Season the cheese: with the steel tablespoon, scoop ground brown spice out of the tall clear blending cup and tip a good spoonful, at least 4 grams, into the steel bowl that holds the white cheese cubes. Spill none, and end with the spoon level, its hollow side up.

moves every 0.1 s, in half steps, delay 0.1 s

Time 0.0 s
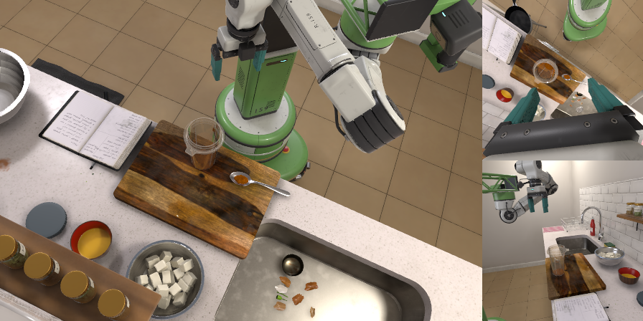C563 R516691407500600500593500536094e578654352

hold
R500494500
R500482500e500482500
R500466500e500464500
R500452500e500454500
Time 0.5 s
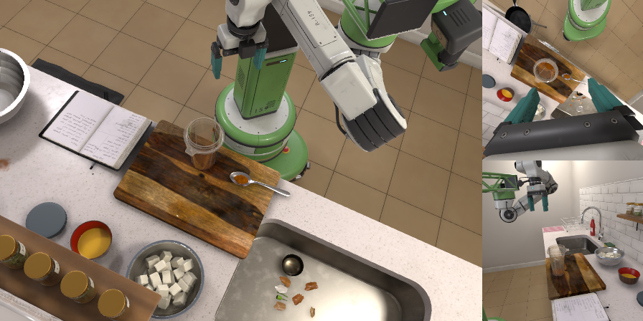C563 R516688407500600500593500536094e578653352

R500446500e499452503
R501448502e499452503
R501454502e501454502
R500458500e500458500
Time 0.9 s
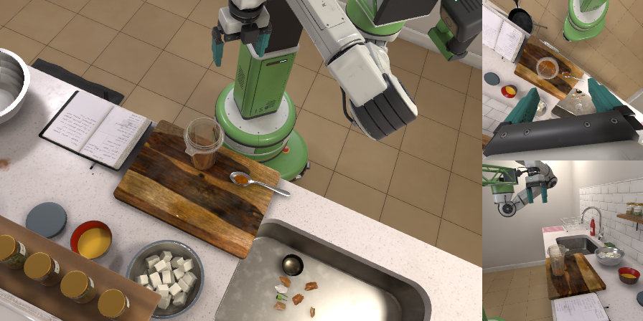C563 R516678407500600500593500536094e578643352

R500460500e500460500
R498466501e499462498
R500478500e498472496
R500492500
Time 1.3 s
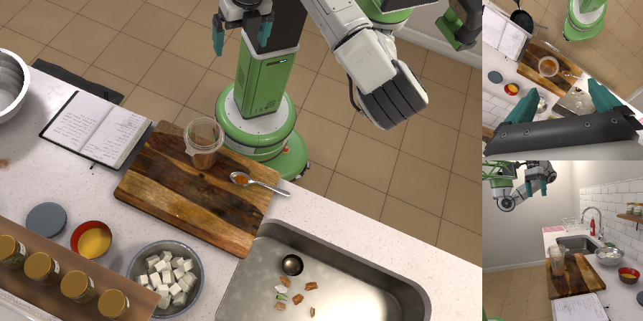C563 R516670407500600500593500536094e578634352

hold
hold
hold
hold
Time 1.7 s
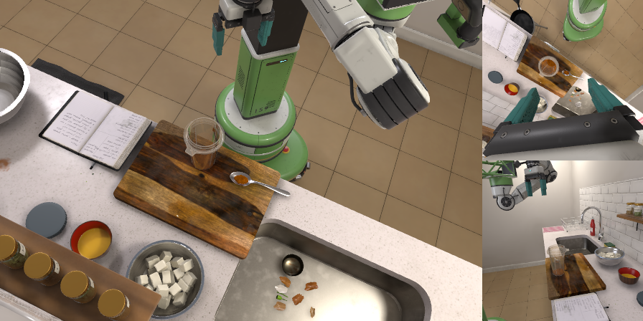C563 R516669407500600500593500536094e578633351

R492516497497500499460
R480534493495500498460
R468558490492500497460
R461574484490502498500
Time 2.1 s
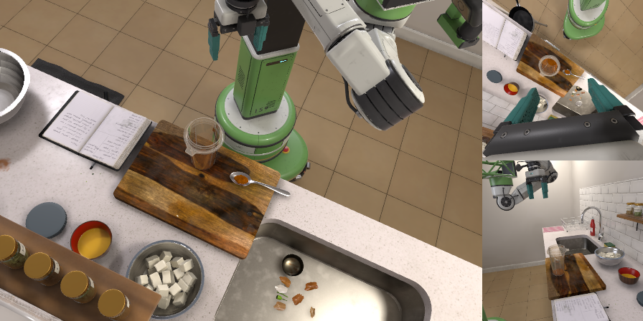C563 R513674406501600498593500536094e576633351

R456584482490502498460
R451588481490500496460
R451590481488500496460
R451590481488502498466
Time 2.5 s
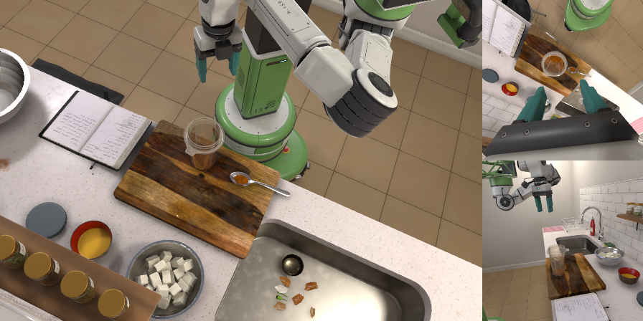C563 R504693402505599490593499536061e567640351

R451590481488502498500
R451590481488500496500
R451588481488500496500
R453588481488502498500
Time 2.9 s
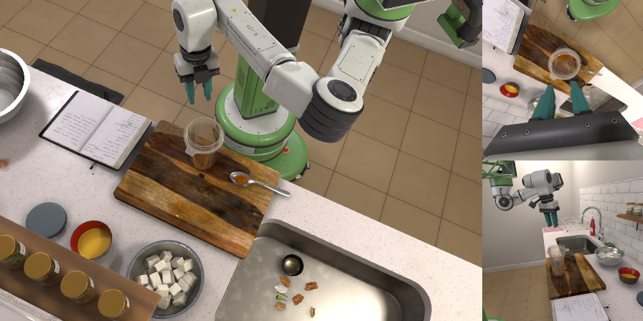C563 R494712398508598481594499535032e556648352

R464588480491502499500
R479584481493500499500
R493566483
R499546487
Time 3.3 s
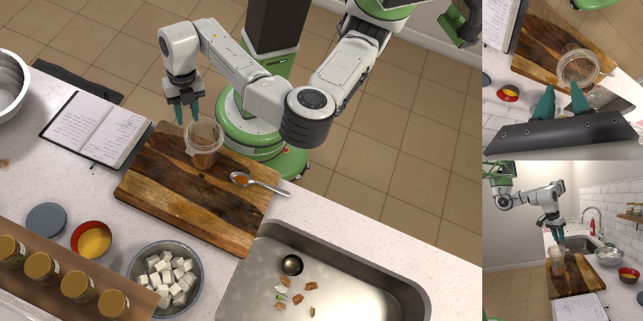C563 R487730394509597476594500535032e547658354

R501522493e504522494
hold
hold
R501500502
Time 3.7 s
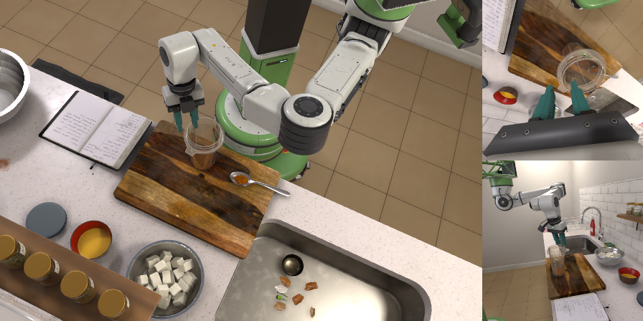C563 R487735393509597475594500535032e548663353

R500502500
R501512497
R502524495
R504534494
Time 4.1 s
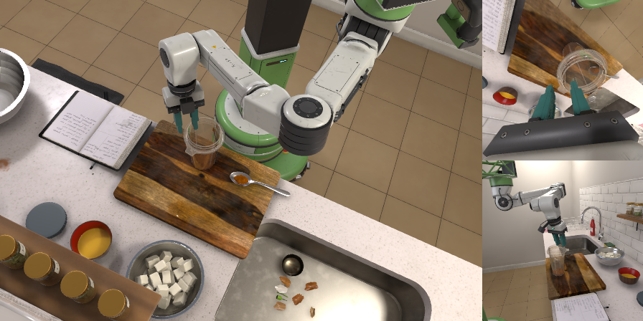C563 R487736392509597475594500535032e548663353

R503536492
R503534492
R503526492
R501514497
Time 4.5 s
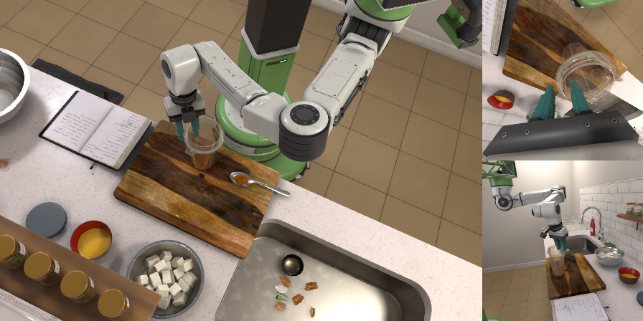C563 R488744391509597476594500535032e548668352

R500504500
hold
R500498500500500500468
hold
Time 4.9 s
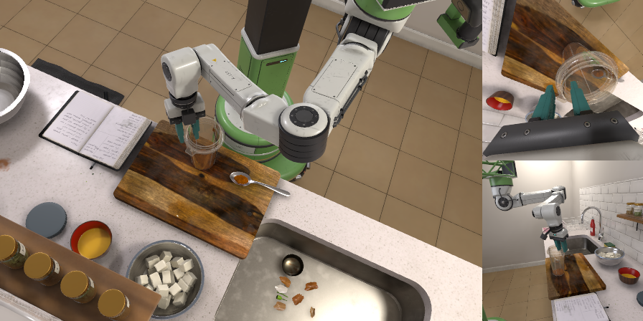C563 R488745390509597475594500535032e548669352

hold
hold
hold
hold
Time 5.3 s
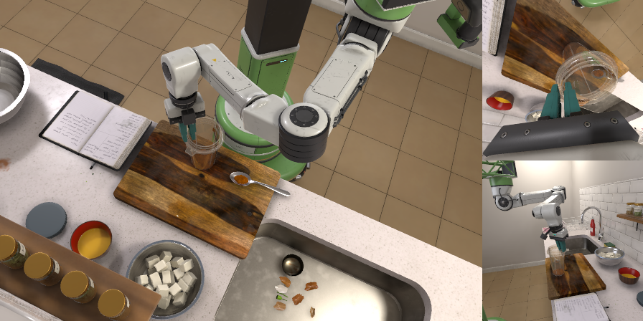C563 R488745390509597475594500535008e548669352

hold
R500500500
hold
hold
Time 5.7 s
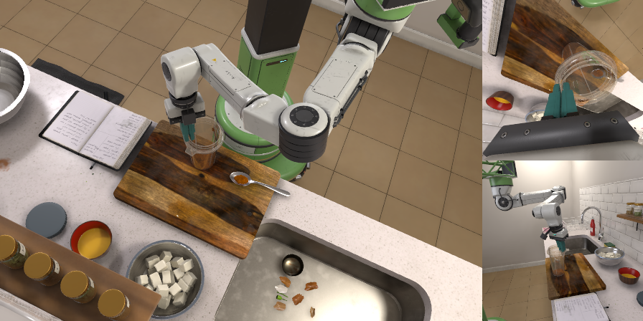C563 R488745390509597476594500535005e548668352

R500490500502496504500
R501480497502492506500
R501478491503484512500
R502484488505478517500
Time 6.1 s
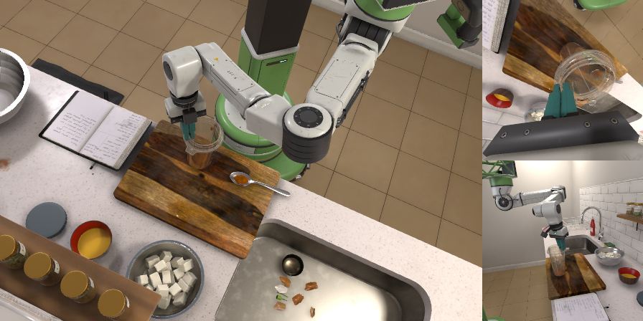C563 R488742390507597477592502538005e550668351

R505488485508472518500
R505490485508470520500
R505492485511470521500
R507496486513472521500
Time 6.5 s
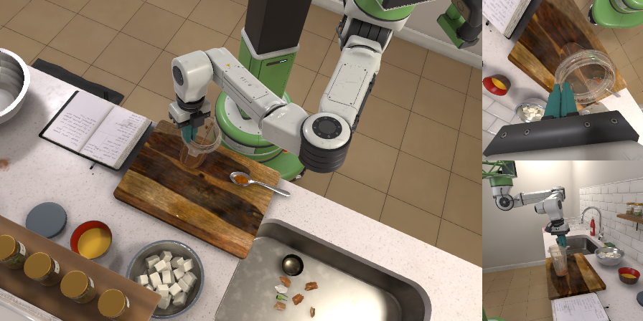C563 R489740387496598483581513557005e558669347

R507500486513472521500
R506500489513472521500
R506502489516474522500
R506506489516474522500
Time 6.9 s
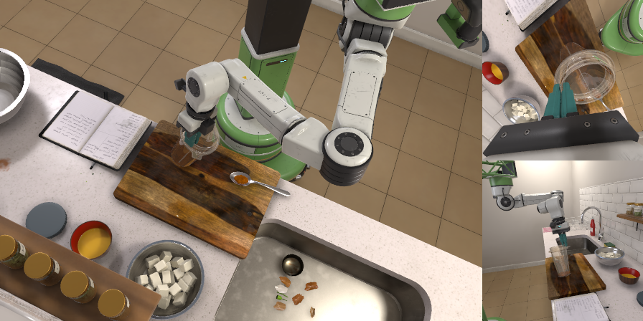C563 R490740384483598491565518574005e570674343

R508510488518476523500
R506512489518478523500
R506516489520478522500
R507518491521478524500
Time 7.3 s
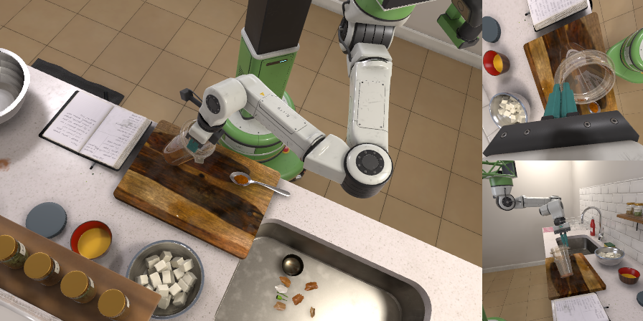C563 R492743381468595499547517586005e584684340

R508520492521480524500
R505524491523482525500
R503528492523482525500
R505532491523484525500
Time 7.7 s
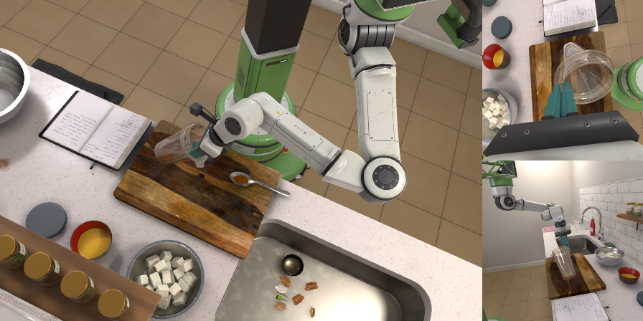C563 R493748379451587508531509595005e599699343

R503534492520488528500
R501536493518492532500
R500540494515496535500
R497542493511500537500
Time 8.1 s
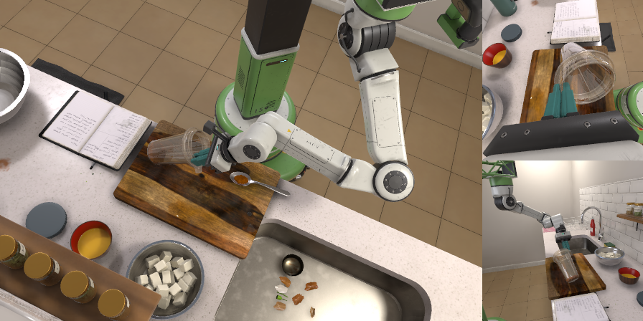C563 R493755378433572515523500597005e615718352

R497542493508500534500
R498542494506500530500
R498540496506500526500
R500536496506500524500
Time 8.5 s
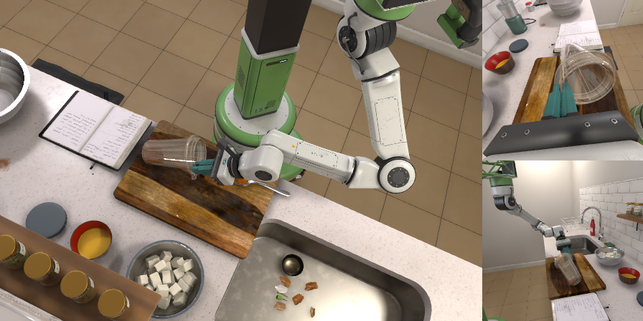C563 R493765376417553519523500597005e626732365

R500530496506500519500
R498524496504500516527
R499514498
hold
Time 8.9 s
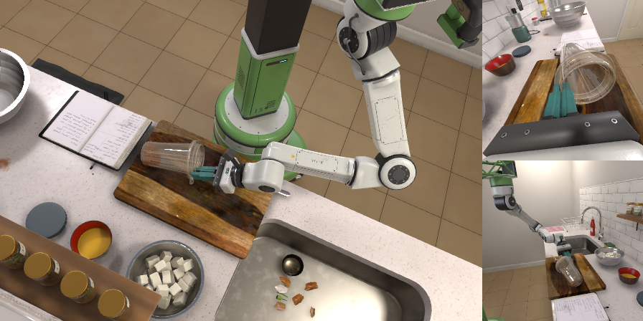C563 R492771375411541521523500597005e629735370

hold
hold
hold
hold
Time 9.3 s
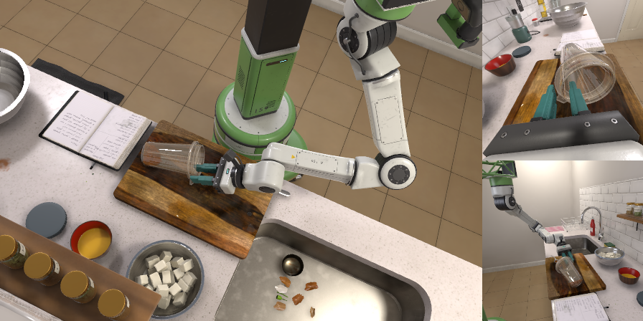C563 R493771375411541521523500597032e629735370

hold
R502500499
R510496498
R522490495
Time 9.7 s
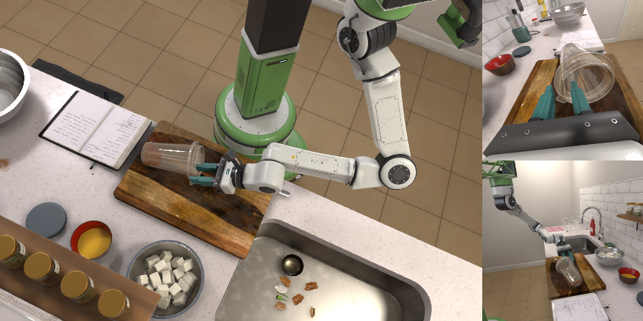C563 R493771375411541521523500597032e629735370

R534484492
R540480492e537462491
R536484492e533464491
R526488496501500502500e523472493
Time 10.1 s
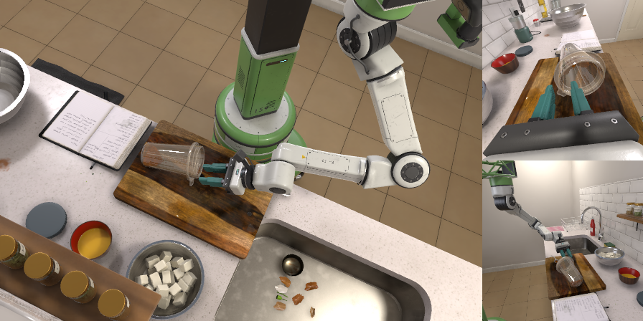C563 R500768374411541520523500597032e635730369

R512494497
R504496500
hold
R500500500
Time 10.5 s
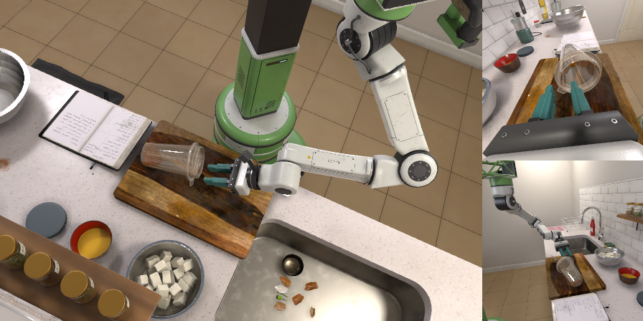C563 R503766373411540521522500597032e639726368

R502500499
R515502500498500496500
R535504501499500492500
R559508497498500490500
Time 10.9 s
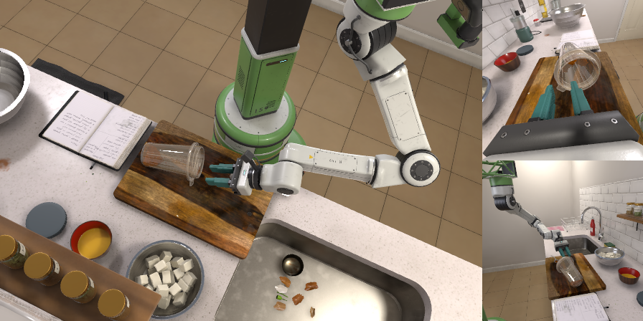C563 R505767373412542520523500597032e640725368

R580512495496500486500
R592514496496500484500
R596514497497502482500e557418502
R598516496497502482500e549410499
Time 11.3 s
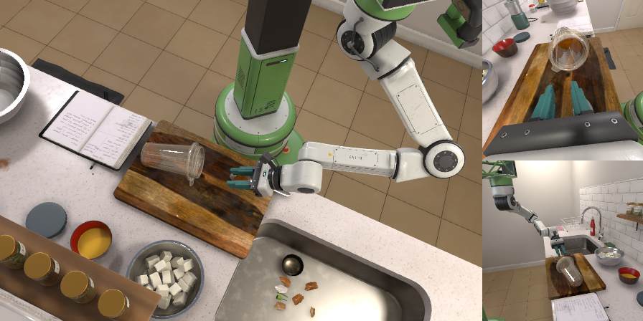C563 R522769372416551519522500597032e651715370

R598516496497500482500e546410502
R599514498495500483500
R596514497495502483500
R592514496498502484500
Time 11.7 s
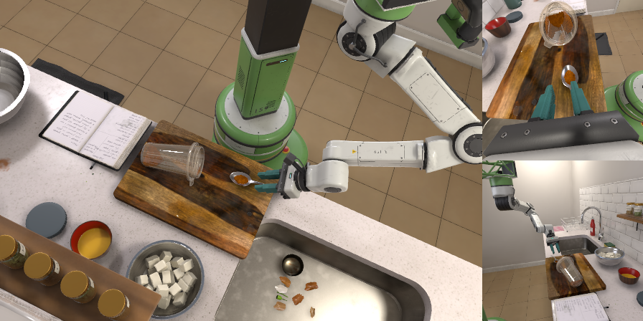C563 R543773371424562517523501597032e662697371

R583512496498500486500
R564508497497500488500
R543506499499500492500
R522504500500500496500
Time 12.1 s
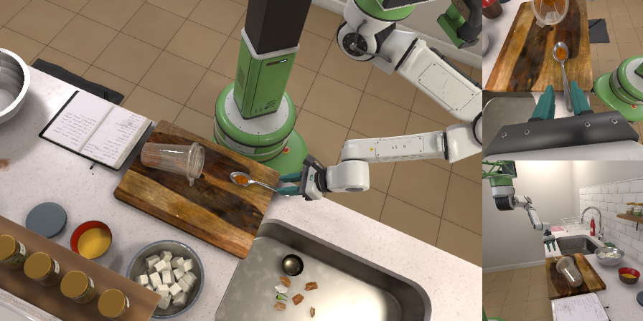C563 R559775371430570516523500597032e666681373

hold
hold
R499516503
R500532504
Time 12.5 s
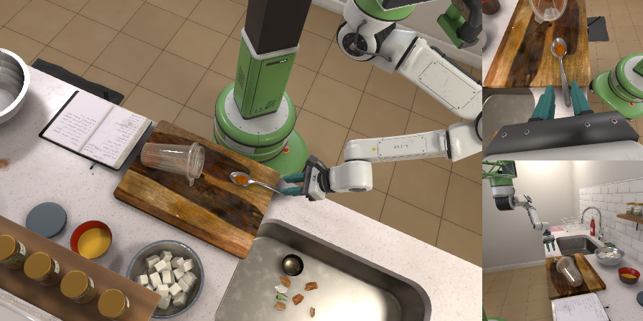C563 R561776371431571516523500597032e666679373

R500542504
R499542503
R496536502
R496528502
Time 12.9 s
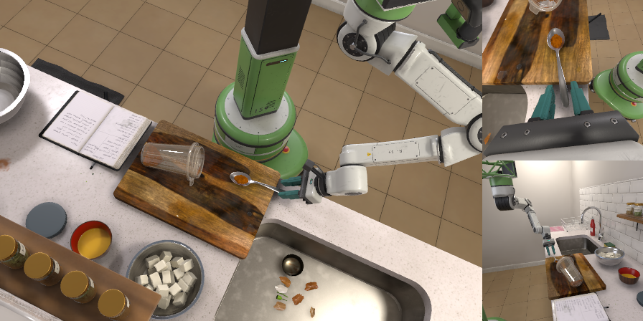C563 R561784371431570516523500597032e666687374

R498516501
hold
hold
R500498500500498500468
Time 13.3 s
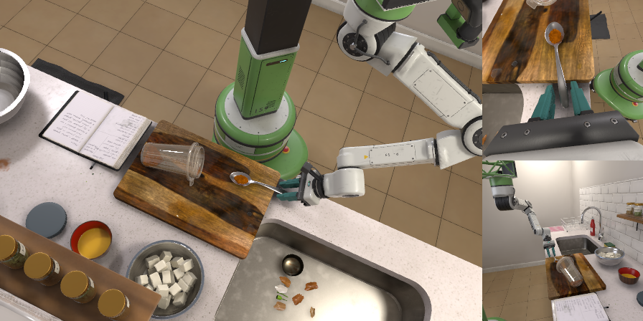C563 R560787371431570516523500597032e666691374

hold
hold
R498500501
hold
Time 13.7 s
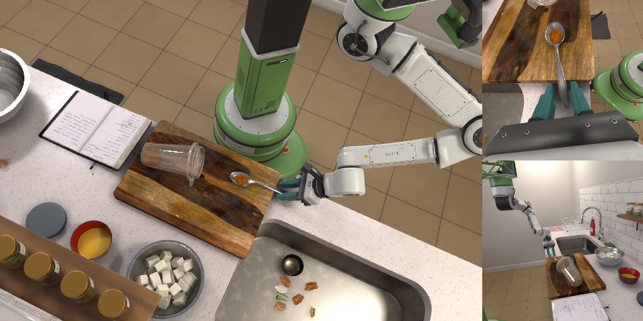C563 R560787371431570516522500598027e666692375

hold
hold
hold
hold
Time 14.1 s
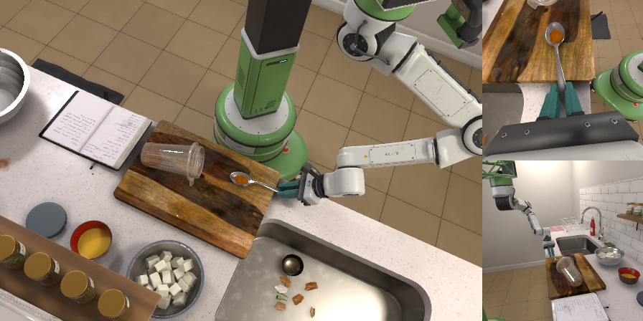C563 R560787371431570516522500598015e666692375

hold
R500486500e508494508
R498470501499500498500e512490512
R493456503498500496500e514494518
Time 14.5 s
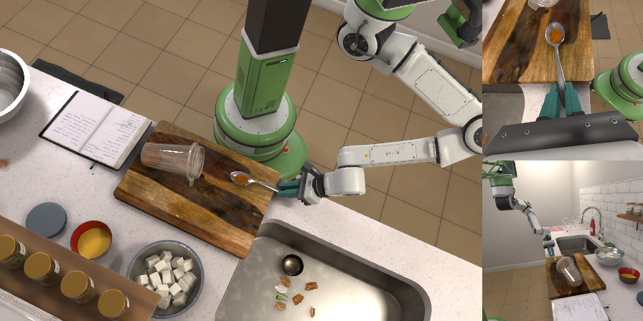C563 R560785371431571516522500598015e667691376

R481452506499500492500
R461452510498500486500
R444458512496498480500
R442462511493498479500
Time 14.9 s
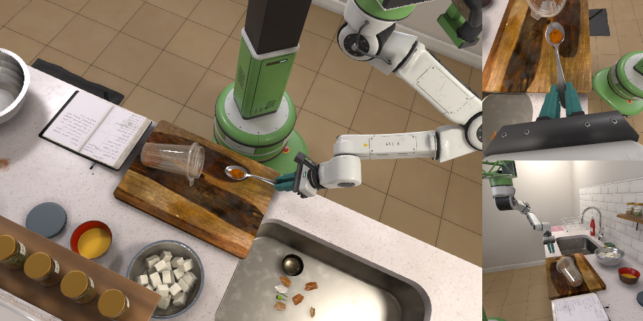C563 R554776373437577515522499598015e668693378

R447468509494498481500e450526452
R460478508496498484500e442474429
R473484507498498490500e442436424
R486492504e462444451
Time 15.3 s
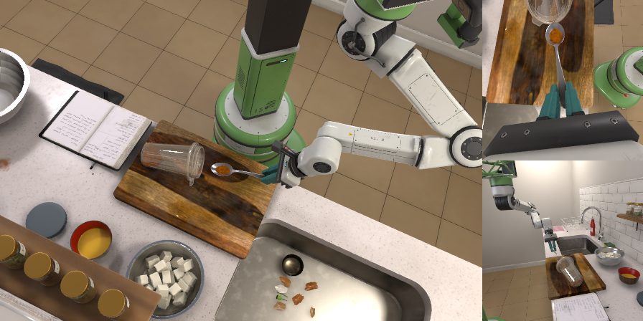C563 R545770375448585510520500598016e658697368

hold
hold
hold
hold
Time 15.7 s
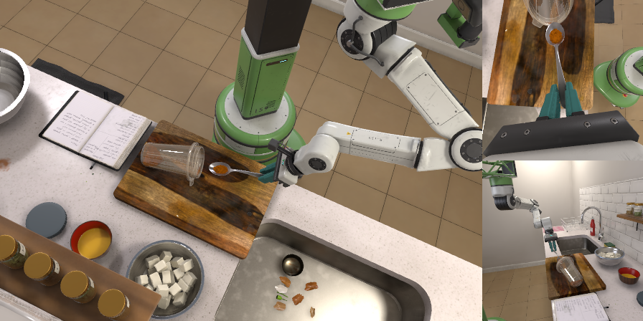C563 R544769375449585510520500598015e654690362

R486494504498500496500e476488478
R473490507499500492500e444472454
R458488509496500486500e416464438
R446486512497500482500e395472435
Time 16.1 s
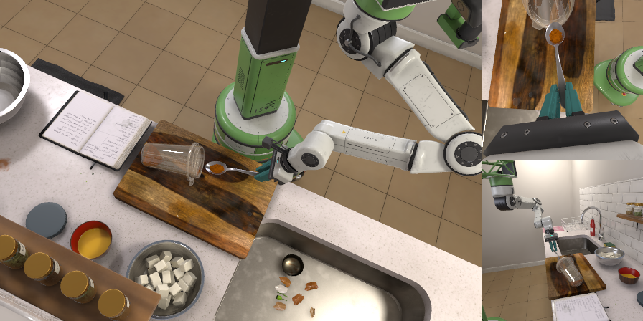C563 R540768376453588510520500598015e648687357

R434484512496500480500e374476438
R424484516495502478500
R424488516495502478500
R428492515496500480500
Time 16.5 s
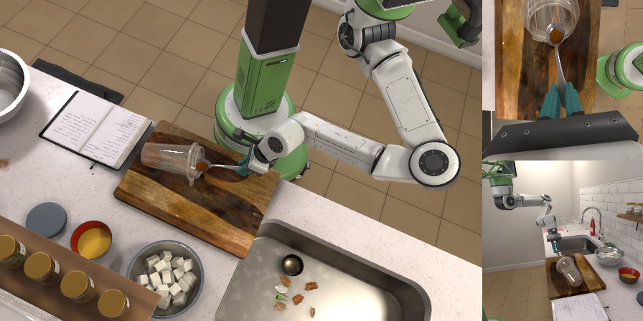C563 R525765379467594507521500598016e622681344

R434494514496500484500
R438496513496500486500
R448500511498500490500
R458502509e437492500
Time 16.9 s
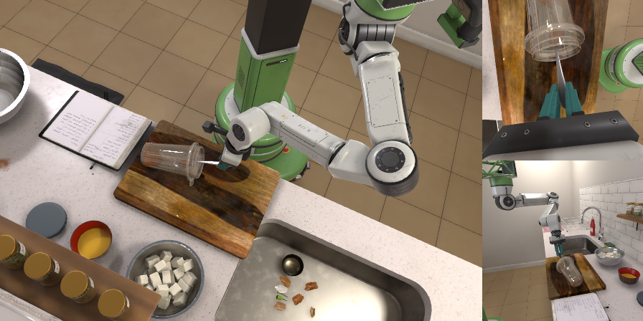C563 R512765382479598504520500598015e596678339

R464502508499500498500e451500503
R464502508500500500500e460508504
R466506506e471514503
R468508507502500504500e476516504
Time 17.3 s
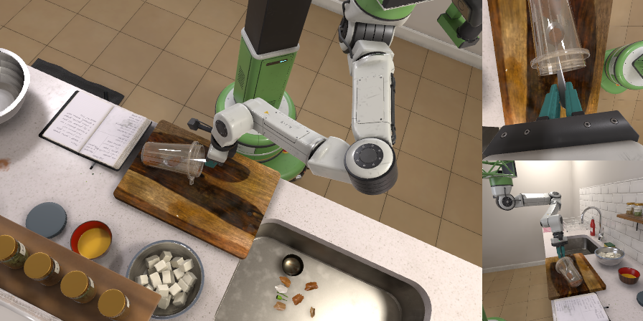C563 R504765383480598504520500598016e585677340

R476510506501500508500e488516503
R484512504502500510500e503522501
R490512502502500510500e513530501
R490514502503500512500e516534502
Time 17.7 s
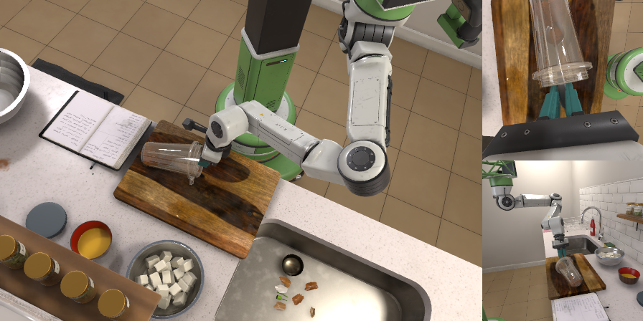C563 R499768384475597505520500598016e583681340

R490514502502500510500
R492514501502500510500
R492512501502500510500
R494512500501500508500
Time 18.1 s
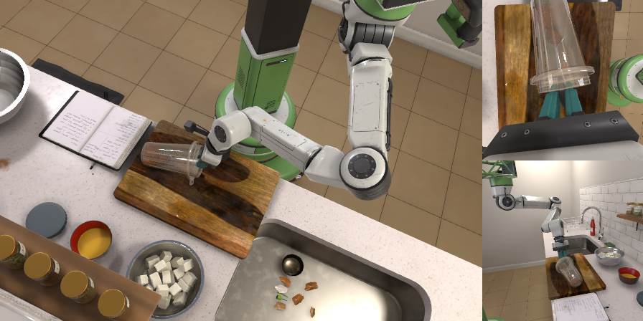C563 R497771385468594507520500598016e586687341

R494512502501500508500
R494512502502500510500
R498512501502500510500
R500512500502500510500
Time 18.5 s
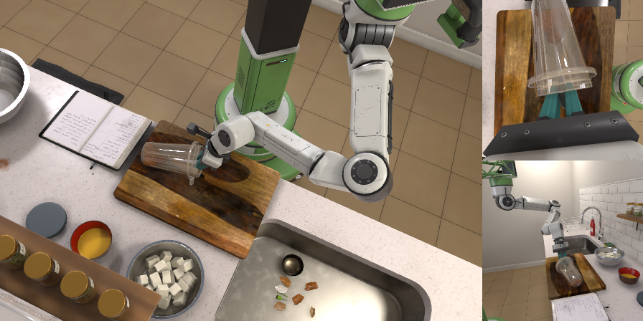C563 R496773385461592508520500598016e590693341

R502512499503500512500
R502510499503500512500
R503508501502500510500
R503506501502500510500
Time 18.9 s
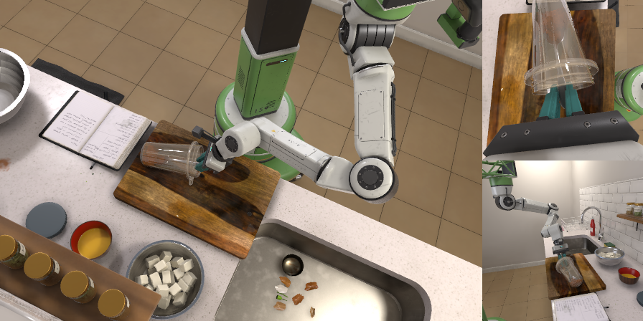C563 R496776385454588510520500598016e596700343

R503506501503500512500
R502504499501500513500
R502504499501500513500
R502504499503500512500e533534517
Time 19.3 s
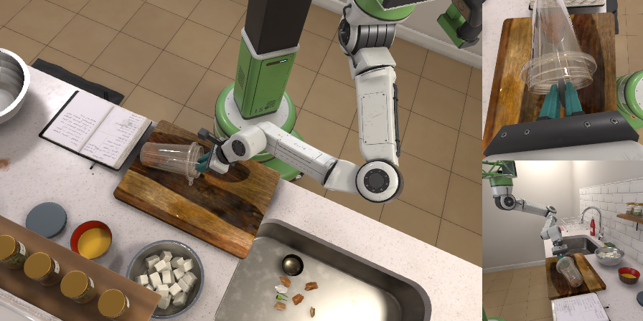C563 R497777385447584511520500598016e602705345

R504504500504500509500e536538520
R508504499504500509500e540536522
R516504498508500510500e549532525
R526504494512498508500e556528526
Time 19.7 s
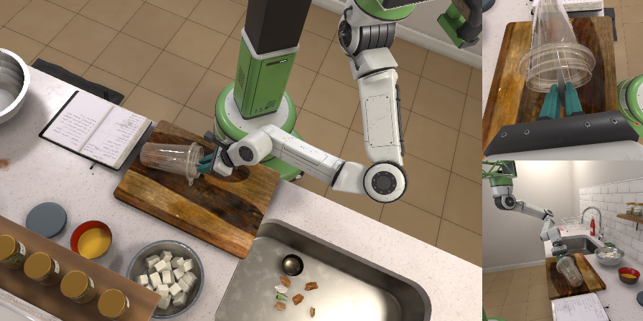C563 R498778385441580513521499598016e610713349

R530502494509498507500e558530530
R531502496505500507500e556532535
R528502495497500508500e553540543
R526500494488500507500e549548551
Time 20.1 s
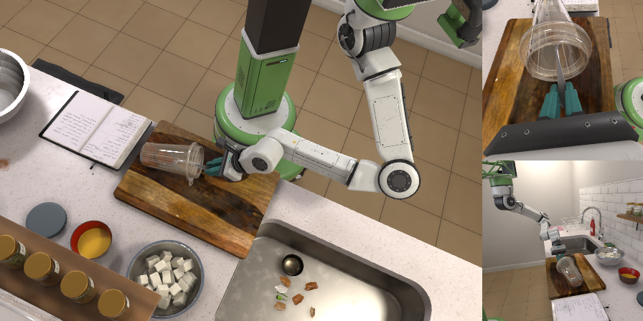C563 R504779383437576517520495598016e622719355

R524500496482500508500e548552558
R526500496482500510500e547546561
R536498492492500508500e554526551
R547496489503500503500e557502539
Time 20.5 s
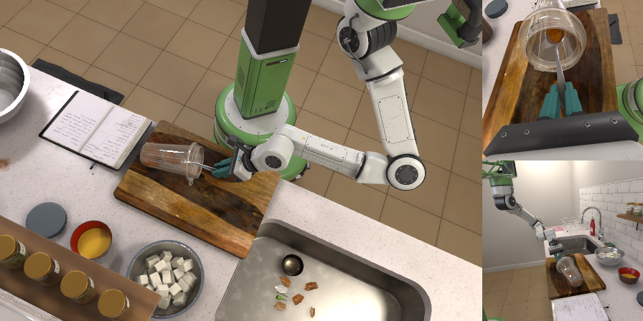C563 R510779382432573509520507598016e633729367

R554494488510500502500e558474519
R556492490512500502500
R560490488509500501500
R564488486
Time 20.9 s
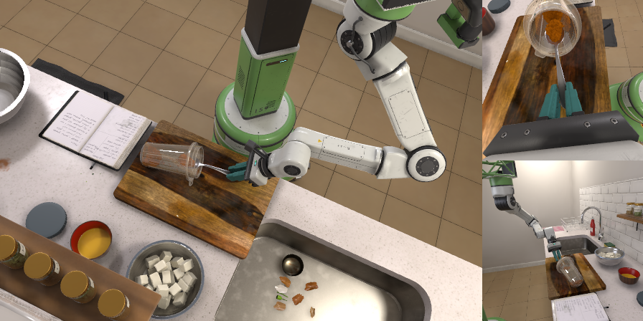C563 R522778379431571513520501598016e645725372

R564488488
R564486488
R562486487
R556488488
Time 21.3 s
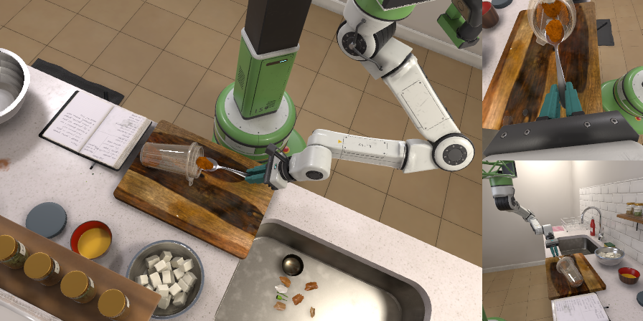C563 R535775377431571514520500598016e657713374

R542492491501500502500
R530494494
R514496498
hold
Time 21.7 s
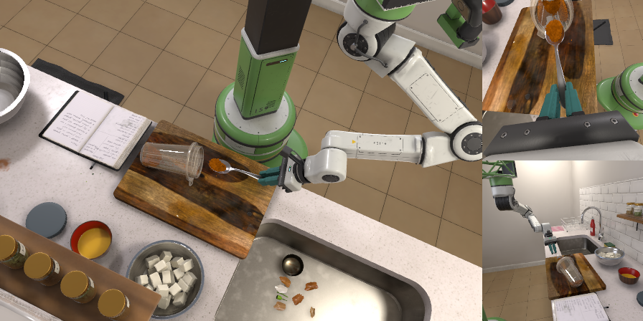C563 R544773375431571514520500598016e664703376

R500500500
Re497490493
hold
hold
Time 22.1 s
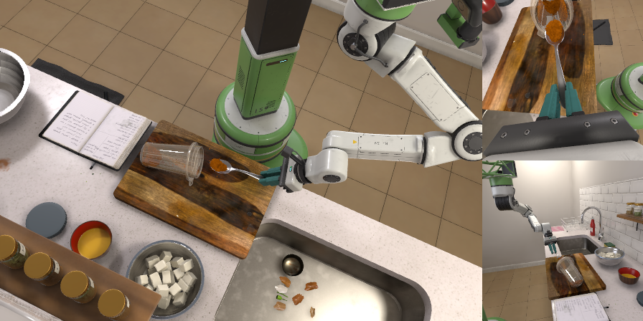C563 R544773375431571514520500598016e664701376

hold
hold
R494498492500498500500
R490496482500494500500
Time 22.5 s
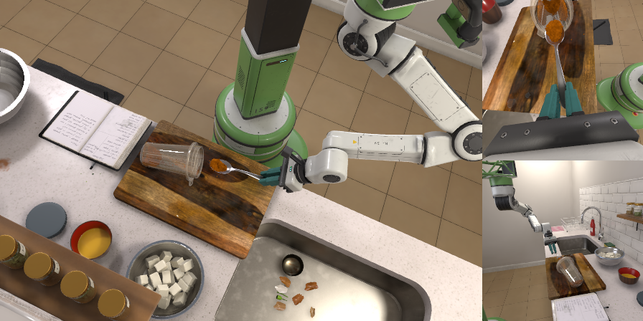C563 R544773375431571514520500598015e664701376

R486496471501490502500
R483496464501486502500
R476494454499482503500
R471494447499478503500
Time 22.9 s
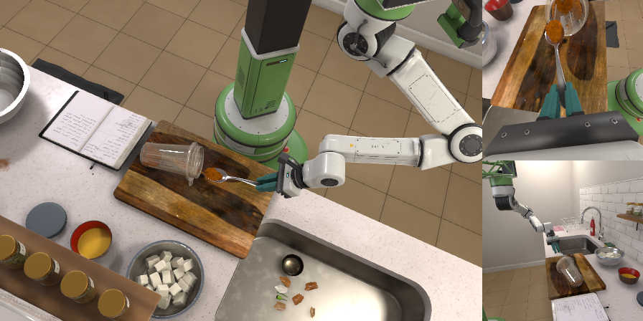C563 R541773368429570508512500599015e663704376

R467494442501476502500
R466492438499476503500
R464492439498476501500
R462492440498476501500
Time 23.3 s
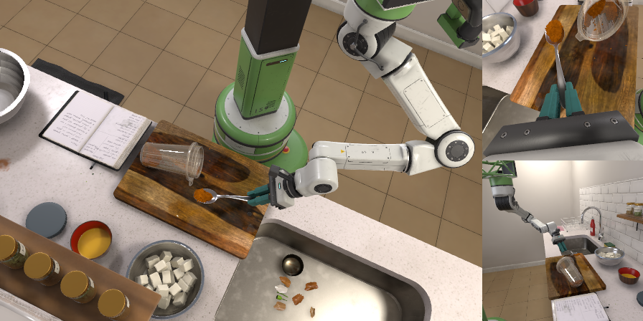C563 R534771355428569496494500600015e659715377

R459494439499476503500e458546492
R459494439499476503500e455542491
R459492439499476503500
R457492438499476503500
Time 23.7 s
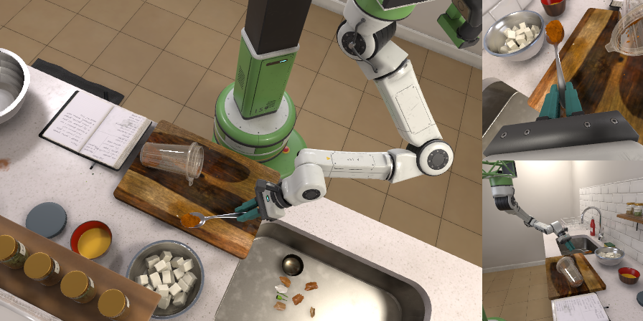C563 R525770342430569483477500597016e650725376

R455492439499478503500
R455492439498478501500
R461490443496480495500
R470488448494486490500
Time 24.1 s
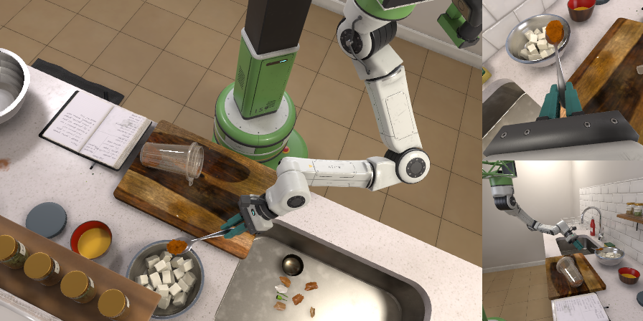C563 R516769329433569471461501592016e637733373

R483484459491492484500
R493484468490498480500e472464453
R498484475489500479500
R497484477488500477500
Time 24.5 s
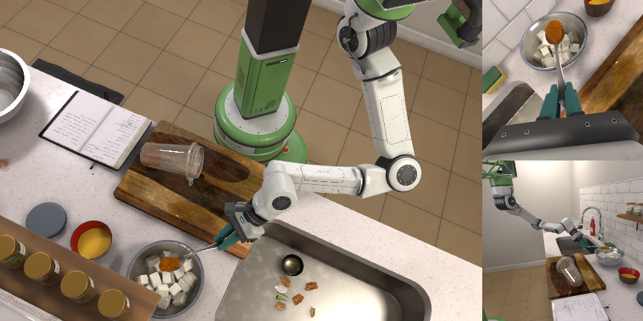C563 R513766321444574464457512590016e628730365

R497482477488500477500
R495482478490502476500
R495484478491502478500
R493484479489502479500
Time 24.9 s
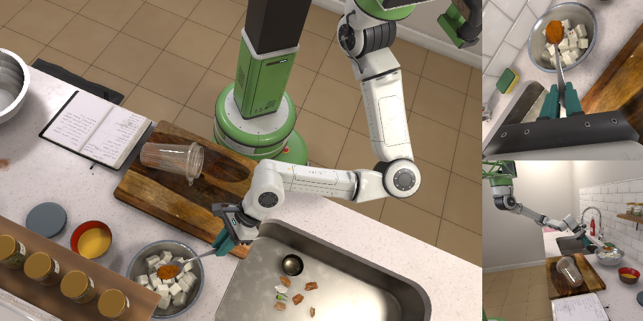C563 R512763316457580458461526589016e622721356

R496484484486502478500
R497482488484504476500
R497480493483508475500
R496478495480510474500
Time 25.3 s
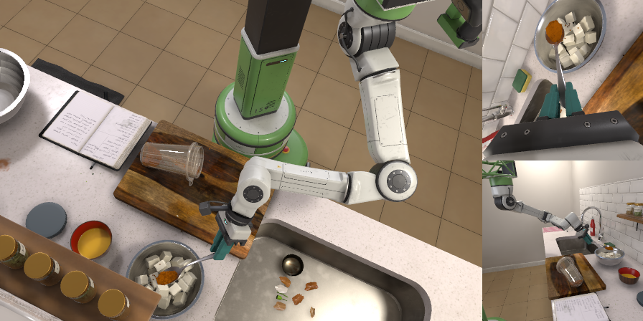C563 R511759313470581450469541586016e614714350

R495478498480512472500
R495480498479512470500
R493480499479510470500
R491478499479510470500
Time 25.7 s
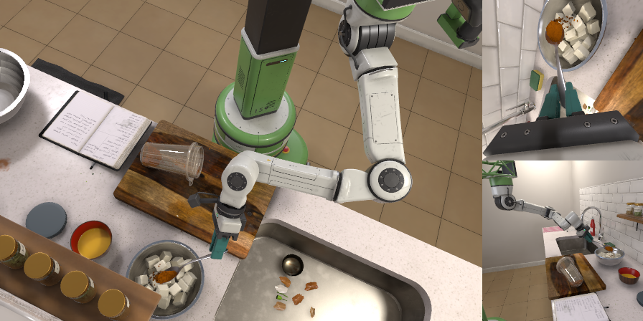C563 R510755312483578440487558580016e606705345

R489478500479512470500
R489478500480512472500
R489482500478514474500
R491482499478516474500
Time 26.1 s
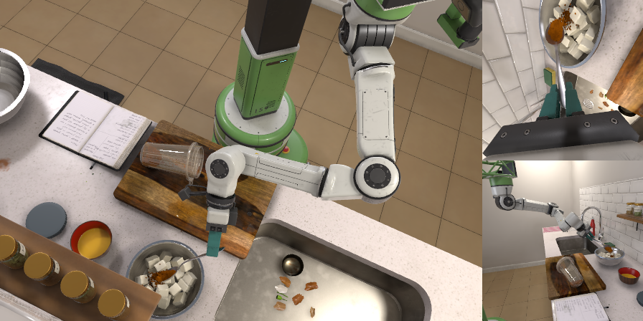C563 R508750312493571430508571570016e596698342

R492484497478518474500
R491484495478520474500e466446492
R492484497479520476500e466432492
R490482498479520476500
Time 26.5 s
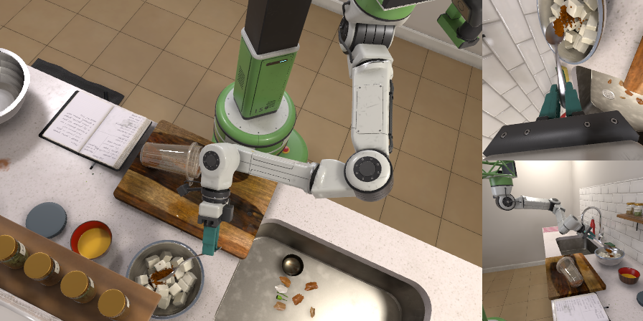C563 R506747311495559420531577555015e589690341

R489486500482520477500
R489488500483518481500
R492490501487514484500
R494490500488510486500
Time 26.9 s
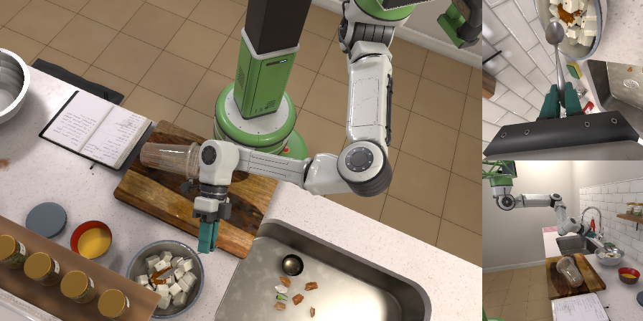C563 R504744311492549413550577539015e583681340

R494494500491508489500
R496496500495506493500
R498498501497504497500
hold
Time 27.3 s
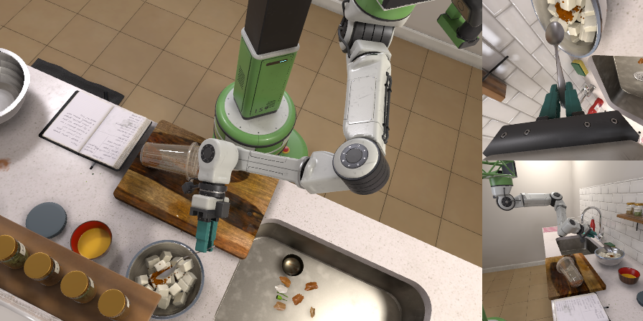C563 R503743311491545411557575532015e581679341

hold
R500498500
hold
hold
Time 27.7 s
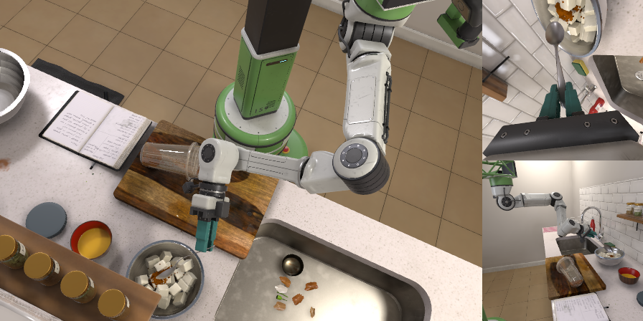C563 R502743311490544411557576531015e580679341

R508500508504498505500
R515500515509496511500
R522500526516492517500
R527502534520490522500
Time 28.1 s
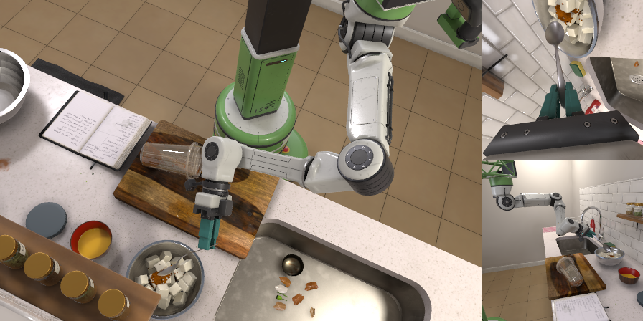C563 R505743313490548413553577536015e583679340

R531504539522490526500
R532506541522490526500
R531506543523490525500
R531506543525490524500
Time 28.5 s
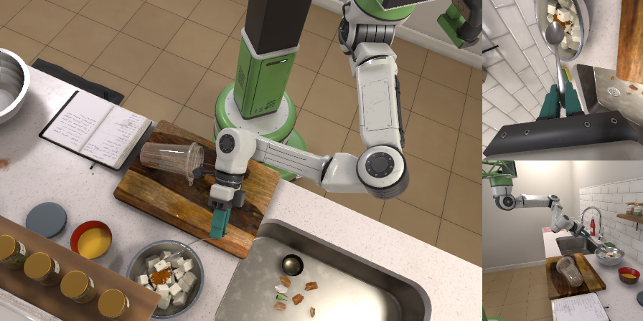C563 R511744321486559421535578552015e594683340

R533510543527492523500
R535512542529496523500
R538514538530500520500
R541516535533502517500
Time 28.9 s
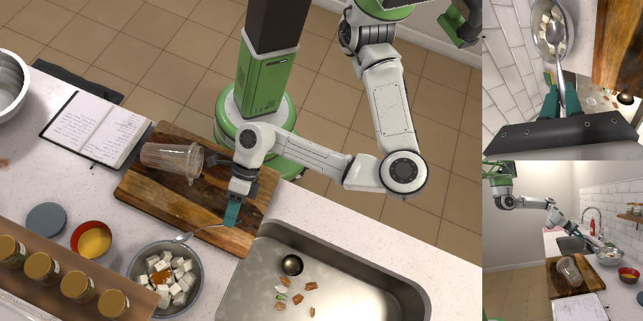C563 R518747330478572434520570569015e608689341

R540520533534504514500e585506523
R539522531534506514500
R539524531533506512500
R539524531533506512500
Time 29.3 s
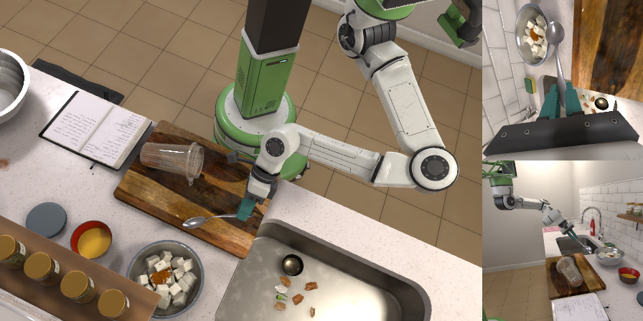C563 R527751337468583454516553584015e626691346

R538526534534506514500
R538528534534506514500
R537530537534506514500
R537530537534506514500
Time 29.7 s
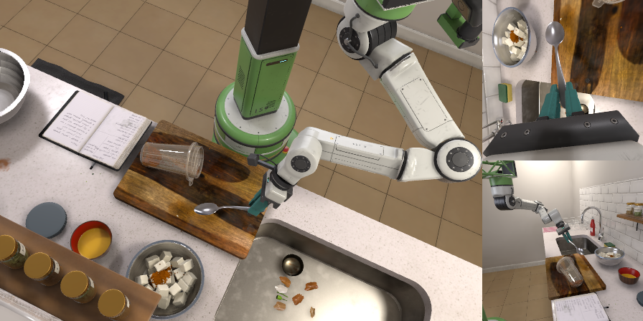C563 R535757344458588477516532593015e642693354

R536532539534506514500e551486535
R535532542533506512500e543484530
R529534555531506511500e533494527
R521532571525506509500e526510526
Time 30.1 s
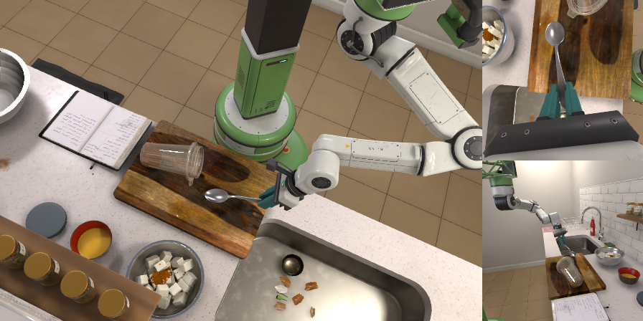C563 R543764353449586501518510598015e654692362

R509524585516504502500e517534525
R497516586e507552523
R494508568501500497500e498534510
R493506546501500497500e474458463
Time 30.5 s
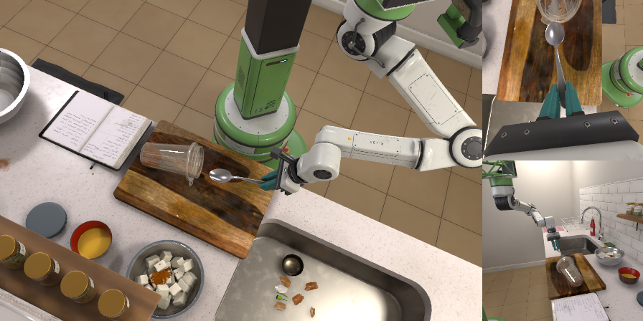C563 R544769370448585510520501598015e658698368

R497502525e466424449
R499500509e482454473
hold
hold
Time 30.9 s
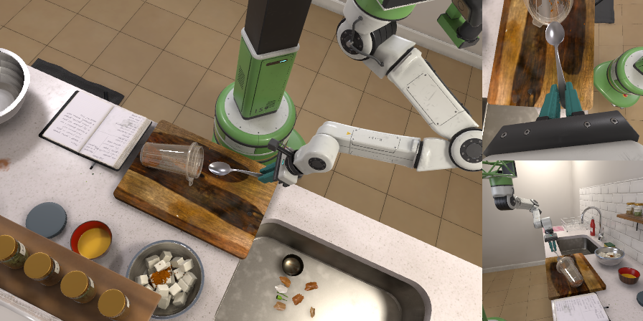C563 R543769375449585510520500598015e654690362

R488496503498500496500e476488480
R473492507499500492500e445476456
R456488510496502486500e416466438
R446484512497500482500e400472436
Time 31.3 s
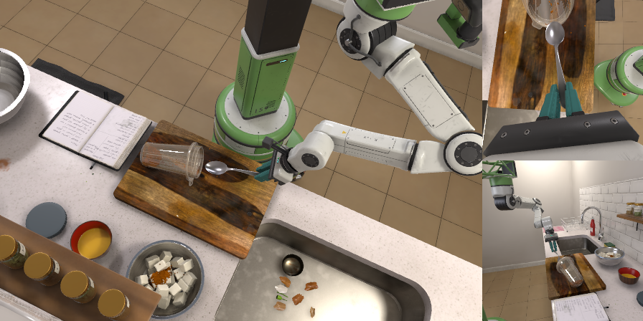C563 R540768376453587510520500598015e648687357

R434484512495500478500e374476436
R426484516495500478500e357474443
R424488516495500478500e358476455
R428492515496500480500e368478470
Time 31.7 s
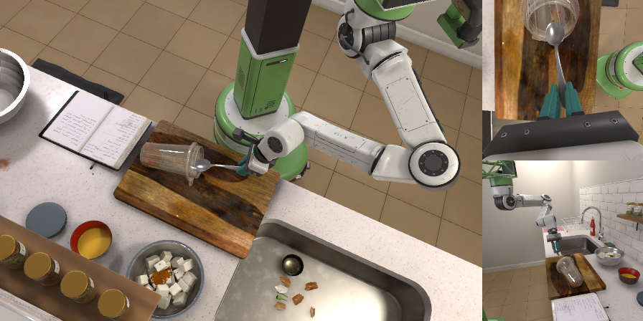C563 R525765379467594507520500598015e622681344

R433494515496500484500
R438496513496500486500
R448500511498500490500
R458502509
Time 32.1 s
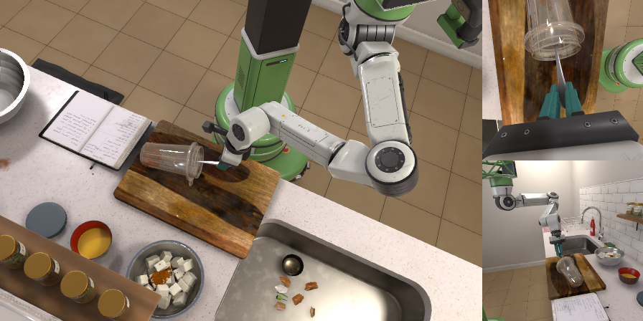C563 R512765382479598504520500598015e596678339

R464502508
R464502506500500500500
R464504506
R468508507502500504500
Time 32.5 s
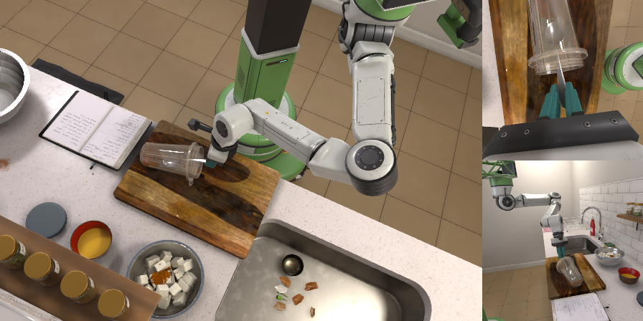C563 R503765383480598504520500598015e586679340

R478510505501500508500
R484512504502500510500
R488514503502500510500
R490514502502500510500e512524502
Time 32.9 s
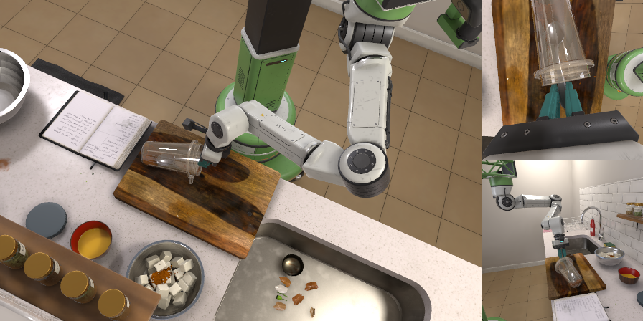C563 R499768384475597505520500598015e584683340

R492514501502500510500e512520502
R493514503502500510500
R493512503502500510500
R492510501501500508500
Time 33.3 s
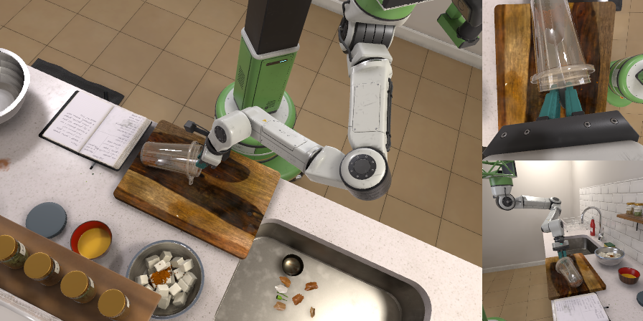C563 R497771385468594507520500598016e587688341

R494512500501500508500
R496514500502500510500
R498514501502500510500
R500512500502500510500
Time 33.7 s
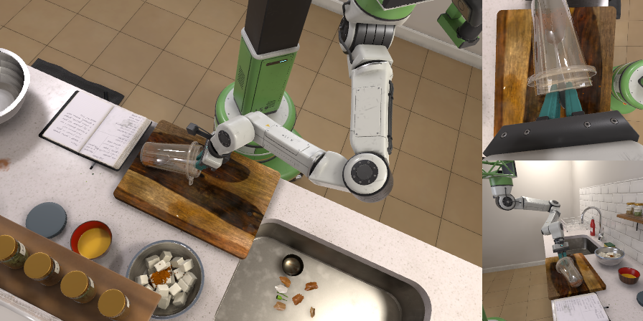C563 R496774385461592508520500598016e590694341

R502510499502500510500
R503510501503500512500
R503508501503500512500
R503506501501500513500
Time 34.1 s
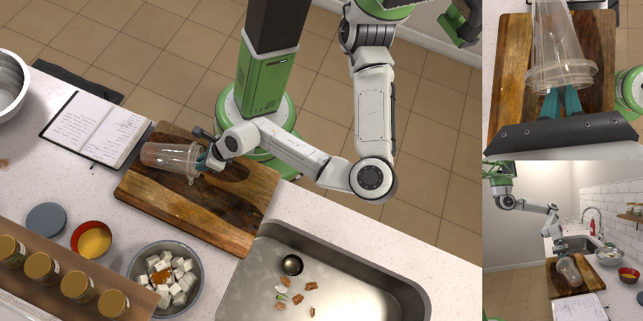C563 R496776385454588510520500598016e596700343

R502506499500500511500
R503506501502500510500
R502504499503500512500
R502504499503500512500e535534516
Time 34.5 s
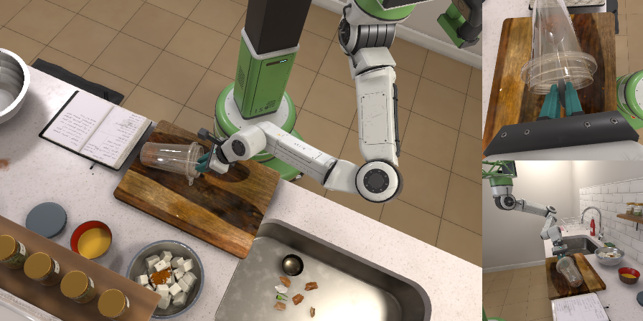C563 R497777385447584511520500598015e602706345

R504504500505500511500e536536520
R508504499504500509500e542536522
R516504496508500508500e549534525
R524504496511500506500e557532528
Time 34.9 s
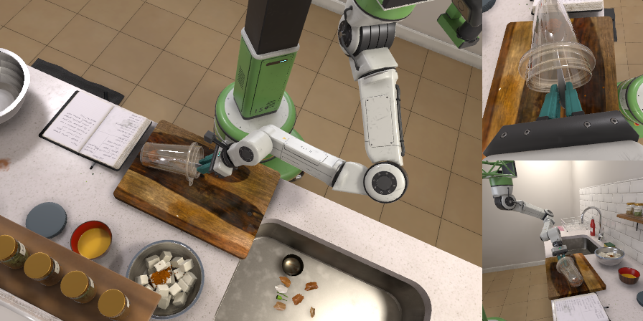C563 R498778385441580513520499598015e610713349

R530502494509498507500e560528529
R531502496506500508500e558530534
R528502495497500508500e554540542
R526500494488500507500e549548551
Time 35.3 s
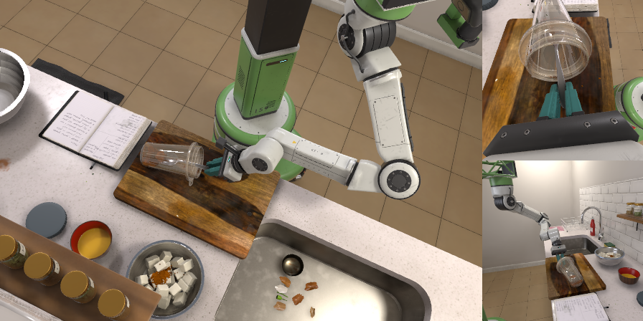C563 R504779383437575517520495598015e622719355

R526500494482500508500e548550558
R528500495482500508500e547544561
R536498492492498508500e552526552
R546496492504500505500e557502539
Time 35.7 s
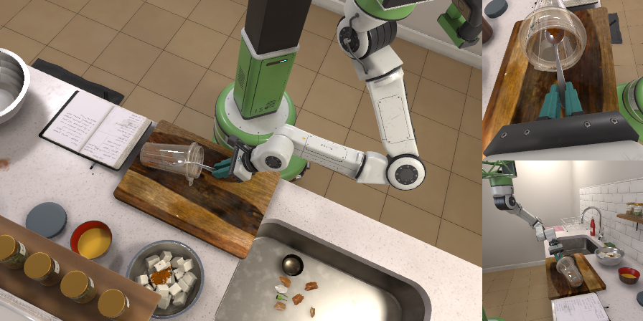C563 R510779382433573509520507598015e633729367

R554494488510500502500
R556492490512500502500
R560490488509500501500
R564488486
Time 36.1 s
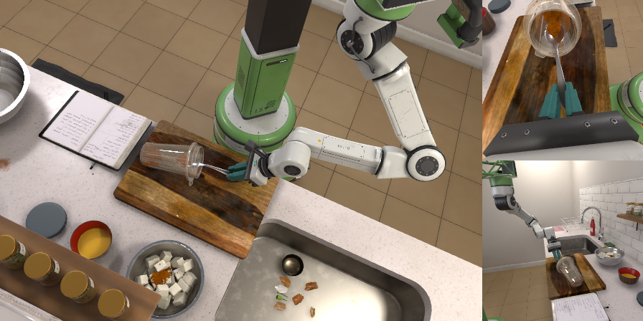C563 R522778379431571513520501598015e645725372

R566488488
R564488488
R560486488
R554488488
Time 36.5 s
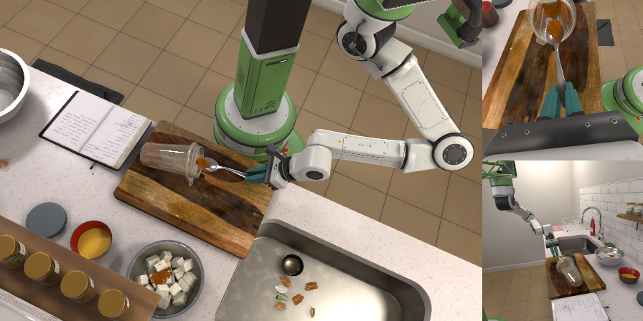C563 R535775377431571514520500598015e657713375

R542490491
R530494494501500502500
R516496498e507470495
Re501482493
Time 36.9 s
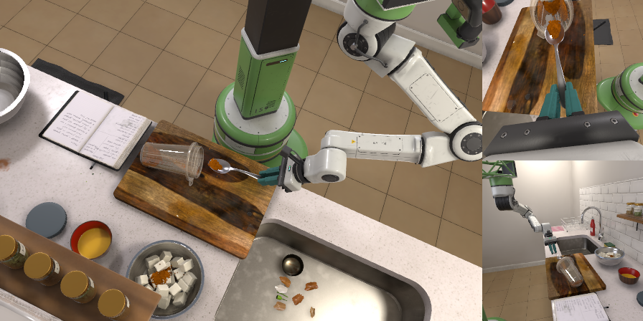C563 R544773375431571514520500598015e664703377

hold
hold
hold
hold
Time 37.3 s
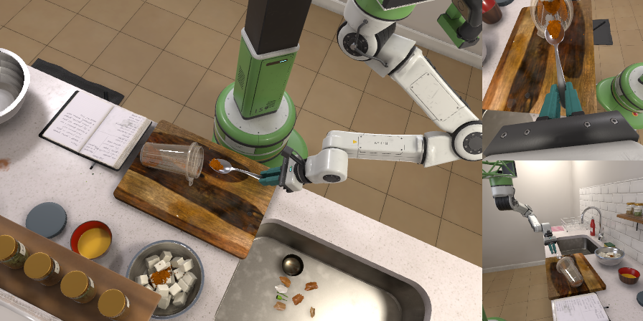C563 R544773375431571514520500598015e664701376

R496498491500498500500
R490498480500494500500
R486498471500490500500
R483496464501486502500
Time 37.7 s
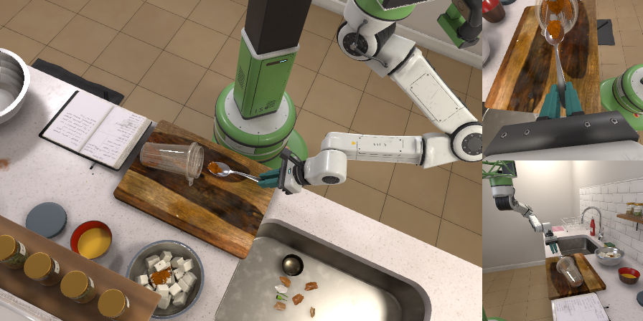C563 R543773372430571512517500599015e663702375

R476494454499482503500
R471494447499478503500
R467492442499476503500
R466492438499476503500
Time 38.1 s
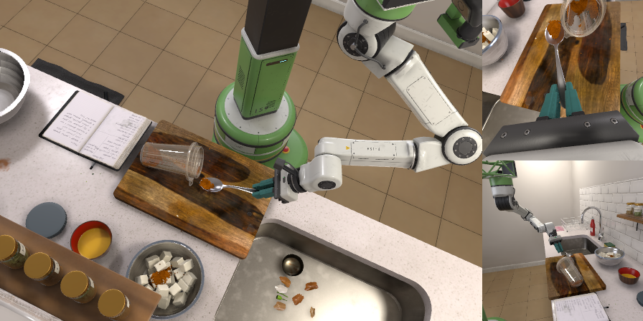C563 R537772362428570502503500600015e661710377

R464494439501476502500
R462492440501476502500
R459492439499476503500
R459492439499476503500e453544491
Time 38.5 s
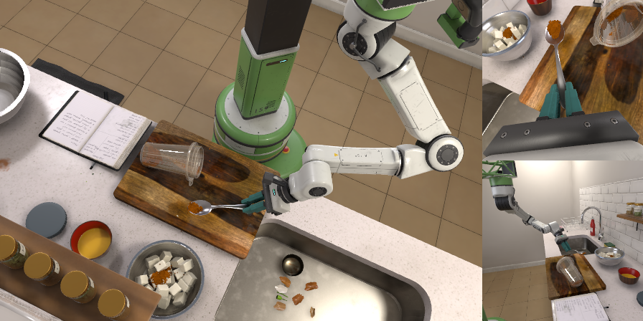C563 R529771349429569490486500599015e655721377

R458494440499476503500
R457492438499478503500
R455492439498478501500
R456492440498476501500
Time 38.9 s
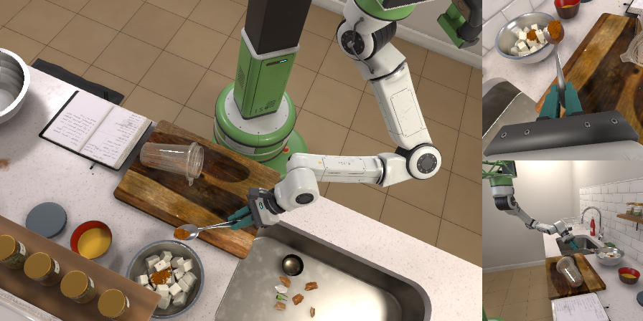C563 R520769335430568478469500595015e644730375

R461490443496480495500
R471488447494486490500
R482486458491492484500
R491484469489496479500e470466454
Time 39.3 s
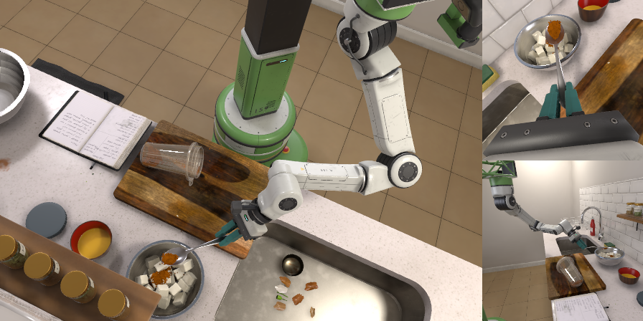C563 R513768324438571467457504590015e631734370

R498482475488500477500
R499484477488502477500
R497484477489502479500
R495484478489500479500
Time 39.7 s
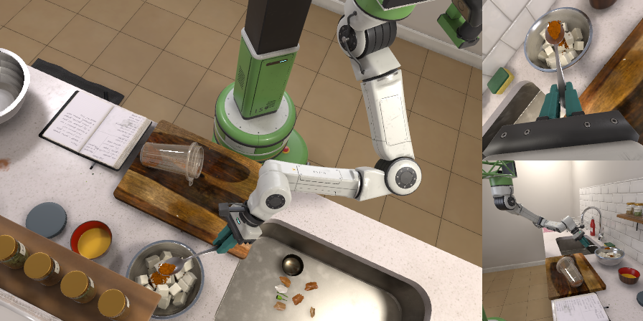C563 R512764318451578461459519589015e625726360

R495484478490500476500
R494484481490502476500
R496482484486504478500
R495482489484506476500
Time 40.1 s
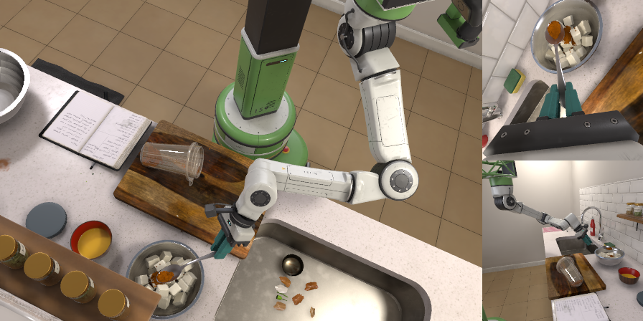C563 R511761314464582455464533588015e618718353

R497482493483508475500
R496480495480510474500
R496478495480510472500
R495478498479510470500
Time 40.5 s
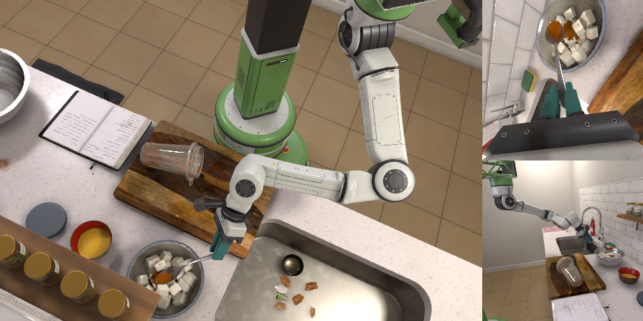C563 R510757312476580446478550584015e611710348

R493478499479510470500
R491478499480512472500
R489480500480512472500
R490480502477512471500
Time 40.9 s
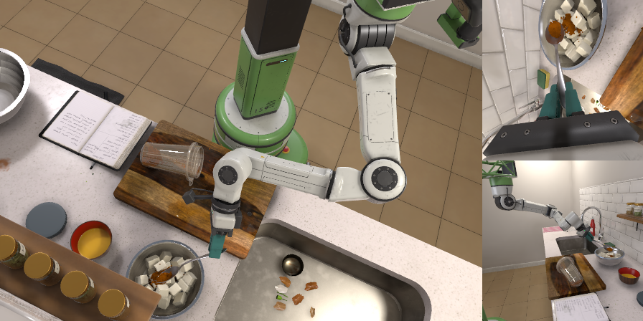C563 R509753312489575435497565576015e601702343

R490480502478514472500
R490482498478516474500e464460491
R490484496478518474500e463440489
R490484498479520476500e462440492
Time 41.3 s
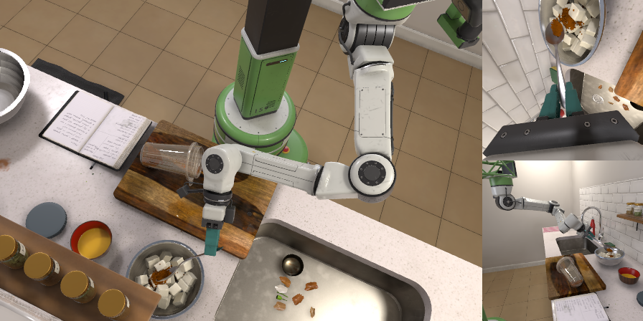C563 R507749311495565424519575563015e592694341

R492482497481520475500e474452496
R492484497481520475500
R488486498482518477500
R489486500483518481500
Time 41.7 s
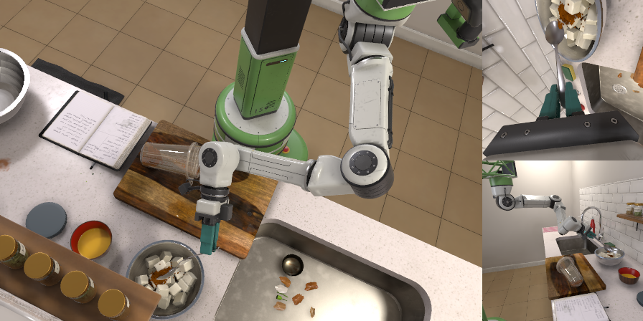C563 R505746311494554416542578547015e586684340

R492490501485514485500
R494492500488512486500
R494494500491508489500
R496494502493506494500
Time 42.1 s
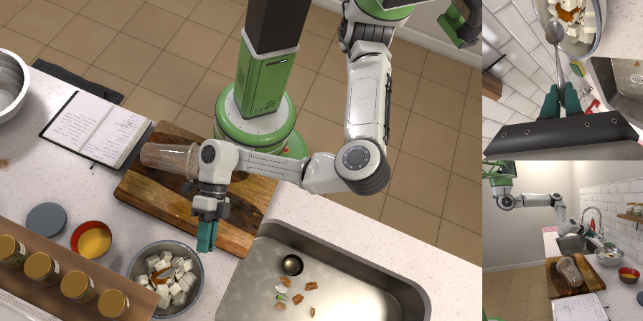C563 R503744311491546412555576534015e582680340

hold
R500498500
R500498500500500500500
hold
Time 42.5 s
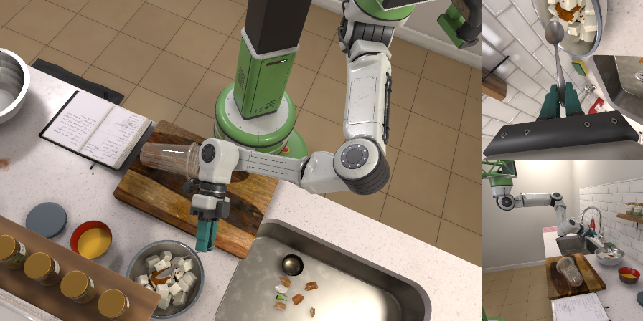C563 R503743311491544411557576532015e581679341

R500500500
hold
hold
R508500508504498505500
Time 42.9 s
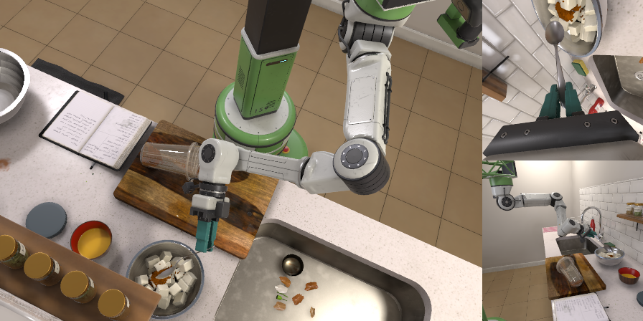C563 R503743311491544411557576532015e581679341

R518500516509496511500
R528500525516494517500
R535502531520490522500
R540504538523488525500
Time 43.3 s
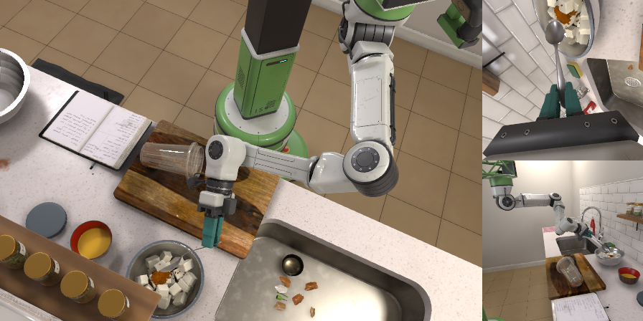C563 R507743315489551415549578540015e586680340

R540506540524490527500
R541506541524490527500
R541506541524490527500
R544510544526494526500
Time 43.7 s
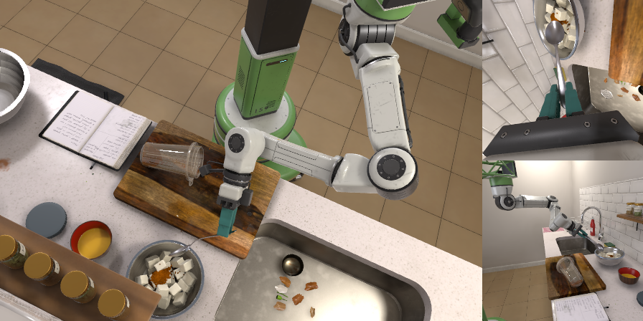C563 R516745323484563424530576557015e600684340

R547514545529498523500
R551518544530502520500
R553522545532506519500e607514533
R557524543532508519500e611510543
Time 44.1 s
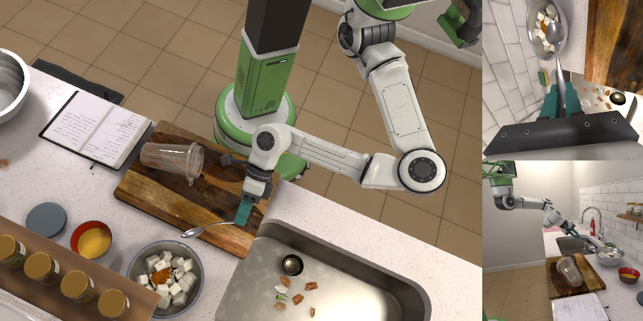C563 R526748333474575439517566573015e619690344

R555526544532508519500e608510550
R553528545532508519500
R554530547534510518500
R552532548533510517500
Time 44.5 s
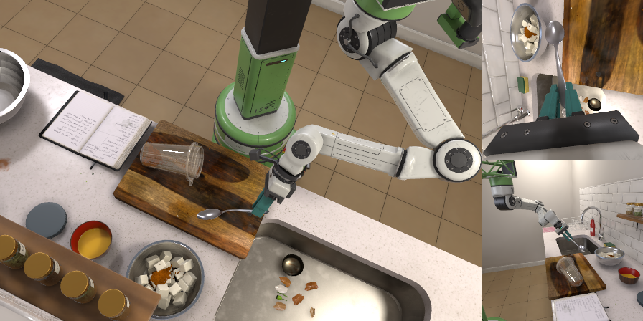C563 R538754342459582460514549586015e642692354

R549532549531510517500
R548534552532510519500
R548536554532510519500e563472558
R546538554533510517500e549462545
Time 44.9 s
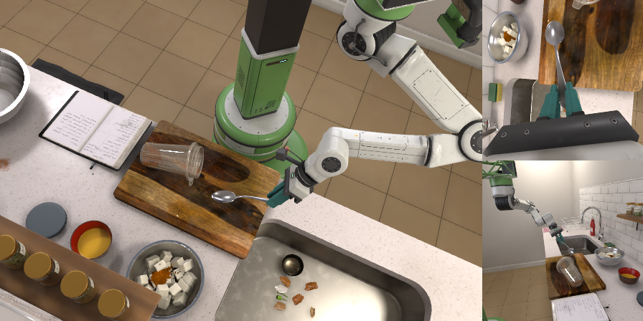C563 R548761353446582483516530594015e661692369

R545538555533510517500e535458533
R544538558534510518500e517450515
R540540559531508517500e499442492
R532548545523506514500e488466481
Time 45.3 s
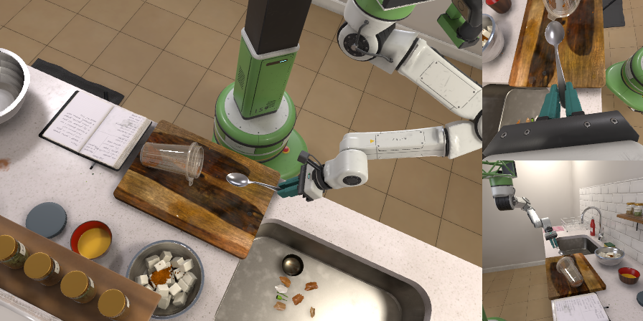C563 R558770365435576506520509598015e669684377

R520558533516506508500e482500477
R508560518510504504500e489534489
R499554507
R497542503
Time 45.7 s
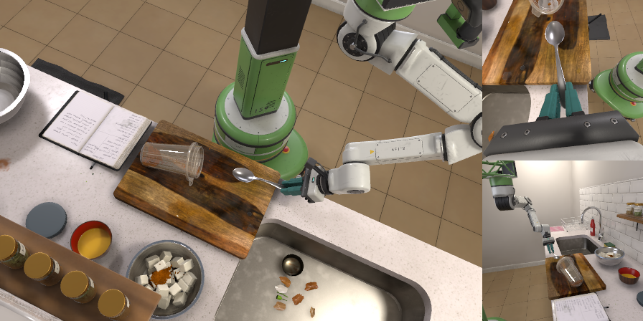C563 R561782371431571516523500597015e666683373

R494530502500500500517
R496516502
hold
hold
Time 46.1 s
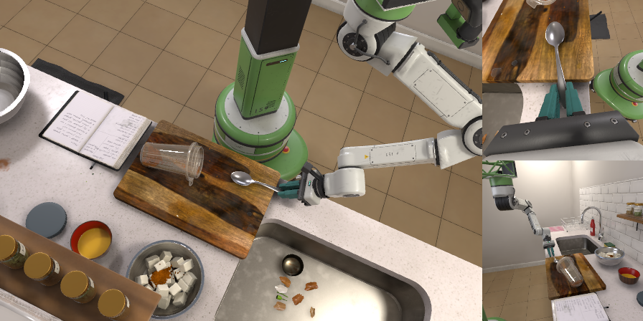C563 R561787371431570516523500597021e666690374

hold
hold
hold
hold
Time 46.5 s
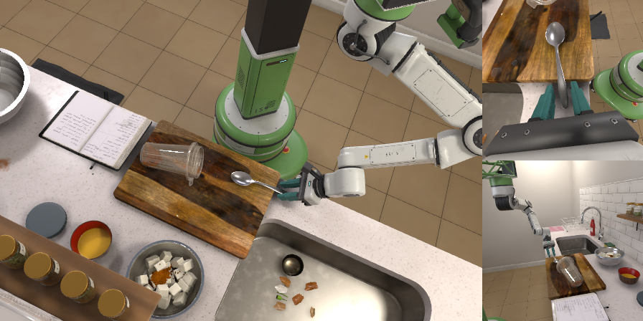C563 R561787371431570516523500597032e666690374

R502480499e510496513
R504458498e523482523
R504438498e523470523
R493430499501500502500e516462513
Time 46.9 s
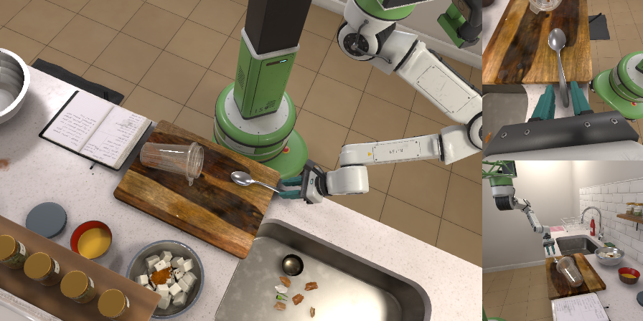C563 R561781371431570516522500597032e668689377

R461440501501500508500e500494500
R427460502503498512500e485542491
R403478501504498516500e475580487
R394488501503498518500
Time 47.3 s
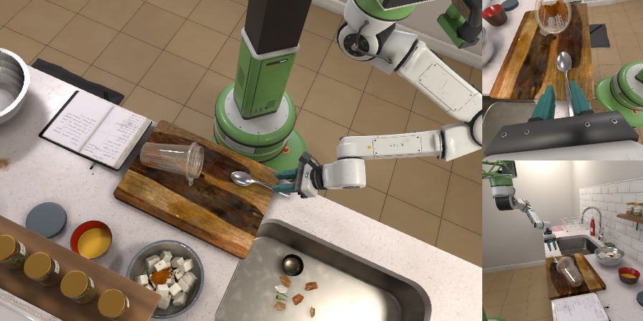C563 R551770371427566517522500598032e669688377

R390492502504500520500
R390492502504500520500
R390492502503498518500
R392492502503498518500e433594495
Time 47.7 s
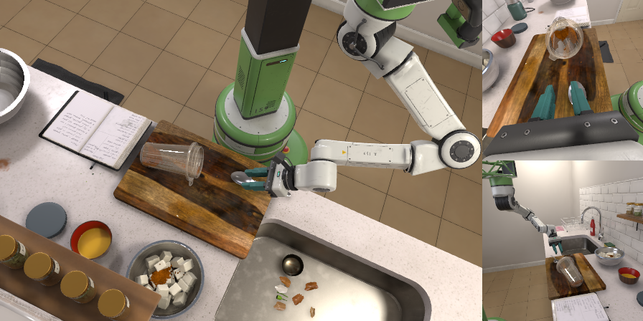C563 R528769371418554518522500598032e659709374

R397492502503498518500e430580494
R406492502502498516500e431570496
R425494503502498514500
R451496501502498510500
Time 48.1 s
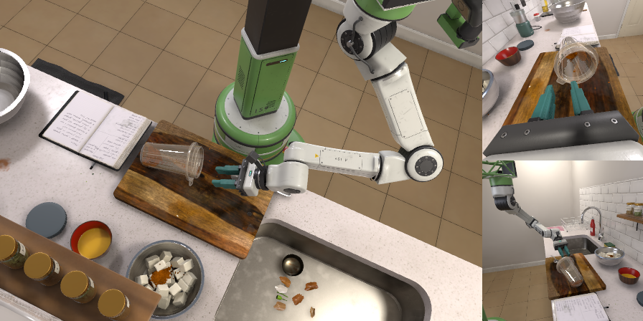C563 R506767372412544519521500598032e644727373

R476496499
hold
hold
hold
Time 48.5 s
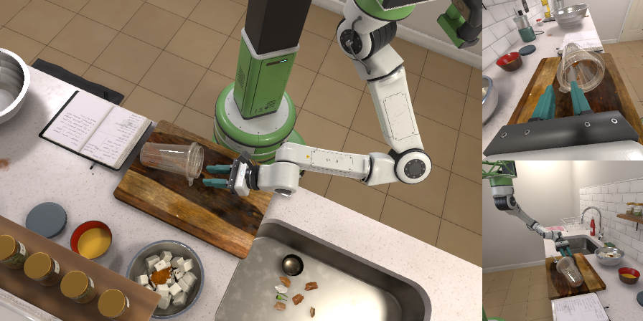C563 R502767372411541518520500598032e639732373

R486504504
R474510504
R464516506
R460518508
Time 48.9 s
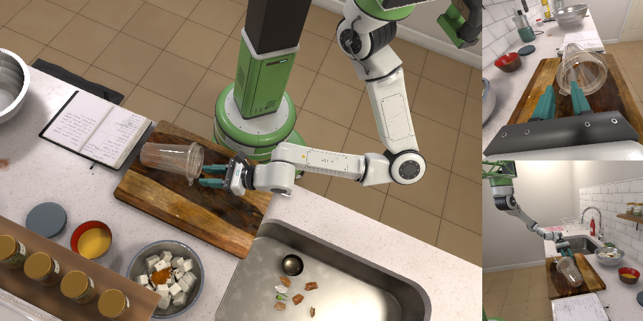C563 R498768373411541518520500598032e636734373

R464516508
R474512506
R486506504
hold
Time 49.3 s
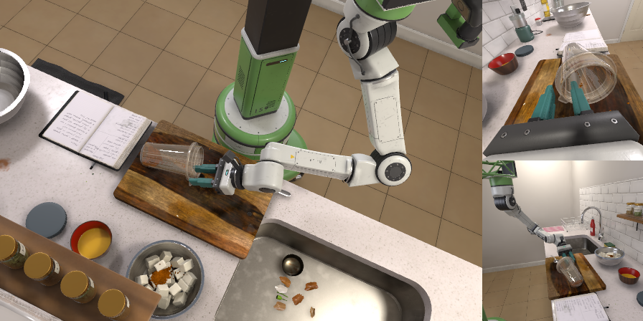C563 R491771374411541518520500598032e629740375

hold
R500498500500500500468
hold
hold
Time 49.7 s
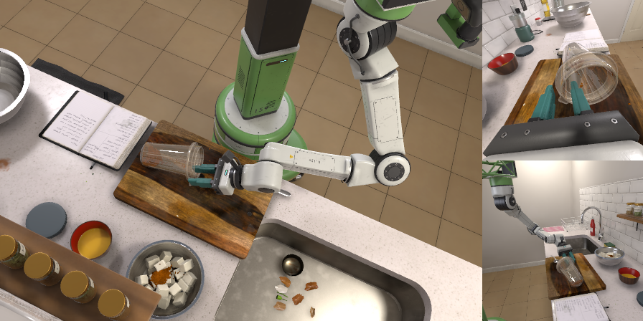C563 R491771374411541518520500598032e628740375

hold
hold
hold
hold
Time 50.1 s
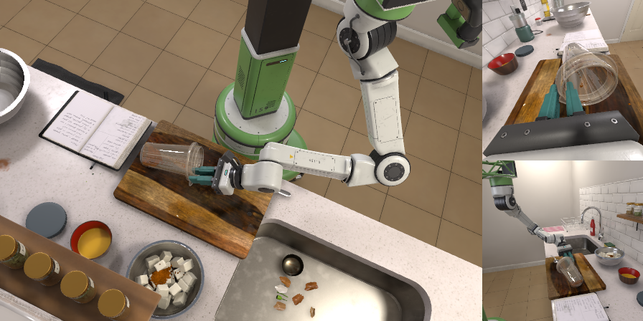C563 R491771374411541518520500598013e628740375

hold
hold
hold
hold
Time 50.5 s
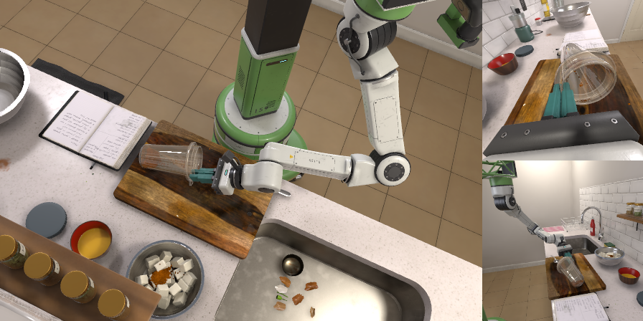C563 R491771374411541518520500598005e628740375

hold
hold
hold
R501488502499500492500
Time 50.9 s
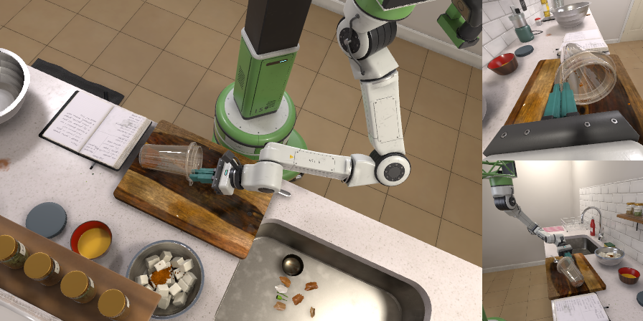C563 R491771374411541519520500598005e628740375

R502472504496500484500
R500456506494500476500
R501444508494500470500e471472456
R504442509494500466500e459454439
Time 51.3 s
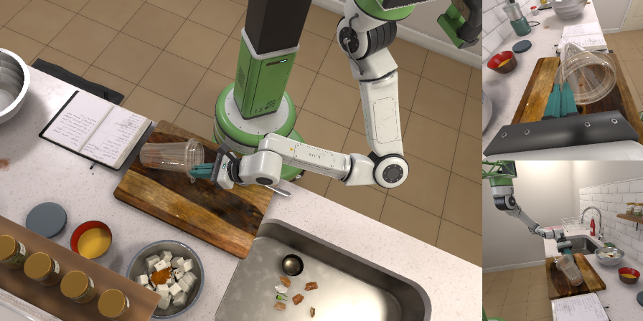C563 R492765375417554517520500598005e626739373

R504446509494500466500e450444432
R502452510492502464500e443434431
R502456510488504466500e435426432
R500460511483508470500
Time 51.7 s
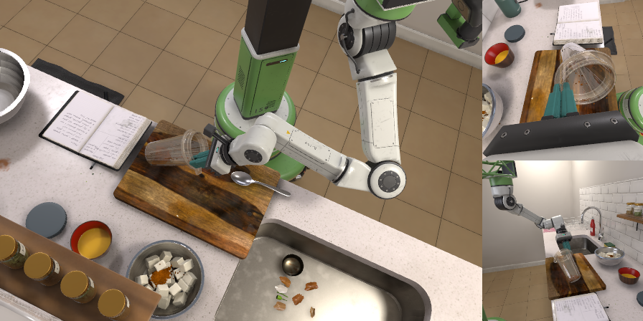C563 R492754377435575513521501598005e616728358

R498464510480514474500
R495466509479518476500
R495470509479520476500
R496474510479520476500
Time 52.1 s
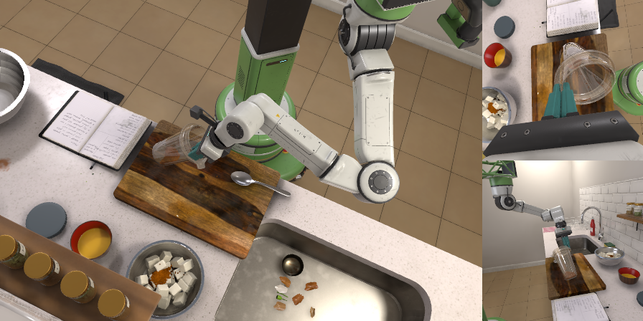C563 R492747379453588507533510594005e601711347

R494476511480522478500
R492478512480524478500
R495482513482524477500
R495486513484524478500
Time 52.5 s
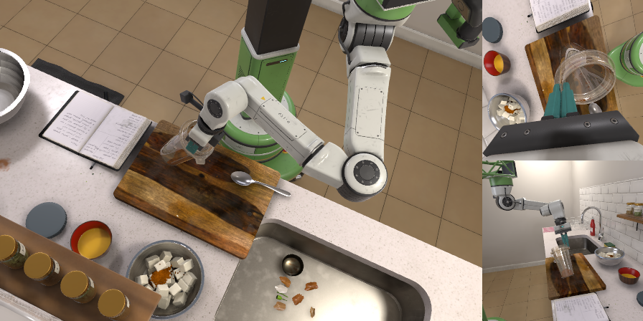C563 R491742381470595499550517585005e586695342

R495488513484526478500
R493490514484528478500
R493492514484528478500
R495496513487528479500
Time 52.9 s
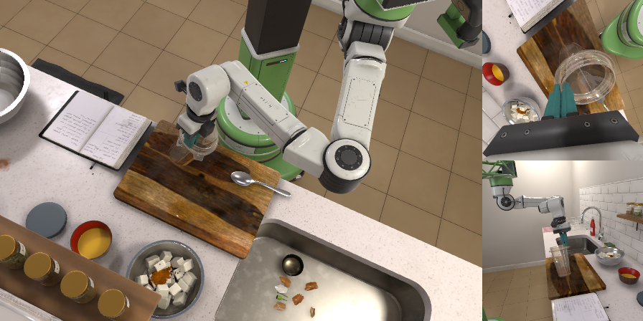C563 R490740384485599492569516571005e573684342

R495500515489528479500
R495500515489528479500
R495502515489530479500
R497504514492528482500
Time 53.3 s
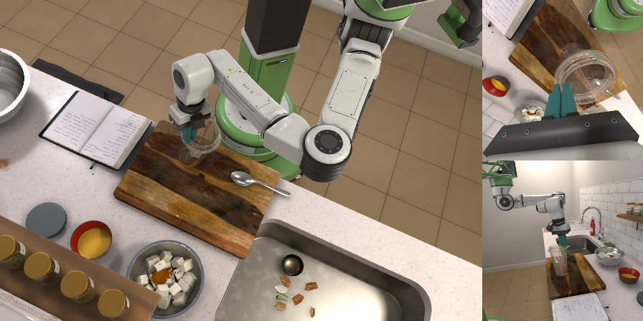C563 R488740387498599485584510553005e561677346

R497506514495526483500
R499506513495526483500
R499506513493526483500
R498508512495520487500
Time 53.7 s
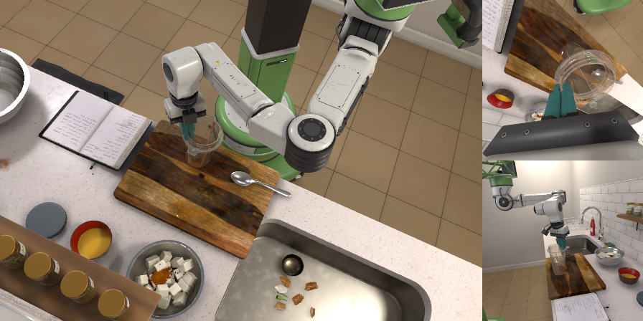C563 R488742390508598479594500535005e552674350

R499510509498514490500
R500512504500508496500
R501514502
hold
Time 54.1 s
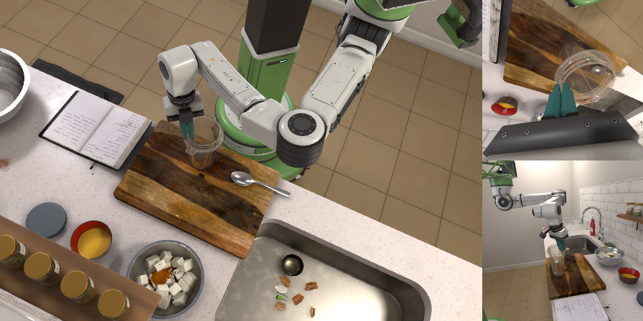C563 R488744391511597477596495526005e548674352

R500502500499500498500
R500500500
hold
hold
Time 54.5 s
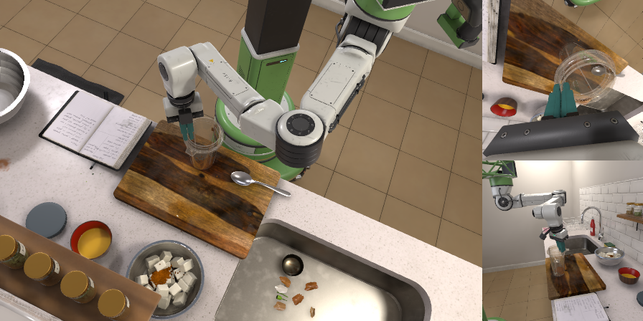C563 R488745391512596476596495526005e548675352

hold
hold
hold
hold
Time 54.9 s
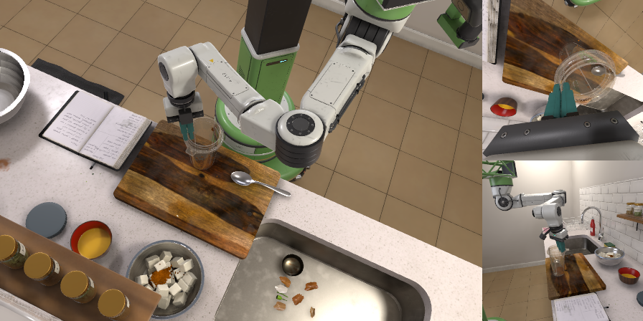C563 R488745391512596476596495526005e548675352

hold
hold
R500500500500500500527
hold
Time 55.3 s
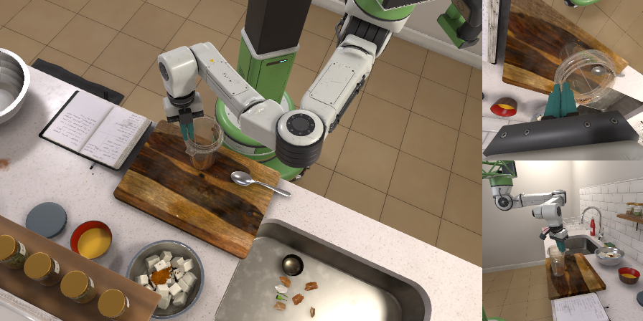C563 R488745391512596476596495526005e548675352

hold
hold
hold
hold
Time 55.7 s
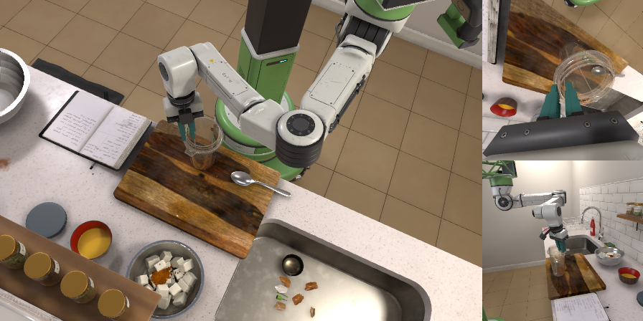C563 R488745391512596476596495526019e548675352

hold
hold
R501494502
R499478507
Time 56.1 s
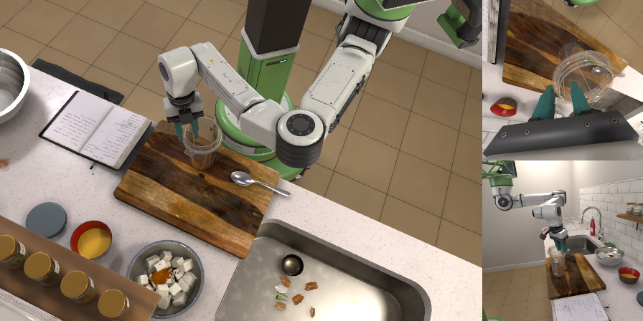C563 R488745391512596476596495526032e548675352

R496456510500500500528
R493436514e490456508
R492420512e494424511
R495408509e500420511
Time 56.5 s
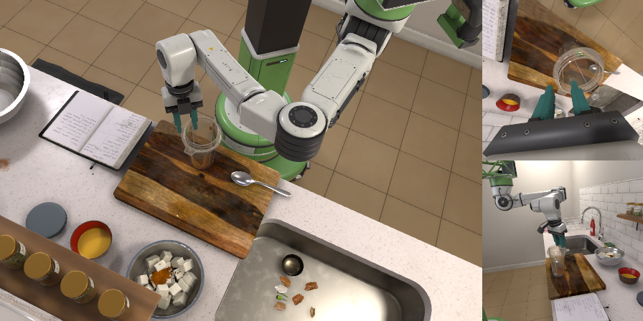C563 R487735394511596476596495526035e547669353

R499406503e508432508
R500426500500500500500
R500450500
R500476500
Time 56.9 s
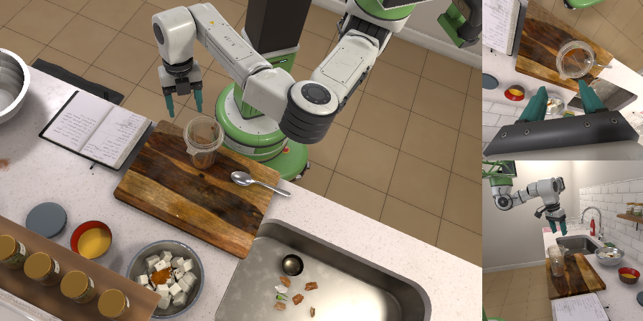C563 R486717394511597476596495526060e547655355

R500492500
hold
hold
hold
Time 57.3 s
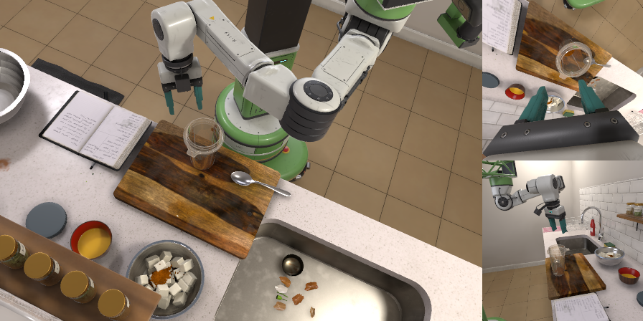C563 R486715394511596476596495526060e548653355

hold
hold
hold
hold
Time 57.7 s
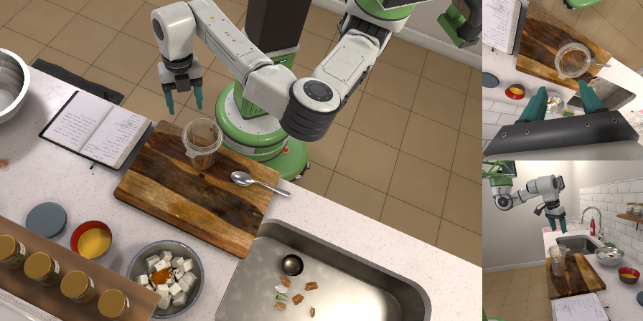C563 R486715394511596476596495526060e548653355

hold
hold
hold
hold
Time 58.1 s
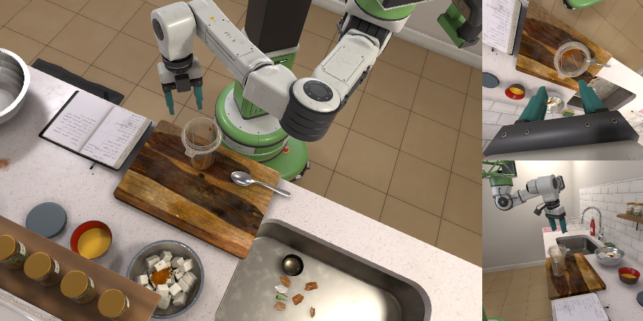C563 R486716394511596476596495526060e548653355

hold
hold
hold
hold
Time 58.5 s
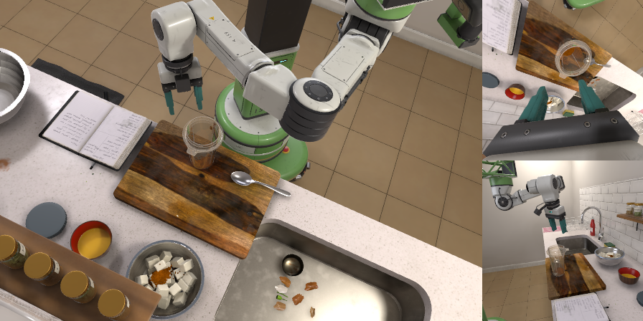C563 R486716394511596476596495526060e548653355

hold
hold
hold
hold
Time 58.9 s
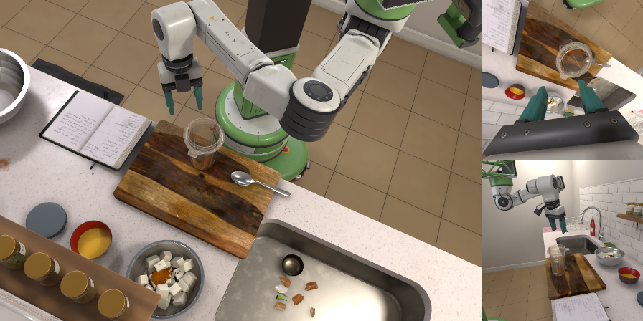C563 R486716394511596476596495526060e548653355

hold
hold
hold
hold
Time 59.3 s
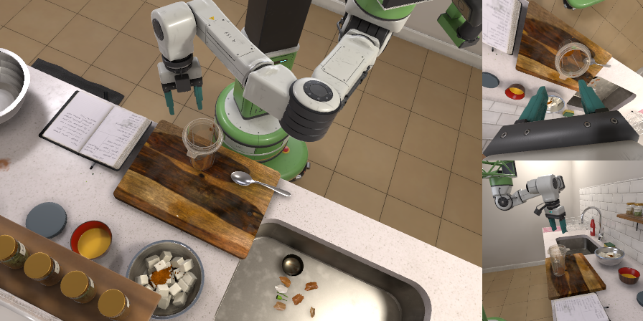C563 R486716394511596476596495526060e548653355

hold
hold
hold
hold
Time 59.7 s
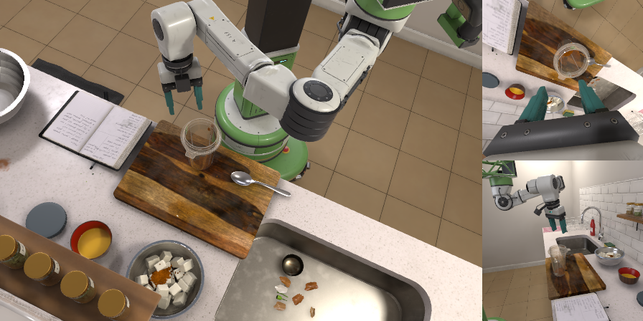C563 R486716394511596476596495526060e548653355

hold
hold
hold
hold
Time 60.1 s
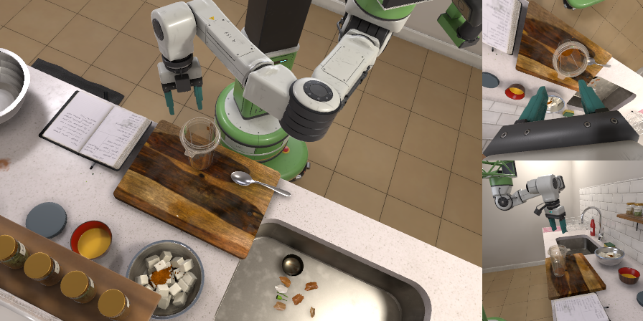C563 R486716394511596476596495526060e548653355

hold
hold
hold
hold
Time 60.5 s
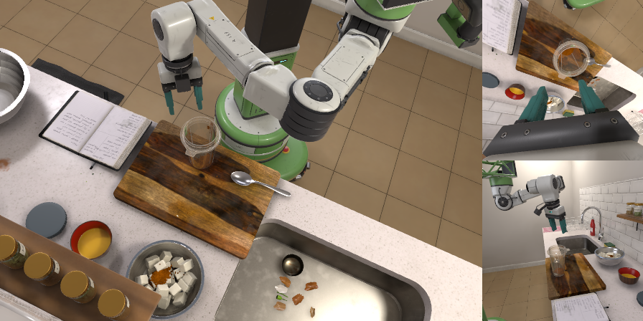C563 R486716394511596476596495526060e548653355

hold
hold
hold
hold
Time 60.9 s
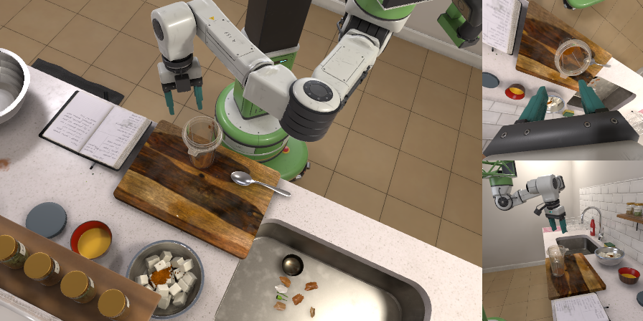C563 R486716394511596476596495526060e548653355

hold
hold
hold
hold
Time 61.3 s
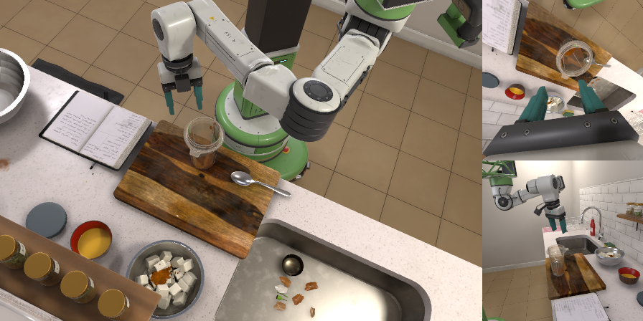C563 R486716394511596476596495526060e548653355

hold
hold
hold
hold
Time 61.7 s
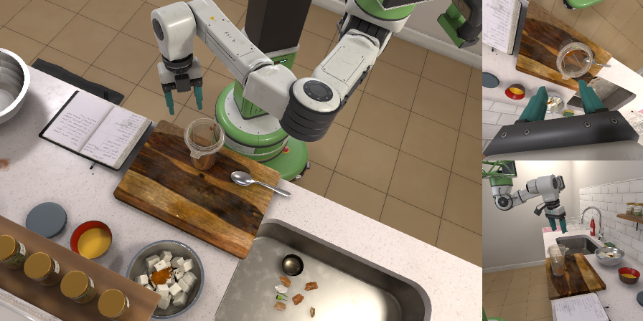C563 R486716394511596476596495526060e548653355

hold
hold
hold
hold
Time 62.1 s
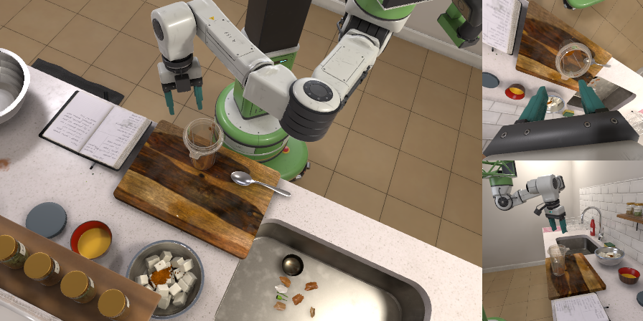C563 R486716394511596476596495526060e548653355

hold
hold
hold
hold
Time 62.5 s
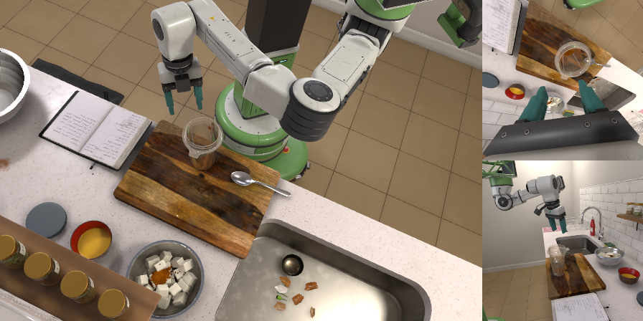C563 R486716394511596476596495526060e548653355

hold
hold
hold
hold
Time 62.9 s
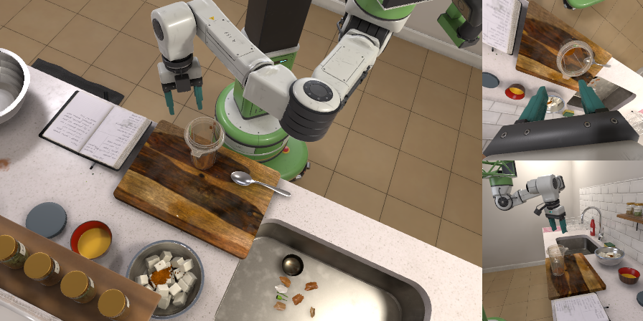C563 R486716394511596476596495526060e548653355

hold
hold
hold
hold
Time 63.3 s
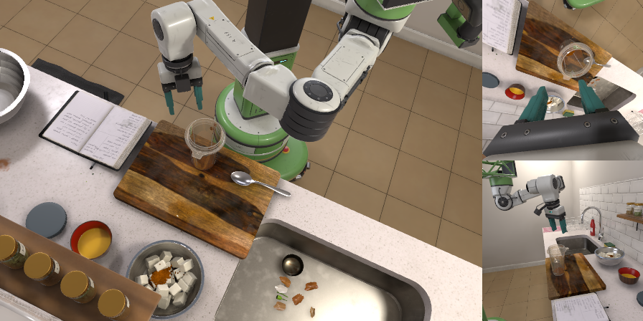C563 R486716394511596476596495526060e548653355

hold
hold
hold
hold
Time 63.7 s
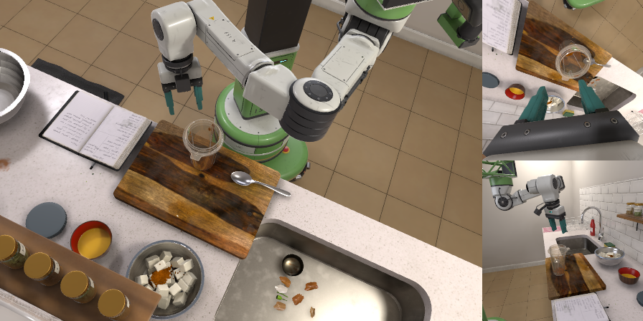C563 R486716394511596476596495526060e548653355

hold
hold
hold
hold
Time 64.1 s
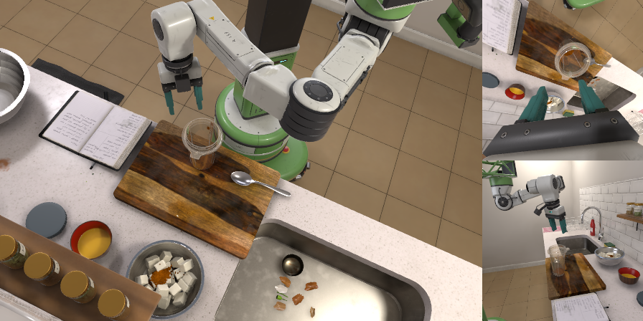C563 R486716394511596476596495526060e548653355

hold
hold
hold
hold
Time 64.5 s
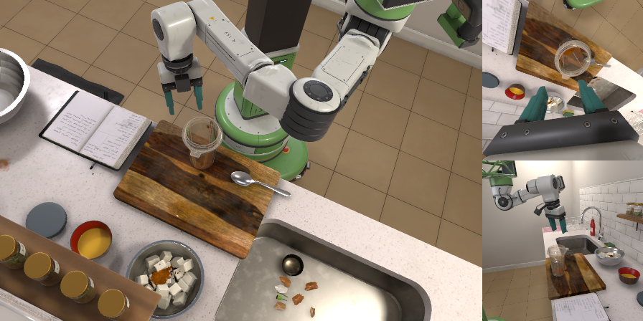C563 R486716394511596476596495526060e548653355

hold
hold
hold
hold
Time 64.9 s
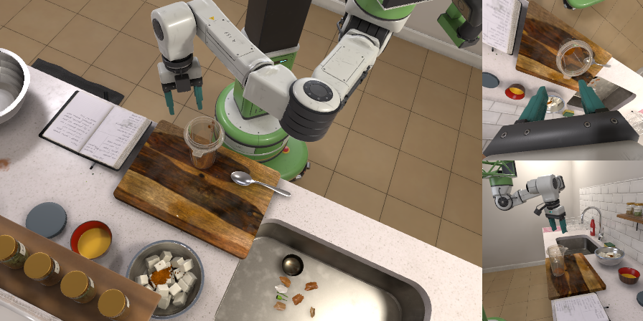C563 R486716394511596476596495526060e548653355

hold
hold
hold
hold
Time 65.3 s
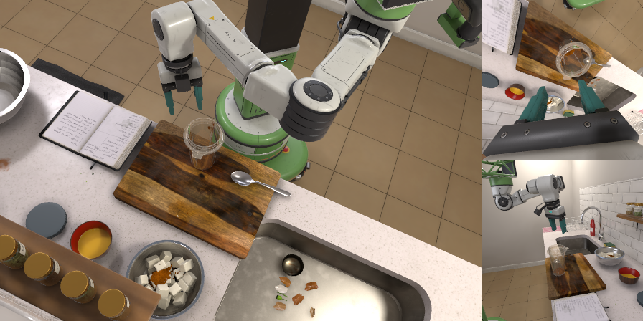C563 R486716394511596476596495526060e548653355

hold
hold
hold
hold
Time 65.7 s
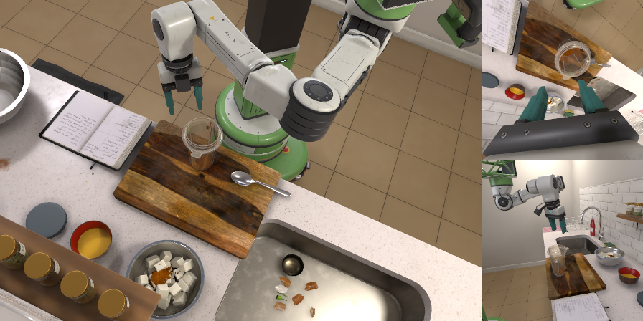C563 R486716394511596476596495526060e548653355

hold
hold
hold
hold
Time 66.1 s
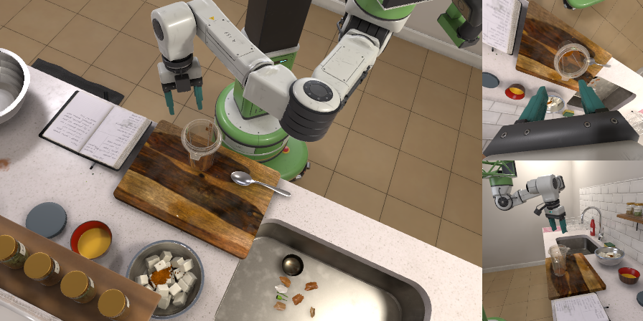C563 R486716394511596476596495526060e548653355

hold
hold
hold
hold
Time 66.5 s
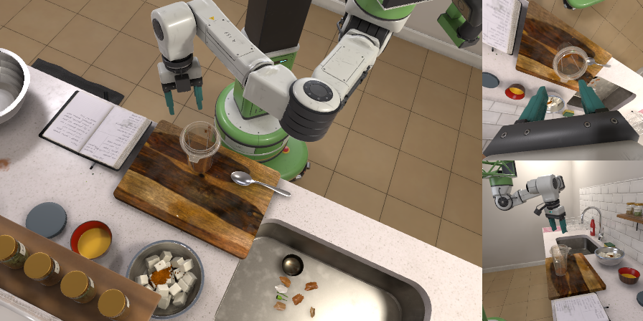C563 R486716394511596476596495526060e548653355

hold
hold
hold
hold
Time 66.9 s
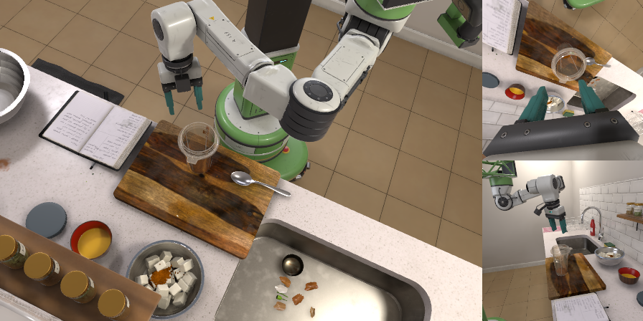C563 R486716394511596476596495526060e548653355

hold
hold
hold
hold
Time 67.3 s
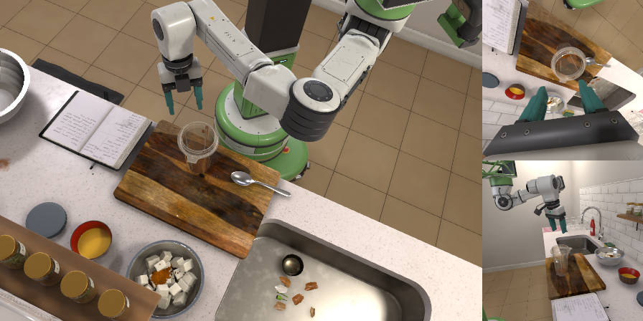C563 R486716394511596476596495526060e548653355

hold
hold
hold
hold
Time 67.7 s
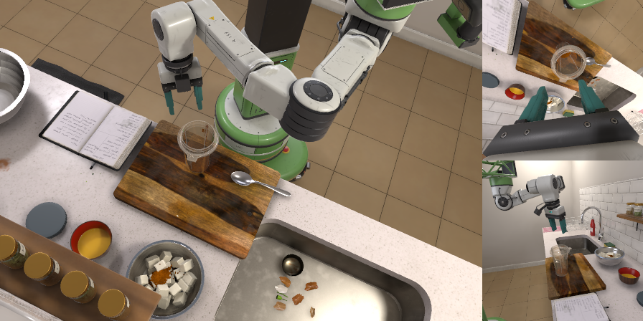C563 R486716394511596476596495526060e548653355

hold
hold
hold
hold
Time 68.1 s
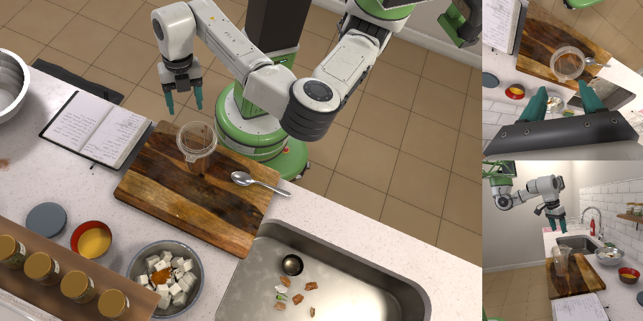C563 R486716394511596476596495526060e548653355

hold
hold
hold
hold
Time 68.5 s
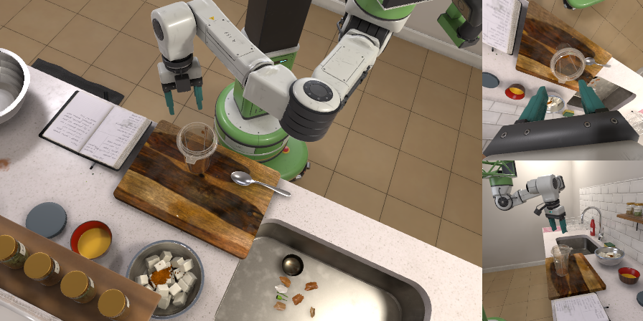C563 R486716394511596476596495526060e548653355

hold
hold
hold
hold
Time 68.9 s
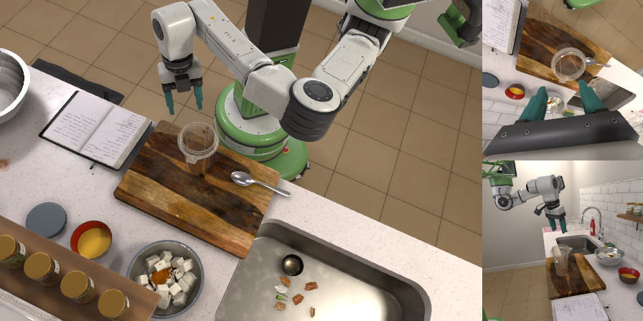C563 R486716394511596476596495526060e548653355

hold
hold
hold
hold
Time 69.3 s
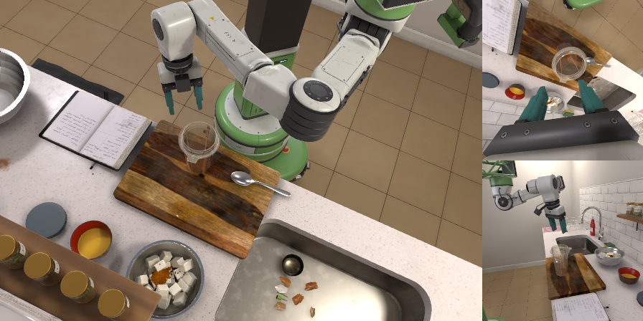C563 R486716394511596476596495526060e548653355

hold
hold
hold
hold
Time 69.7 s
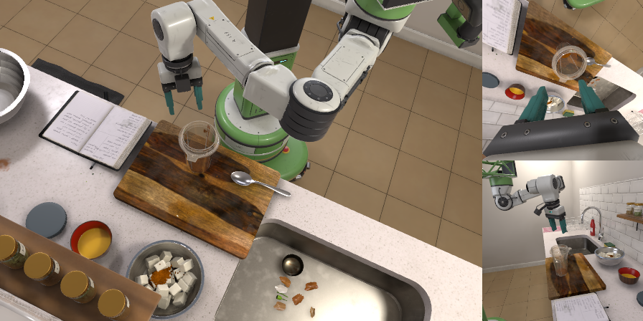C563 R486716394511596476596495526060e548653355

hold
hold
hold
hold
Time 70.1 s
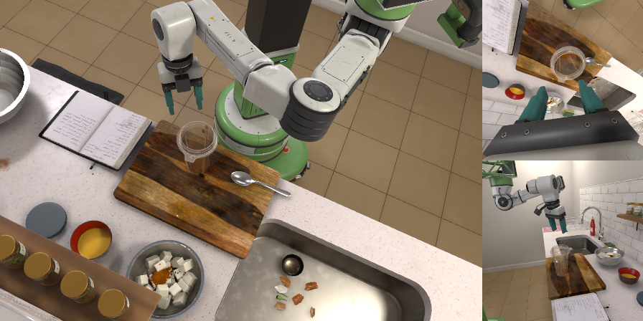C563 R486716394511596476596495526060e548653355

hold
hold
hold
hold
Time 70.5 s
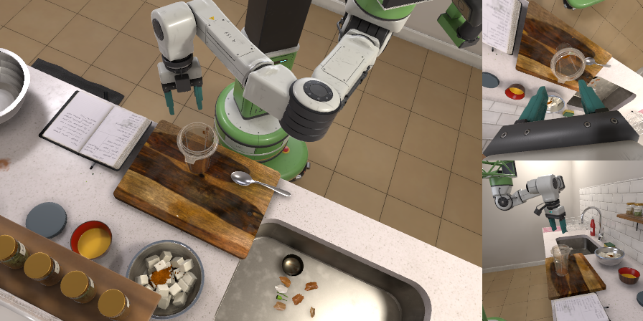C563 R486716394511596476596495526060e548653355

hold
hold
hold
hold
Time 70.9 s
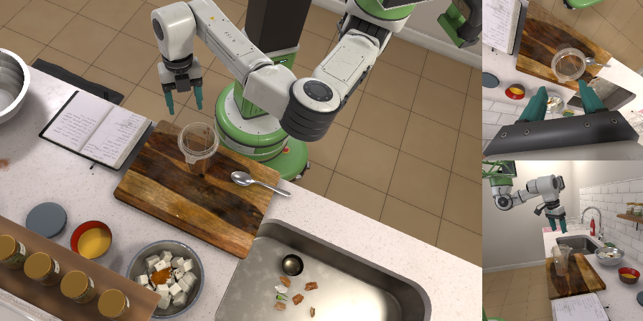C563 R486716394511596476596495526060e548653355

hold
hold
hold
hold
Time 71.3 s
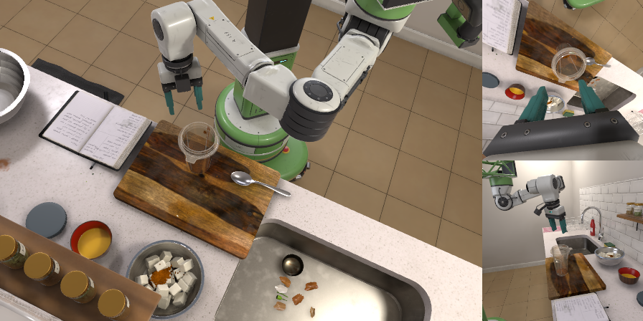C563 R486716394511596476596495526060e548653355

hold
hold
hold
hold
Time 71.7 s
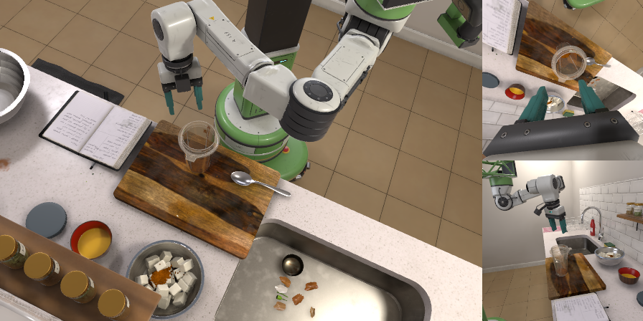C563 R486716394511596476596495526060e548653355

hold
hold
hold
hold
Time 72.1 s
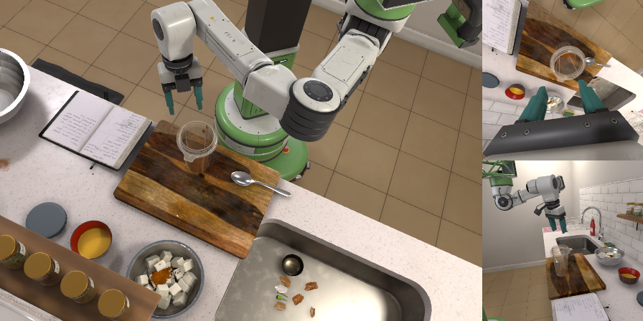C563 R486716394511596476596495526060e548653355

hold
hold
hold
hold
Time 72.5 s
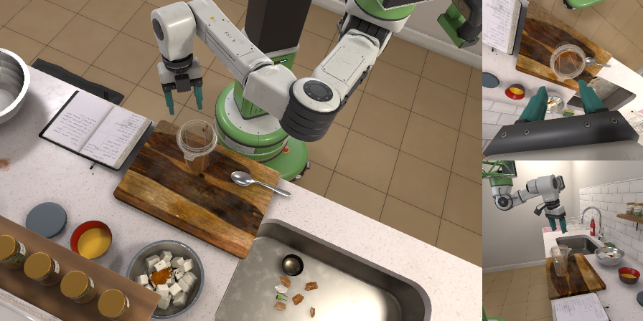C563 R486716394511596476596495526060e548653355

hold
hold
hold
hold
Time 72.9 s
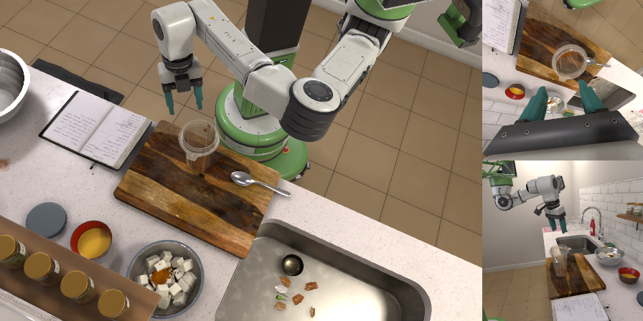C563 R486716394511596476596495526060e548653355

hold
hold
hold
hold
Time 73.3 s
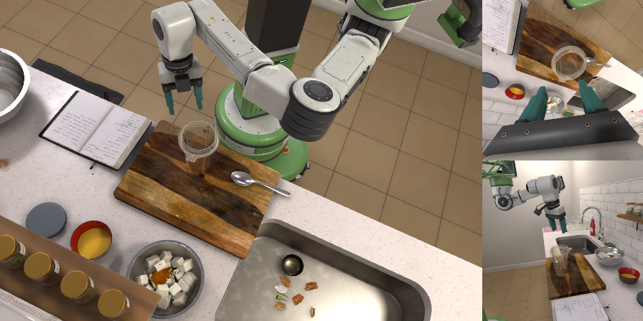C563 R486716394511596476596495526060e548653355

hold
hold
hold
hold
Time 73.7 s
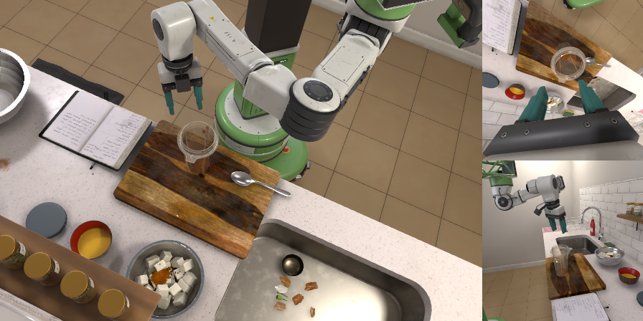C563 R486716394511596476596495526060e548653355

hold
R500510496500494500486
R499522492499486503500
R498538486499478503500
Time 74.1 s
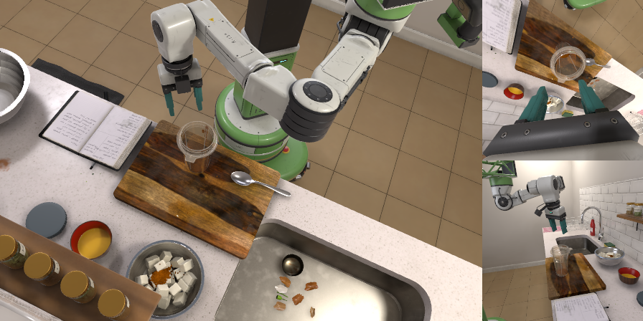C563 R486717394512596477596495529060e548653355

R498546484499472503500
R497554482499470503500
R496554480498468505500
R499554481498470505500
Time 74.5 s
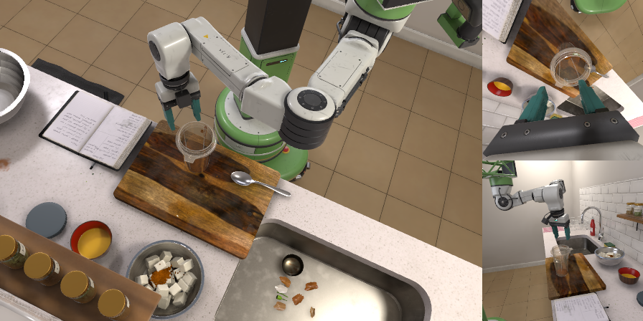C563 R486727390515597478588498548060e547658354

R499554483497474503500
R503554486498484501500
R504550488
R507542491501498502500
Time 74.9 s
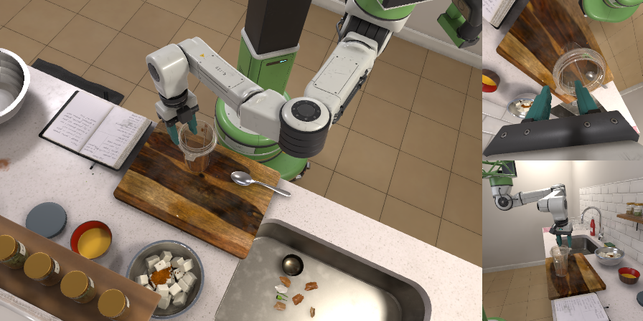C563 R486739386516596479579500561046e547665353

R506534493
R503520497
hold
hold
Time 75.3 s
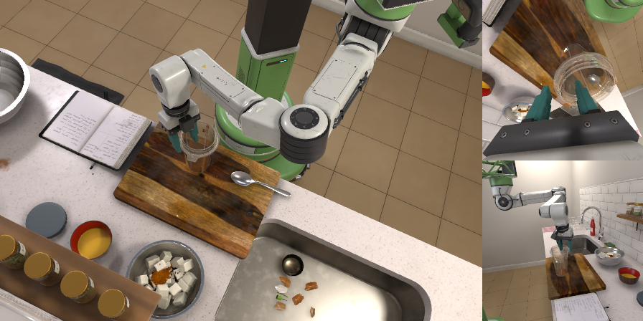C563 R487745385516597480579500562046e548669352

R500498500500500500460
R500498500500500500460
R500498500500500500460
hold
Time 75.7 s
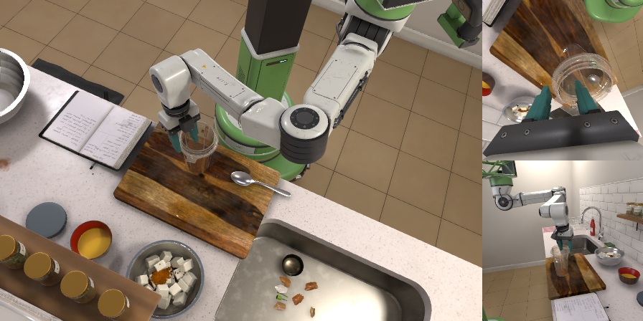C563 R487745385516597480579500562046e549669352

hold
R500500500500500500461
hold
hold
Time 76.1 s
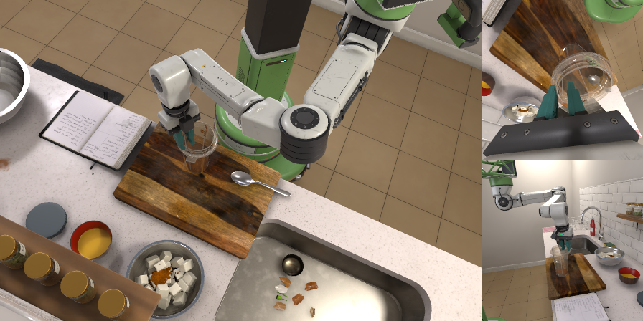C563 R487745385516597480579500562017e549669352

hold
hold
hold
hold
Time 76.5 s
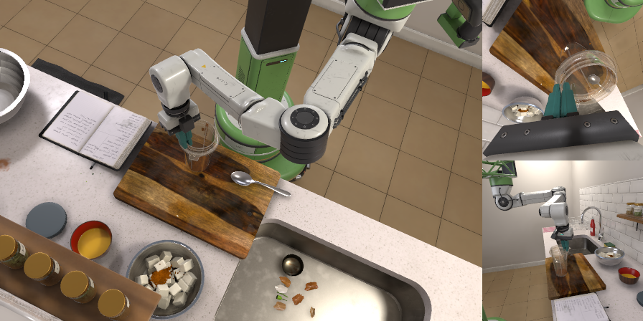C563 R487745385516597480579500562005e549669352

hold
hold
hold
hold
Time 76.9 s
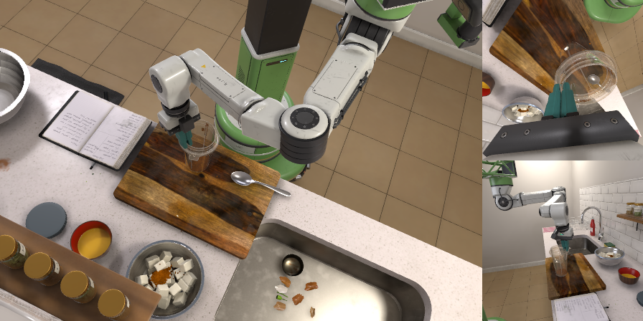C563 R487745385516597480579500562005e549669352

hold
hold
hold
R501492502498504501500
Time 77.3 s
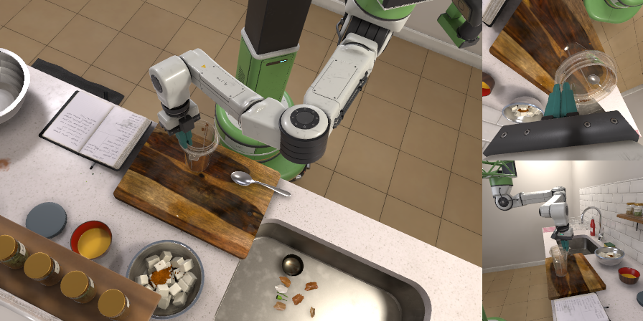C563 R487745385516597480579500562005e549669352

R502488504500508500500
R500488506499512498500
R502496510501514497500
R503498512501516497500
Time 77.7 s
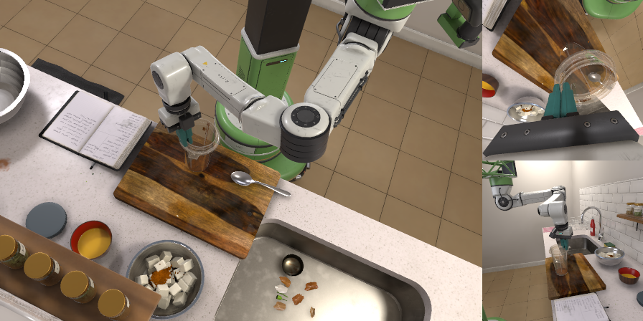C563 R487743386515596478583500556005e548668352

R502498510502516499500
R502498510502516499500
R502498510501516497500
R504498509501516497500
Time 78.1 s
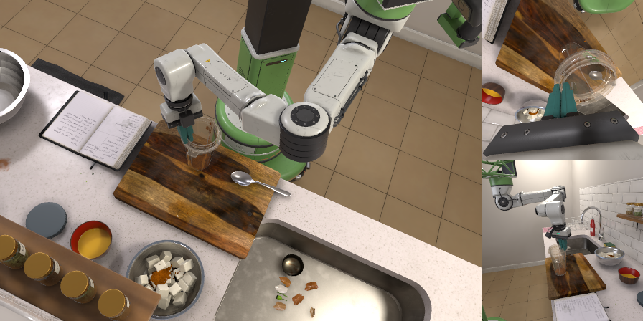C563 R488743388513597478589498546005e548668352

R504498509501514497500
R504500509501514497500
R501500508501512497500
hold
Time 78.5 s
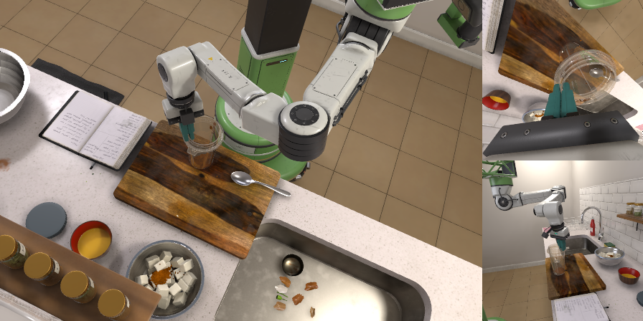C563 R488743390512597477593497536005e548668352

R501498502500502500500
hold
hold
R500502500501500497500
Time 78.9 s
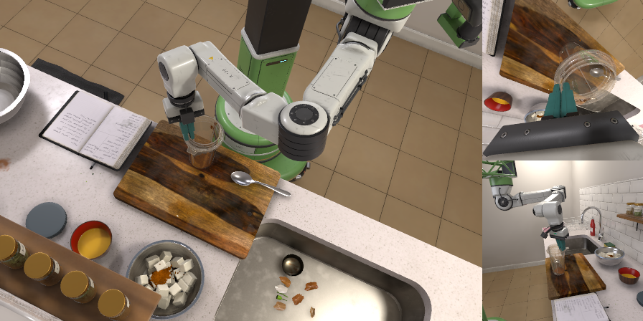C563 R488743390512597477594497535005e548668353

R501506502500500494500
R501508502
R500508500501500497500
R502506499
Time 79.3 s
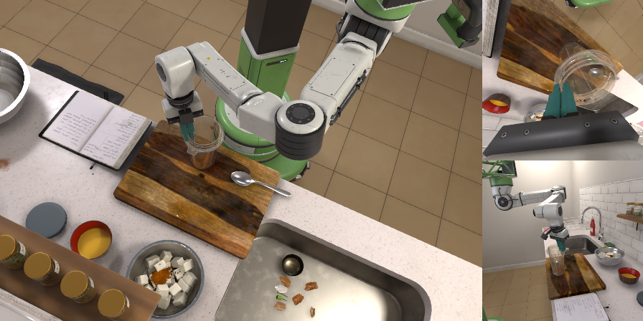C563 R488745391515596477594494535005e546668353

hold
hold
hold
hold
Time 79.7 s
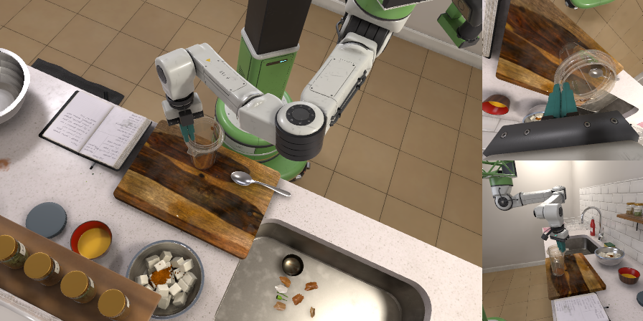C563 R488745390515596477594494535005e547669353

R500500500500500500527
hold
R500500500
hold
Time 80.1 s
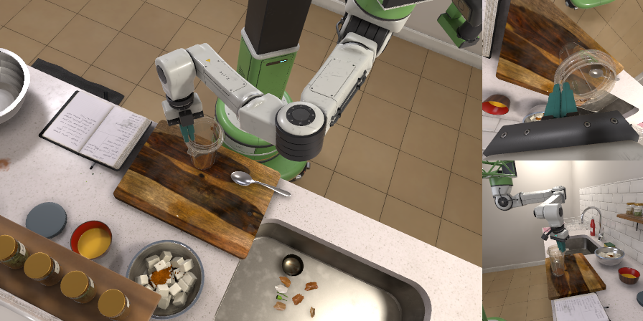C563 R488745390515596477594494535005e547669353

hold
hold
hold
hold
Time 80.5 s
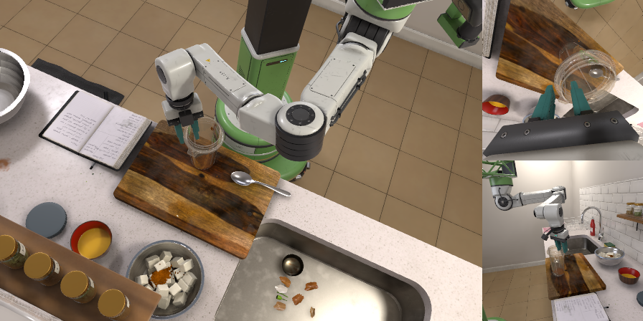C563 R488745390515596477594494535032e547669353

R500496500
R498480505
R494458511500500500528
R491436515
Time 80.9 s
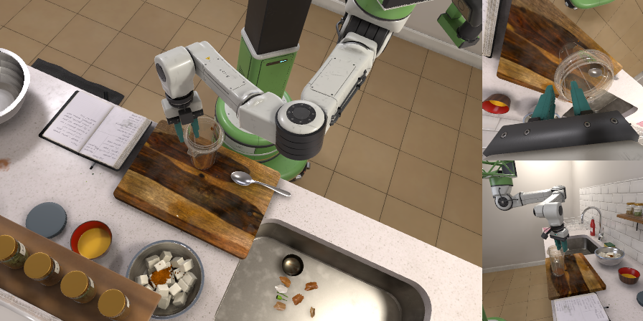C563 R488743391515596477594494535032e546668353

R490422513
R495410509
R497406503
R500422500
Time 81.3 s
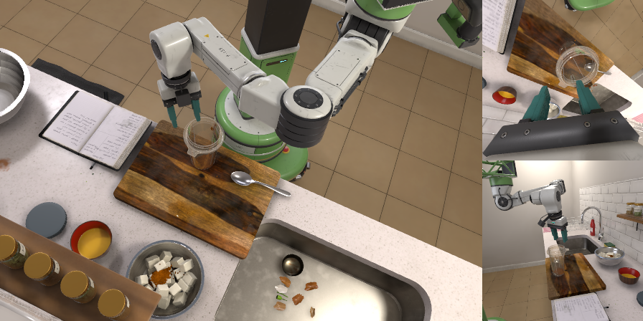C563 R487726393515596477594494535056e546659355

R500448500
R500474500
hold
hold
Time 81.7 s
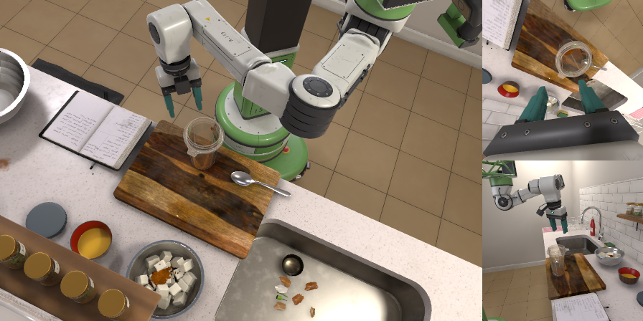C563 R487716393515596477594494535060e547651356

R500500500
hold
hold
hold
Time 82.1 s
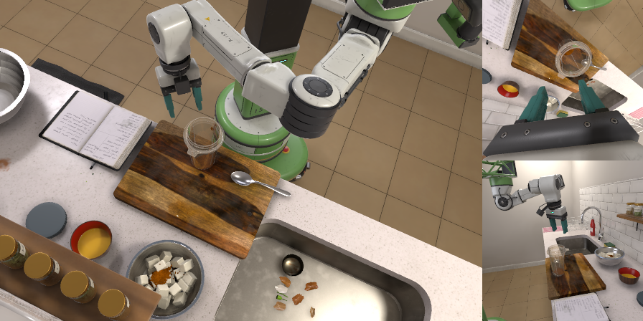C563 R486716393515596477594494535060e547651356

hold
hold
hold
hold
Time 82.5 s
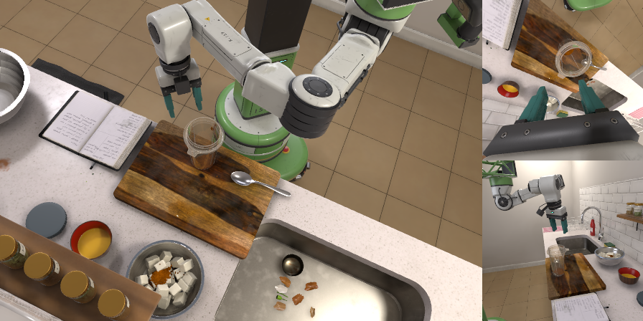C563 R486716393515596477594494535060e547651356

hold
hold
hold
hold
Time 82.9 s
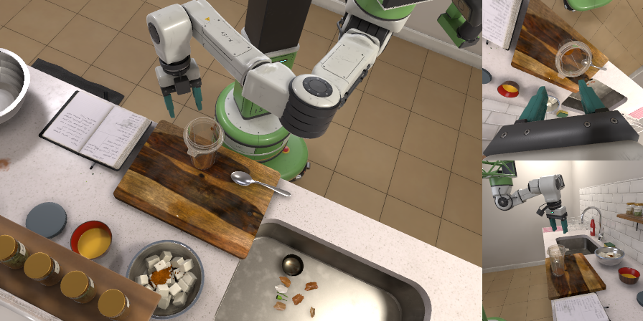C563 R486716393515596477594494535060e547651356

hold
hold
hold
hold
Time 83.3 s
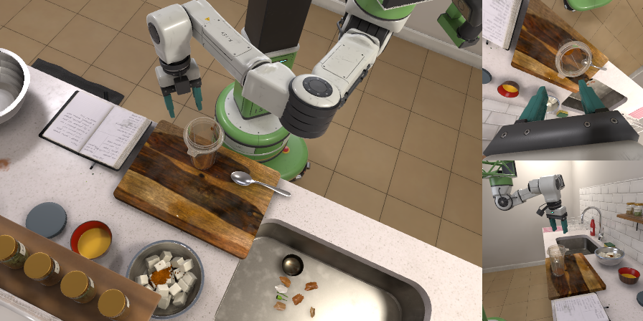C563 R486716393515596477594494535060e547651356

done
